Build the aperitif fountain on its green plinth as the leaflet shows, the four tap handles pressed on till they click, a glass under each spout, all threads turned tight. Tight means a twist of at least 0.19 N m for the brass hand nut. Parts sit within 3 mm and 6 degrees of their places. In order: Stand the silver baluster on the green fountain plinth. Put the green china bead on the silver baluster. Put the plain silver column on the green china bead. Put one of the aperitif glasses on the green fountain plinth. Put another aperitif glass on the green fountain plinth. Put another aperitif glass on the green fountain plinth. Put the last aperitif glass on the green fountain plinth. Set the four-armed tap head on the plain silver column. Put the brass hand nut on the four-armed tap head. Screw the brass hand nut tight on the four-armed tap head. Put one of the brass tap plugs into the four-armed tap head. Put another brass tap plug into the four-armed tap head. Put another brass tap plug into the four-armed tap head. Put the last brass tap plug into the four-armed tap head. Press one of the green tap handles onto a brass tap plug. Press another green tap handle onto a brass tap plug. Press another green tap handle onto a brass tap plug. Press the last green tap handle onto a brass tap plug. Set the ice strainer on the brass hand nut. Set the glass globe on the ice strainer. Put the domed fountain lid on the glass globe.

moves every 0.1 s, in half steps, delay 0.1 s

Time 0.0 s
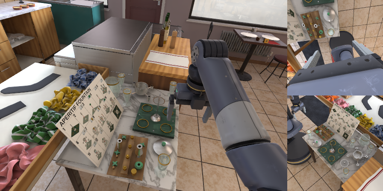C538 R545598343500600500600500499110e553559263

hold
B500498502
B499493509
R503500500 B498487518
B498480527
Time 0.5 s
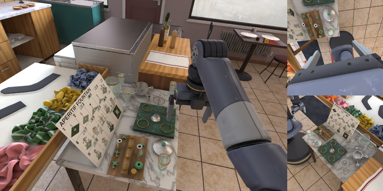C538 R545598343500600500600500500110e554559263

B497473536
B497467544
B497462552
B497457559
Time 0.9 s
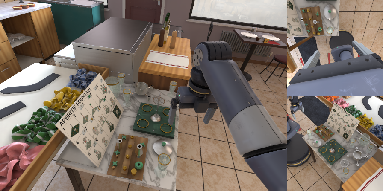C538 R546598340500600500599500512110e563559261

B496452564
B496448570
B496445574
B496443577
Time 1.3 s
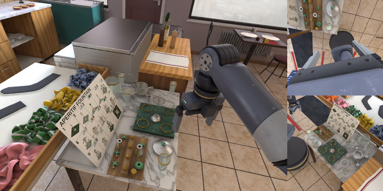C538 R549598335500600500595500531110e580559262

B496440581
B497439582
B497439582
B496440581
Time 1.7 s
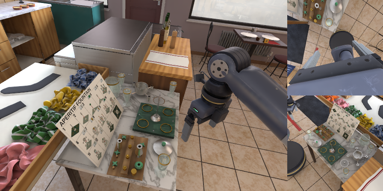C538 R553598331500600500585500553110e601559267

B496440581
B497443577
B497446573
B496450568
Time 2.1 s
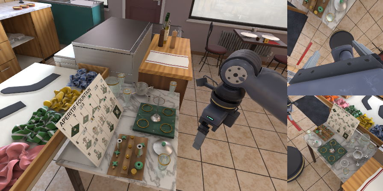C538 R558598328500600500569500572110e620559277

B496453563
B497458556
B497464549
B497469542
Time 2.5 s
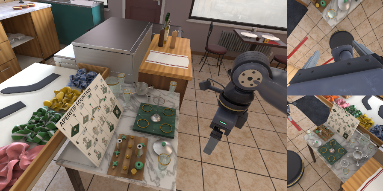C538 R562598326500600500555500583110e633559288

B497475534
B498482525
B499489516
B500494507
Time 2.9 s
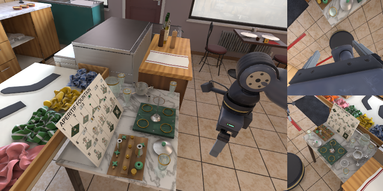C538 R565598325500600500547500588110e640559295

B501496502
B505492502
B510485505
B514478507
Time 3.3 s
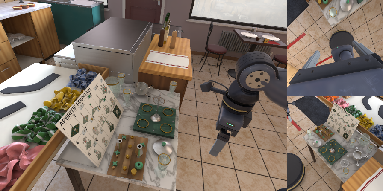C538 R564598327500600500546500589110e640559298

B517472509
B521467511
B525461513
B528457514
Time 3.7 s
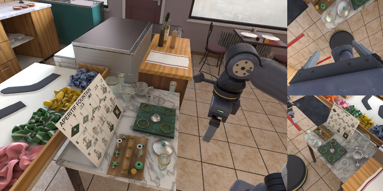C538 R562598340500600500543500590110e639559311

B530452515
B533448517
B535445518
B537444519
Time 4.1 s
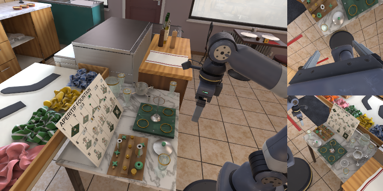C538 R557598361500600500539500592110e636559335

B539441520
B539439520
B539439520
B539440520
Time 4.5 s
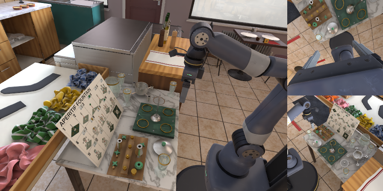C538 R550598385500600500533500594110e630559363

B538441519
B537442519
B535446518
B533449517
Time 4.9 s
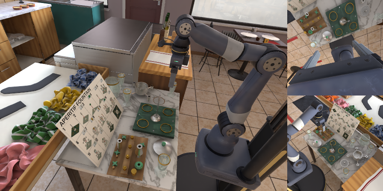C538 R542598409500600500528500596110e623559392

B530453515
B528456514
B525461513
B521467511
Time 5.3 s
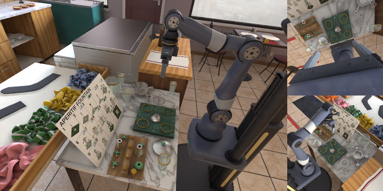C538 R534598427500600500523500597110e615559415

B517473509
B514479507
B510485505
B505491503
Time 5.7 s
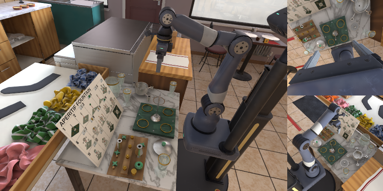C538 R529598437500600500521500598110e611559428

hold
hold
hold
hold
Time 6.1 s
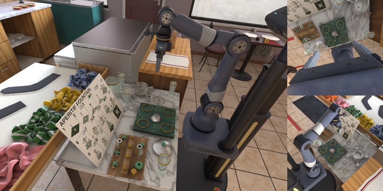C538 R529598438500600500521500598110e610559431

hold
R499506492498498499460
R496514479500494497460
R493528460499486494460
R491542446499478492460
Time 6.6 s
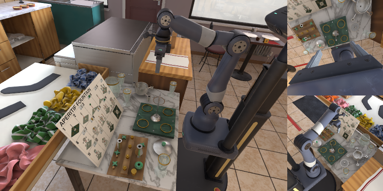C538 R528600435502600500517500598090e609559431

R488556433498470486460
R487564425498464483465
R488566423500458483500
R490566427503454480500
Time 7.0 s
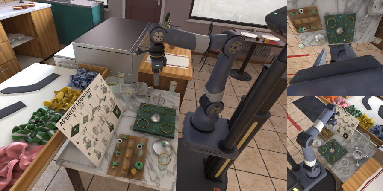C538 R526612420513599501494500600054e602560430

R488566426504450478500
R487566428506450479500
R487566430508448479500
R486566432511446478500
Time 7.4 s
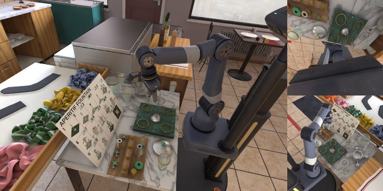C538 R523627404526596513457499590042e589563423

R485566434513446480500
R485564434515448484500
R484564435516448485500
R482564434517450488500
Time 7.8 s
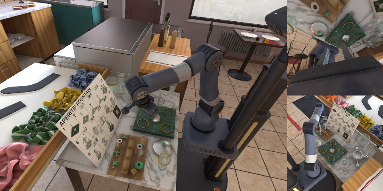C538 R519641389530589535425500566042e574570410

R481566433517452488500
R481564433517454490500
R479564434516458495500
R481562433515462496500
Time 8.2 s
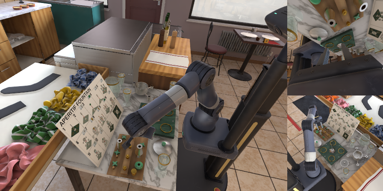C538 R514655374521580556406500535042e565582394

R485554444510472497500
R488542456507480498500
R490528470506488499500
R494518481503494500500
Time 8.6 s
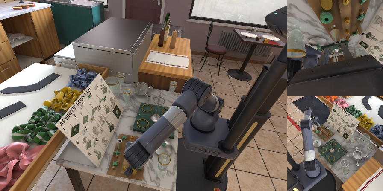C538 R511666362512575565401501517042e561594381

hold
R501502498499498502500
hold
hold
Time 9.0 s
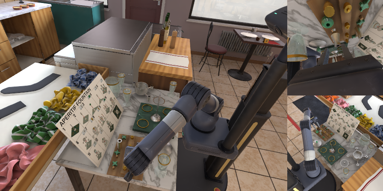C538 R510668360510574566401500514042e561597378

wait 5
R502496504
hold
hold
hold
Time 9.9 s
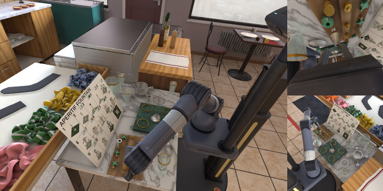C538 R510668361510575566401500515042e561596378

R499506512
R496514522
R495524534
R498530539
R501530536
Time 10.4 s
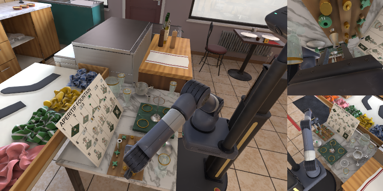C538 R509671365510574566401500514042e560596380

R504526528
R506520519
R503512512
R501506508
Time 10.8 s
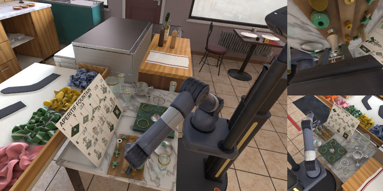C538 R510677371510575566401500514042e559594382

R501504506
hold
hold
R502498501500500500460
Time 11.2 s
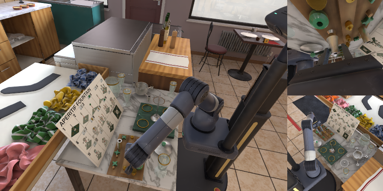C538 R510678372510574566401500515042e559594382

R502498501500500500460
R502498501500500500460
hold
hold
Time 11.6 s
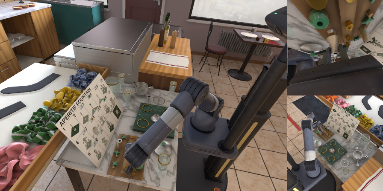C538 R510678372510574566401500515027e559594382

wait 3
R502490501
R500478503
R502464504
R504458508
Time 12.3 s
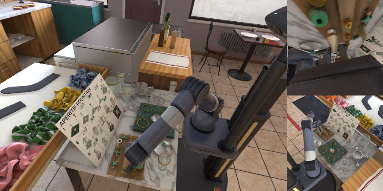C538 R510675372510574566401500514027e560593383

R513450522
R522442541500498500500
R528432556
R532428564500496500500
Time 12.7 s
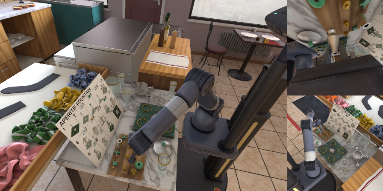C538 R513665378509575566401500514027e564586388

R535424569
R535424569503496500500
R535426569503494500500
R535426569500494500500
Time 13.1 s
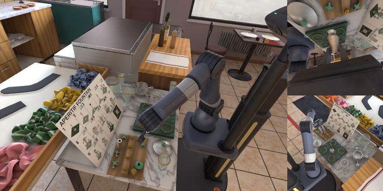C538 R520649393507574567401500510027e575573400

R536424572500496500500
R536424572500496500500
R535426569500496500500
R535430566502496501500
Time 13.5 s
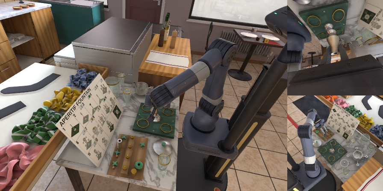C538 R528634408504575566400500507027e588564413

R528440559503496500500
R524448551
R516466532
R510478520
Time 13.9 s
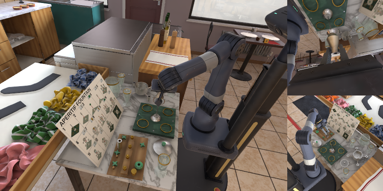C538 R534622420503574567400500505027e600560423

R506488509
hold
hold
hold
hold
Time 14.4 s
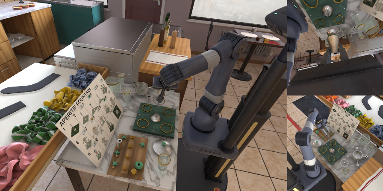C538 R534620421503574567400500505027e603560425

hold
hold
R500498503
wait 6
R502498514
R504498531
R510500550
R510502563
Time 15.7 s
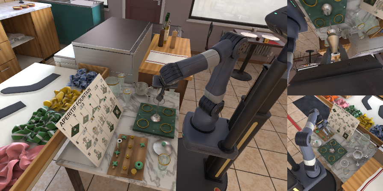C538 R535621424503574567400500505027e604560426

R508506559
R508510543
R505514524
R501514508
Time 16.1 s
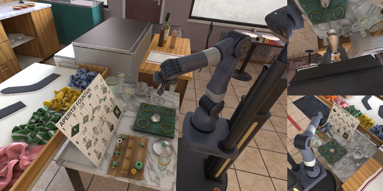C538 R536622435503574567400500505027e609559429

R500516500
R502518501
R502518501
R502520501
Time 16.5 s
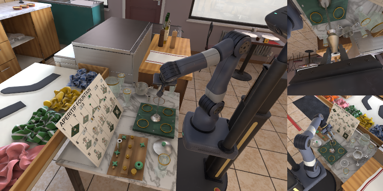C538 R537626437503574567400500505027e609559429

R500524500
R502530501
R502548501
R502566501
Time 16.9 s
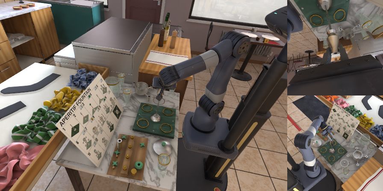C538 R537632437503574567400500505027e607559428

R503580500
R503584500
R503584500498500499500
R504582501
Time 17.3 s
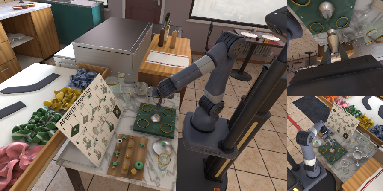C538 R536649437503574567400500504027e600560425

R504576501
R504566501
R504546501
R504528501
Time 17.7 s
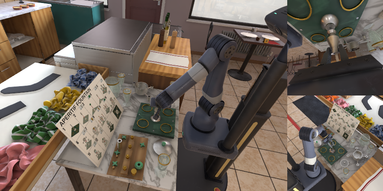C538 R536665437503574567400500504027e590563421

R504516501
R504510501
hold
hold
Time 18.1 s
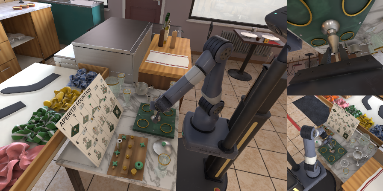C538 R536670437503574567400500504027e586564419

R502498501500500500500
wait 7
R503502502500500500515
R504502501
R503494492
R500482483
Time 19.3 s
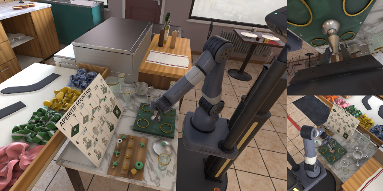C538 R537670437503574567400500504039e586564419

R498472473
R496468465497500500511
R489476444497502500500
R481490428497504500500
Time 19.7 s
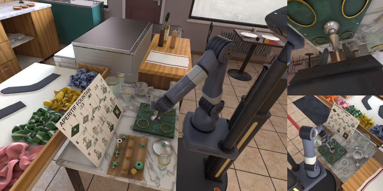C538 R536665431503575566400500504051e589563419

R473504412496504499500
R469510404494506501500
R469516402494508501500
R468518403493508500500
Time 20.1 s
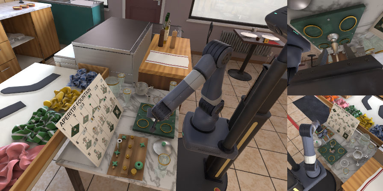C538 R531665413505576564400500507053e582567411

R468518403492506501500
R468520403492506501500
R466522402492508501500
R466522402492508501500
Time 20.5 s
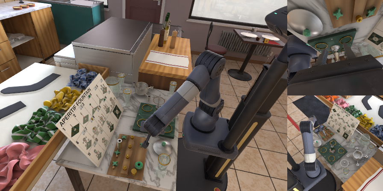C538 R524669391508579560401500512053e573574399

R468522403492508501500
R467522405493508502500
R465524404493506502500
R467522408493506502500
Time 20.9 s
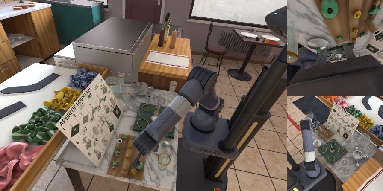C538 R516673369511582556402500519053e565586387

R473520420494504501500
R478516436494504501500
R484510458
R489506474
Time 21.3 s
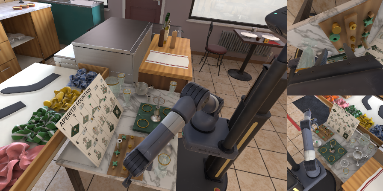C538 R510678352512585552402500522053e559599377

R496502489
hold
hold
hold
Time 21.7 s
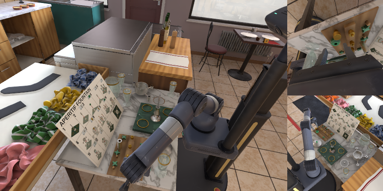C538 R509679348512585551403500522053e558603375

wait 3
R501508506
R500518513
R503530520
R505536524
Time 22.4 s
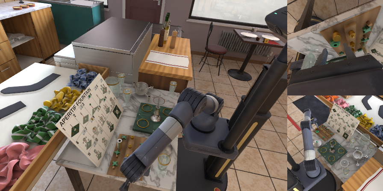C538 R509682350512585551403500522053e558603375

R504532521
R504524518
R503518512
R503512510
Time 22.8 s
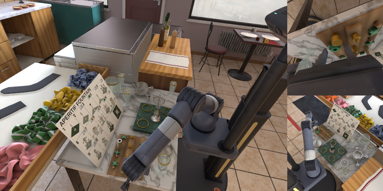C538 R509688354512585551403500522053e557602376

R502506507
R502502504
hold
R502500501500500500460
R502498501500500500460
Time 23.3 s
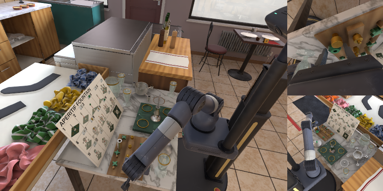C538 R510690354512585551403500522053e557602376

R502498501500500500460
R502498501500500500460
R502498501500500500490
R502498501500500500490
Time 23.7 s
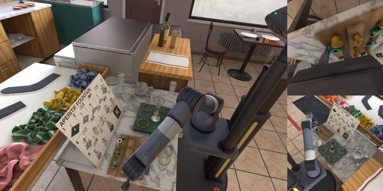C538 R510690354512585552403500522039e557602376

R502498501500500500490
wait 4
R500488503
R500476503
R502466504
R504460511
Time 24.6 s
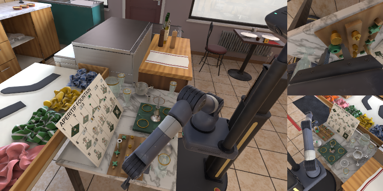C538 R510687355512585551403500522039e557601377

R512454531
R520448553
R526440572
R530436580
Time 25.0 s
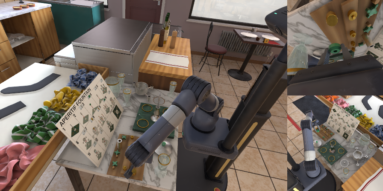C538 R513677363512585551403500522039e561593382

R531436586
R531434586
R531434586
R532434587
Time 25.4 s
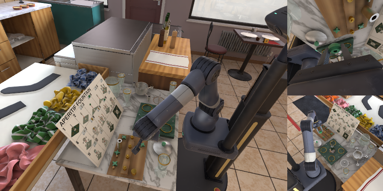C538 R519663381512585551403500522039e570578396

R531436588
R529436587
R529436587
R531436586
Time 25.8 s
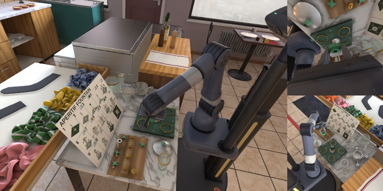C538 R525650400512585551403500522039e582567410

R531438586
R529440584
R526446575
R521454561
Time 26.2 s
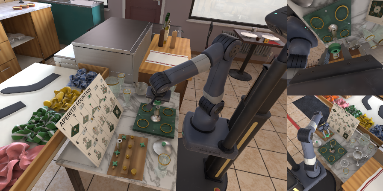C538 R532637418512585551403500522039e595561422

R515468544
R510482527
R505490514
hold
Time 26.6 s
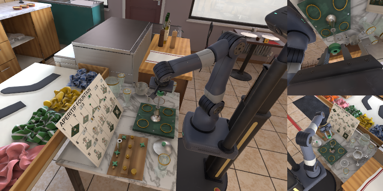C538 R535631426512585551403500522039e602560426

hold
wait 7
R503500512
R505500526
R507504540
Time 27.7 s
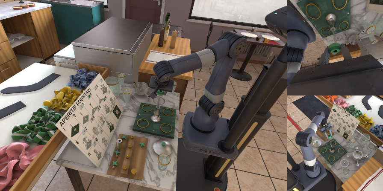C538 R535631426512585551403500522039e603560427

R510510547
R509518534
R504520518
R501518508
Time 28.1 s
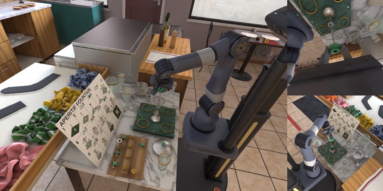C538 R537634435512585551403500523039e606560429

R500516503
R502518501
R500518500
R502520501
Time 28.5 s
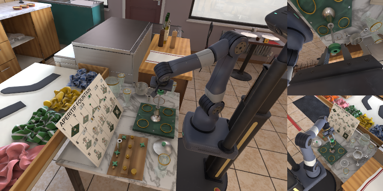C538 R537638436512585551403500523039e605560428

R502522501
R502528501
R502538501
R502554501
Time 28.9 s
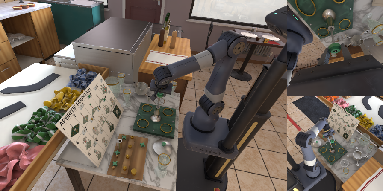C538 R537643436512585552403500523039e603560428

R502568501
R502568501
R502556501
R502540501
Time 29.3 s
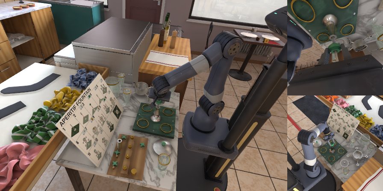C538 R537656436512585552403500522039e597561426

R502526501
R502514501
R502508501
hold
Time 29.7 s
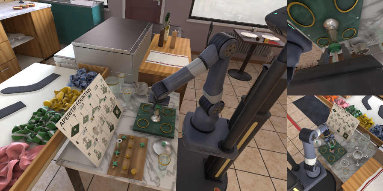C538 R537663436512585552403500522039e593562425

hold
R502502501500500500514
R502500501
R499490494
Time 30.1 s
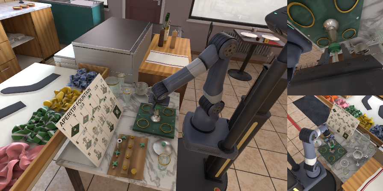C538 R537663436512585552403500522039e593562425

R495476486
R491470476
R482472467500502500500
R464484451
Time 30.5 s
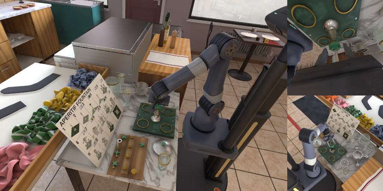C538 R536659433512585552403500522053e594561424

R447498435500502500485
R434508425500502500500
R429514421500504500500
R426520422
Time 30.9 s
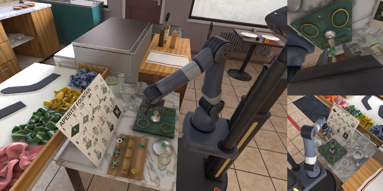C538 R525658419513585552403500524043e583565418

R426522422499504502500
R426522422499504502500
R429522424500504500500
R427526425500504500500
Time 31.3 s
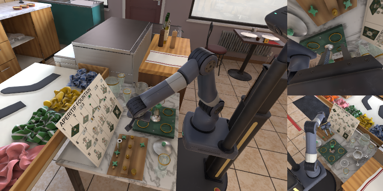C538 R509662402514585551404500527038e567575407

R425526423499504502500
R427524425499504502500
R430524430
R445520444
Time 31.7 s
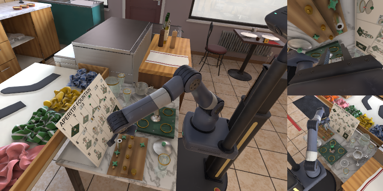C538 R492667385516585551405500530038e552592395

R458516456499502502500
R473508472
R485504486
R494500495
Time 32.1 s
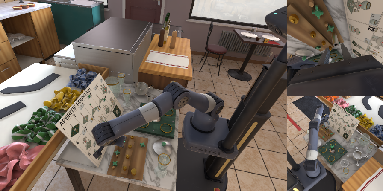C538 R483671374517585550405500532038e544607388

hold
hold
hold
hold
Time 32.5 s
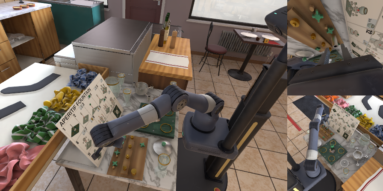C538 R482671374516585550405500531038e543609388

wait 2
R504506508
R509516514
R512528521
R511536526
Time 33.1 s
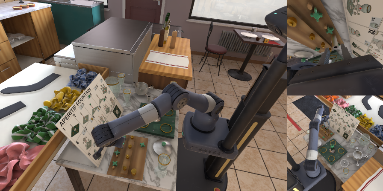C538 R483674375516585550405500531038e544608388

R509534524
R507526518
R506518512
R504512508
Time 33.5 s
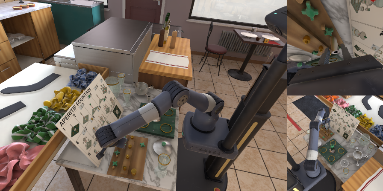C538 R484681380516585550405500531038e544606390

R504506505
R502502504
hold
hold
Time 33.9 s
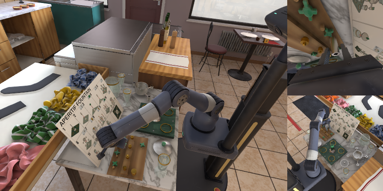C538 R484683381516585550405500531038e544605391

R502498501500500500462
hold
hold
hold
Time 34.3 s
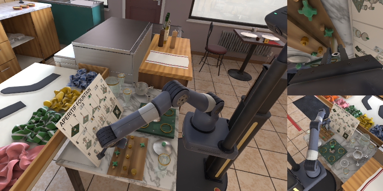C538 R484683381516585550405500531023e544606391

hold
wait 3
R502488501
R503478502
R503466502
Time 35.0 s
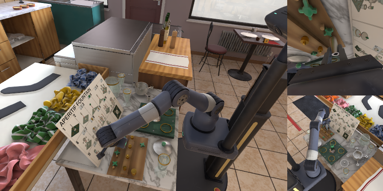C538 R484682381516585550405500531023e544605391

R508458506
R521454518498498499500
R536450532
R549442544500498500500
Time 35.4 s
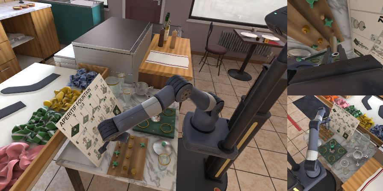C538 R487673383516585550405500531023e547600393

R557436550
R564432555500498500500
R564432555501496498500
R564432555501496498500
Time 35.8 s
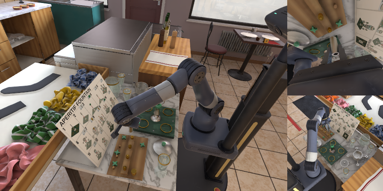C538 R499660394515585550404500529023e558583401

R564434555501496498500
R562434557500496500500
R562434557
R564434555501498498500
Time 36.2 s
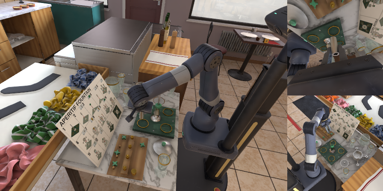C538 R513646406513585551403500526023e574570411

R564434555501496498500
R562436557
R561438556500498500500
R552446547
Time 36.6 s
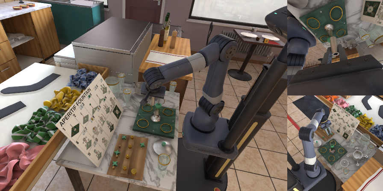C538 R526633418512585551403500524023e591562421

R541456538501498498500
R528470526
R518480516
R508490509
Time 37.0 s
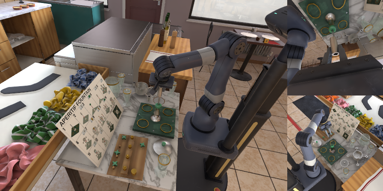C538 R534625425512585551403500522023e603560427

hold
hold
R502498501
R502498501
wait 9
R502500514
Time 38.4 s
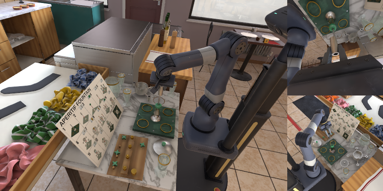C538 R535624426512585551403501523023e604560427

R506500529
R509504542
R510510547
R506518535
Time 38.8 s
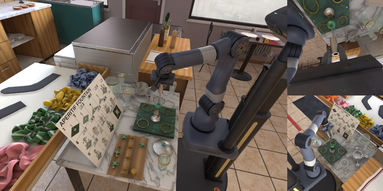C538 R536625432512585551403501523023e606560428

R504520518
R501520506
R500518503
R502518501
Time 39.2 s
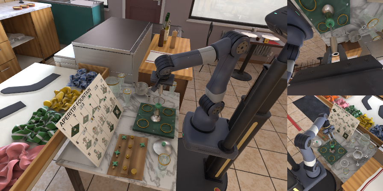C538 R536630436512585551403501523023e607559429

R502518501
R500520500
R500522500
R502532501
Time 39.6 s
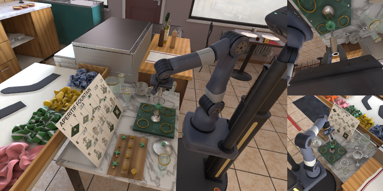C538 R537634436513585551403501523023e606560429

R502546501
R502554501
R502556501
R503544500
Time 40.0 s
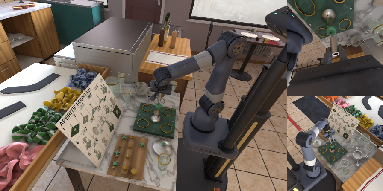C538 R537645436512585552403501523023e603560428

R502528501
R502516501
R502508501
R502504501
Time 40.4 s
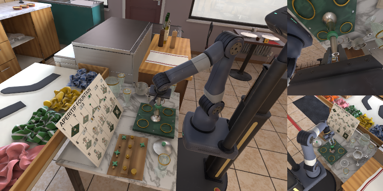C538 R537651436512585552403500523023e600560427

hold
hold
R502498501
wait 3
R500502503500500500515
R500500500
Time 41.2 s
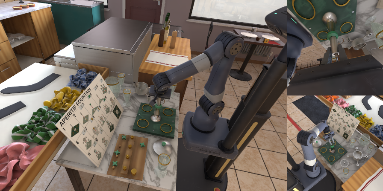C538 R537651436512585551403500523023e600560427

R499490494
R498476486499500502500
R495454474499502502500
R492436467496504502536
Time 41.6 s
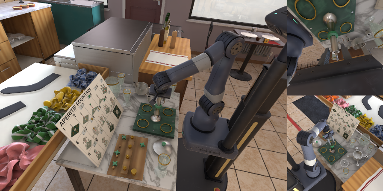C538 R536647434512585551403500523038e600560427

R493436472493506502500
R494446485493508502500
R479466494492508501500
R459488504492510501500
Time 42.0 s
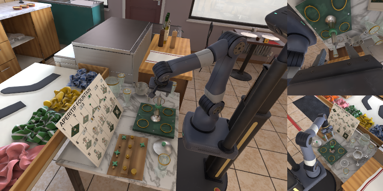C538 R534635428513588547404499527069e603560427

R435510513488514503500
R416524519482520507500
R408536529480524510500
R411542538479526512500
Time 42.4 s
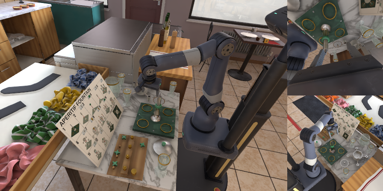C538 R519637431515592535408500539074e592562426

R417544550478526513500
R427544563478526513500
R436544575479528514500
R443542582481526516500
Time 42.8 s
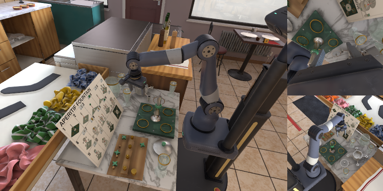C538 R502647443512598517418501557074e577566430

R451538586482524517500
R454538588485522516500
R463534580490518513500
R472526567493512510500
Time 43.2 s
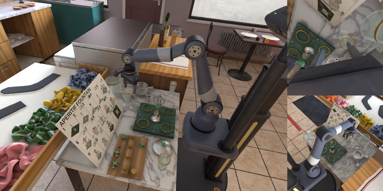C538 R491656461504600503429501570074e568571440

R484516548495506506500
R490510530498504503500
R496504512
hold
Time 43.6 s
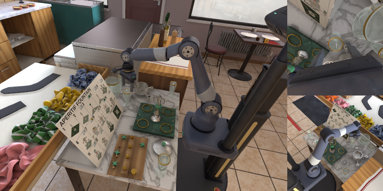C538 R487659469500600500432501573074e563575446

R503498500
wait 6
R503498500
hold
hold
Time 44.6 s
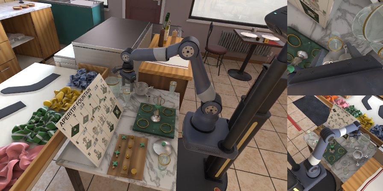C538 R487659469500600500432500573074e563575446

R501500498
hold
hold
R502508501
R500518500
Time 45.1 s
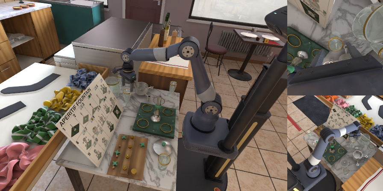C538 R487659469500600500432500573074e563575446

R500530500
R500536500
R500532500
R500524500
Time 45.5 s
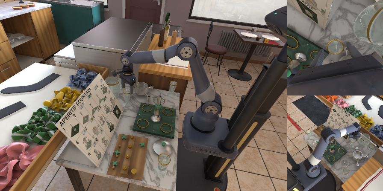C538 R487665469500600500432501573074e561576446

R503516500
R503510500
R502506501
R502504501
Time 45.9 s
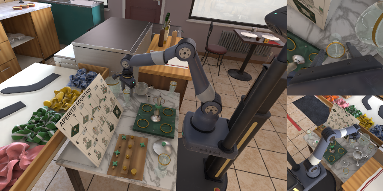C538 R487670469500600500432500573074e560577446

hold
hold
R500498500500500500473
hold
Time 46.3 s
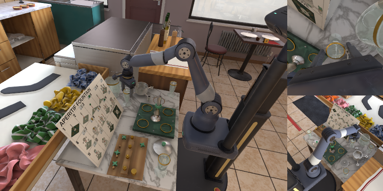C538 R487670469500600500432500573074e560578447

hold
hold
hold
hold
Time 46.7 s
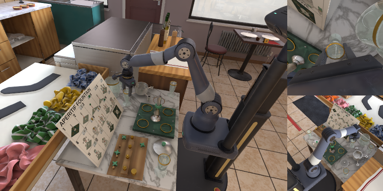C538 R487670469500600500432500573053e560578447

R503498500499500502492
hold
hold
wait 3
R502488501502500501500
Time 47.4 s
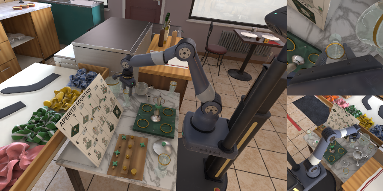C538 R487670469500600499432500573053e560577447

R503476500
R510462487
R518456473
R531460448500498500500
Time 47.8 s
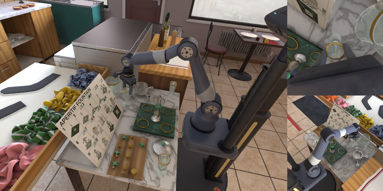C538 R488665467499600500432500574053e562576446

R544466428
R553474412498496499500
R556482409498496499500
R555488406500496500500
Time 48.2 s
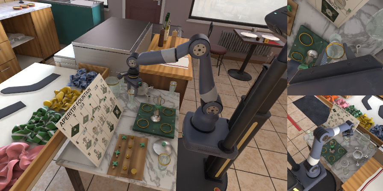C538 R497659452500600500431500572053e572569439

R556490409500496500500
R555494411
R552498414498498499500
R547504425
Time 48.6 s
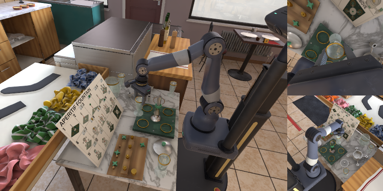C538 R509657432499600501429499570053e584564431

R537510438498498499500
R524514461
R513514482
R505508494
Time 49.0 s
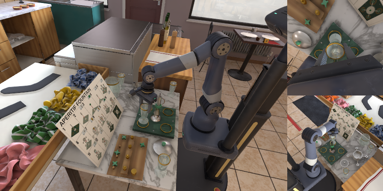C538 R516660421500600500428500570053e590562428

hold
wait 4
R500500503
hold
hold
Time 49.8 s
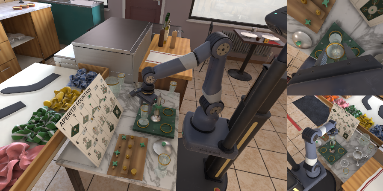C538 R516661420500600500428500570053e589562428

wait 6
R497504500
R496510499
R496512499
R499512502
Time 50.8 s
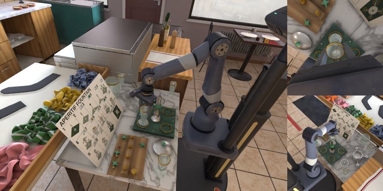C538 R515663420500600500428500570053e588563428

R502512501
R502510501
R500506500
R500504500
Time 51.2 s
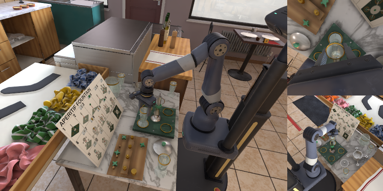C538 R515665420500600500428500570053e587563428

hold
hold
R502498501
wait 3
R500500500500500500514
hold
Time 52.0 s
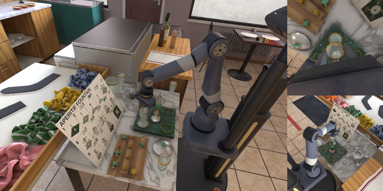C538 R515665420500600500428500570053e586563428

R502488501499498502500
R502474501
R503460500
R504454491501500498507
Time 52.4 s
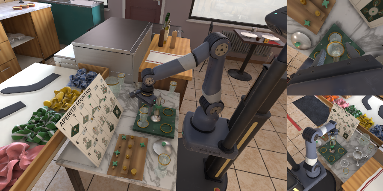C538 R515662420499600499428500569067e588563428

R511458468
R519470444500500500500
R527478420
R534484405
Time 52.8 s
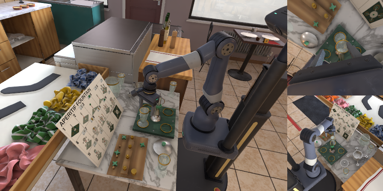C538 R518654411500600500428500569074e593562427

R533494400500498500500
R534498398
R534500398498498499500
R535502396
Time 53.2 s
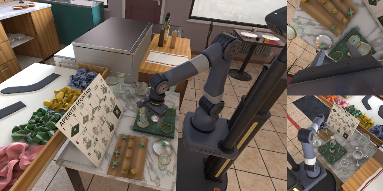C538 R525653389499600501427499568074e595561423

R534506398497498500500
R533506400
R534508398498498499500
R533512402
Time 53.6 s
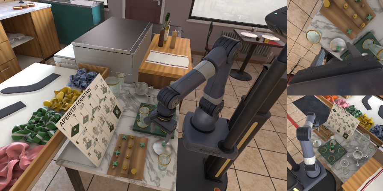C538 R532654367499600500426499567074e594562416

R528516416
R523518432
R516518459
R507516480
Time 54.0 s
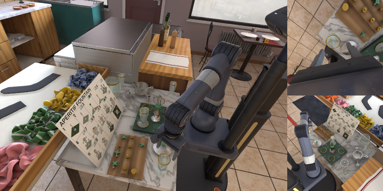C538 R538657350500600501426499567074e591565407

R502510494
hold
hold
hold
hold
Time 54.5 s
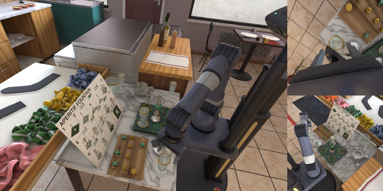C538 R538659349500600500426500567074e590566405

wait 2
R496506502
R492518501
R492530501
R494536501
R498534503
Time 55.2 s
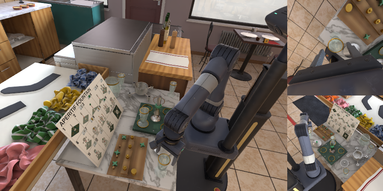C538 R537663348500600500426500567074e588567404

R499526502
R500516503
R502512501
R502506501
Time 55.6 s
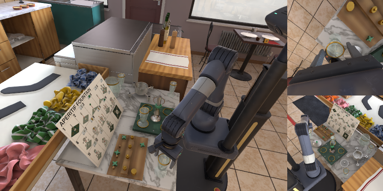C538 R536669349500600500426500567074e586568402

R502504501
hold
hold
R500498500500500500474
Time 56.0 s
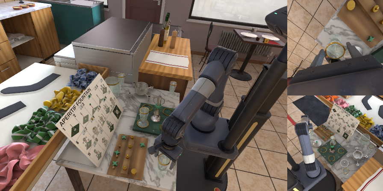C538 R537670349500600500426500567074e586568401

hold
hold
R500498503
hold
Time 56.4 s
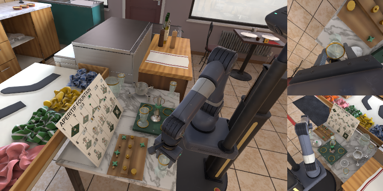C538 R537670348500600500426500567055e586568401

hold
hold
R502498501499500502490
hold
hold
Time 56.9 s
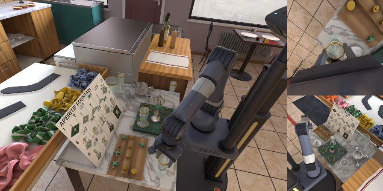C538 R537670349499600500426500567054e586568402

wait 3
R500486503
R500470503
R502452511
R505438526
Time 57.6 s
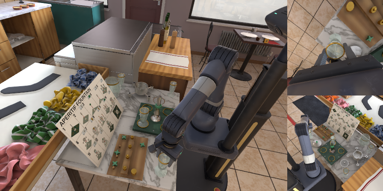C538 R537667349499600500426500567054e587567403

R513434552
R519442577
R522456597501502498500
R523470605
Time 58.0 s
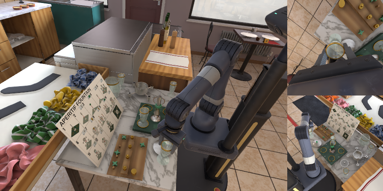C538 R539655359499600499426500567054e595563413

R524480611
R524488611502502501500
R526494612
R526500612500502500500
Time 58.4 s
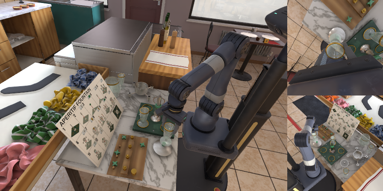C538 R544650382500600499427500568054e607559427

R524510611501502498500
R522520604503502500500
R517532583
R514540561
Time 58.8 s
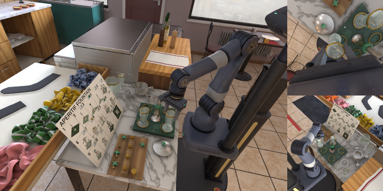C538 R549652405500600499428500569054e620560434

R508538533
R502528514
R499514504
R500504503
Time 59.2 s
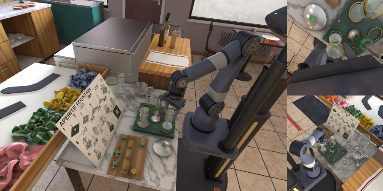C538 R551659413500600500428500569054e621560433

hold
hold
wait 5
R497506500
R494512498
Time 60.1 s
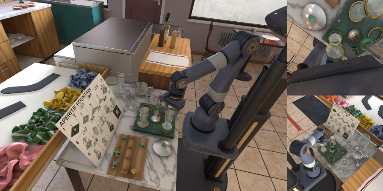C538 R551661413500600500428500569054e621560433

R495514496
R498514499
R502514501
R499512502
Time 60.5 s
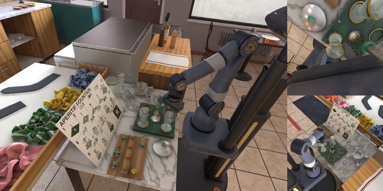C538 R550664413500600500428500569054e618559432

R499508502
R502506501
hold
hold
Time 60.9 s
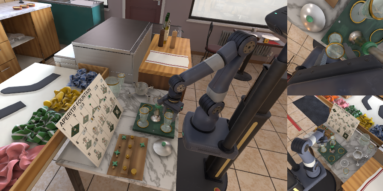C538 R550666413500600500428500569054e617559432

R500498500
hold
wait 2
R500502503500500500512
R502502501500502500500
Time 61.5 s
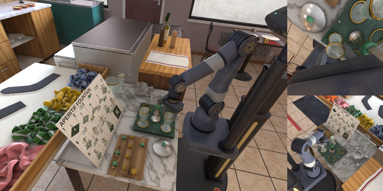C538 R550665413500600500428500569054e617559432

R502492501
R502476501
R502466504
R506464509500500500508
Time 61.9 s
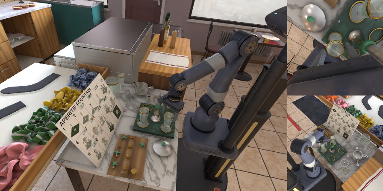C538 R550663413500600500428500570066e618559432

R515470526500502500500
R530482547
R543488570500504500500
R552492584500506500500
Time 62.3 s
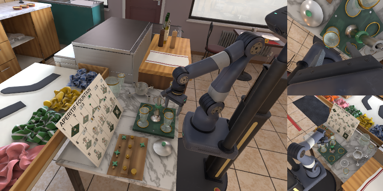C538 R555657420499600500429500571074e627561434

R557494590500508500500
R556496592501510498500
R551496596501510498500
R544498601501510498500
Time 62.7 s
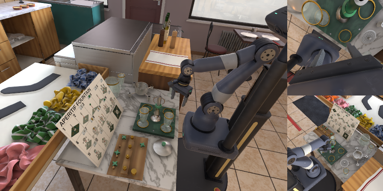C538 R566656439499600499434500575074e642564427

R535498604503510500500
R525498609504510498500
R516498612502510497500
R507498613501510498500
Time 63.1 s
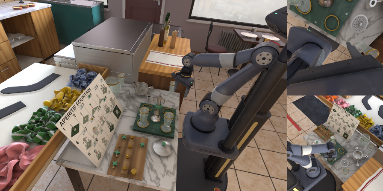C538 R573655461499600499440500580074e636564414

R497498613503510500500
R490500610503508500500
R487502608501508498500
R485506606501508498500
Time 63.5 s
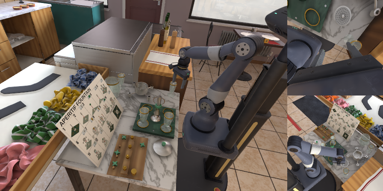C538 R572655484499600499445501584074e619560422

R486512592503506500500
R486516575
R492518547503502500500
R496518522
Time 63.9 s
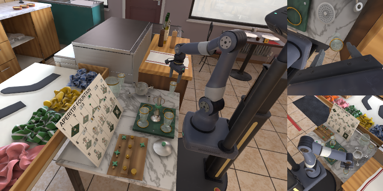C538 R569657501500600499448501586074e608560437

R498510509
hold
hold
hold
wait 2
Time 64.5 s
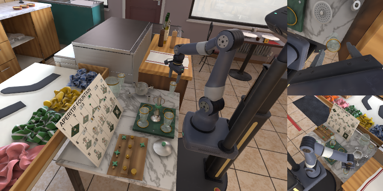C538 R569659503500600500449500586074e607560440

hold
hold
hold
R498500499
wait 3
R504510498
R508520493
R506530492
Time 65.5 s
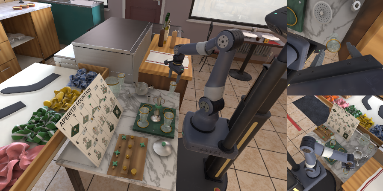C538 R569660503500600500449500586074e606560440

R505536494
R502534497
R501528498
R500520500
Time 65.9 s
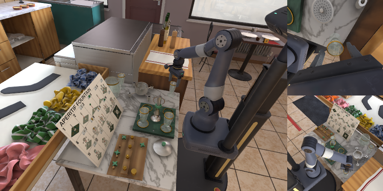C538 R570667502500600500449500586074e605560443

R500512500
R500506500
R500504500
hold
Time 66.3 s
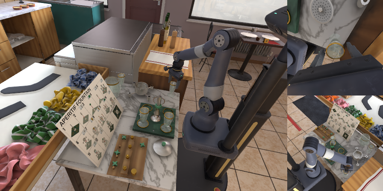C538 R570670502500600500449500586074e604561444

hold
R500500500500500500473
hold
hold
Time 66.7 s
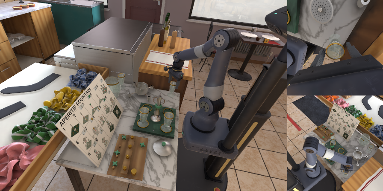C538 R570671502500600500449500586067e604561445

hold
hold
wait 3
R500488500
R501476498
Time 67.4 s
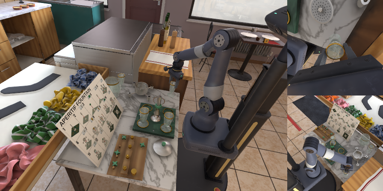C538 R570671502500600500449500586055e604561445

R498464489
R493458472
R485462446
R482468421
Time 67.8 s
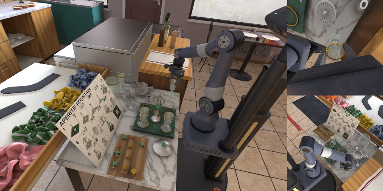C538 R569663498500600500449500586055e607560439

R478476406
R476482399499498502500
R474488398
R474492398497498500500
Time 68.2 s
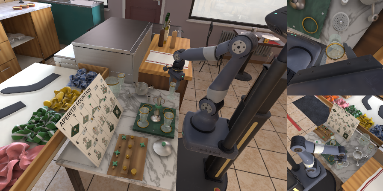C538 R564658477500600501448499585055e616559427

R475496401
R476500402
R479506414
R483512432
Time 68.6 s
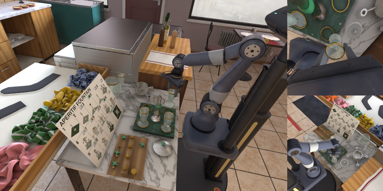C538 R559658456500600501447500585055e626560424

R488516456
R494514478
R498508493
R498504499500498500500
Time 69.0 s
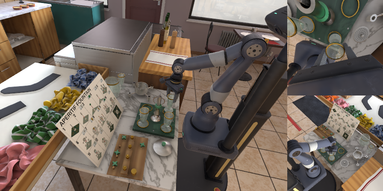C538 R557661448500600500447500585055e627561426

hold
hold
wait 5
R500504500
R500510497
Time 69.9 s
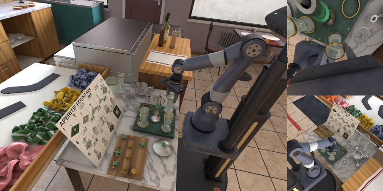C538 R557661448500600500447500585055e626560426

R500514497
R498512499
R500512500
R502510501
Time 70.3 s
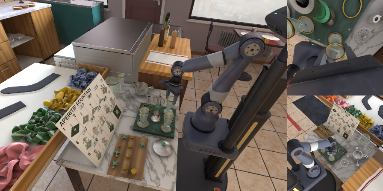C538 R557664448500600500447500585055e625560427

R502508501
R500504500
hold
R499500502
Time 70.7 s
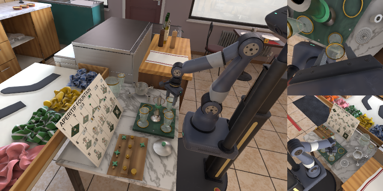C538 R557666448500600500447500585055e623560427

hold
hold
R500502500500500500511
hold
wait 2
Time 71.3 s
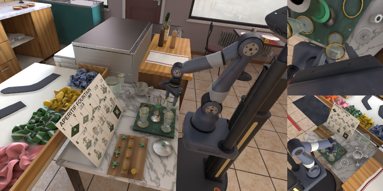C538 R557666448500600500447500585066e623560427

R502496501
R500486503
R499474502
R496462502500504500500
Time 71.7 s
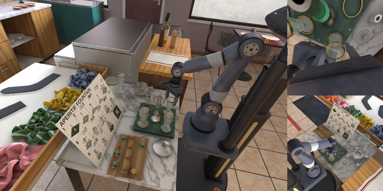C538 R557665448500600500447500585066e624560427

R491456508500508500508
R471460526500518500500
R449472544500528500500
R430482560498542499500
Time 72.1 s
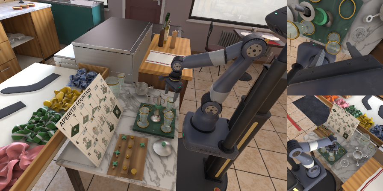C538 R554656450500600500453500588074e625560426

R419488567500554500500
R415492569500562500500
R418496569500564500500
R421498565502566501500
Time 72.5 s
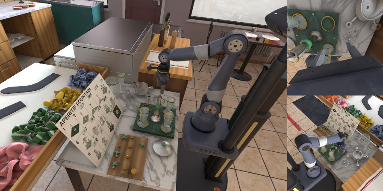C538 R538653464500600499489501599074e607559433

R426498562502568501500
R427500560502570501500
R430502560500566503500
R430502560499566502500
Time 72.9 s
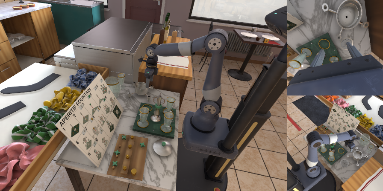C538 R521653477500600500539500592074e590563442

R430502560500568500500
R428502559502568501500
R427502560502568501500
R426504562500568500500
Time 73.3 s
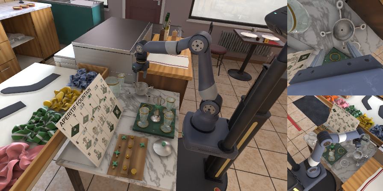C538 R505653490500600500579500561074e575570451

R422506564500568500500
R421508565500564503500
R423508565500558503500
R430510560502550501500
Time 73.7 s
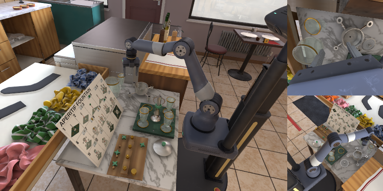C538 R488654504500600499599500516074e559583462

R437512550502540501500
R454510538502528501500
R466510529499518502500
R480510517499510502500
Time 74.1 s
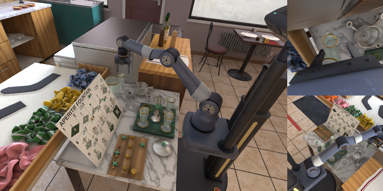C538 R475657515500600500599500485074e546602471

R490512510502506501500
R498504503
R500500500
R500498500500500500500
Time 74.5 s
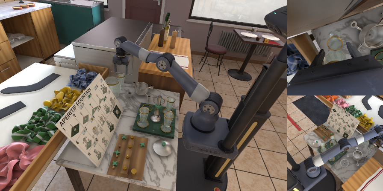C538 R472659518500600500598500480074e543610473

hold
hold
hold
hold
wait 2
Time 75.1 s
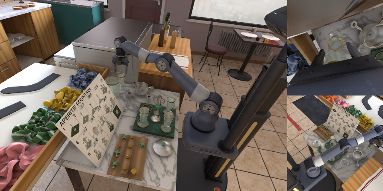C538 R471659518500600500598500480074e542611474

R504498498
hold
hold
hold
R503506502
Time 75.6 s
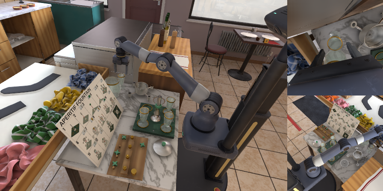C538 R472659518500600500598500480074e543610473

R505516506
R506528505
R503534502
R503532500
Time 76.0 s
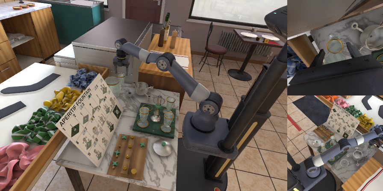C538 R472664519500600500598500480074e543609474

R503526500
R503516500
R500510500
R501506498
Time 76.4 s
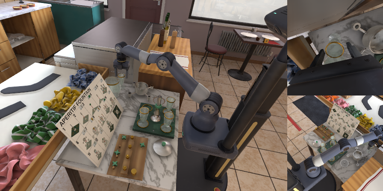C538 R472669519500600500598500480074e543609474

R501504498
hold
hold
R503498500500500500473
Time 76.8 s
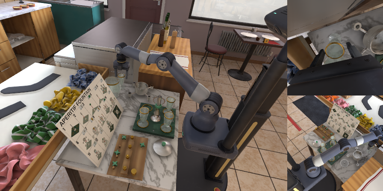C538 R472670519500600500598500480074e543609474

hold
hold
hold
hold
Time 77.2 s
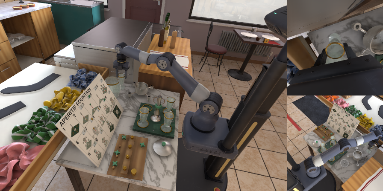C538 R472670519500600500598500480055e543609474

hold
hold
R500498500500500500490
hold
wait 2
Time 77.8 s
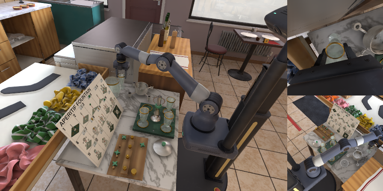C538 R472670519500600500598499480055e543610474

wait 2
R501486498
R503472500
R504448498
R508428496
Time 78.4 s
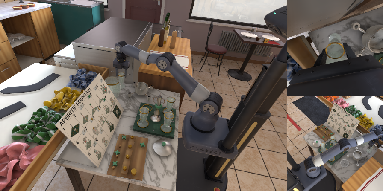C538 R472666519500600500598500480055e543609474

R521412488500498500500
R533410482500496500500
R546420475
R556444469500498500500
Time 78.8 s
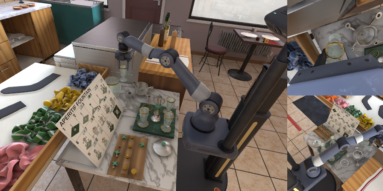C538 R477648516500600500598500481055e547602472

R568460463
R577474458500496500500
R583484450
R586490442500496500500
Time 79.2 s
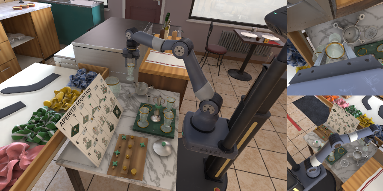C538 R492641508500600500599501483055e561583463

R582492431
R576492422498496499500
R565492414498496499500
R555492406498496499500
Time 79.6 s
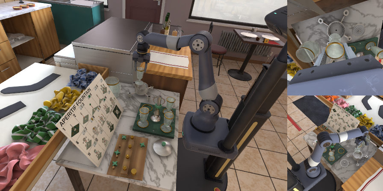C538 R509640492499600500599501486055e578568451

R545494401498496499500
R535498401
R529510402500496500500
R524526408
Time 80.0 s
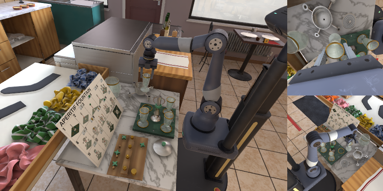C538 R518640471500600500599500488055e592562440

R519546424498498499500
R515564444498498499500
R509570464
R506566482499498502500
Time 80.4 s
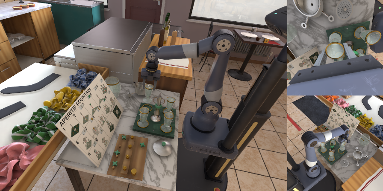C538 R522651456500600500600500491055e597561435

R502546494
R501528498
R501512498
hold
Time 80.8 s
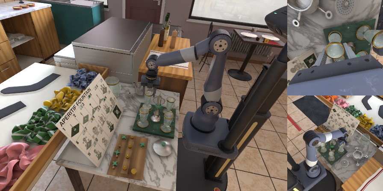C538 R522661455499600500600500491055e593561436

hold
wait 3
R500500503
hold
hold
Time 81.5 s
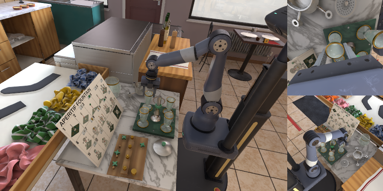C538 R522661455499600500600501491055e593561436

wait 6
R502506501
R503512502
R503516502
R503514500
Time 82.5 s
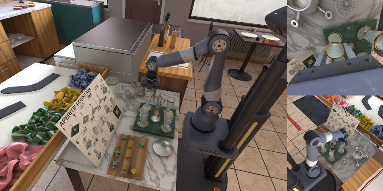C538 R522663455499600500600501491055e592562436

R502512501
R502506501
R500502500
hold
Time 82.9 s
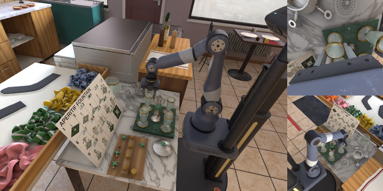C538 R522665455499600500600501491055e591562436

hold
hold
R502502501500500500512
R502500501
R502490501
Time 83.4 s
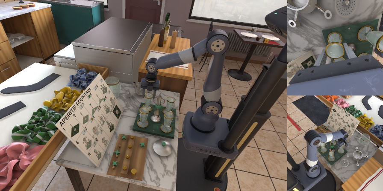C538 R522665455500600500600500491058e591562436

R500476500
R502464501500498500500
R501458506500494500540
R496468522500484500540
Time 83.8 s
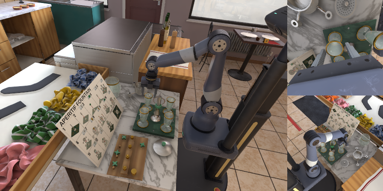C538 R522661455500600500600500492067e593561436

R490484540500474500534
R486500555500460500500
R486508565500448500500
R485512566500440500500
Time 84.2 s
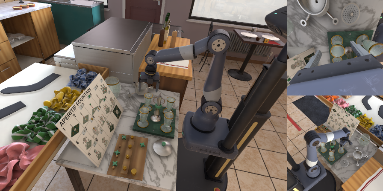C538 R521657463500600500599500512102e592562438

R486514562500438500500
R488516559500438500500
R488516556502438501500
R487518558502436501500
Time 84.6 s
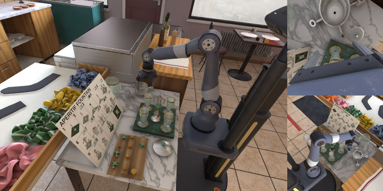C538 R517660476500600499584500554109e585564444

R487518558502438501500
R487520560503438500500
R489520562503442500500
R488520559500450500500
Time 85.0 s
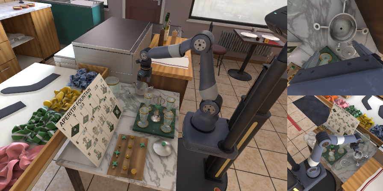C538 R514664489500600500550500587109e579568451

R489518554500460500500
R491514538500472500500
R495508524502484501500
R499502512
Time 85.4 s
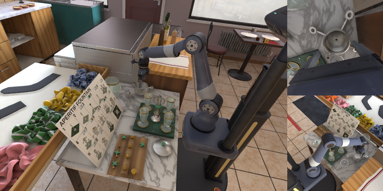C538 R511668500500600499522501598109e573573457

hold
hold
R501500498
hold
hold
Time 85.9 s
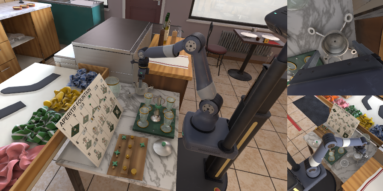C538 R511669501500600500519500598109e573573458

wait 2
R501508498
R502518497500498500500
R504532498
R503538500500498500500
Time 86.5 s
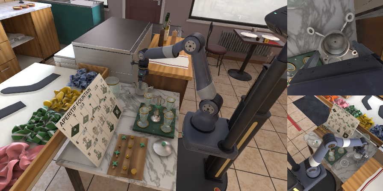C538 R511671501500600500518500598109e572573458

R503534500
R501526498
R501518498
R501512498
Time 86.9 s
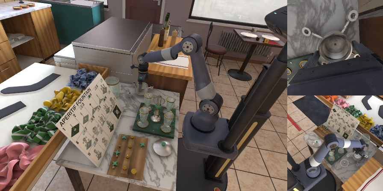C538 R511678501500600500518500598109e570575460

R503506500
R502504501
hold
R500498500
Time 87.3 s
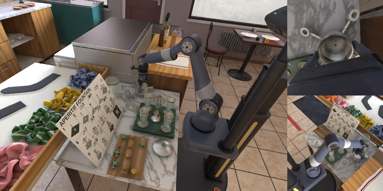C538 R511680501500600500518500598109e569576461

R501498498500500500460
R501498498500500500460
R500498500500500500460
R500498500500500500460
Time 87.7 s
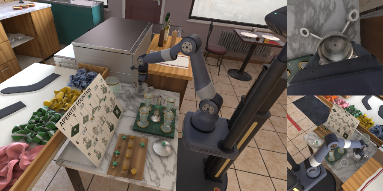C538 R511680501500600500518500598100e569576461

R500498500500500500490
R500498500500500500490
R500498500500500500490
hold
hold
hold
R503498500
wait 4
R503498500
hold
hold
R501486498
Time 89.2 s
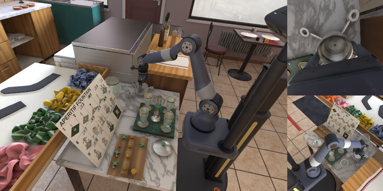C538 R512680501500600500518500598100e569576461

R501472498
R502448497
R505426494
R509410484
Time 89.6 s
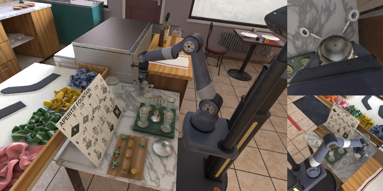C538 R512673500500600500518500598100e571574459

R515402474
R522402461
R526410452
R530416440
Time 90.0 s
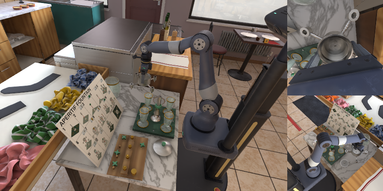C538 R515653494500600500518500598100e580568452

R536424432500502500500
R538432426
R541438423
R543442420
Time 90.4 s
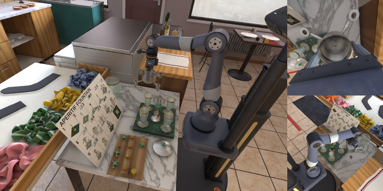C538 R523639479500600500519500598100e593562441

R544446418
R543450417
R539454422
R536464432
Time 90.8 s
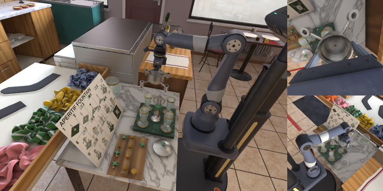C538 R532628462500600500519500598100e608559432

R528478446
R519494464
R509504482
hold
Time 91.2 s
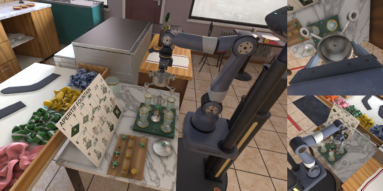C538 R538625451500600500519500598100e617559429

R501498498
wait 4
R499498502
hold
hold
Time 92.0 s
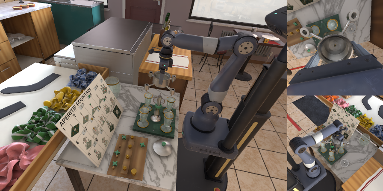C538 R538626451500600500519500598100e618559429

hold
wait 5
R501496488499502502500
R500496473
R500496453
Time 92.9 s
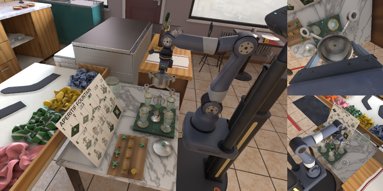C538 R537626449500600500520500598100e618559429

R499500439
R500504437
R500508447
R498510469
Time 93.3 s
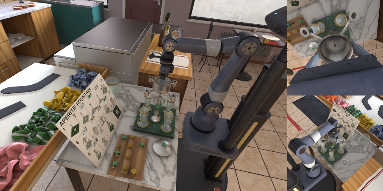C538 R537627437500600500519500598100e620560430

R498514486
R501514496
R503512500
R502512501
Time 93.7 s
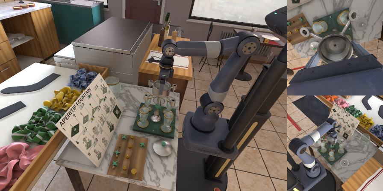C538 R537631434500600500519500598100e620560430

R502516501
R502516501
R502516501
R502512501
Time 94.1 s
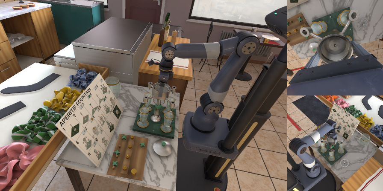C538 R537635434499600500519500598100e619560430

R503510500
hold
hold
hold
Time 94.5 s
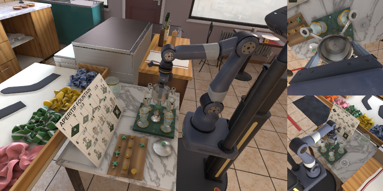C538 R537637434499600500519500598100e619559430

R504500501498500499510
R504498501
R502488501
R500474500
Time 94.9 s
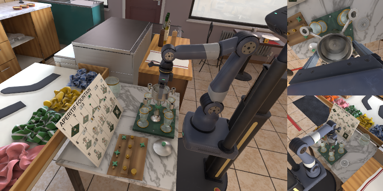C538 R537636434499600499519501598110e619559430

R498454499
R498440493
R492444477500498500500
R484458455500494500460
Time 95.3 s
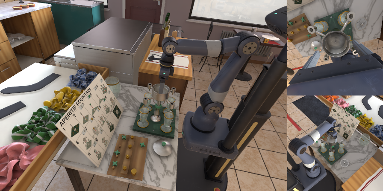C538 R537626432499600499519501598110e620560430

R473478430500492500460
R467494410500490500460
R465508401500488500460
R464516398498488499460
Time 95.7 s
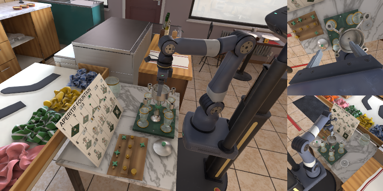C538 R531622416499600500513500599087e615559431

R463522400498486499460
R463526400499486502466
R463530400499484502500
R465532404497484500500
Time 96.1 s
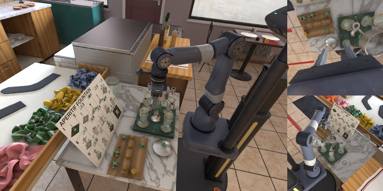C538 R523627395500600501503499600051e602560426

R463538402497484500500
R467540405499484502500
R467546408500484500500
R467552410498484499500
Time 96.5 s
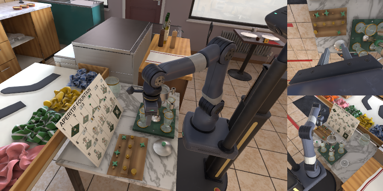C538 R515635373500600501490499600039e588564417

R468560416497484500500
R471566423499484502500
R476576429499486502500
R477584438497488500500
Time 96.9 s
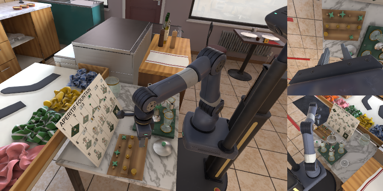C538 R508648355500600501479499598039e576571404

R482590451497488500500
R485594464499488502500
R492588477499492502500
R497572488499494502500
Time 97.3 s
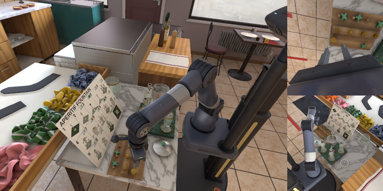C538 R504668345500600500470500596039e567580395

R500548497
R500530500500498500500
R502512501
hold
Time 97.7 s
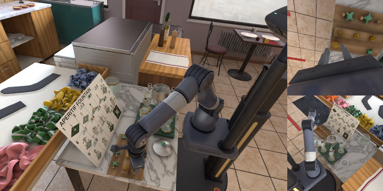C538 R504678344500600500468500595039e564584391

hold
hold
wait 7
R500510503
R502524504
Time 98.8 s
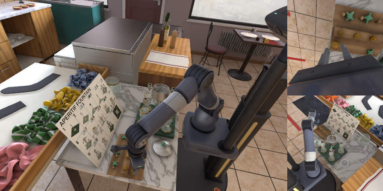C538 R504678344500600500468500595039e564584391

R502534504
R502534501
R502528501
R502518501
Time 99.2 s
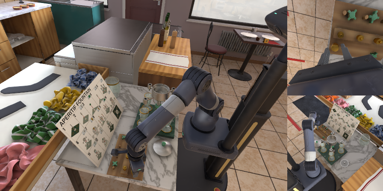C538 R504686344500600500468500595039e562586390

R500508503
R500504503
hold
hold
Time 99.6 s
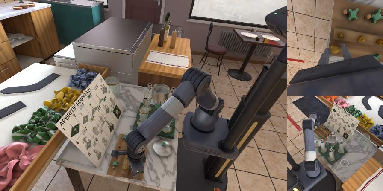C538 R504688344500600500468500595039e561587389

R502498501500500500461
hold
hold
hold
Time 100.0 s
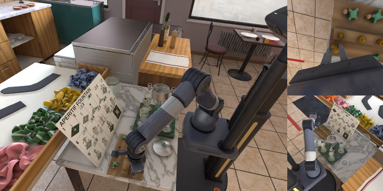C538 R504688344500600500468500595025e561587389

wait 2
R502488501
R502476501
R502464504499498502500
R504456511
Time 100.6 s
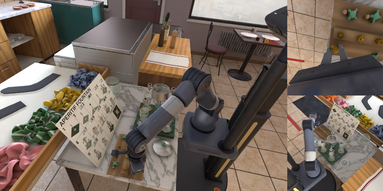C538 R504686344500600500468500595024e562586390

R512448531500494500500
R519440552500490500500
R527434568500486500500
R528430576501484498500
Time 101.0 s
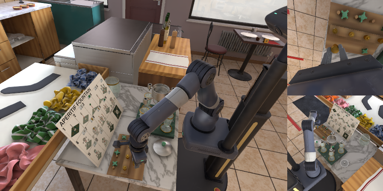C538 R506675350499600499464500593024e567579396

R530428580501480498500
R530430580500478500500
R530430583500476500500
R530430583503474500500
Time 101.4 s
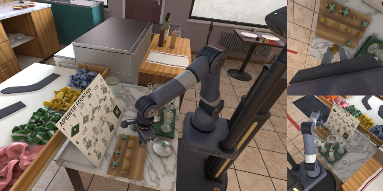C538 R512660367499600499451501587024e578569409

R530428583503474500500
R532430584501474498500
R532430584500472500500
R530432583502474501500
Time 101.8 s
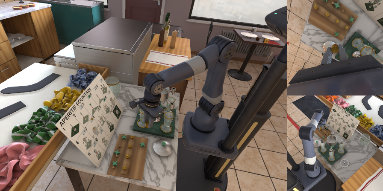C538 R519645385500600499435501576024e591562420

R529432584503474500500
R531434586501474498500
R529436587501474498500
R531440591502476501500
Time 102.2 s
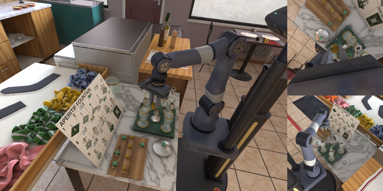C538 R525631402500600499421500562024e604560428

R533446592502478501500
R533454592503480500500
R529472587503482500500
R526492575501486498500
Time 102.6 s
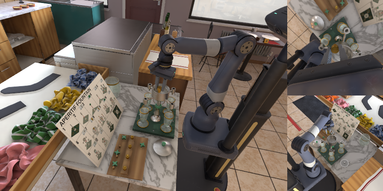C538 R532620421499600499412500547024e616559431

R518516553501490498500
R511534536503492500500
R506536519502494501500
R502526507
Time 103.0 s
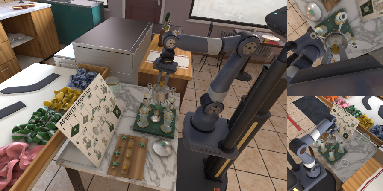C538 R537623433500600500408500540024e620560430

R500514503
hold
hold
hold
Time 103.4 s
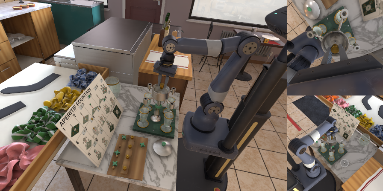C538 R537626434500600500408500539024e620560430

hold
hold
hold
R499500502
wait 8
R500510500
R500522497
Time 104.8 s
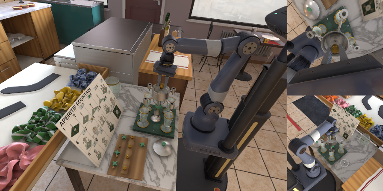C538 R537626434500600500408500539024e620560430

R498530499
R500530500
R502524501
R502518501
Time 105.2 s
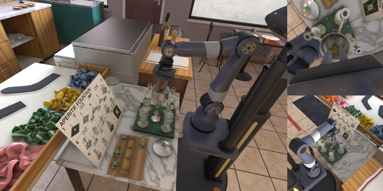C538 R536632434500600500408500539024e619560430

R500514500
R500514500
R500512500
R500508500
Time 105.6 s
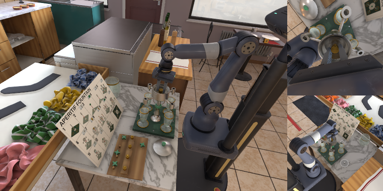C538 R536636434499600500408499539024e618559430

hold
hold
R501502498498544499500
R501502498498590499500
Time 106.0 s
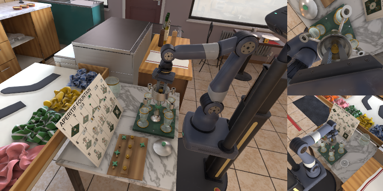C538 R536637434500600500408499539024e618559430

R501502498497610500500
R501502498497610500500
R501502498497612500500
R500502500498610499500
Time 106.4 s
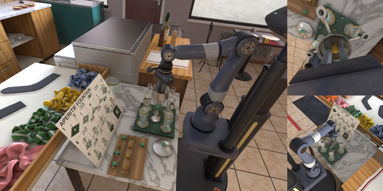C538 R536637434499600500458500591024e618559430

R500504500497610500500
R500504500497612500500
R500504500497614500500
R500504500497612500500
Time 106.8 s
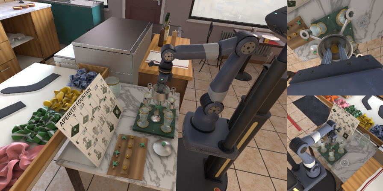C538 R536637434499600500527500596024e618559430

R500504500497612500500
R500504500497610500500
R500504500497610500500
R502504501497612500500
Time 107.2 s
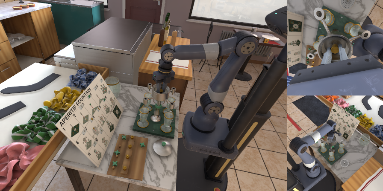C538 R536637434500600500593500537024e618559430

R502504501497612500500
R502504501498612499500
R502504501498612499500
R502504501500612500500
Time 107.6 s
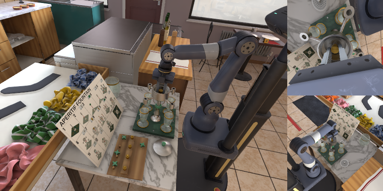C538 R536637434500600500590500457024e618559430

R502504501498612499500
R503504500498606499500
R503504500500566500500
R503504500498526499510
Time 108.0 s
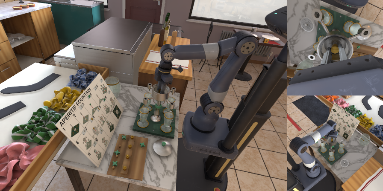C538 R536637434500600500531500405024e618559430

R503504500498504499508
hold
hold
R500498503500492500500
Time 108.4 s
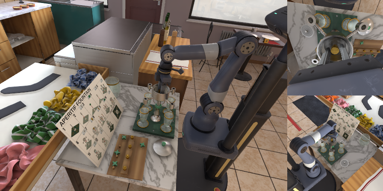C538 R536637434500600500521500402032e618559430

R500498503502452501500
R500500500502408501500
R500500500500386500500
R500500500500380500500
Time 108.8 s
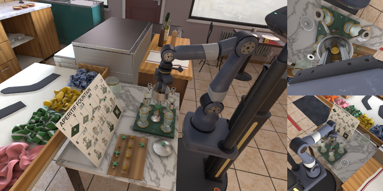C538 R536637434500600500553500415032e618559430

R502500501500380500500
R502500501500380500500
R499498502500380500500
R499498502502382501500
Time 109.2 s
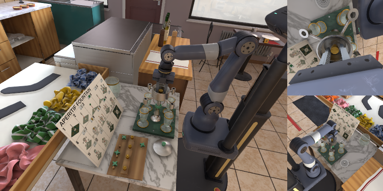C538 R537637434500600500599500489032e618559430

R502500501502380501500
R502500501500382500500
R500500500500382500500
R500500500500380500500
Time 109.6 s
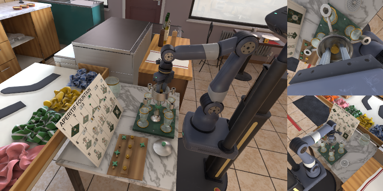C538 R536637434500600500572501570032e618559430

R502500501502380501500
R500500503502380501500
R500500500502380501500
R500500500501380498500
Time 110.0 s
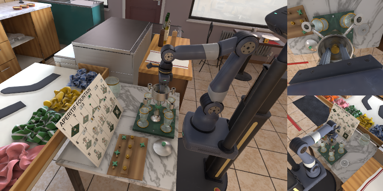C538 R536637434499600500491500600032e618559430

R502500501501380498500
R500500503500382500500
R500498500502382501500
R500498500502380501500
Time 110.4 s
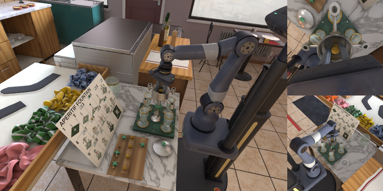C538 R536637434500600499417500556032e618559430

R500500500500380500500
R500500503500382500500
R500500503502380501500
R502500501502382501500
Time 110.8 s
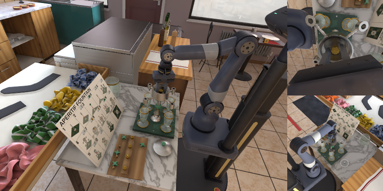C538 R536637434500600500405500470032e618559430

R500500500500382500500
R500498500500390500467
R500498500500430500500
R502500501
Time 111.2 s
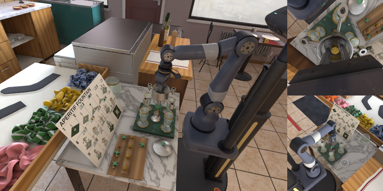C538 R536637434500600500460500408029e618559430

R500500500
R500500500500500500500
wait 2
R500500500499550502500
R500500500499598502500
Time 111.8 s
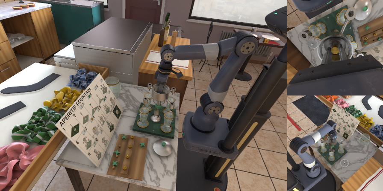C538 R536637434500600500471500404024e618559430

R500500500498616499500
R500500500498618499500
R500500500499618502500
R502500501499620502500
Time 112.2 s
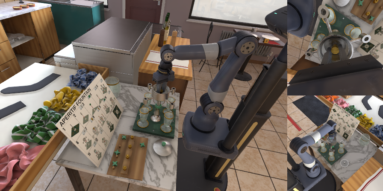C538 R536637434500600500411500454024e618559430

R502500501497620500500
R502500501497620500500
R502500501498620499500
R502500501498620499500
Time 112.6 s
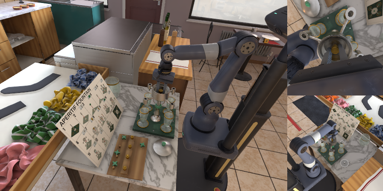C538 R536637434500600500408500540025e618559430

R502500501498618499500
R503500500498618499500
R503500500498620499500
R503500500498620499500
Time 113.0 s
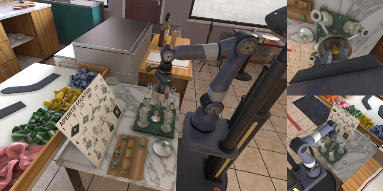C538 R536637434499600500473500596024e618559430

R503500500497620500500
R503500500497622500500
R503500500497618500500
R503500500497618500500
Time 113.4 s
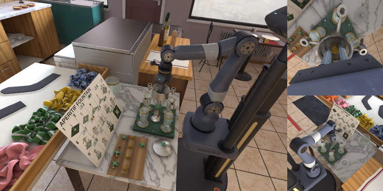C538 R536637434500600501559500581025e618559430

R501500498497618500500
R501500498497618500500
R501500498497620500500
R501500498497618500500
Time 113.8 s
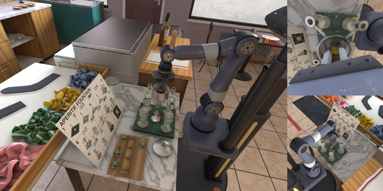C538 R536637434500600501600500506024e618559430

R501500498497618500500
R501500498499618502500
R501500498499618502500
R501500498499610502500
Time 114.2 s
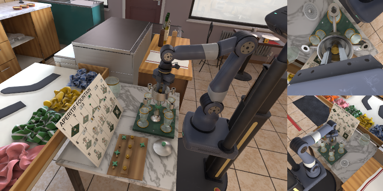C538 R536637434500600500567500426024e618559430

R500500500499570502500
R500500500499526502510
R500500500500504500508
hold
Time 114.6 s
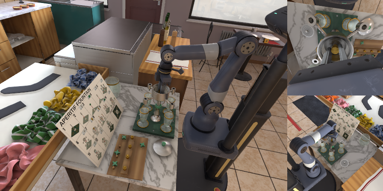C538 R536638434500600500520500402027e618559430

R500500500
R500500500499492502500
R500500500499450502500
R502500501500406500500
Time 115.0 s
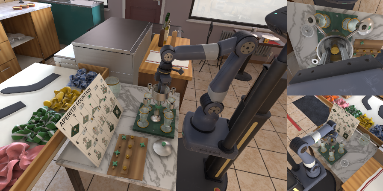C538 R536638434500600500523500403032e618559430

R502500501501386498500
R502500501500382500500
R499498502500382500500
R499498502502382501500
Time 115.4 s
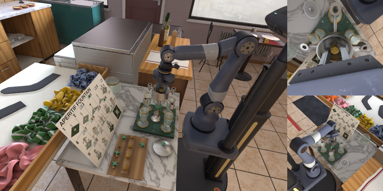C538 R536638434500600500585500447032e618559430

R500500500502380501500
R502500501500382500500
R502500501500380500500
R502500501500380500500
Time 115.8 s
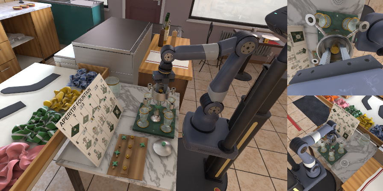C538 R536638434500600500595500531032e618559430

R502500501500380500500
R499500502502382501500
R499500502502380501500
R502498501500382500500
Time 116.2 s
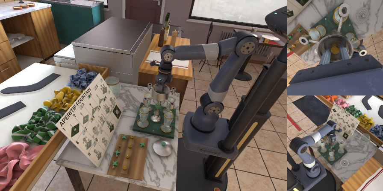C538 R536638434499600500535501594032e618559430

R502498501501380498500
R500500500502382501500
R500500500502380501500
R502500501500382500500
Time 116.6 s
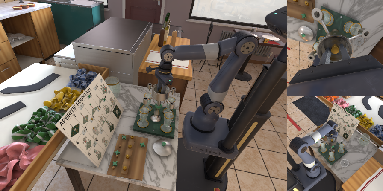C538 R536638434500600500449500586032e618559430

R502500501500380500500
R499500502502382501500
R499500502502382501500
R500500500502382501500
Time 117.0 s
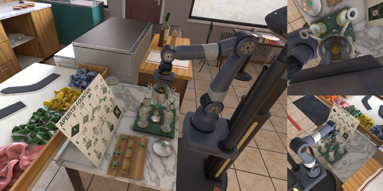C538 R536638434500600500401500515032e618559430

R502498501500380500500
R502498501500380500500
R500500500502382501500
R500500500502390501467
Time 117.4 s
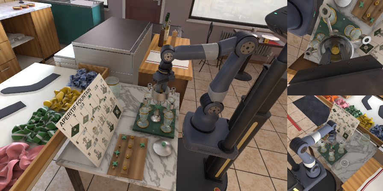C538 R536638434500600499426500433032e618559430

R502500501500430500500
R500500503500474500500
hold
hold
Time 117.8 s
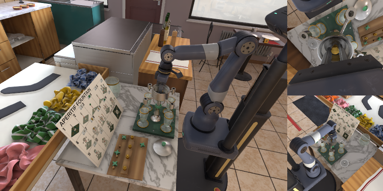C538 R537638434500600500471500404025e618559430

hold
R500500500500550500500
R500500500500600500500
R500500500500618500500
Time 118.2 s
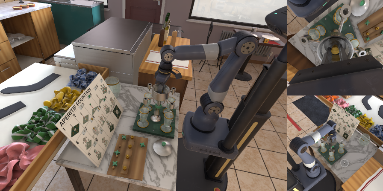C538 R536638434500600500448500415024e618559430

R500500500497618500500
R500500500497618500500
R502500501498620499500
R502500501500620500500
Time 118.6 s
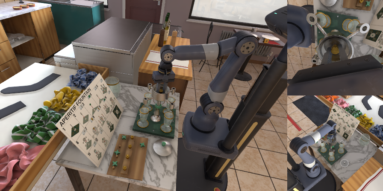C538 R536638434500600500401500487024e618559430

R502500501500618500500
R502500501497618500500
R502500501497620500500
R502500501498620499500
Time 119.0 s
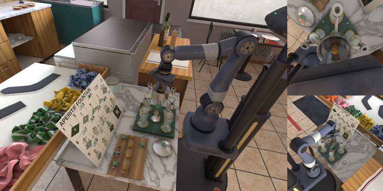C538 R536638434500600500419500559025e618559430

R503500500498618499500
R503500500498618499500
R503500500498620499500
R503500500497622500500
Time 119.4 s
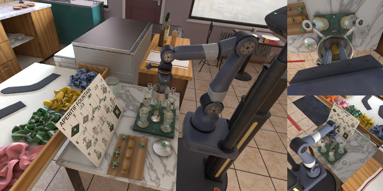C538 R536638434499600500507500600024e618559430

R503500500497620500500
R503500500497620500500
R504500498497620500500
R504500498497618500500
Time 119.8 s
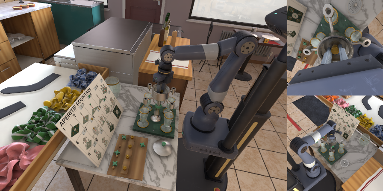C538 R536638434500600501582500557024e618559430

R502500497497618500500
R501500498496620502500
R501500498496618502500
R501500498497618500500
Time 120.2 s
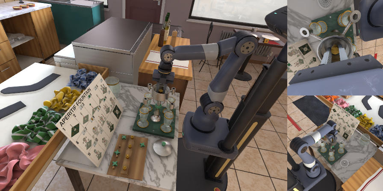C538 R536638434500600500596500472025e618559430

R501500498497618500500
R501500498497620500500
R500500497497612500500
R498500499500570500500
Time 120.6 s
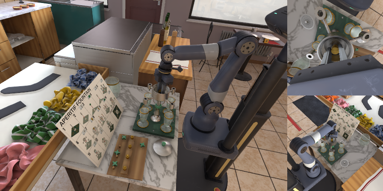C538 R537638434500600500539500408024e618559430

R500500500500526500510
R500500500500504500508
hold
R500500500
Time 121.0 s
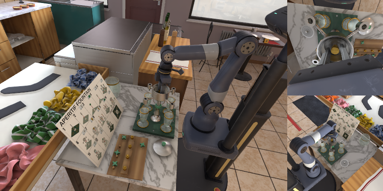C538 R536638434500600500520500402032e618559430

R500500500500492500500
R500500500500452500500
R502500501500406500500
R502500501500386500500
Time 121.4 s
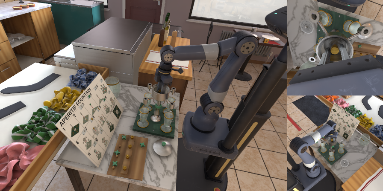C538 R536638434500600500543500410032e618559430

R499498502500382500500
R499498502500380500500
R502500501500382500500
R502500501500380500500
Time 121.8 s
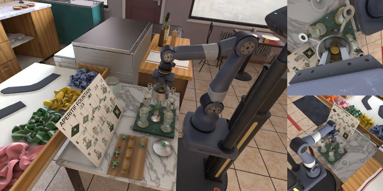C538 R536638434500600500597500476032e618559430

R500500500500380500500
R500500500500382500500
R502500501502384501500
R500500503502382501500
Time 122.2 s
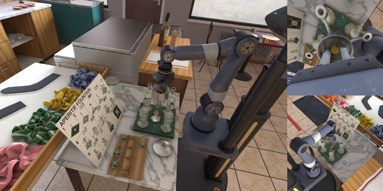C538 R536638434500600500580500560032e618559430

R500498500500380500500
R500500500500378500500
R502500501500380500500
R500500503502384501500
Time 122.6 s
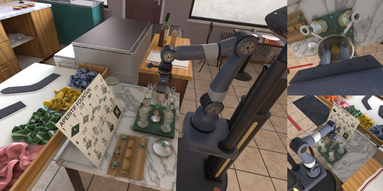C538 R536638434500600499502501600032e618559430

R499500502502384501500
R502500501502382501500
R502498501501382498500
R502498501501382498500
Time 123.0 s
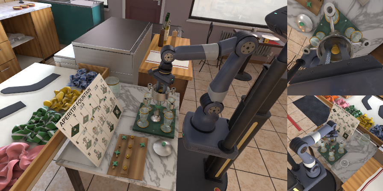C538 R536638434499600500424500565032e618559430

R500500500500382500500
R500500500500382503500
R500500500502382501500
R502500501502382501500
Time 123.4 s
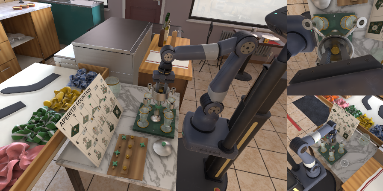C538 R536638434499600500401499483032e618559430

R499500502500380500500
R500498503500382500500
R502500501502390501467
R502500501502432501500
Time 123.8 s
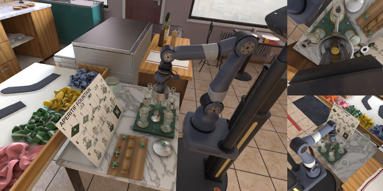C538 R536638434500600499451499413032e618559430

R500500500500474500500
hold
hold
hold
R500500500500550500500
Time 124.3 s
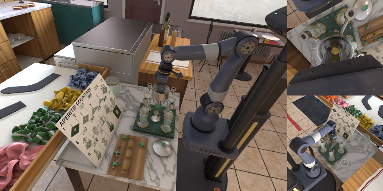C538 R537638434500600500470500405025e618559430

R500500500498600499500
R500500500498616499500
R500500500499618502500
R499500502499618502500
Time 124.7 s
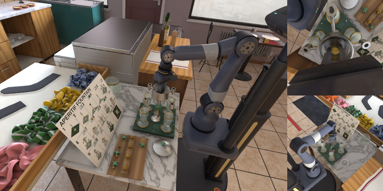C538 R536638434500600500423500437024e618559430

R502500501497620500500
R502500501497618500500
R502500501498620499500
R502500501498618499500
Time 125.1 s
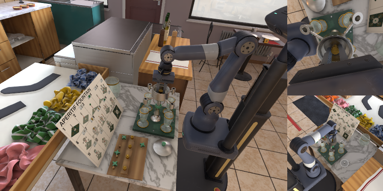C538 R536638434500600500402500521025e618559430

R502500501498620499500
R502500501498618499500
R504500501498618499500
R504500501498618499500
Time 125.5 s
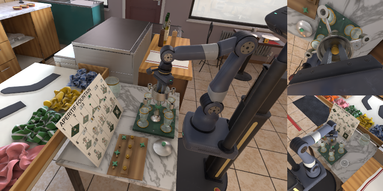C538 R536638434500600500454500589024e618559430

R503500500497618500500
R503500500497618500500
R503500500497618500500
R503500500497618500500
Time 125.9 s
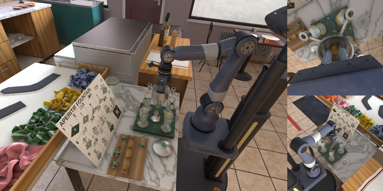C538 R536638434499600501540500592024e618559430

R504500498497620500500
R504500498497618500500
R502500497497618500500
R502500497497620500500
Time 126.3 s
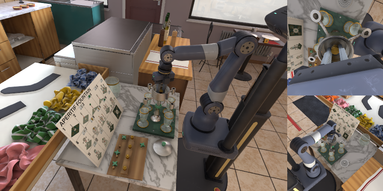C538 R536638434500600501596500527024e618559430

R501500498496620502500
R501500498496618502500
R501500498499618502500
R500500497500618500500
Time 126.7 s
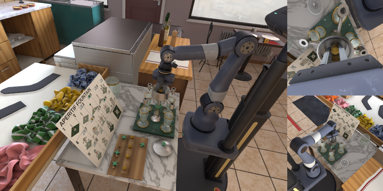C538 R536638434500600500582500442025e618559430

R500500497500610500500
R498500499499570502500
R500500500499526502510
R500500500499504502508
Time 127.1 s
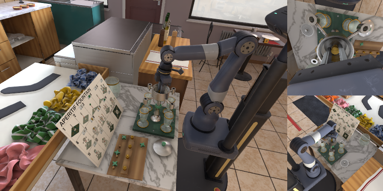C538 R537638434500600500522500402024e618559430

hold
hold
R500500500500492500500
R500500500500454500500
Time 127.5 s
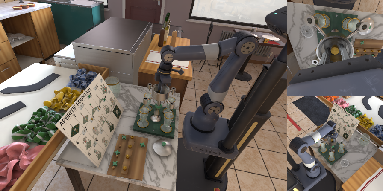C538 R536638434499600500520500402032e618559430

R500500500500412500500
R502498501500392500500
R500498503500390500500
R499500502502390501500
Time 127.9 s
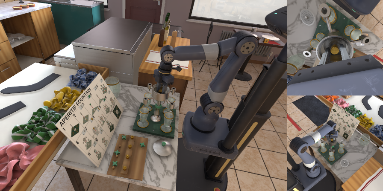C538 R536638434500600499568500426032e618559430

R500500500502388501500
R502500501500390500500
R502500501500388500500
R500500500502390501500
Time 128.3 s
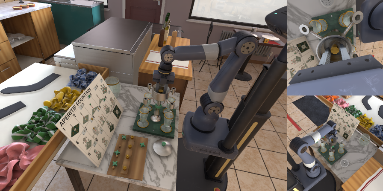C538 R536638434500600499600500500032e618559430

R500498500502388501500
R502500501500390500500
R500500503501388498500
R499500502503388500500
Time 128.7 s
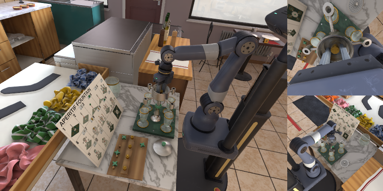C538 R536638434499600499568501574032e618559430

R500500500500390500500
R502500501500390500500
R502498501500390500500
R500498500502388501500
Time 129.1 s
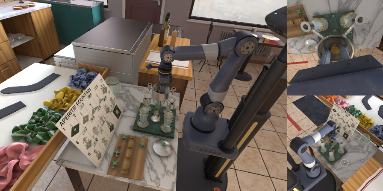C538 R536638434500600500502500600032e618559430

R500500500502390501500
R502500501500388500500
R502500501500390500500
R499500502500390500500
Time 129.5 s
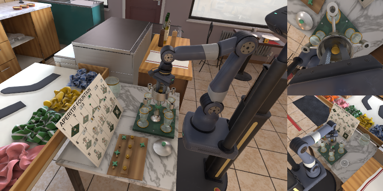C538 R536638434500600500421500561032e618559430

R500500500502390501500
R502500501502390501500
R502498501502396501467
R499498502500436500500
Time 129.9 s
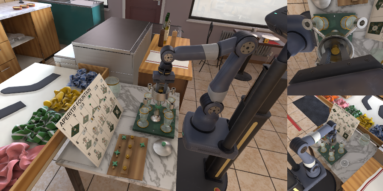C538 R536638434500600500402499482032e618559430

R500500500500476500500
hold
hold
hold
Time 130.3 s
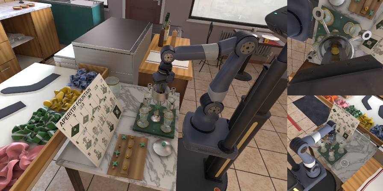C538 R536638434500600500411499455025e618559430

R502500501500548500500
R502500501498594499500
R502500501498612499500
R502500501498612499500
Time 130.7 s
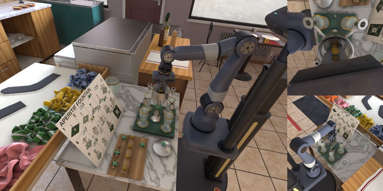C538 R536638434500600500400500498025e618559430

R502500501498614499500
R502500501498614499500
R502500501498614499500
R502500501498612499500
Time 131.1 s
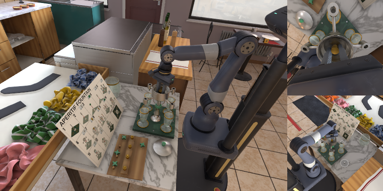C538 R536638434499600500432500574024e618559430

R503500500498616499500
R503500500497614500500
R503500500497614500500
R503500500497612500500
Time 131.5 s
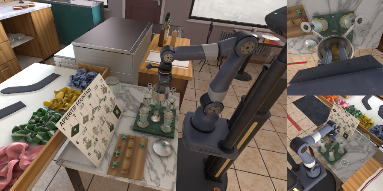C538 R536638434499600500511500599025e618559430

R503500500497614500500
R503500500497616500500
R503500500497614500500
R503500500497614500500
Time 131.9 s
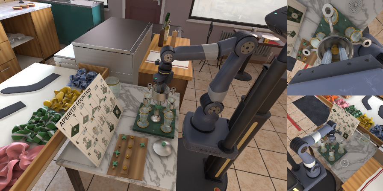C538 R536638434500600501582500557024e618559430

R501500498497614500500
R501500498497608500500
R501500498497582500500
R501500498499554502500
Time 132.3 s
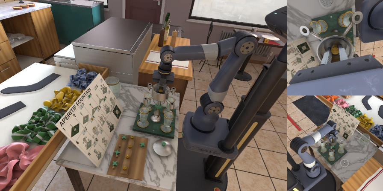C538 R536638434500600500598500480024e617559430

R501500498499538502500
R501500498499536502500
R501500498499538502500
R501500498499538502500
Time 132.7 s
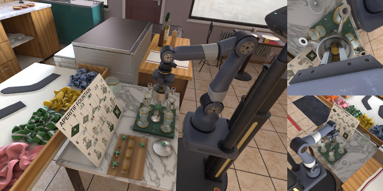C538 R536638434500600500588500452024e617559430

R501500498499538502500
R501500498499536502500
R501500498498522499500
hold
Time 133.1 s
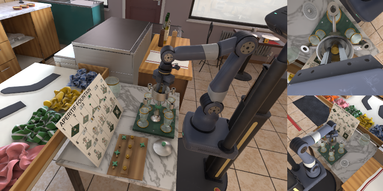C538 R536638434499600500574501433025e618559430

hold
R503500500500512500500
R503500500500522500500
R503500500500526500500
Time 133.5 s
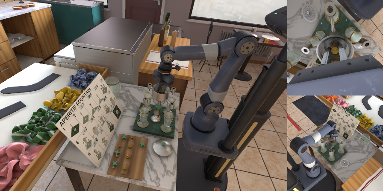C538 R536638434500600500568500427025e618559430

R503500500500526500500
R503500500498518499500
hold
hold
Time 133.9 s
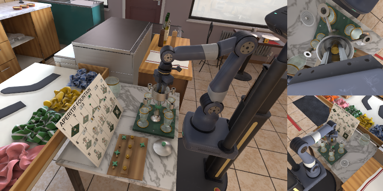C538 R536638434500600500557500418025e618559430

R503500500500500500514
R503498500
R502488501
R499474502
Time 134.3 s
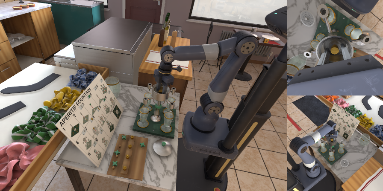C538 R537638434500600500557500418039e618559430

R499452502500498500500
R498436499500496500500
R492440491500490500500
R481454478500484500492
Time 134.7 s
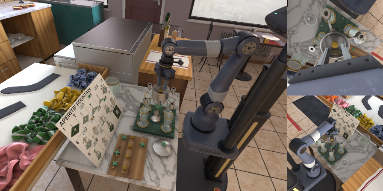C538 R536627433499600500559500419039e619560430

R464476461500478500500
R451494448500470500500
R443514437500462500500
R439528431500456500500
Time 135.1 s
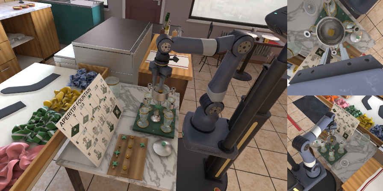C538 R528623424500600500573501432031e613559431

R436540429499448502500
R439546431497446500500
R441554436497444500500
R444564441499442502500
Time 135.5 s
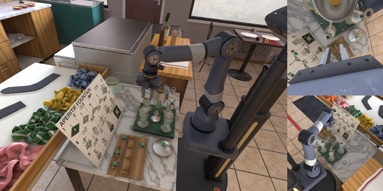C538 R514632409500600500593500464031e597561427

R451572446499442502500
R458578453499444502500
R464588461500444500500
R471592468502448501500
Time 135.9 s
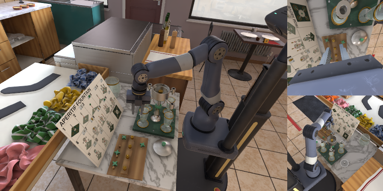C538 R504648397500600500600500507031e582565422

R480594477499454502500
R486594485499458502500
R492582491499468502500
R496568495499478502500
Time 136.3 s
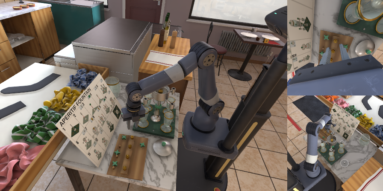C538 R499668393500600500592500539031e571570417

R500546500499486502500
R502526501500492500500
R502510501
R502502501
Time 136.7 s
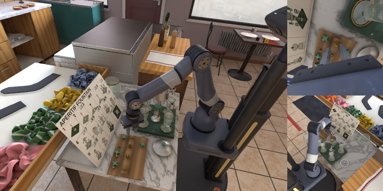C538 R499678392500600500588500548031e566574415

hold
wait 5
R503498502
hold
hold
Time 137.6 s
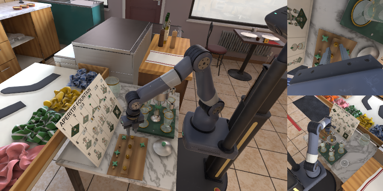C538 R499678392500600500588500548031e566574415

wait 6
R504510501
R506522499
R504530501
R503530502
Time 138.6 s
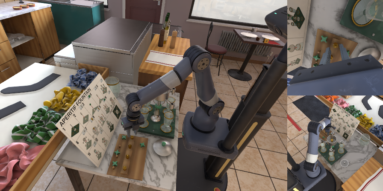C538 R499681392500600500588500548031e565574414

R503526502
R502516501
R502508501
R502504501
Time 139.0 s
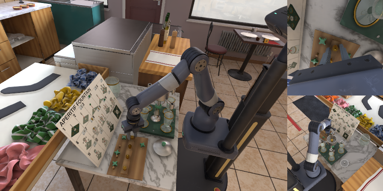C538 R499686392500600500588500548031e563576413

hold
hold
R502498501499500502469
hold
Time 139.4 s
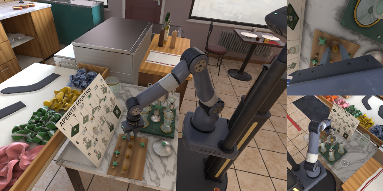C538 R500687392500600500588500548030e562576413

R502498501500500500500
hold
hold
hold
R502488501
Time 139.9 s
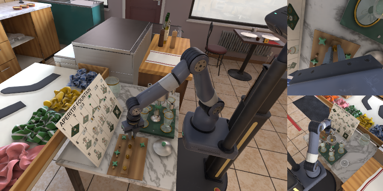C538 R500686392500600500588500548016e562576413

R502478501
R500466503
R500454503
R501436506
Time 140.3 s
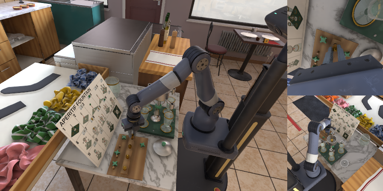C538 R499681392500600500588500548016e564575414

R500420510
R499410522500502500500
R496402535
R496408552500502500500
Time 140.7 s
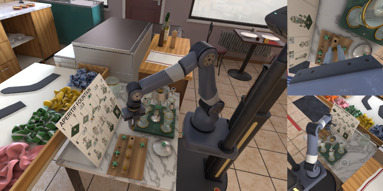C538 R499664395499600500588501547016e571570417

R494418568
R491434581500502500500
R490446593
R498452599501504498500
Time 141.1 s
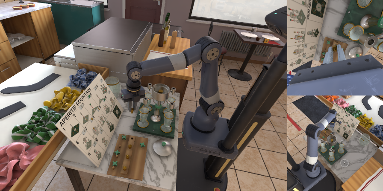C538 R497647410499600499589501546016e577567424

R511454596
R525454594502502501500
R537454590502502501500
R550456583
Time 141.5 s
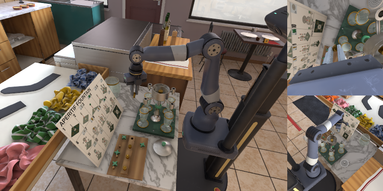C538 R500638431499600499590501544016e582564430

R562456577501502498500
R569458572
R571466566501502498500
R562478554
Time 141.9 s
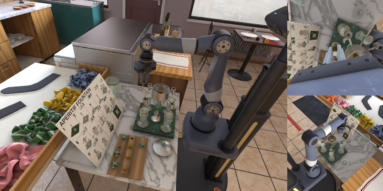C538 R513629447499600499590501543016e594561433

R549488544
R531502528
R516510515500502500500
R506508505
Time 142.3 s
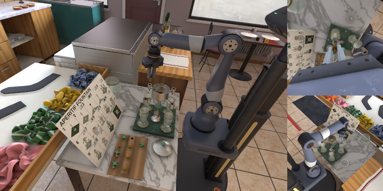C538 R522628455500600500590500543016e603560433

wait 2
R500500500
hold
R500502500
hold
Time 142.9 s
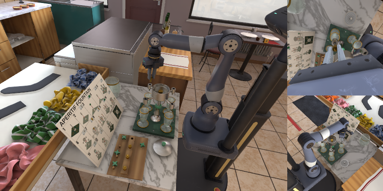C538 R523628455500600500591500542016e603560433

R500500500
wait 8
R500504500
R500508500
R500510500
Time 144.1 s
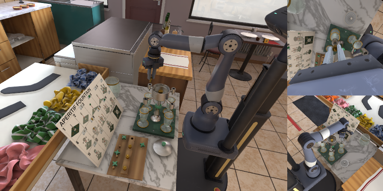C538 R523629455500600500591500542016e603560433

R502510501
R502510501
R502510501
R500510500
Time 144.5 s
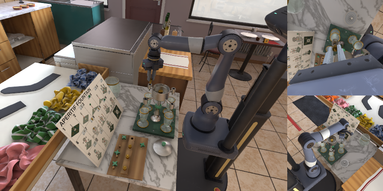C538 R523631455500600500591500542016e603560433

R500510500
R500510500
R502510501
R502510501
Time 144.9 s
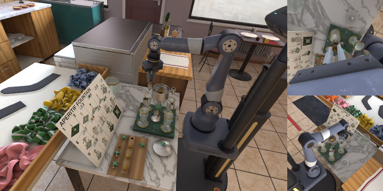C538 R522634455500600500591500542016e602560433

R502510501
R500510500
R500510500
R502510501
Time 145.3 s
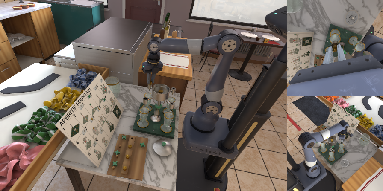C538 R522636455500600500591501542016e602560433

R502508501
R500508500
R500510500
hold
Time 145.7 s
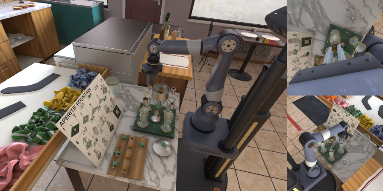C538 R522638455500600500591501542016e601560434

R500500500
hold
hold
R502500501
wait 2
R502500501500500500515
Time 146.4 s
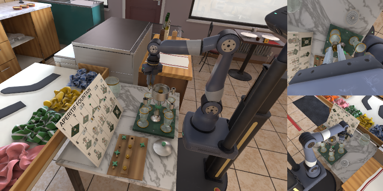C538 R522638455500600500591501542016e601560434

R502498501501498498500
R502488501
R500476500
R498464496
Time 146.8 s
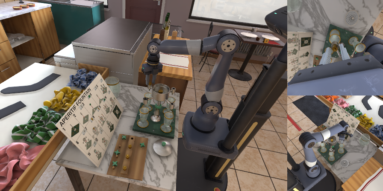C538 R522637455500600500590500543031e601560434

R493460490
R480468473
R468484453500498500500
R454502435500496500500
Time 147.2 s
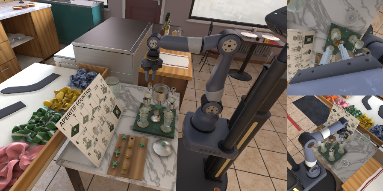C538 R520630452500600500590500543031e601560433

R445514424500494500500
R441522418498494499500
R444528415497494500500
R448530413499492502500
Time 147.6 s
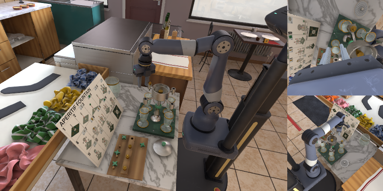C538 R509632436501600501589499546031e591562432

R453530412499492502500
R460530410499492502500
R468532406499492502500
R477530405499492502500
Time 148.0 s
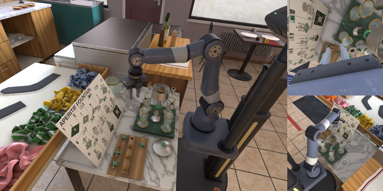C538 R499639417501600501586499551031e580565427

R483530402499492502500
R492530401499492502500
R500530400498492499500
R505532401498492499500
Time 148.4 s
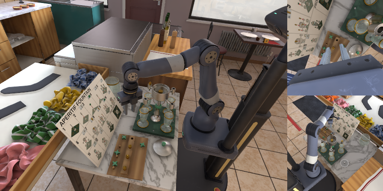C538 R494646396500600501583500556031e573569419

R508536406499492502500
R509548409499492502500
R509560419499492502500
R507572435497494500500
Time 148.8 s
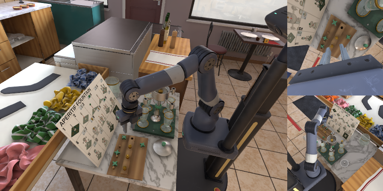C538 R496654375500600501579499561031e569573409

R506580449498494499500
R504576468
R505566484499498502500
R504544495499498502500
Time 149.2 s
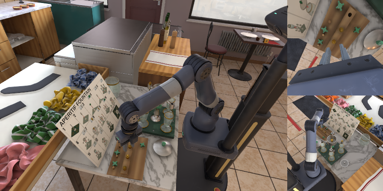C538 R496671363501600501577499564031e563580402

R503528500
R500512500
hold
hold
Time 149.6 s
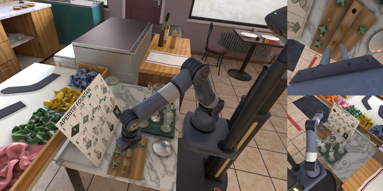C538 R497678362500600500576499565031e561582400

hold
hold
R503496502
hold
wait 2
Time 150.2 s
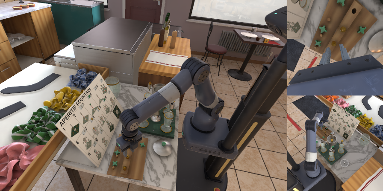C538 R497678362500600500576499565031e561581400

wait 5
R498510503
R492522504
R493530502
R497532500
R502526501
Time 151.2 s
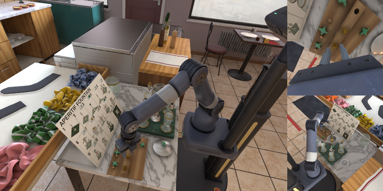C538 R495682363501600500576499565031e559583399

R503518502
R502508501
R500504503
hold
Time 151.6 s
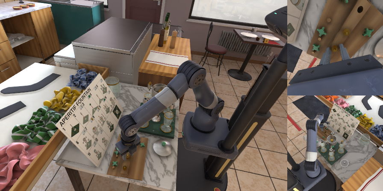C538 R495687363501600500576499565031e558585399

hold
R502498501500500500469
hold
hold
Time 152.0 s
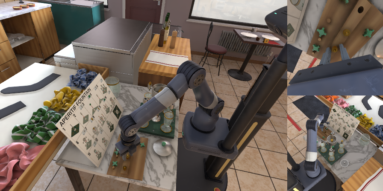C538 R495687363501600500576499565026e558585399

hold
hold
hold
R502486501499500502500
R502474501
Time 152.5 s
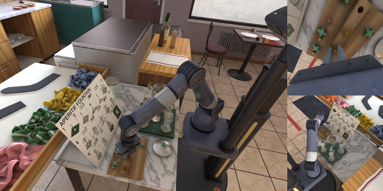C538 R495687363501600500576499565017e558585399

R502464501
R502458507
R509446524
R516436542
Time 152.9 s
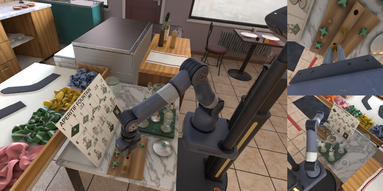C538 R496679364500600500576500565017e560582400

R521428558500502500500
R524422568
R524420571501502498500
R526420572501504498500
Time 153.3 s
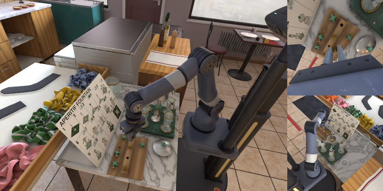C538 R500663377500600500577501564017e569573409

R526420572
R525420574500502500500
R526422575500502500500
R527422578500504500500
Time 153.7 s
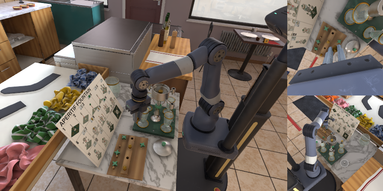C538 R505646392500600499578500563017e580566418

R527424578
R527426578503502500500
R526436575503502500500
R523452570
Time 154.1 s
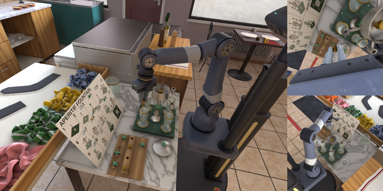C538 R511630408500600500579500561017e592562426

R520474560
R516494545500502500500
R509512524
R504518511
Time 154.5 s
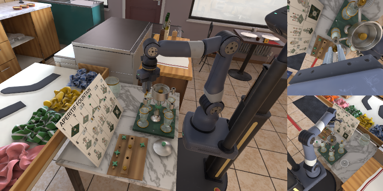C538 R515626419500600500580500560017e598560429

R502512504
hold
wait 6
R502500501
R500504503
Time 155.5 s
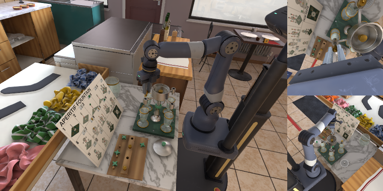C538 R515628420500600500580500560017e598560429

R499508502
R499510502
R500508503
R500508503
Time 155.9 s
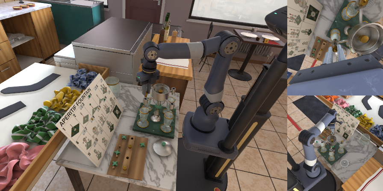C538 R515630420500600500580500560017e598560429

R500508500
R500510500
R502510501
R502510501
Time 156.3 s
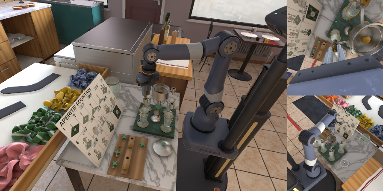C538 R515633420500600500580500560017e597561429

R502508501
R502508501
R502508501
R502510501
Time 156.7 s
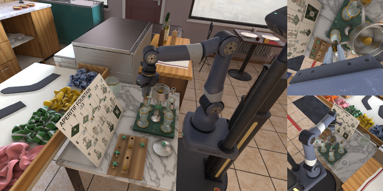C538 R515635420500600500580500560017e597561429

R502510501
R502510501
R500510500
R500508500
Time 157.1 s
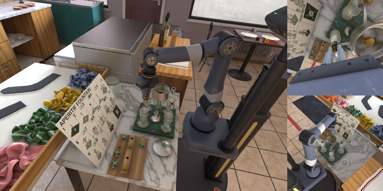C538 R515637420500600500580500560017e597561429

R502508501
R502510501
R500510503
hold
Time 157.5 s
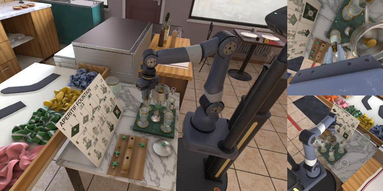C538 R515639420500600500580500560017e596561429

R502500501
hold
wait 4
R500500503500500500514
R500498503
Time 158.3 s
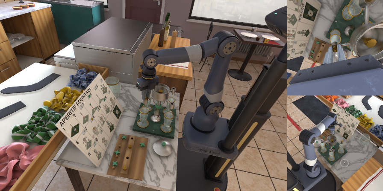C538 R515639420500600500580500560016e596561429

R500488500
R500472500
R500456497
R498446493500498500500
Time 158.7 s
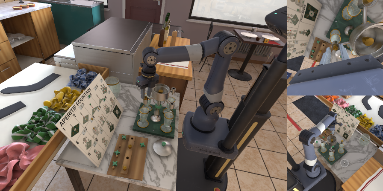C538 R515635420500600500580500560030e597561429

R493460480
R487484468
R480514450500498500500
R474540435500496500500
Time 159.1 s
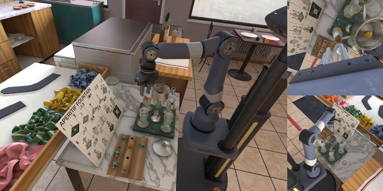C538 R513628415500600500579500561030e596561428

R471558428500494500500
R471568428498494499500
R472574431498494499500
R474576435499492502500
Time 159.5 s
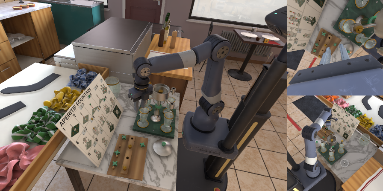C538 R506642399501600500577499564030e586564423

R477580435499492502500
R479580439499494502500
R478586443499494502500
R480586450499494502500
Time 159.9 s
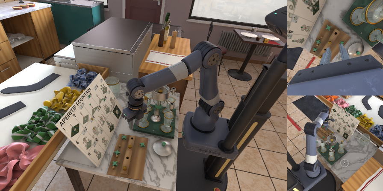C538 R501659385500600501573499568030e574569415

R485578464
R492564477499498502500
R497546490
R500526497
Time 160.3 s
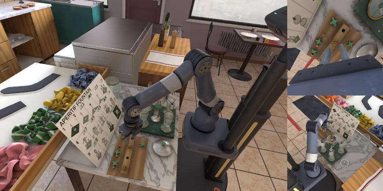C538 R498675378500600501571500570030e565576409

R500512500498498499500
hold
R502498501500500500500
R503498502
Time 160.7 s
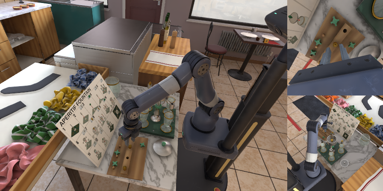C538 R497678377501600500571500571030e563577408

hold
hold
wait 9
R502510501
R501522498
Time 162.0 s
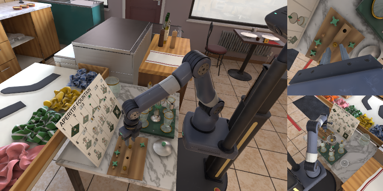C538 R497678377500600500571500570030e563577408

R501530498
R502530501
R503526502
R500516503
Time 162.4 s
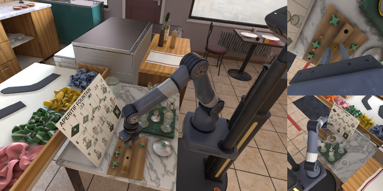C538 R498685377501600500571499570030e561579406

R502508501
R502504501
hold
hold
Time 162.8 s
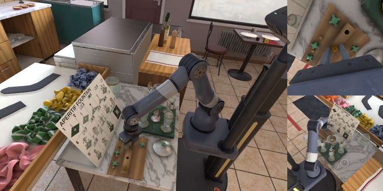C538 R497687377501600500571500570030e560580406

R502498501500500500469
hold
hold
hold
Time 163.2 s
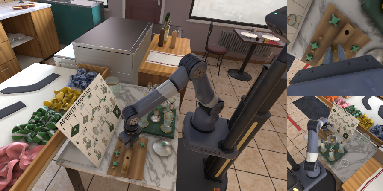C538 R497687377501600500571499570017e560580406

hold
hold
R502488501499500502500
R502476501
R502462501
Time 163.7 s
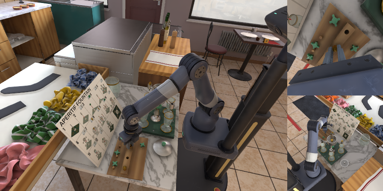C538 R498685377500600500571500570016e560580406

R502452501
R505432504
R511414508
R524404515
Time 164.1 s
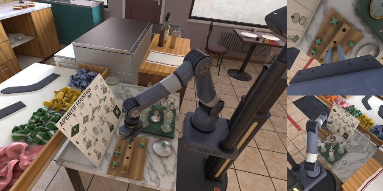C538 R498673378500600500571500570016e565576408

R539400522500502500500
R553406530
R564416535
R573428540501502498500
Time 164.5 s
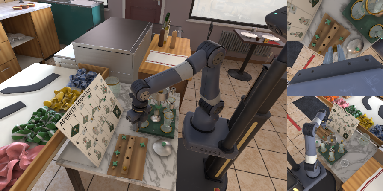C538 R507653383499600500572501570016e578568415

R579436545
R583442553
R584448555500502500500
R580448560
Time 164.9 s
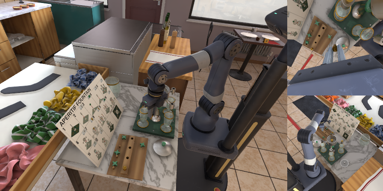C538 R524640393499600500572501569016e597561424

R575446567501502498500
R567448573
R559448577501502498500
R555448584
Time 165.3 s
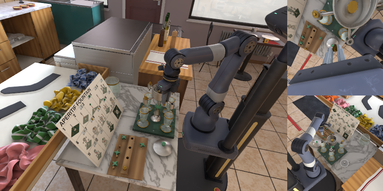C538 R540629407499600500573501568016e617559432

R549448587501502498500
R541452591501502498500
R536454595501502498500
R535466599
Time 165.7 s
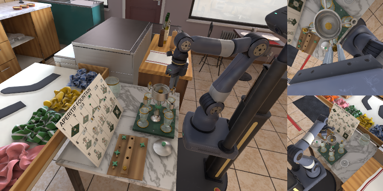C538 R550618426500600499574501567016e632561433

R532482594503502500500
R527506580
R521530566
R514552545
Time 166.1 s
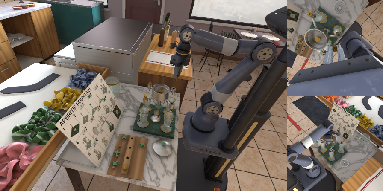C538 R556616443500600499575501566016e638563426

R508560526
R503550512
R501532506500502500500
R499514502
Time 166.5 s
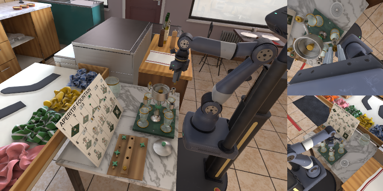C538 R558627448500600500575500566016e638563423

R499504502
hold
hold
R500500500
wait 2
R498502499
hold
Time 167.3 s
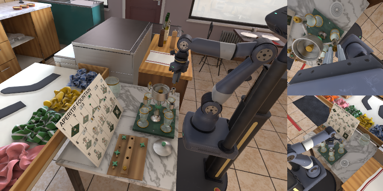C538 R558628448500600500575500566016e637563423

hold
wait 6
R499502502
R500506500
R500508500
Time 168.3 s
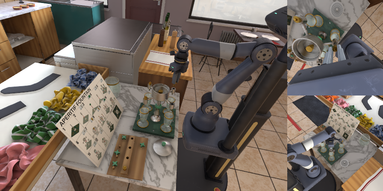C538 R558629448500600500575500566016e637563423

R500510500
R500510500
R500510500
R500510500
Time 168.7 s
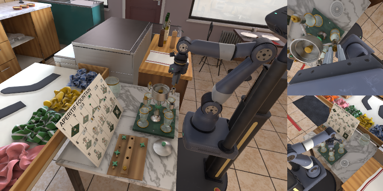C538 R558631448500600500575500566016e637563423

R500512500
R500510500
R499510502
R499510502
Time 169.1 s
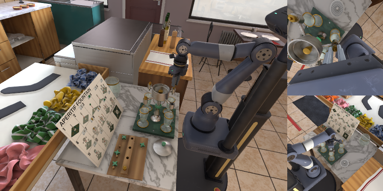C538 R558634447500600500575500566016e637563423

R502512501
R502510501
R500510500
R500510500
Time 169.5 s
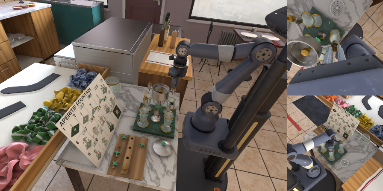C538 R558636448500600500575500566016e636563423

R500510500
R500510503
R499512502
R500508500
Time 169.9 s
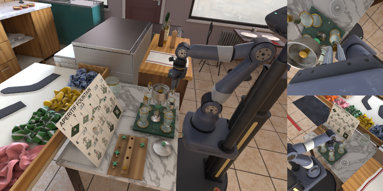C538 R558638448500600500575500566016e636563423

R500500500
hold
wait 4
R500500500500500500515
R500498500
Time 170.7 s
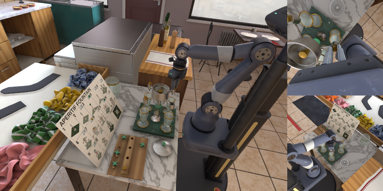C538 R558639448500600500575500566016e636563423

R499486502
R499470502
R498448496
R493432490500498500500
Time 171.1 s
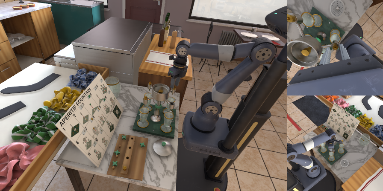C538 R558634447500600500575500566031e636563423

R480436473
R469450452
R455470431
R445488416
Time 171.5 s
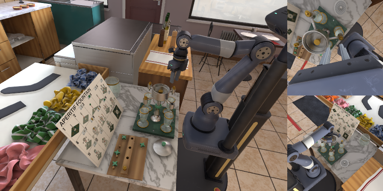C538 R553621439500600500575500566031e636563426

R443504410497498500500
R441516406
R441526408499498502500
R443532410
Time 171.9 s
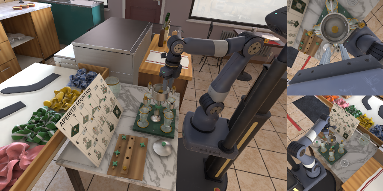C538 R540623420500600500574500567031e625560432

R443536410
R443538410497498500500
R443540412
R443544412499498502500
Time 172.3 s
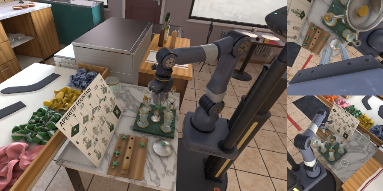C538 R528630401500600500573500568031e608559429

R447544415499498502500
R447546415
R445548416497498500500
R446552419
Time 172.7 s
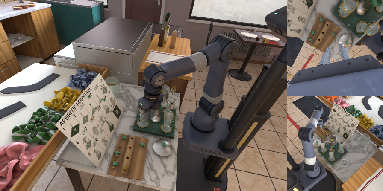C538 R516640382500600501573500569031e591562420

R447556418500498500500
R449558422
R449564424499498502500
R453568430
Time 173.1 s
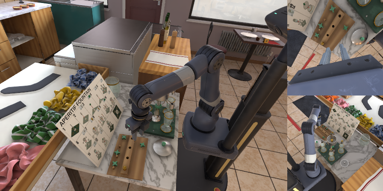C538 R505652364500600501572499570031e575570408

R458574433
R462580441499498502500
R471578458
R484568475
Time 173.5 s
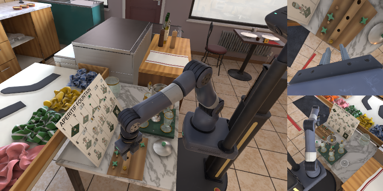C538 R496668350500600501571499571031e563582396

R493550490
R497532498
R500512500
R502504501
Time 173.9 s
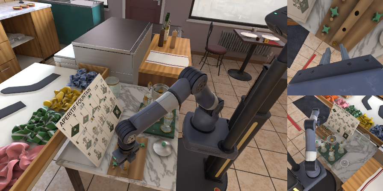C538 R494678347500600501571500571031e558588392

hold
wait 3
R502496504
hold
hold
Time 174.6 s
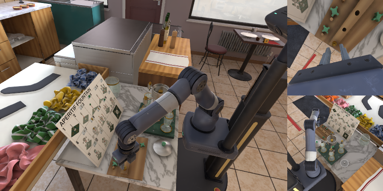C538 R494678347500600500571500571031e558588392

hold
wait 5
R499510502
R496522502
R495530504
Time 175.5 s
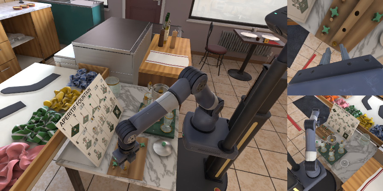C538 R494678347500600500571500571031e558588392

R498530503
R502526501
R502516501
R502508501
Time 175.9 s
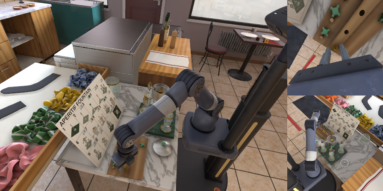C538 R493685348500600500571500571031e556591391

R502504501
hold
hold
R502498501500500500469
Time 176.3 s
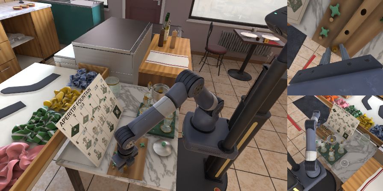C538 R493687348500600500571500571031e556591391

hold
hold
hold
hold
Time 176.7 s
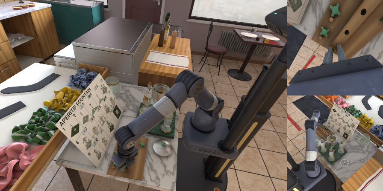C538 R493687348500600500571500571017e556591391

hold
R502488501
R502476501
R502466501
R504460505498500499500
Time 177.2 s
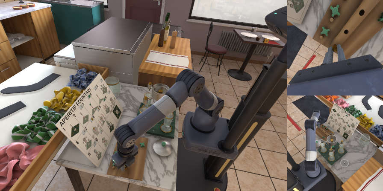C538 R493684348500600500571500571016e556590391

R516456519
R529450534
R544442548
R554438558500502500500
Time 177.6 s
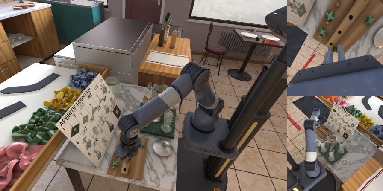C538 R497674353500600499571500571016e561584395

R559434564
R558434566501502498500
R558434566501502498500
R558436566
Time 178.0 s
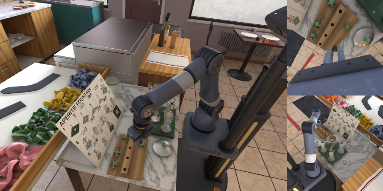C538 R510660366500600499572500570016e574571406

R558436566501502498500
R559436567501504498500
R558436566
R557438568502502501500
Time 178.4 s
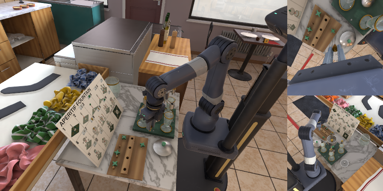C538 R522647380500600499573500568016e590563418

R558438569
R560440570501502498500
R561440571501504498500
R561446569
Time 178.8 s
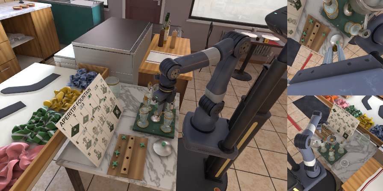C538 R535634395500600500574501567016e608559428

R559454567
R556464565
R545482554501502498500
R533500540
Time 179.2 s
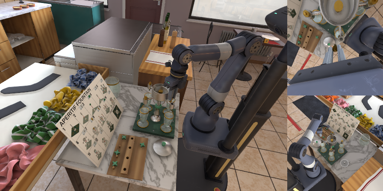C538 R547625409499600500575501567016e625560435

R519512524
R509516512
R502512504
hold
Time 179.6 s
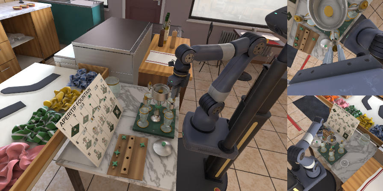C538 R551628413500600500575500566016e631561436

hold
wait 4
R497500500
hold
hold
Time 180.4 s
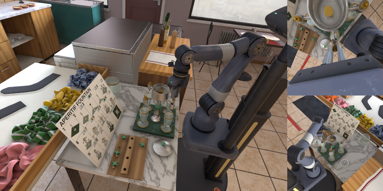C538 R551628413500600500575500566016e631561436

R502500501
hold
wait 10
R499502502
R499508502
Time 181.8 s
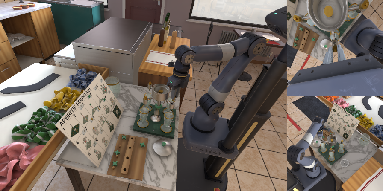C538 R551629413500600500575500566016e631561436

R500510500
R498510499
R500510500
R499512502
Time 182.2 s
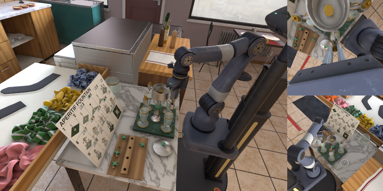C538 R550631413500600500575500566016e630561436

R499510502
R500510500
R502510501
R502510501
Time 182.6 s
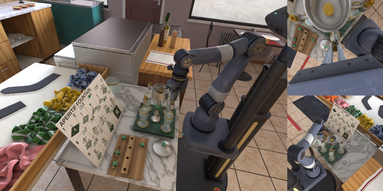C538 R550633413500600500575500566016e630561436

R500510503
R500512500
R500512500
R500510500
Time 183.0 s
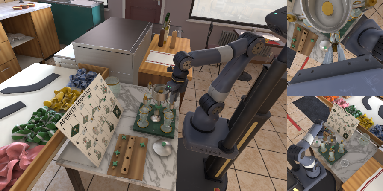C538 R550636413500600500575500566016e629561436

R500510500
R500510500
R500510500
R502510501
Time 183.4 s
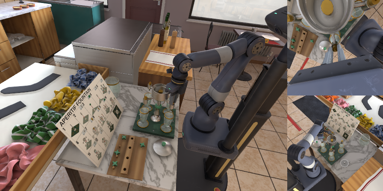C538 R550638413500600500575500566016e629561435

hold
R500504500
hold
hold
R500500500
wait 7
R500502500500500500514
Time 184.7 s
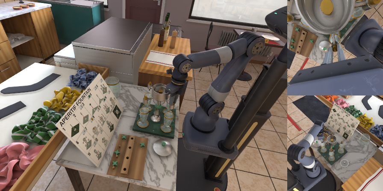C538 R550639413500600500575500566016e628561435

hold
R500490500497500500500
R499472502497500500514
R496454499
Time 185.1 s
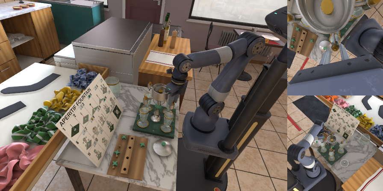C538 R550637413500600500575500566035e629561435

R492446494500498500500
R479460484500496500500
R465486474500494500500
R448518459501492498500
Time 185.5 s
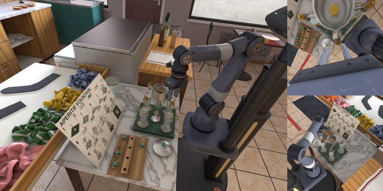C538 R547628410500600500574501568041e628561435

R436544449500490500500
R431562445500488500500
R434570448499486502500
R436580449499486502500
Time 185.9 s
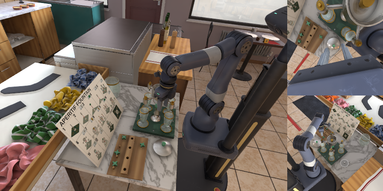C538 R533638399500600500568499573041e611559430

R440582453499486502500
R444588458499486502500
R450592463499484502500
R460596467499486502500
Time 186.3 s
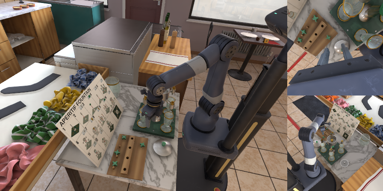C538 R521657389500600500560499580041e592562421

R468598473499488502500
R478590483499490502500
R487580490499494502500
R497554498499496502500
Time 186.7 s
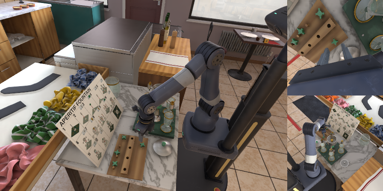C538 R514677384500600500553500585041e577568413

R500532500
R500512503
hold
hold
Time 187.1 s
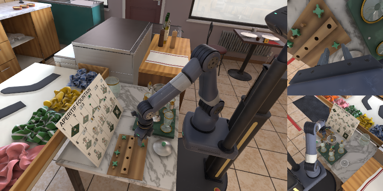C538 R514683383500600500552500586041e572571411

R502498501
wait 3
R503510500500498500500
R506522499
R504528501
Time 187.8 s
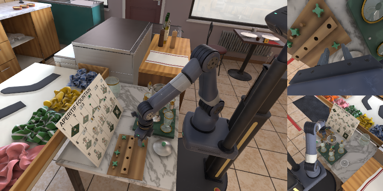C538 R514685383500600500551500586041e572571411

R503528502
R503524502
R502514501
R502508501
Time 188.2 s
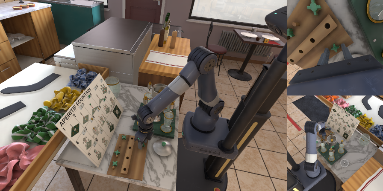C538 R514690383500600500551500586041e569573409

R502504501
hold
hold
R502498501500498500460
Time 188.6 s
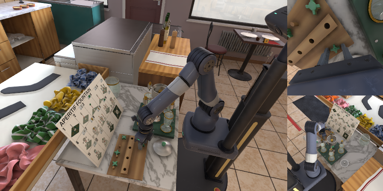C538 R514692383500600500551500586041e568574409

hold
hold
hold
hold
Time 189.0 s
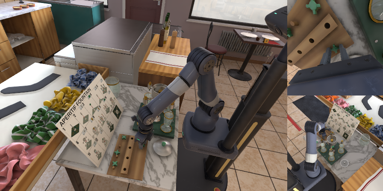C538 R514691383500600500550500587029e568574409

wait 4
R502498504
hold
R502498501
hold
hold
R502490501
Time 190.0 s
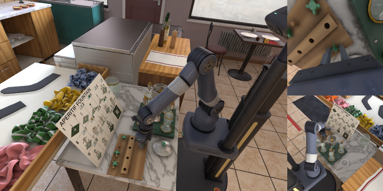C538 R515691383500600500550500587029e568574409

R502478501
R500464503
R500454503
R502436504500498500500
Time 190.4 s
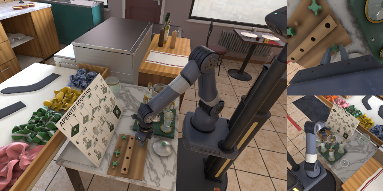C538 R514687383500600500550500587029e571572410

R504416505500496500500
R506404509500494500500
R510400513500494500500
R513398520500494500500
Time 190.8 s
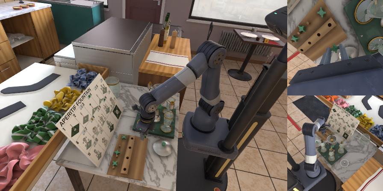C538 R515670384500600500548500588029e579567415

R516398525501492498500
R522402534501490498500
R527406540500490500500
R533414550500490500500
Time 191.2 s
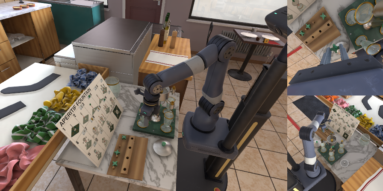C538 R519649389500600500542500591029e591562421

R540420557501490498500
R545430566501490498500
R549440574500490500500
R553452580500490500500
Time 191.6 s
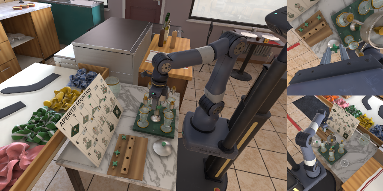C538 R527631401500600500535500594029e605560428

R555462584501490498500
R555472586501490498500
R557478588501492498500
R560482590503492500500
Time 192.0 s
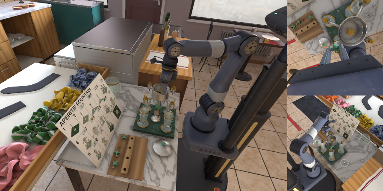C538 R538623418500600499528501596029e621560432

R560486590503492500500
R558496586501492498500
R553506582501494498500
R544520568503496500500
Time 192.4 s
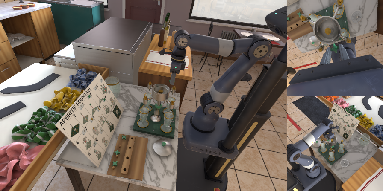C538 R551620437500600499522501598029e634562428

R531532548503496500500
R517532528
R505524514
R501514506
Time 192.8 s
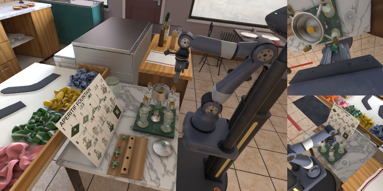C538 R558625447500600500519500598029e638563423

hold
R500500500
hold
hold
hold
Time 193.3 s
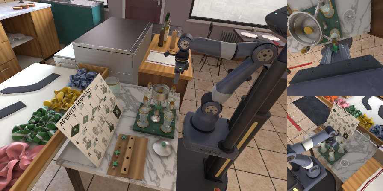C538 R558627448500600500519500598029e638563423

hold
R497500500
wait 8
R502512501
R503524500
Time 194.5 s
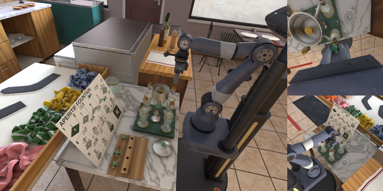C538 R558627448500600500519500598029e638563423

R501530498
R500526500
R500520500
R502514501
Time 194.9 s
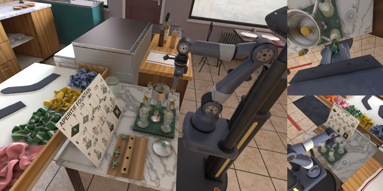C538 R558633447500600500519500598029e637563423

R500508500
hold
hold
R500500503
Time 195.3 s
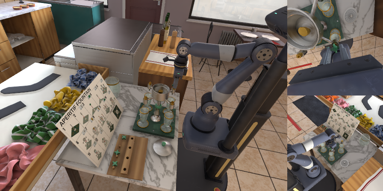C538 R558635447500600500519500598029e637563423

hold
hold
R500504500
R500508500
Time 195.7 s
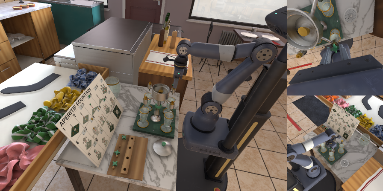C538 R558635448500600500519500598029e637563423

R500512500
R500512500
R500516500
R500520500
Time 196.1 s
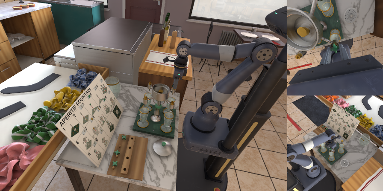C538 R558636447500600500519500598029e637563423

hold
hold
hold
R500508500
R500500500498500499512
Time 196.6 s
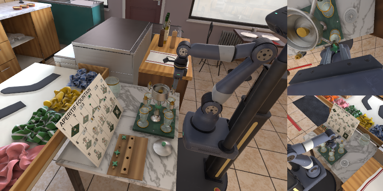C538 R558636447499600500519500598029e637563423

R502498501
hold
R500500500
R500498500
R500486500
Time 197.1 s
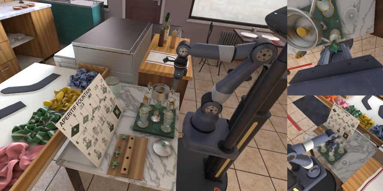C538 R558636447500600500519500598041e637563423

R497474500
R488464493
R476460482500502500500
R454462465500506500500
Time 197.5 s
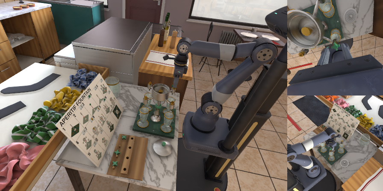C538 R557631447500600500519500598041e637563423

R433466449500508500500
R419474439498510499500
R414480435498512499500
R411484433499514502500
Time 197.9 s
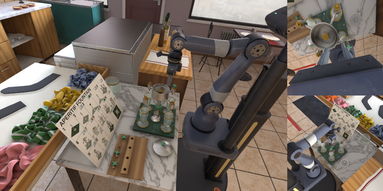C538 R544623437500600500525500597041e628561429

R411486433499514502500
R411490433499516502500
R411496433497516500500
R412506434497516500500
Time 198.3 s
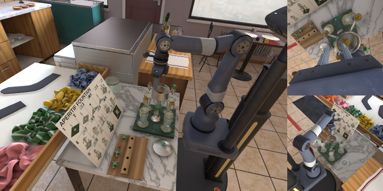C538 R525620422500600501535499594041e608559430

R412518434499516502500
R417536437499518502500
R425554443499518502500
R435570453499516502500
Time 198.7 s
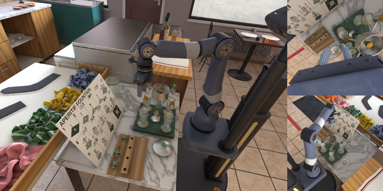C538 R509622410500600500545500589041e588563425

R446582459499516502500
R457594468499516502500
R465602474499516502500
R475604484499514502500
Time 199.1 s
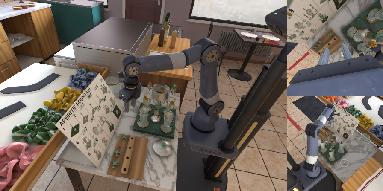C538 R494641398500600500557500582041e574568420

R481608488499514502500
R486610492499512502500
R492604494500510500500
R497592498500510500500
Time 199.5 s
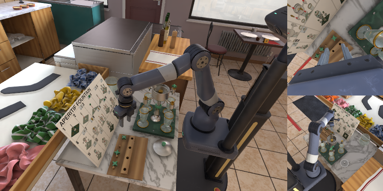C538 R489665395500600500565500576041e564574416

R500574500499508502500
R502554501
R502532501
R502512501
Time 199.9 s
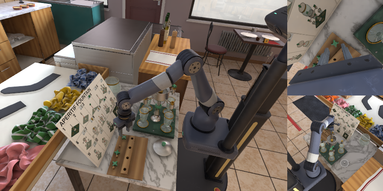C538 R489682394500600500569500572041e557579414

hold
hold
hold
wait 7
R502508501
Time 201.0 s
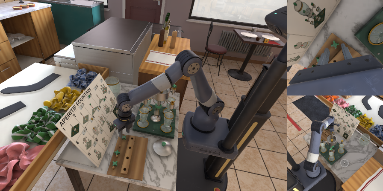C538 R489683394500600500569500572041e557580414

R502520501
R502528501
R502526501
R502520501
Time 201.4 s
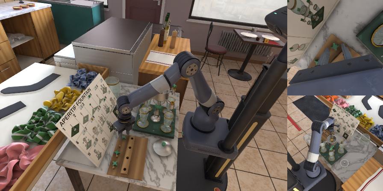C538 R488688394500600500569500572041e555581414

R502514501
R503508502
R502504501
hold
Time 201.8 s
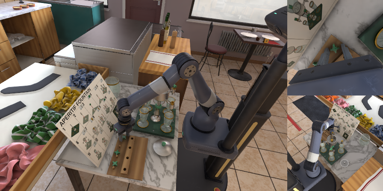C538 R489691394500600500569500572041e554583413

hold
R502498501500500500460
hold
hold
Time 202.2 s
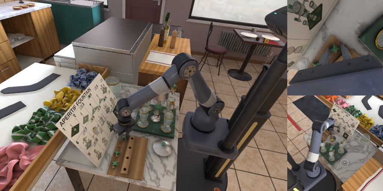C538 R488691394500600500569500572032e553583413

hold
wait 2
R502488501
R503476502
R502466504
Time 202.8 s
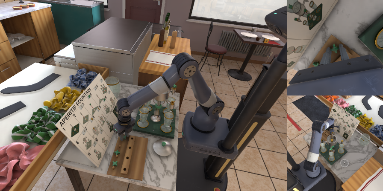C538 R488691394500600500569500572029e554583413

R503460510500498500500
R502450527500496500500
R504444548500492500500
R504438568500488500500
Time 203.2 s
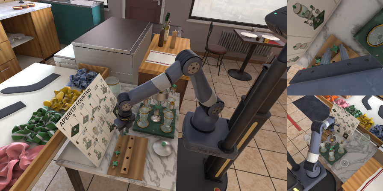C538 R489682397500600500568500573029e558579415

R505434579500486500500
R507432583500484500500
R509432582503482500500
R513432582503480500500
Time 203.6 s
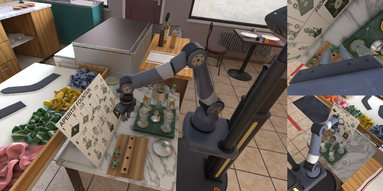C538 R490668412500600499560501580029e564573424

R520432580500478500500
R531430576500478500500
R539428572501478498500
R548430566501478498500
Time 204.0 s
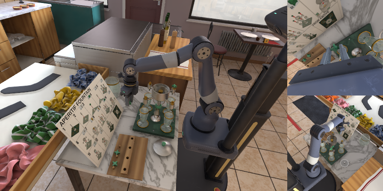C538 R494654430500600499547501588029e573568430

R554430561500480500500
R562430557502480501500
R566432552503482500500
R567438548501484498500
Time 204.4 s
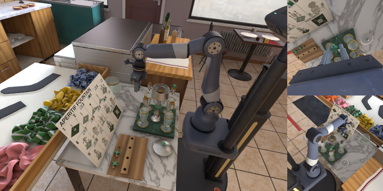C538 R505638443499600500532501595029e587563433

R566444545500486497500
R558458539500490500500
R547472530500492500500
R532490521
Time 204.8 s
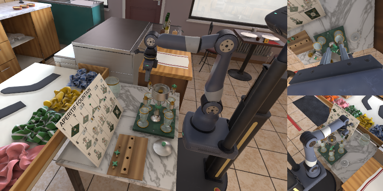C538 R519627452499600500522501598029e600560433

R516504512501498498500
hold
hold
hold
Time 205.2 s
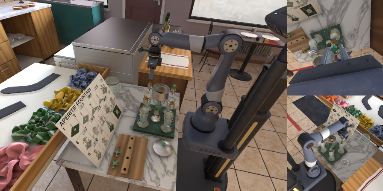C538 R523626455500600500519500598029e603560433

R502500501
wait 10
R500506500
R498516499500498500500
R498524499
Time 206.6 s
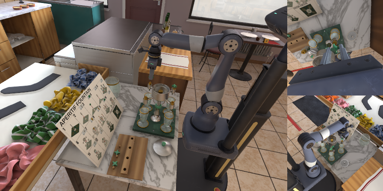C538 R523627455500600500519500598029e603560433

R500526500
R502522501
R502516501
R500512500
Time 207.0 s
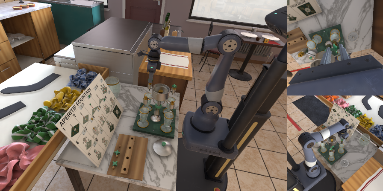C538 R523632455500600500519500598029e602560433

R500510500
hold
hold
hold
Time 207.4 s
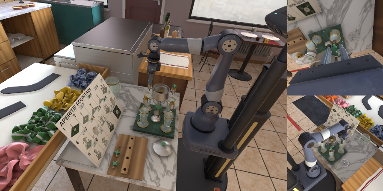C538 R523634455500600500519500598029e602560433

R502504501
R502508501
R500512500
R500512500
R500516500
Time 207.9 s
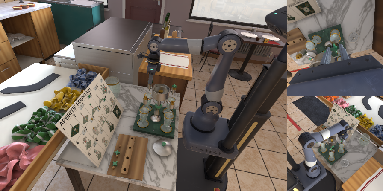C538 R523635455500600500519500598029e602560433

R500520500
hold
hold
R502508501
R503498500498498499512
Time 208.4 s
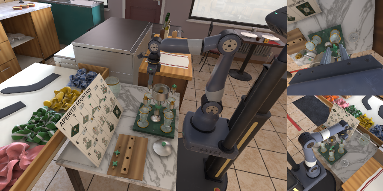C538 R523636455499600500519500598029e602560433

hold
R500496500
hold
hold
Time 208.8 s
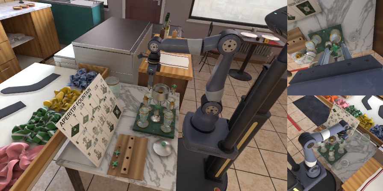C538 R523635455500600500518500598041e602560433

R502488501
R500472500
R495454496500496500500
R488448489500490500500
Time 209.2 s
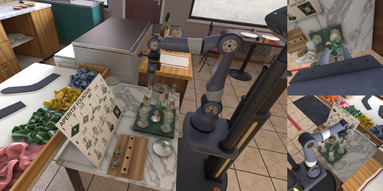C538 R523632455500600500518500598041e602560433

R475462476500484500500
R462486461500480500500
R445512446500474500500
R435534436500466500500
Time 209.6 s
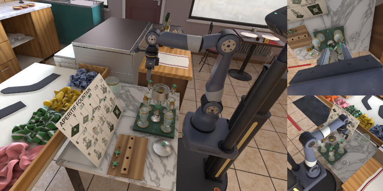C538 R517625450500600500507500600041e599560433

R432552434500458500500
R435558433500454500500
R442560431499452502500
R447564425499448502500
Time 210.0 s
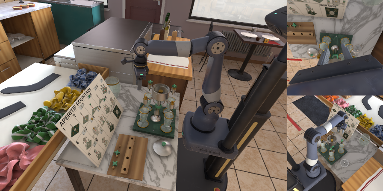C538 R505633438501600500482500598041e586563432

R455564421499446502500
R463564420499446502500
R469564419499446502500
R471564416499446502500
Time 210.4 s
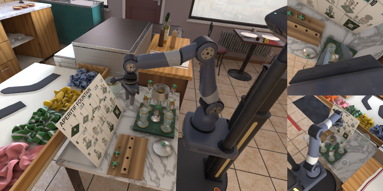C538 R493648419500600500442500581041e573568427

R473564412499446502500
R479562412500448500500
R481562413500452500500
R483562412499454502500
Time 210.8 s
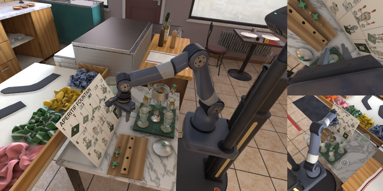C538 R486662400500600500414500552041e563575418

R486560412499458502500
R489560412499462502500
R492552421499470502500
R495542436499478502500
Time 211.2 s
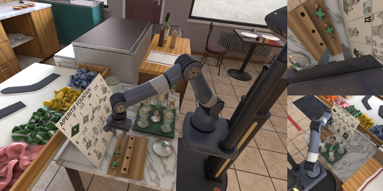C538 R483676380500600500403500522041e555583408

R497528458499486502500
R499518474500492500500
R500506490
hold
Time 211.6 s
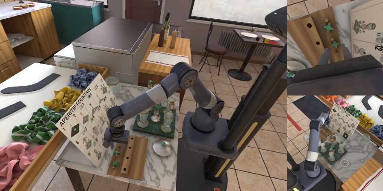C538 R482683370500600500401500510041e551589402

R502498501
hold
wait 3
R500508503
R500520503
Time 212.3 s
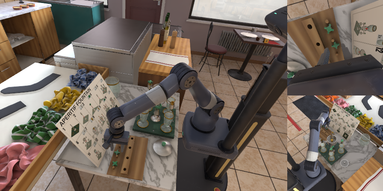C538 R482683370500600500401500510041e551589402

R502528504
R502526504
R500522503
R500514500
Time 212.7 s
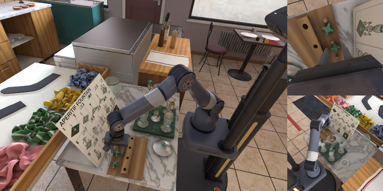C538 R482689370500600500401500510041e549591401

R502508501
hold
R502500501
R502498501499502502460
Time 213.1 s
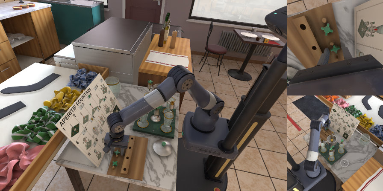C538 R481691370500600500401500510041e549592401

hold
R502498501500500500500
hold
hold
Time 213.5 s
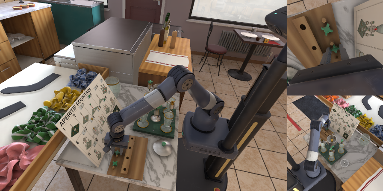C538 R482691370500600500401500511029e549592401

hold
R502488501
R502478501
R502464501
R504456505
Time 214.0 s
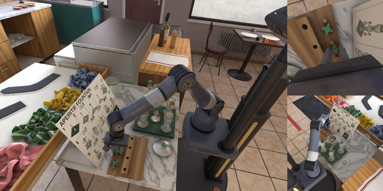C538 R482688370500600500401500511029e549591401

R512440517
R523430532498502499500
R531422546
R538418556500502500500
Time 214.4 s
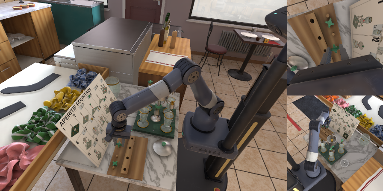C538 R485675375500600499401500512029e554585405

R541420561500504500500
R541424561
R541426561501504498500
R543426565
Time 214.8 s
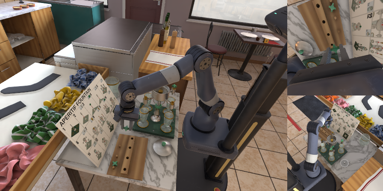C538 R493659387500600499401500514029e567573414

R545426566501504498500
R543428565500504500500
R543428565500504500500
R545428566500504500500
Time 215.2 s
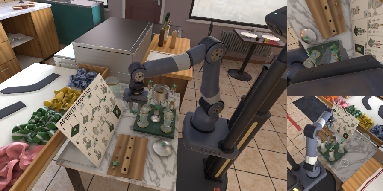C538 R502643401499600499401500517029e580566421

R545432566
R542438564501502498500
R537448558
R529464544501502498500
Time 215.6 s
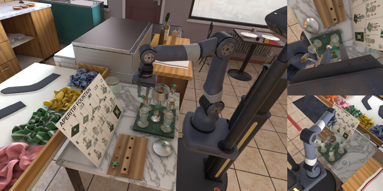C538 R512629415500600499402500519029e593561427

R520484530
R511498518
R506502509
hold
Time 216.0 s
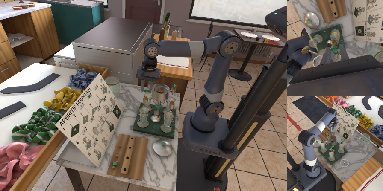C538 R515626420500600499402500519029e598560429

hold
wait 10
R502512501
R500524500
R500528500
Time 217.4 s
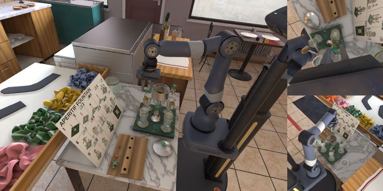C538 R515628421500600500402500519029e598560429

R503526500500502500500
R502520501
R502514501
R500508500
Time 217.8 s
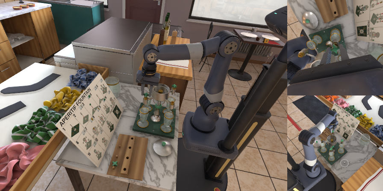C538 R515633420501600500402501520029e597561429

hold
hold
hold
R502502501
R502508501
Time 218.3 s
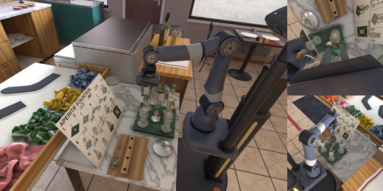C538 R515634420500600500402500520029e597561429

R502512501
R502512501
R502516501500500500500
R502520501
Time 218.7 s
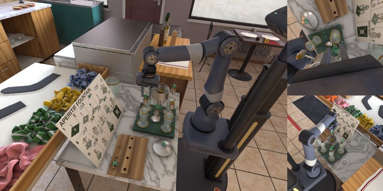C538 R515635420500600500402500520029e597561429

R502520501
hold
hold
R502508501
R502498501501500498512
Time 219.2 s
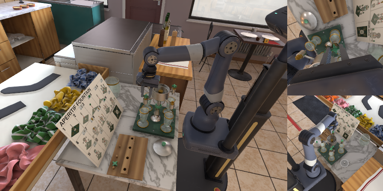C538 R515636420499600500402499520029e597561429

hold
R502498501
hold
hold
hold
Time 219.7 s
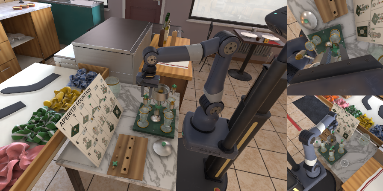C538 R515636420500600500402500520029e597561429

hold
R502498501
R502496501
R502486501
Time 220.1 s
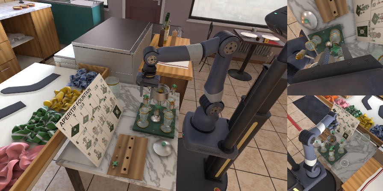C538 R515635420500600500402500520041e597561429

R500476500
R499468494
R499468484499502502500
R500484463500504500500
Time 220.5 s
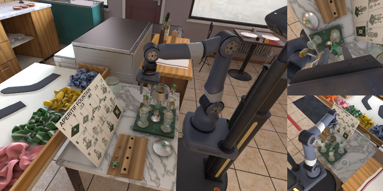C538 R515630419500600500402500520041e598560429

R499506442500506500500
R497528420500510500500
R498540413498512499500
R494550408498512499500
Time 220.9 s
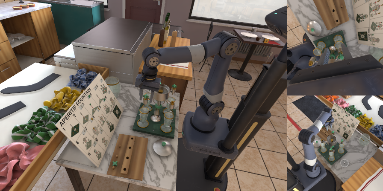C538 R515632405500600500403499526041e596561427

R490554410499514502500
R482556411499516502500
R474556415497518500500
R461556423498518499500
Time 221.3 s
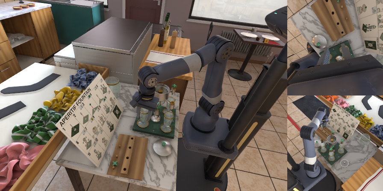C538 R511644386500600500407500537041e587564420

R453556427500518500500
R442556431499516502500
R437554437497516500500
R431558445497516500500
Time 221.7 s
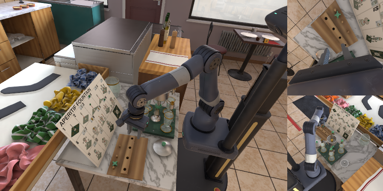C538 R500656370500600500412500548041e573571409

R430560450499516502500
R435566453499514502500
R443570460499512502500
R459570472499510502500
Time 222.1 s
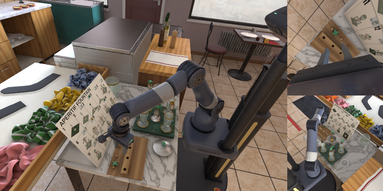C538 R486670359500600500418500558041e557585399

R475562484499506502500
R488544493499504502500
R494528498
hold
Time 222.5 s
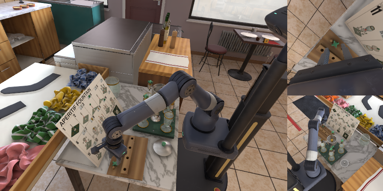C538 R481682355500600500421500562041e550595394

R500502503
hold
hold
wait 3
R503508500
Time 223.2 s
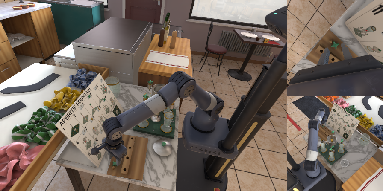C538 R480683355500600500421500561041e549596394

R503520500500502500500
R503528502
R503528502
R502522501
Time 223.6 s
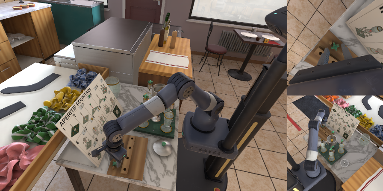C538 R481688355500600500422500562041e549597394

R502514501
R502506501
R502504501
hold
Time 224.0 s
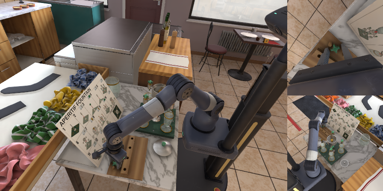C538 R481691355500600500422500562041e548598393

hold
R502496501500500500460
hold
R502498501
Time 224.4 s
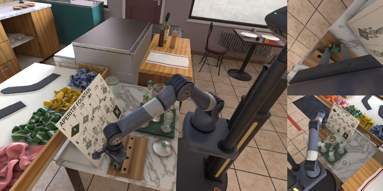C538 R481691355500600500422500562031e548598393

hold
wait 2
R502488501
R502478501
R503466502
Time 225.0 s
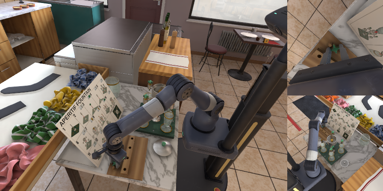C538 R481691355500600500422500562029e548598393

R508460506
R523454520500498500500
R539452532500494500500
R554444545500492500500
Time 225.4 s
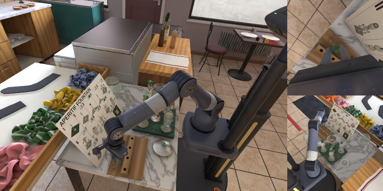C538 R483683356500600500421500562029e551593395

R563438553500490500500
R566436555500488500500
R569436555501486498500
R570436557501486498500
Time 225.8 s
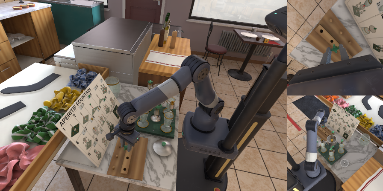C538 R495671367499600499417500556029e563578404

R570438557501484498500
R570438557501484498500
R568438556500484500500
R568440556500484500500
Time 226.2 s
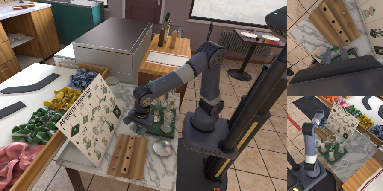C538 R510657379499600500411500546029e580567414

R568440559501484498500
R568440559501484498500
R570438557501484498500
R568442556501486498500
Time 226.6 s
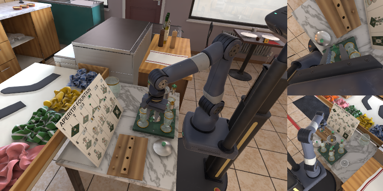C538 R525645391499600499406500535029e598561424

R568444559501486498500
R568444559500488500500
R568448556500490500500
R560458550501492498500
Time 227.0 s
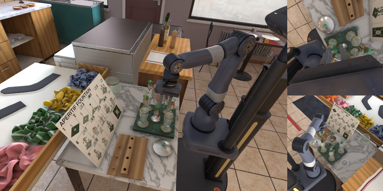C538 R539633403499600499403499525029e617559432

R547470540501494498500
R531486528501496498500
R520498517
R507500508501498498500
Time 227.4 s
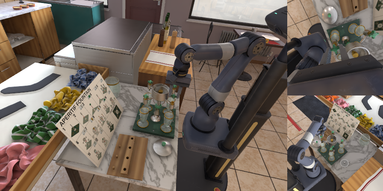C538 R550626412499600499402500520029e630561436

hold
R499500502
hold
hold
hold
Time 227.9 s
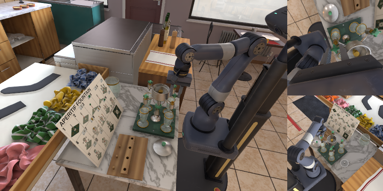C538 R551627413500600500402500519029e631561436

hold
hold
R499500502
hold
R500500500
R500500500
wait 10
R499512502
R497524500
R499530502
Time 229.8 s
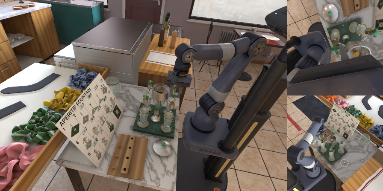C538 R551627413500600500402500519029e631561436

R500526500
R500520500
R500514500
R500508503
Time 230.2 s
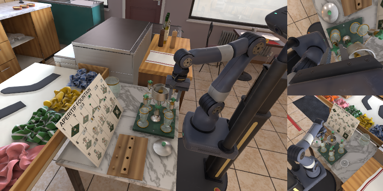C538 R550633413500600500402500519029e630561436

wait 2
R500500500
hold
R500504500
R500508500
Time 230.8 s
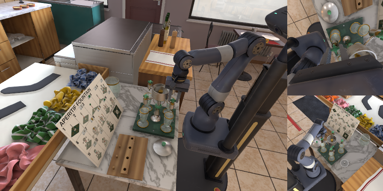C538 R550634413500600500402500519029e630561436

R500512503
R500512503
R502514501
R502518501
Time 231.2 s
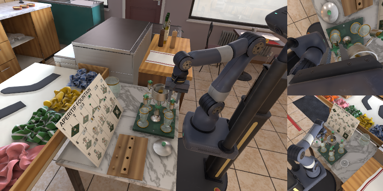C538 R550636413500600499402500519029e629561435

R502518501500500500500
hold
hold
R502508501
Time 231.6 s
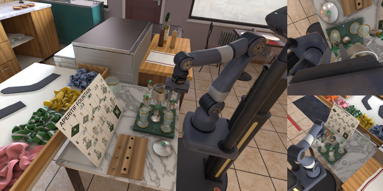C538 R550636413499600500402499519029e630561436

R502500501501500498512
R502498501
hold
hold
R499498502
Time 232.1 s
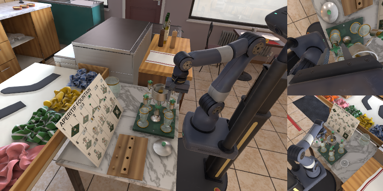C538 R550636413500600500402500519041e630561436

R499488502
R500474503
R500456507500502500500
R500446517500504500487
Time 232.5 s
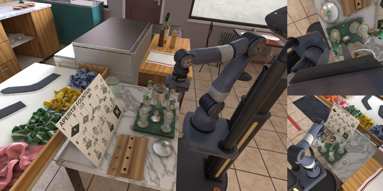C538 R550632413500600500402500520041e630561436

R497450540500504500500
R496464562500506500500
R495482584500510500500
R494494601500512500500
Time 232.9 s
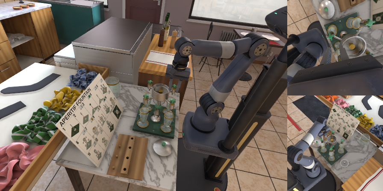C538 R550622423499600500403500524028e633562434

R493506605500512500500
R492516607501512498500
R495524606503514500500
R493530605503516500500
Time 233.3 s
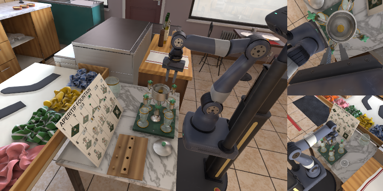C538 R548624445500600499405500533028e630561427

R495542599503516500500
R495552594503514500500
R495564584502514501500
R496576575502516501500
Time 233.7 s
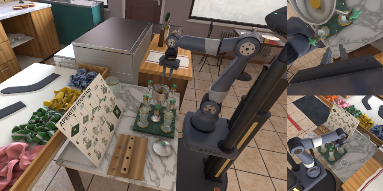C538 R547633466500600499410500543028e621560426

R496588565503516500500
R496594555501516498500
R497600540501514498500
R499604532502512501500
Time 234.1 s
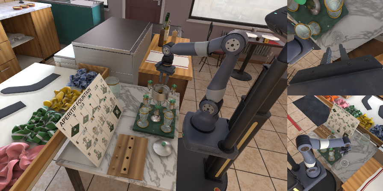C538 R546652478500600499415501553028e609559433

R499602522502512501500
R501600516502512501500
R501588508502508501500
R500570503500506500500
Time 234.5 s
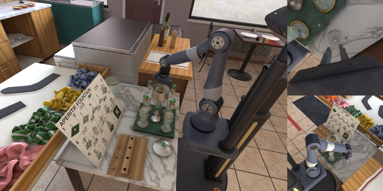C538 R546674483500600499420500560028e598561442

R500548500
R500528500
R500512500
R500504500
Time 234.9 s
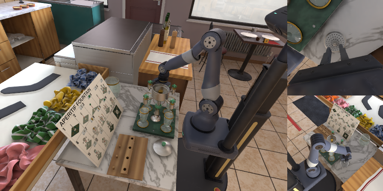C538 R546683483500600499422500562028e591563447

hold
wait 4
R501510498
R501522498
R500530497
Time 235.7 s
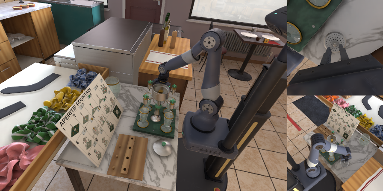C538 R546684483500600499421500562028e590564448

R500530497
R500524500
R502516501
R502508501
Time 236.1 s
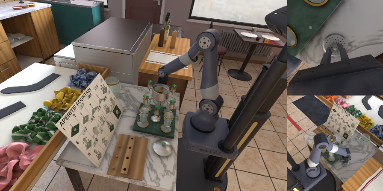C538 R545690483500600499421500562028e586566451

R500504500
hold
R500500500
R500500500500500500472
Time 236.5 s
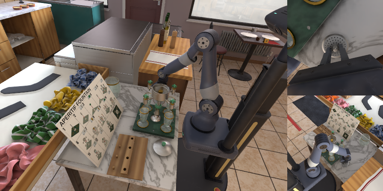C538 R545692483500600499421500562028e585566452

hold
hold
hold
hold
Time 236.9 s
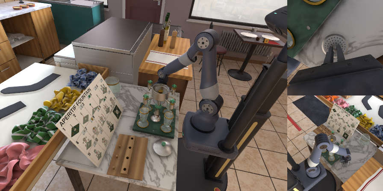C538 R545692483500600499421500562013e585566452

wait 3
R502488501
R502472501
R501450498502502501500
R501430498
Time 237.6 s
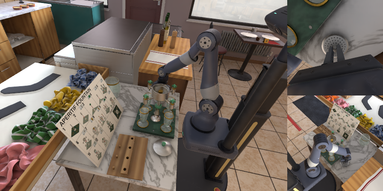C538 R545688483500600499422500562013e587565450

R500410497
R498400496
R498392493498502499500
R499392492
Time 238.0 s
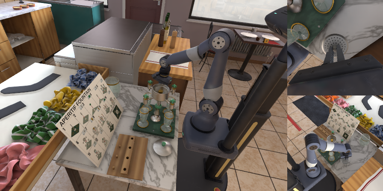C538 R545668482499600500422499563013e598561441

R498394489500502500500
R498398483500502500500
R494396478500504500500
R493398472
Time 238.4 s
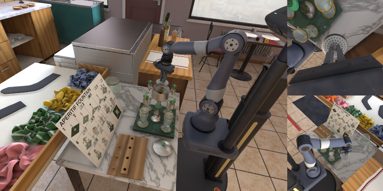C538 R545648479499600500423499564013e609559433

R493402462498502499500
R490410453498502499500
R487424440
R486444429500502500500
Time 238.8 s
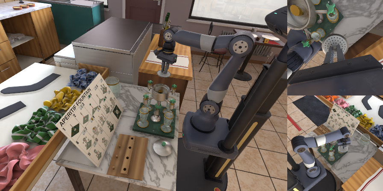C538 R543625470500600500424500566013e615559429

R483466417499504502500
R480486407
R479500402
R480506400498502499500
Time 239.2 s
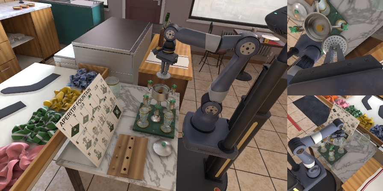C538 R540618451500600501426499567013e620560428

R482512411
R485518431
R490520457
R496518479
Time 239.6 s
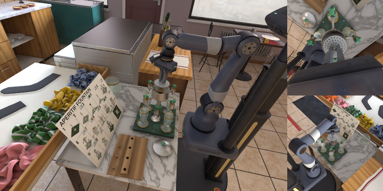C538 R536620435500600501426500568013e620560430

R498512493
hold
hold
R502498501
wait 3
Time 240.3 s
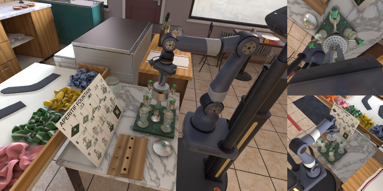C538 R536623433500600500426500568013e619560430

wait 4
R502508504
R504516508
R504520508
R502520507
R500518503
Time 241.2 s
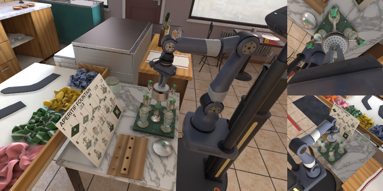C538 R536625433500600500426500568013e619560430

R500516500
R500514500
R502512501
R502510501
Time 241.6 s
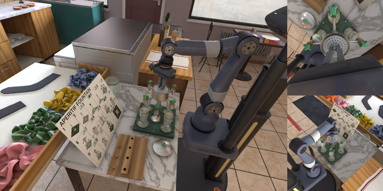C538 R536630434500600500426500568013e619560430

R502506501
R499502502
hold
hold
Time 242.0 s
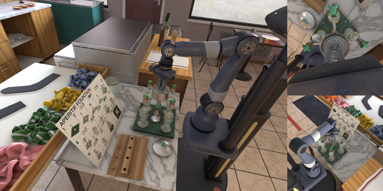C538 R536631434500600500426500568013e619559430

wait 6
R502502501500500500515
R502500501
R500488500
R499476502
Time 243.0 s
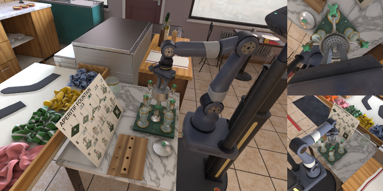C538 R536631434500600500426500568028e619560430

R492468507499502502500
R484468515499506502540
R463478530499510502540
R441492546499516502540
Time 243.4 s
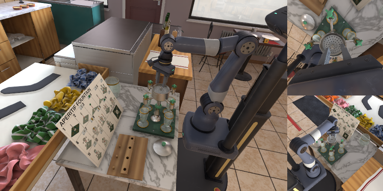C538 R534625436499600499428500570041e618559430

R424504558498522503540
R417510563498528503540
R415514566496532505540
R415520566498534506537
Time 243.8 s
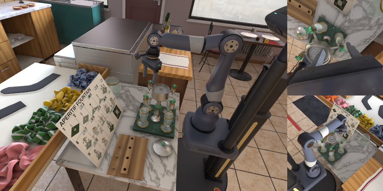C538 R517626448498600498442501582077e603560432

R417520563498534506500
R419522561498536506500
R419522561498536509500
R419524561498536509500
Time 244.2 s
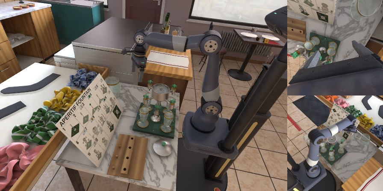C538 R499630462493600497465501594110e585564439

R420526563500536507500
R419528561500536507500
R419530561500536507500
R419536561500534507500
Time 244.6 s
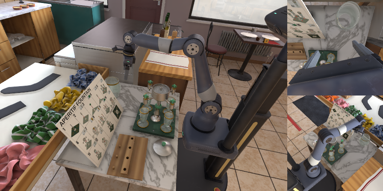C538 R481636475488599498491501600110e569572446

R423542559501530506500
R428546556502528507500
R441550546501522506500
R459546532502516504500
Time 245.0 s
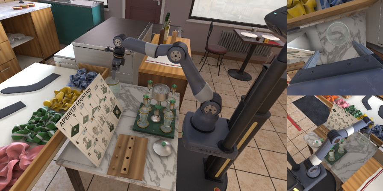C538 R464645488484599502514500599110e553585454

R477538518502510504500
R491524506500504503500
R499510502
R500504500
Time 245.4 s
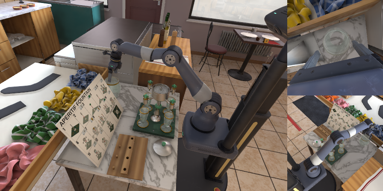C538 R460653491483598503520500598110e547592457

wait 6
R503498500
hold
R504496498
hold
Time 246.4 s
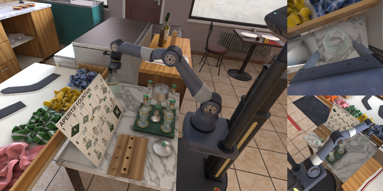C538 R460653491483598503520500598110e547592457

R503498500
hold
R502500501
R499510504
R498522506
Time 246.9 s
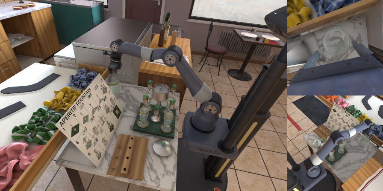C538 R460653491483598503520500598110e548592457

R496530505
R496532505
R498526503
R499516502
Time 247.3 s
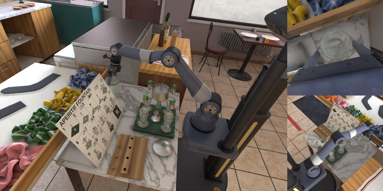C538 R459660492483598503520500598110e546594458

R500508500
R501504498
R501502498
hold
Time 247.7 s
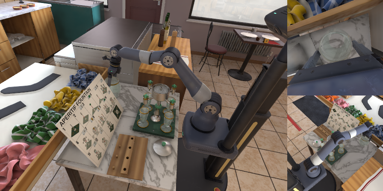C538 R458662492483598503520500598110e545595458

R502498501500500500481
hold
hold
hold
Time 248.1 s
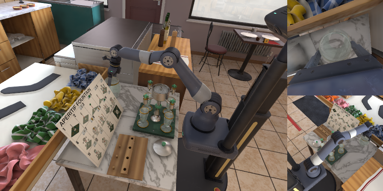C538 R458662492483598503520500598099e545595458

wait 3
R501496498
R503492500
R503486500
R502482501
hold
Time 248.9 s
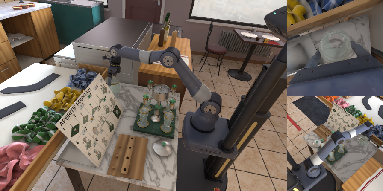C538 R458661492483599503520500598099e546595458

R503492500
hold
hold
R500484500
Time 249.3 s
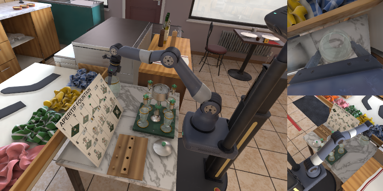C538 R458660492483599503520500598099e546594458

R504472501
R522462504
R546458509
R568450513
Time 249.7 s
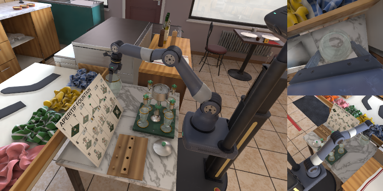C538 R461655493483598503520500598099e547592458

R585444517
R593442520
R593444520500502500500
R597444521
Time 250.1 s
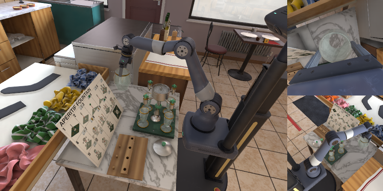C538 R479644496483598503520500598099e561579456

R596444519
R594444518
R595444514
R597442508
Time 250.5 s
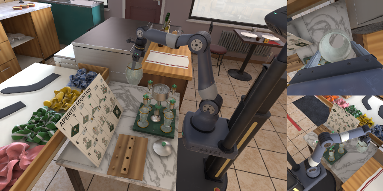C538 R499632500482598503520501598099e577569453

R593438500
R588434489
R585432477
R577432461
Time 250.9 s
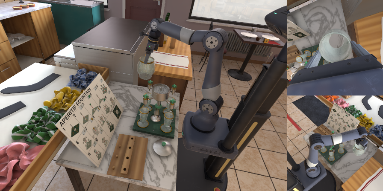C538 R519619499483598503520501598099e593563446

R566432449500502500500
R555430436
R545432426
R535436416
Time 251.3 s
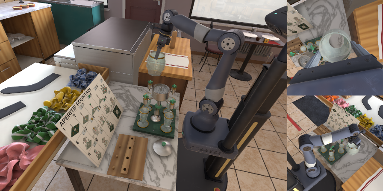C538 R533605488483598503521500598099e606560435

R525440411
R515442406
R511446403
R509452402
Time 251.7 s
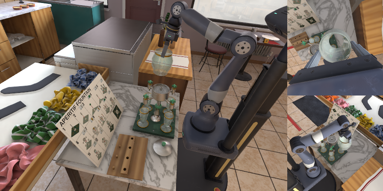C538 R538593468483598504522500598099e617559428

R509454399
R508464396
R507476398
R507496408
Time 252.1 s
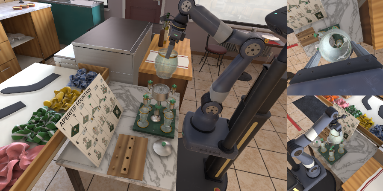C538 R541585447483598504522500598099e625560427

R507516425
R504536445
R501546466
R499540484
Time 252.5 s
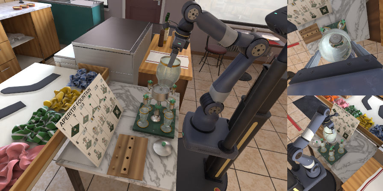C538 R542591432483598504521500598099e630561431

R499526494
R501512498
hold
hold
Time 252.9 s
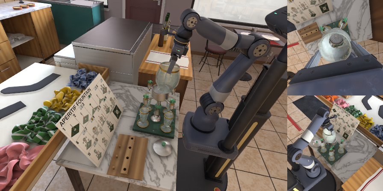C538 R542596431483598504521500598099e632561431

hold
hold
R499498502
R498498503
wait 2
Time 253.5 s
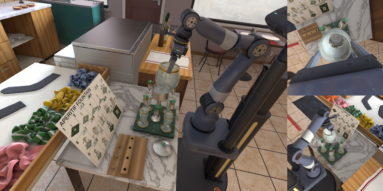C538 R541596431483598504521500598099e632561431

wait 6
R499498502
R495498504
R491498506
R491498506
R492498507
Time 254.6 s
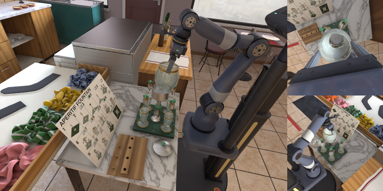C538 R540596432483598504521500598099e631561431

R492500507
R491500506
R491500506
R492500507
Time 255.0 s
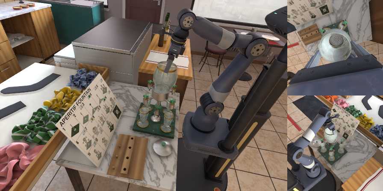C538 R538597433483598504521500598099e629561431

R492502507
R495504504
R498506503
R499506502
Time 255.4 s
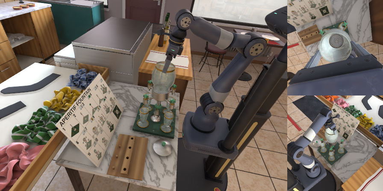C538 R537597434483598503521500598099e628561430

R502506501
R502504501
R502502501
R500502500
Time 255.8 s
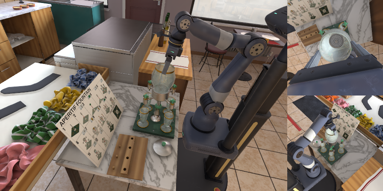C538 R537599434483598504521500598099e628561430

R500502500
R502504501
R502506501
R502506501
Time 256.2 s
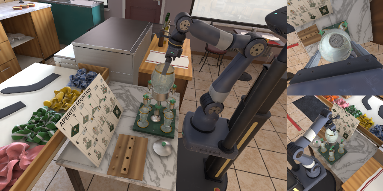C538 R537600434483598504521500598099e628561430

R499506502
R499506502
R502504501
R502498501
hold
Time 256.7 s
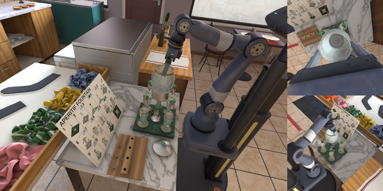C538 R537602434482598504521500598099e629561430

hold
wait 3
R499500502500502500511
R500498500
R503488500501500498500
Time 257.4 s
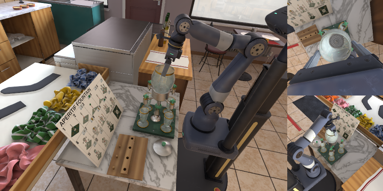C538 R536602434483598504522500598109e629561430

R506476499
R508464489500500500500
R512458474499500502460
R514462448502500501460
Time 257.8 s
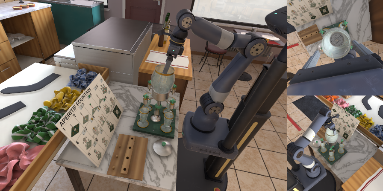C538 R538596432483598504522500598110e628561431

R516470422502500501460
R518480403499500502500
R519490399499500502460
R517500400499500502460
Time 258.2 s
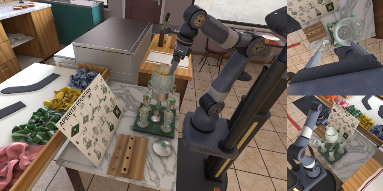C538 R542590415481598505522499597095e628561435

R515514411499502502460
R513536420499502502460
R511560428499500502464
R509580442499500502500
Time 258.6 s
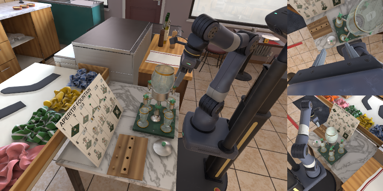C538 R545595396480598506524499597059e623560438

R506592455498500503500
R505600466
R503604472499502502500
R501606478500502503500
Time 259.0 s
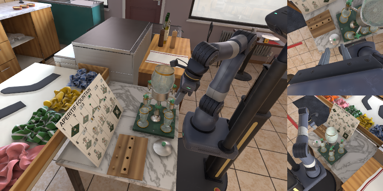C538 R546615386478597506524499597036e621560439

R502606484
R503606490498500503500
R502606491
R500606493500500503500
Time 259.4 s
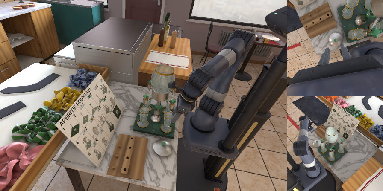C538 R546638383476597507525500597036e618560436

R499604494
R500604497500502503500
R500600500
R502588501499500502500
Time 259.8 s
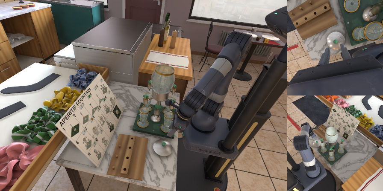C538 R546661381474596508526499597036e611559429

R502568501
R502550501
R499528502
R499512502
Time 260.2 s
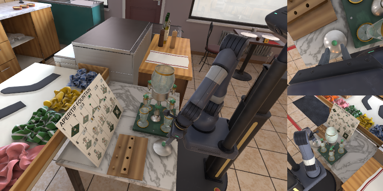C538 R546674381474596508526499597036e603560421

hold
hold
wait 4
R493510502
R486520505
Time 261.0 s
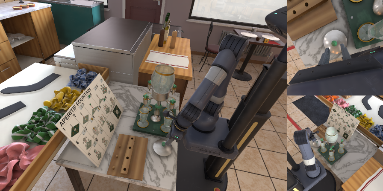C538 R545676381474596507526500597036e602560420

R485530504
R489532504
R492526504
R495516504
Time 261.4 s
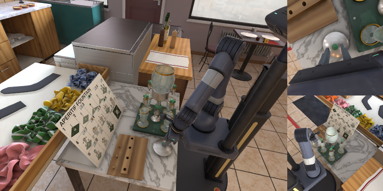C538 R543682382474596508526499597036e597562416

R499510502
R499506502
hold
hold
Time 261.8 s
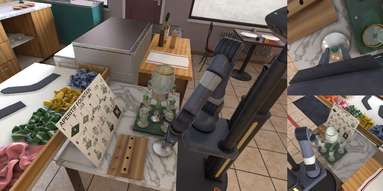C538 R542685382474596507526500597036e595562414

R500498500500500500464
hold
hold
hold
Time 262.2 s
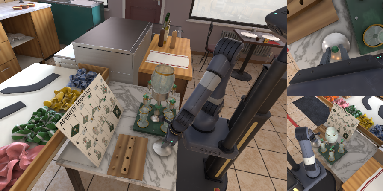C538 R542685382474596507526499597026e595563414

hold
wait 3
R500488503499500502500
R500472503
R500448503
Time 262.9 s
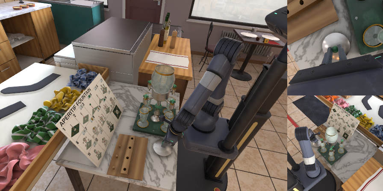C538 R542684382474596507526500597021e596562414

R502428501
R500408503
R499396504
R498392506
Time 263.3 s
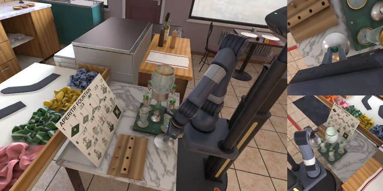C538 R542669382473596507526500597021e605560423

R500392507502498501500
R498392509
R499390512
R499394514
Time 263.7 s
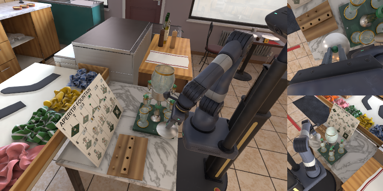C538 R542646384473596507525500597021e615559433

R498392516
R497394520500500500500
R498396523
R497394530500498500500
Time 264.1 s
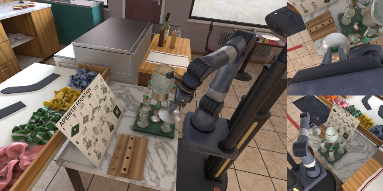C538 R542623387473596507524500597021e620560438

R498398536
R498402543
R496406552
R495414564
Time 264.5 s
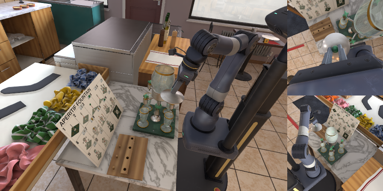C538 R542601394474596506523500597021e624560439

R495422574
R494438588502500501500
R494456598
R496470605
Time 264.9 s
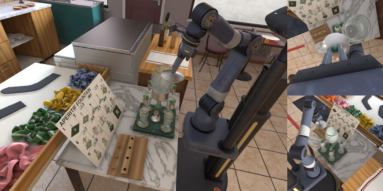C538 R541584410473596506523500597021e627561437

R495478609
R493490605
R494502601
R495518579502498501500
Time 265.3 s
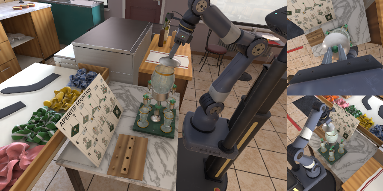C538 R540580432473596506523501597021e630561431

R496532555
R497532530
R499524512
R500514503
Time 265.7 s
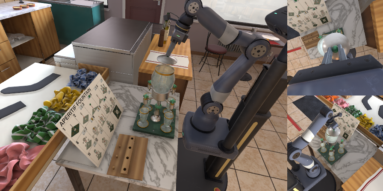C538 R539585444473596506522500598021e631561427

R500504503
hold
hold
hold
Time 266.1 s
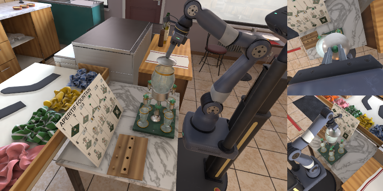C538 R539587444473596506522500598021e632561427

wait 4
R499500492
R496500479
R492500464
R490502457
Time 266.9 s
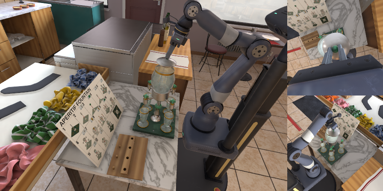C538 R538587441473596506522500598021e632561428

R490506463
R493510472
R496512485
R501514496
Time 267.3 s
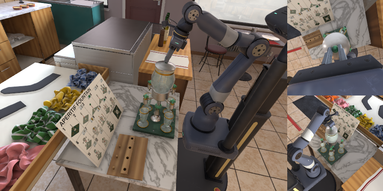C538 R536589434473596506522500598021e631561431

R502514501
R500512503
R500510500
R500506500
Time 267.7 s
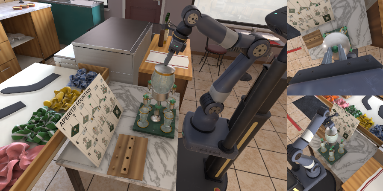C538 R536592434473596506522500598021e632561431

hold
hold
R500498500
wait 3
R502500501500500500516
hold
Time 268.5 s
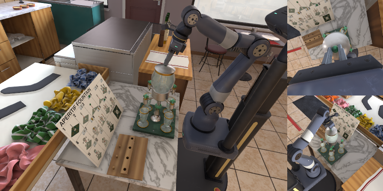C538 R536592434473596506522500598021e632561431

hold
hold
R500496500
R503490500
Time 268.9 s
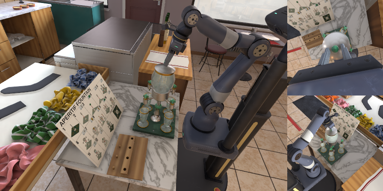C538 R537592434472596506522500598037e632561431

R507482500
R514468501
R526462499
R544466498
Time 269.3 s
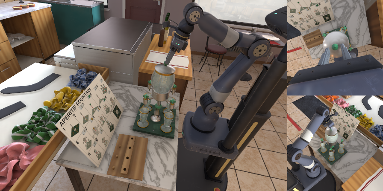C538 R538588433473596506522500598037e632561431

R561474499
R578482499
R581490499
R571494499
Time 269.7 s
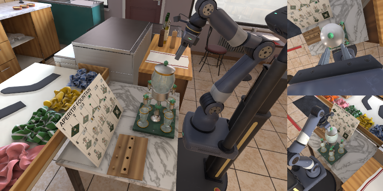C538 R551582433472596506522500598037e641564432

R553496500
R537498500
R519500502
R507500500
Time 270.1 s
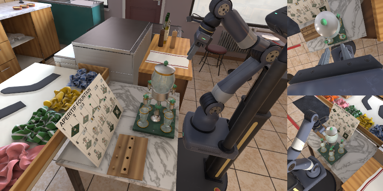C538 R563581432472596506522500598037e651568433

hold
hold
hold
hold
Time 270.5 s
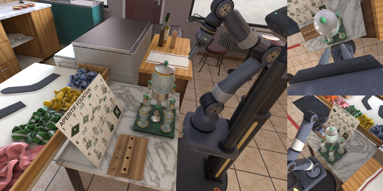C538 R564581432472596506522500598037e652568433

hold
hold
hold
hold
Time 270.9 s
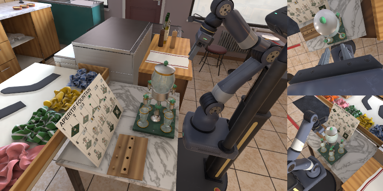C538 R564581432473596506522500598037e652568433

done
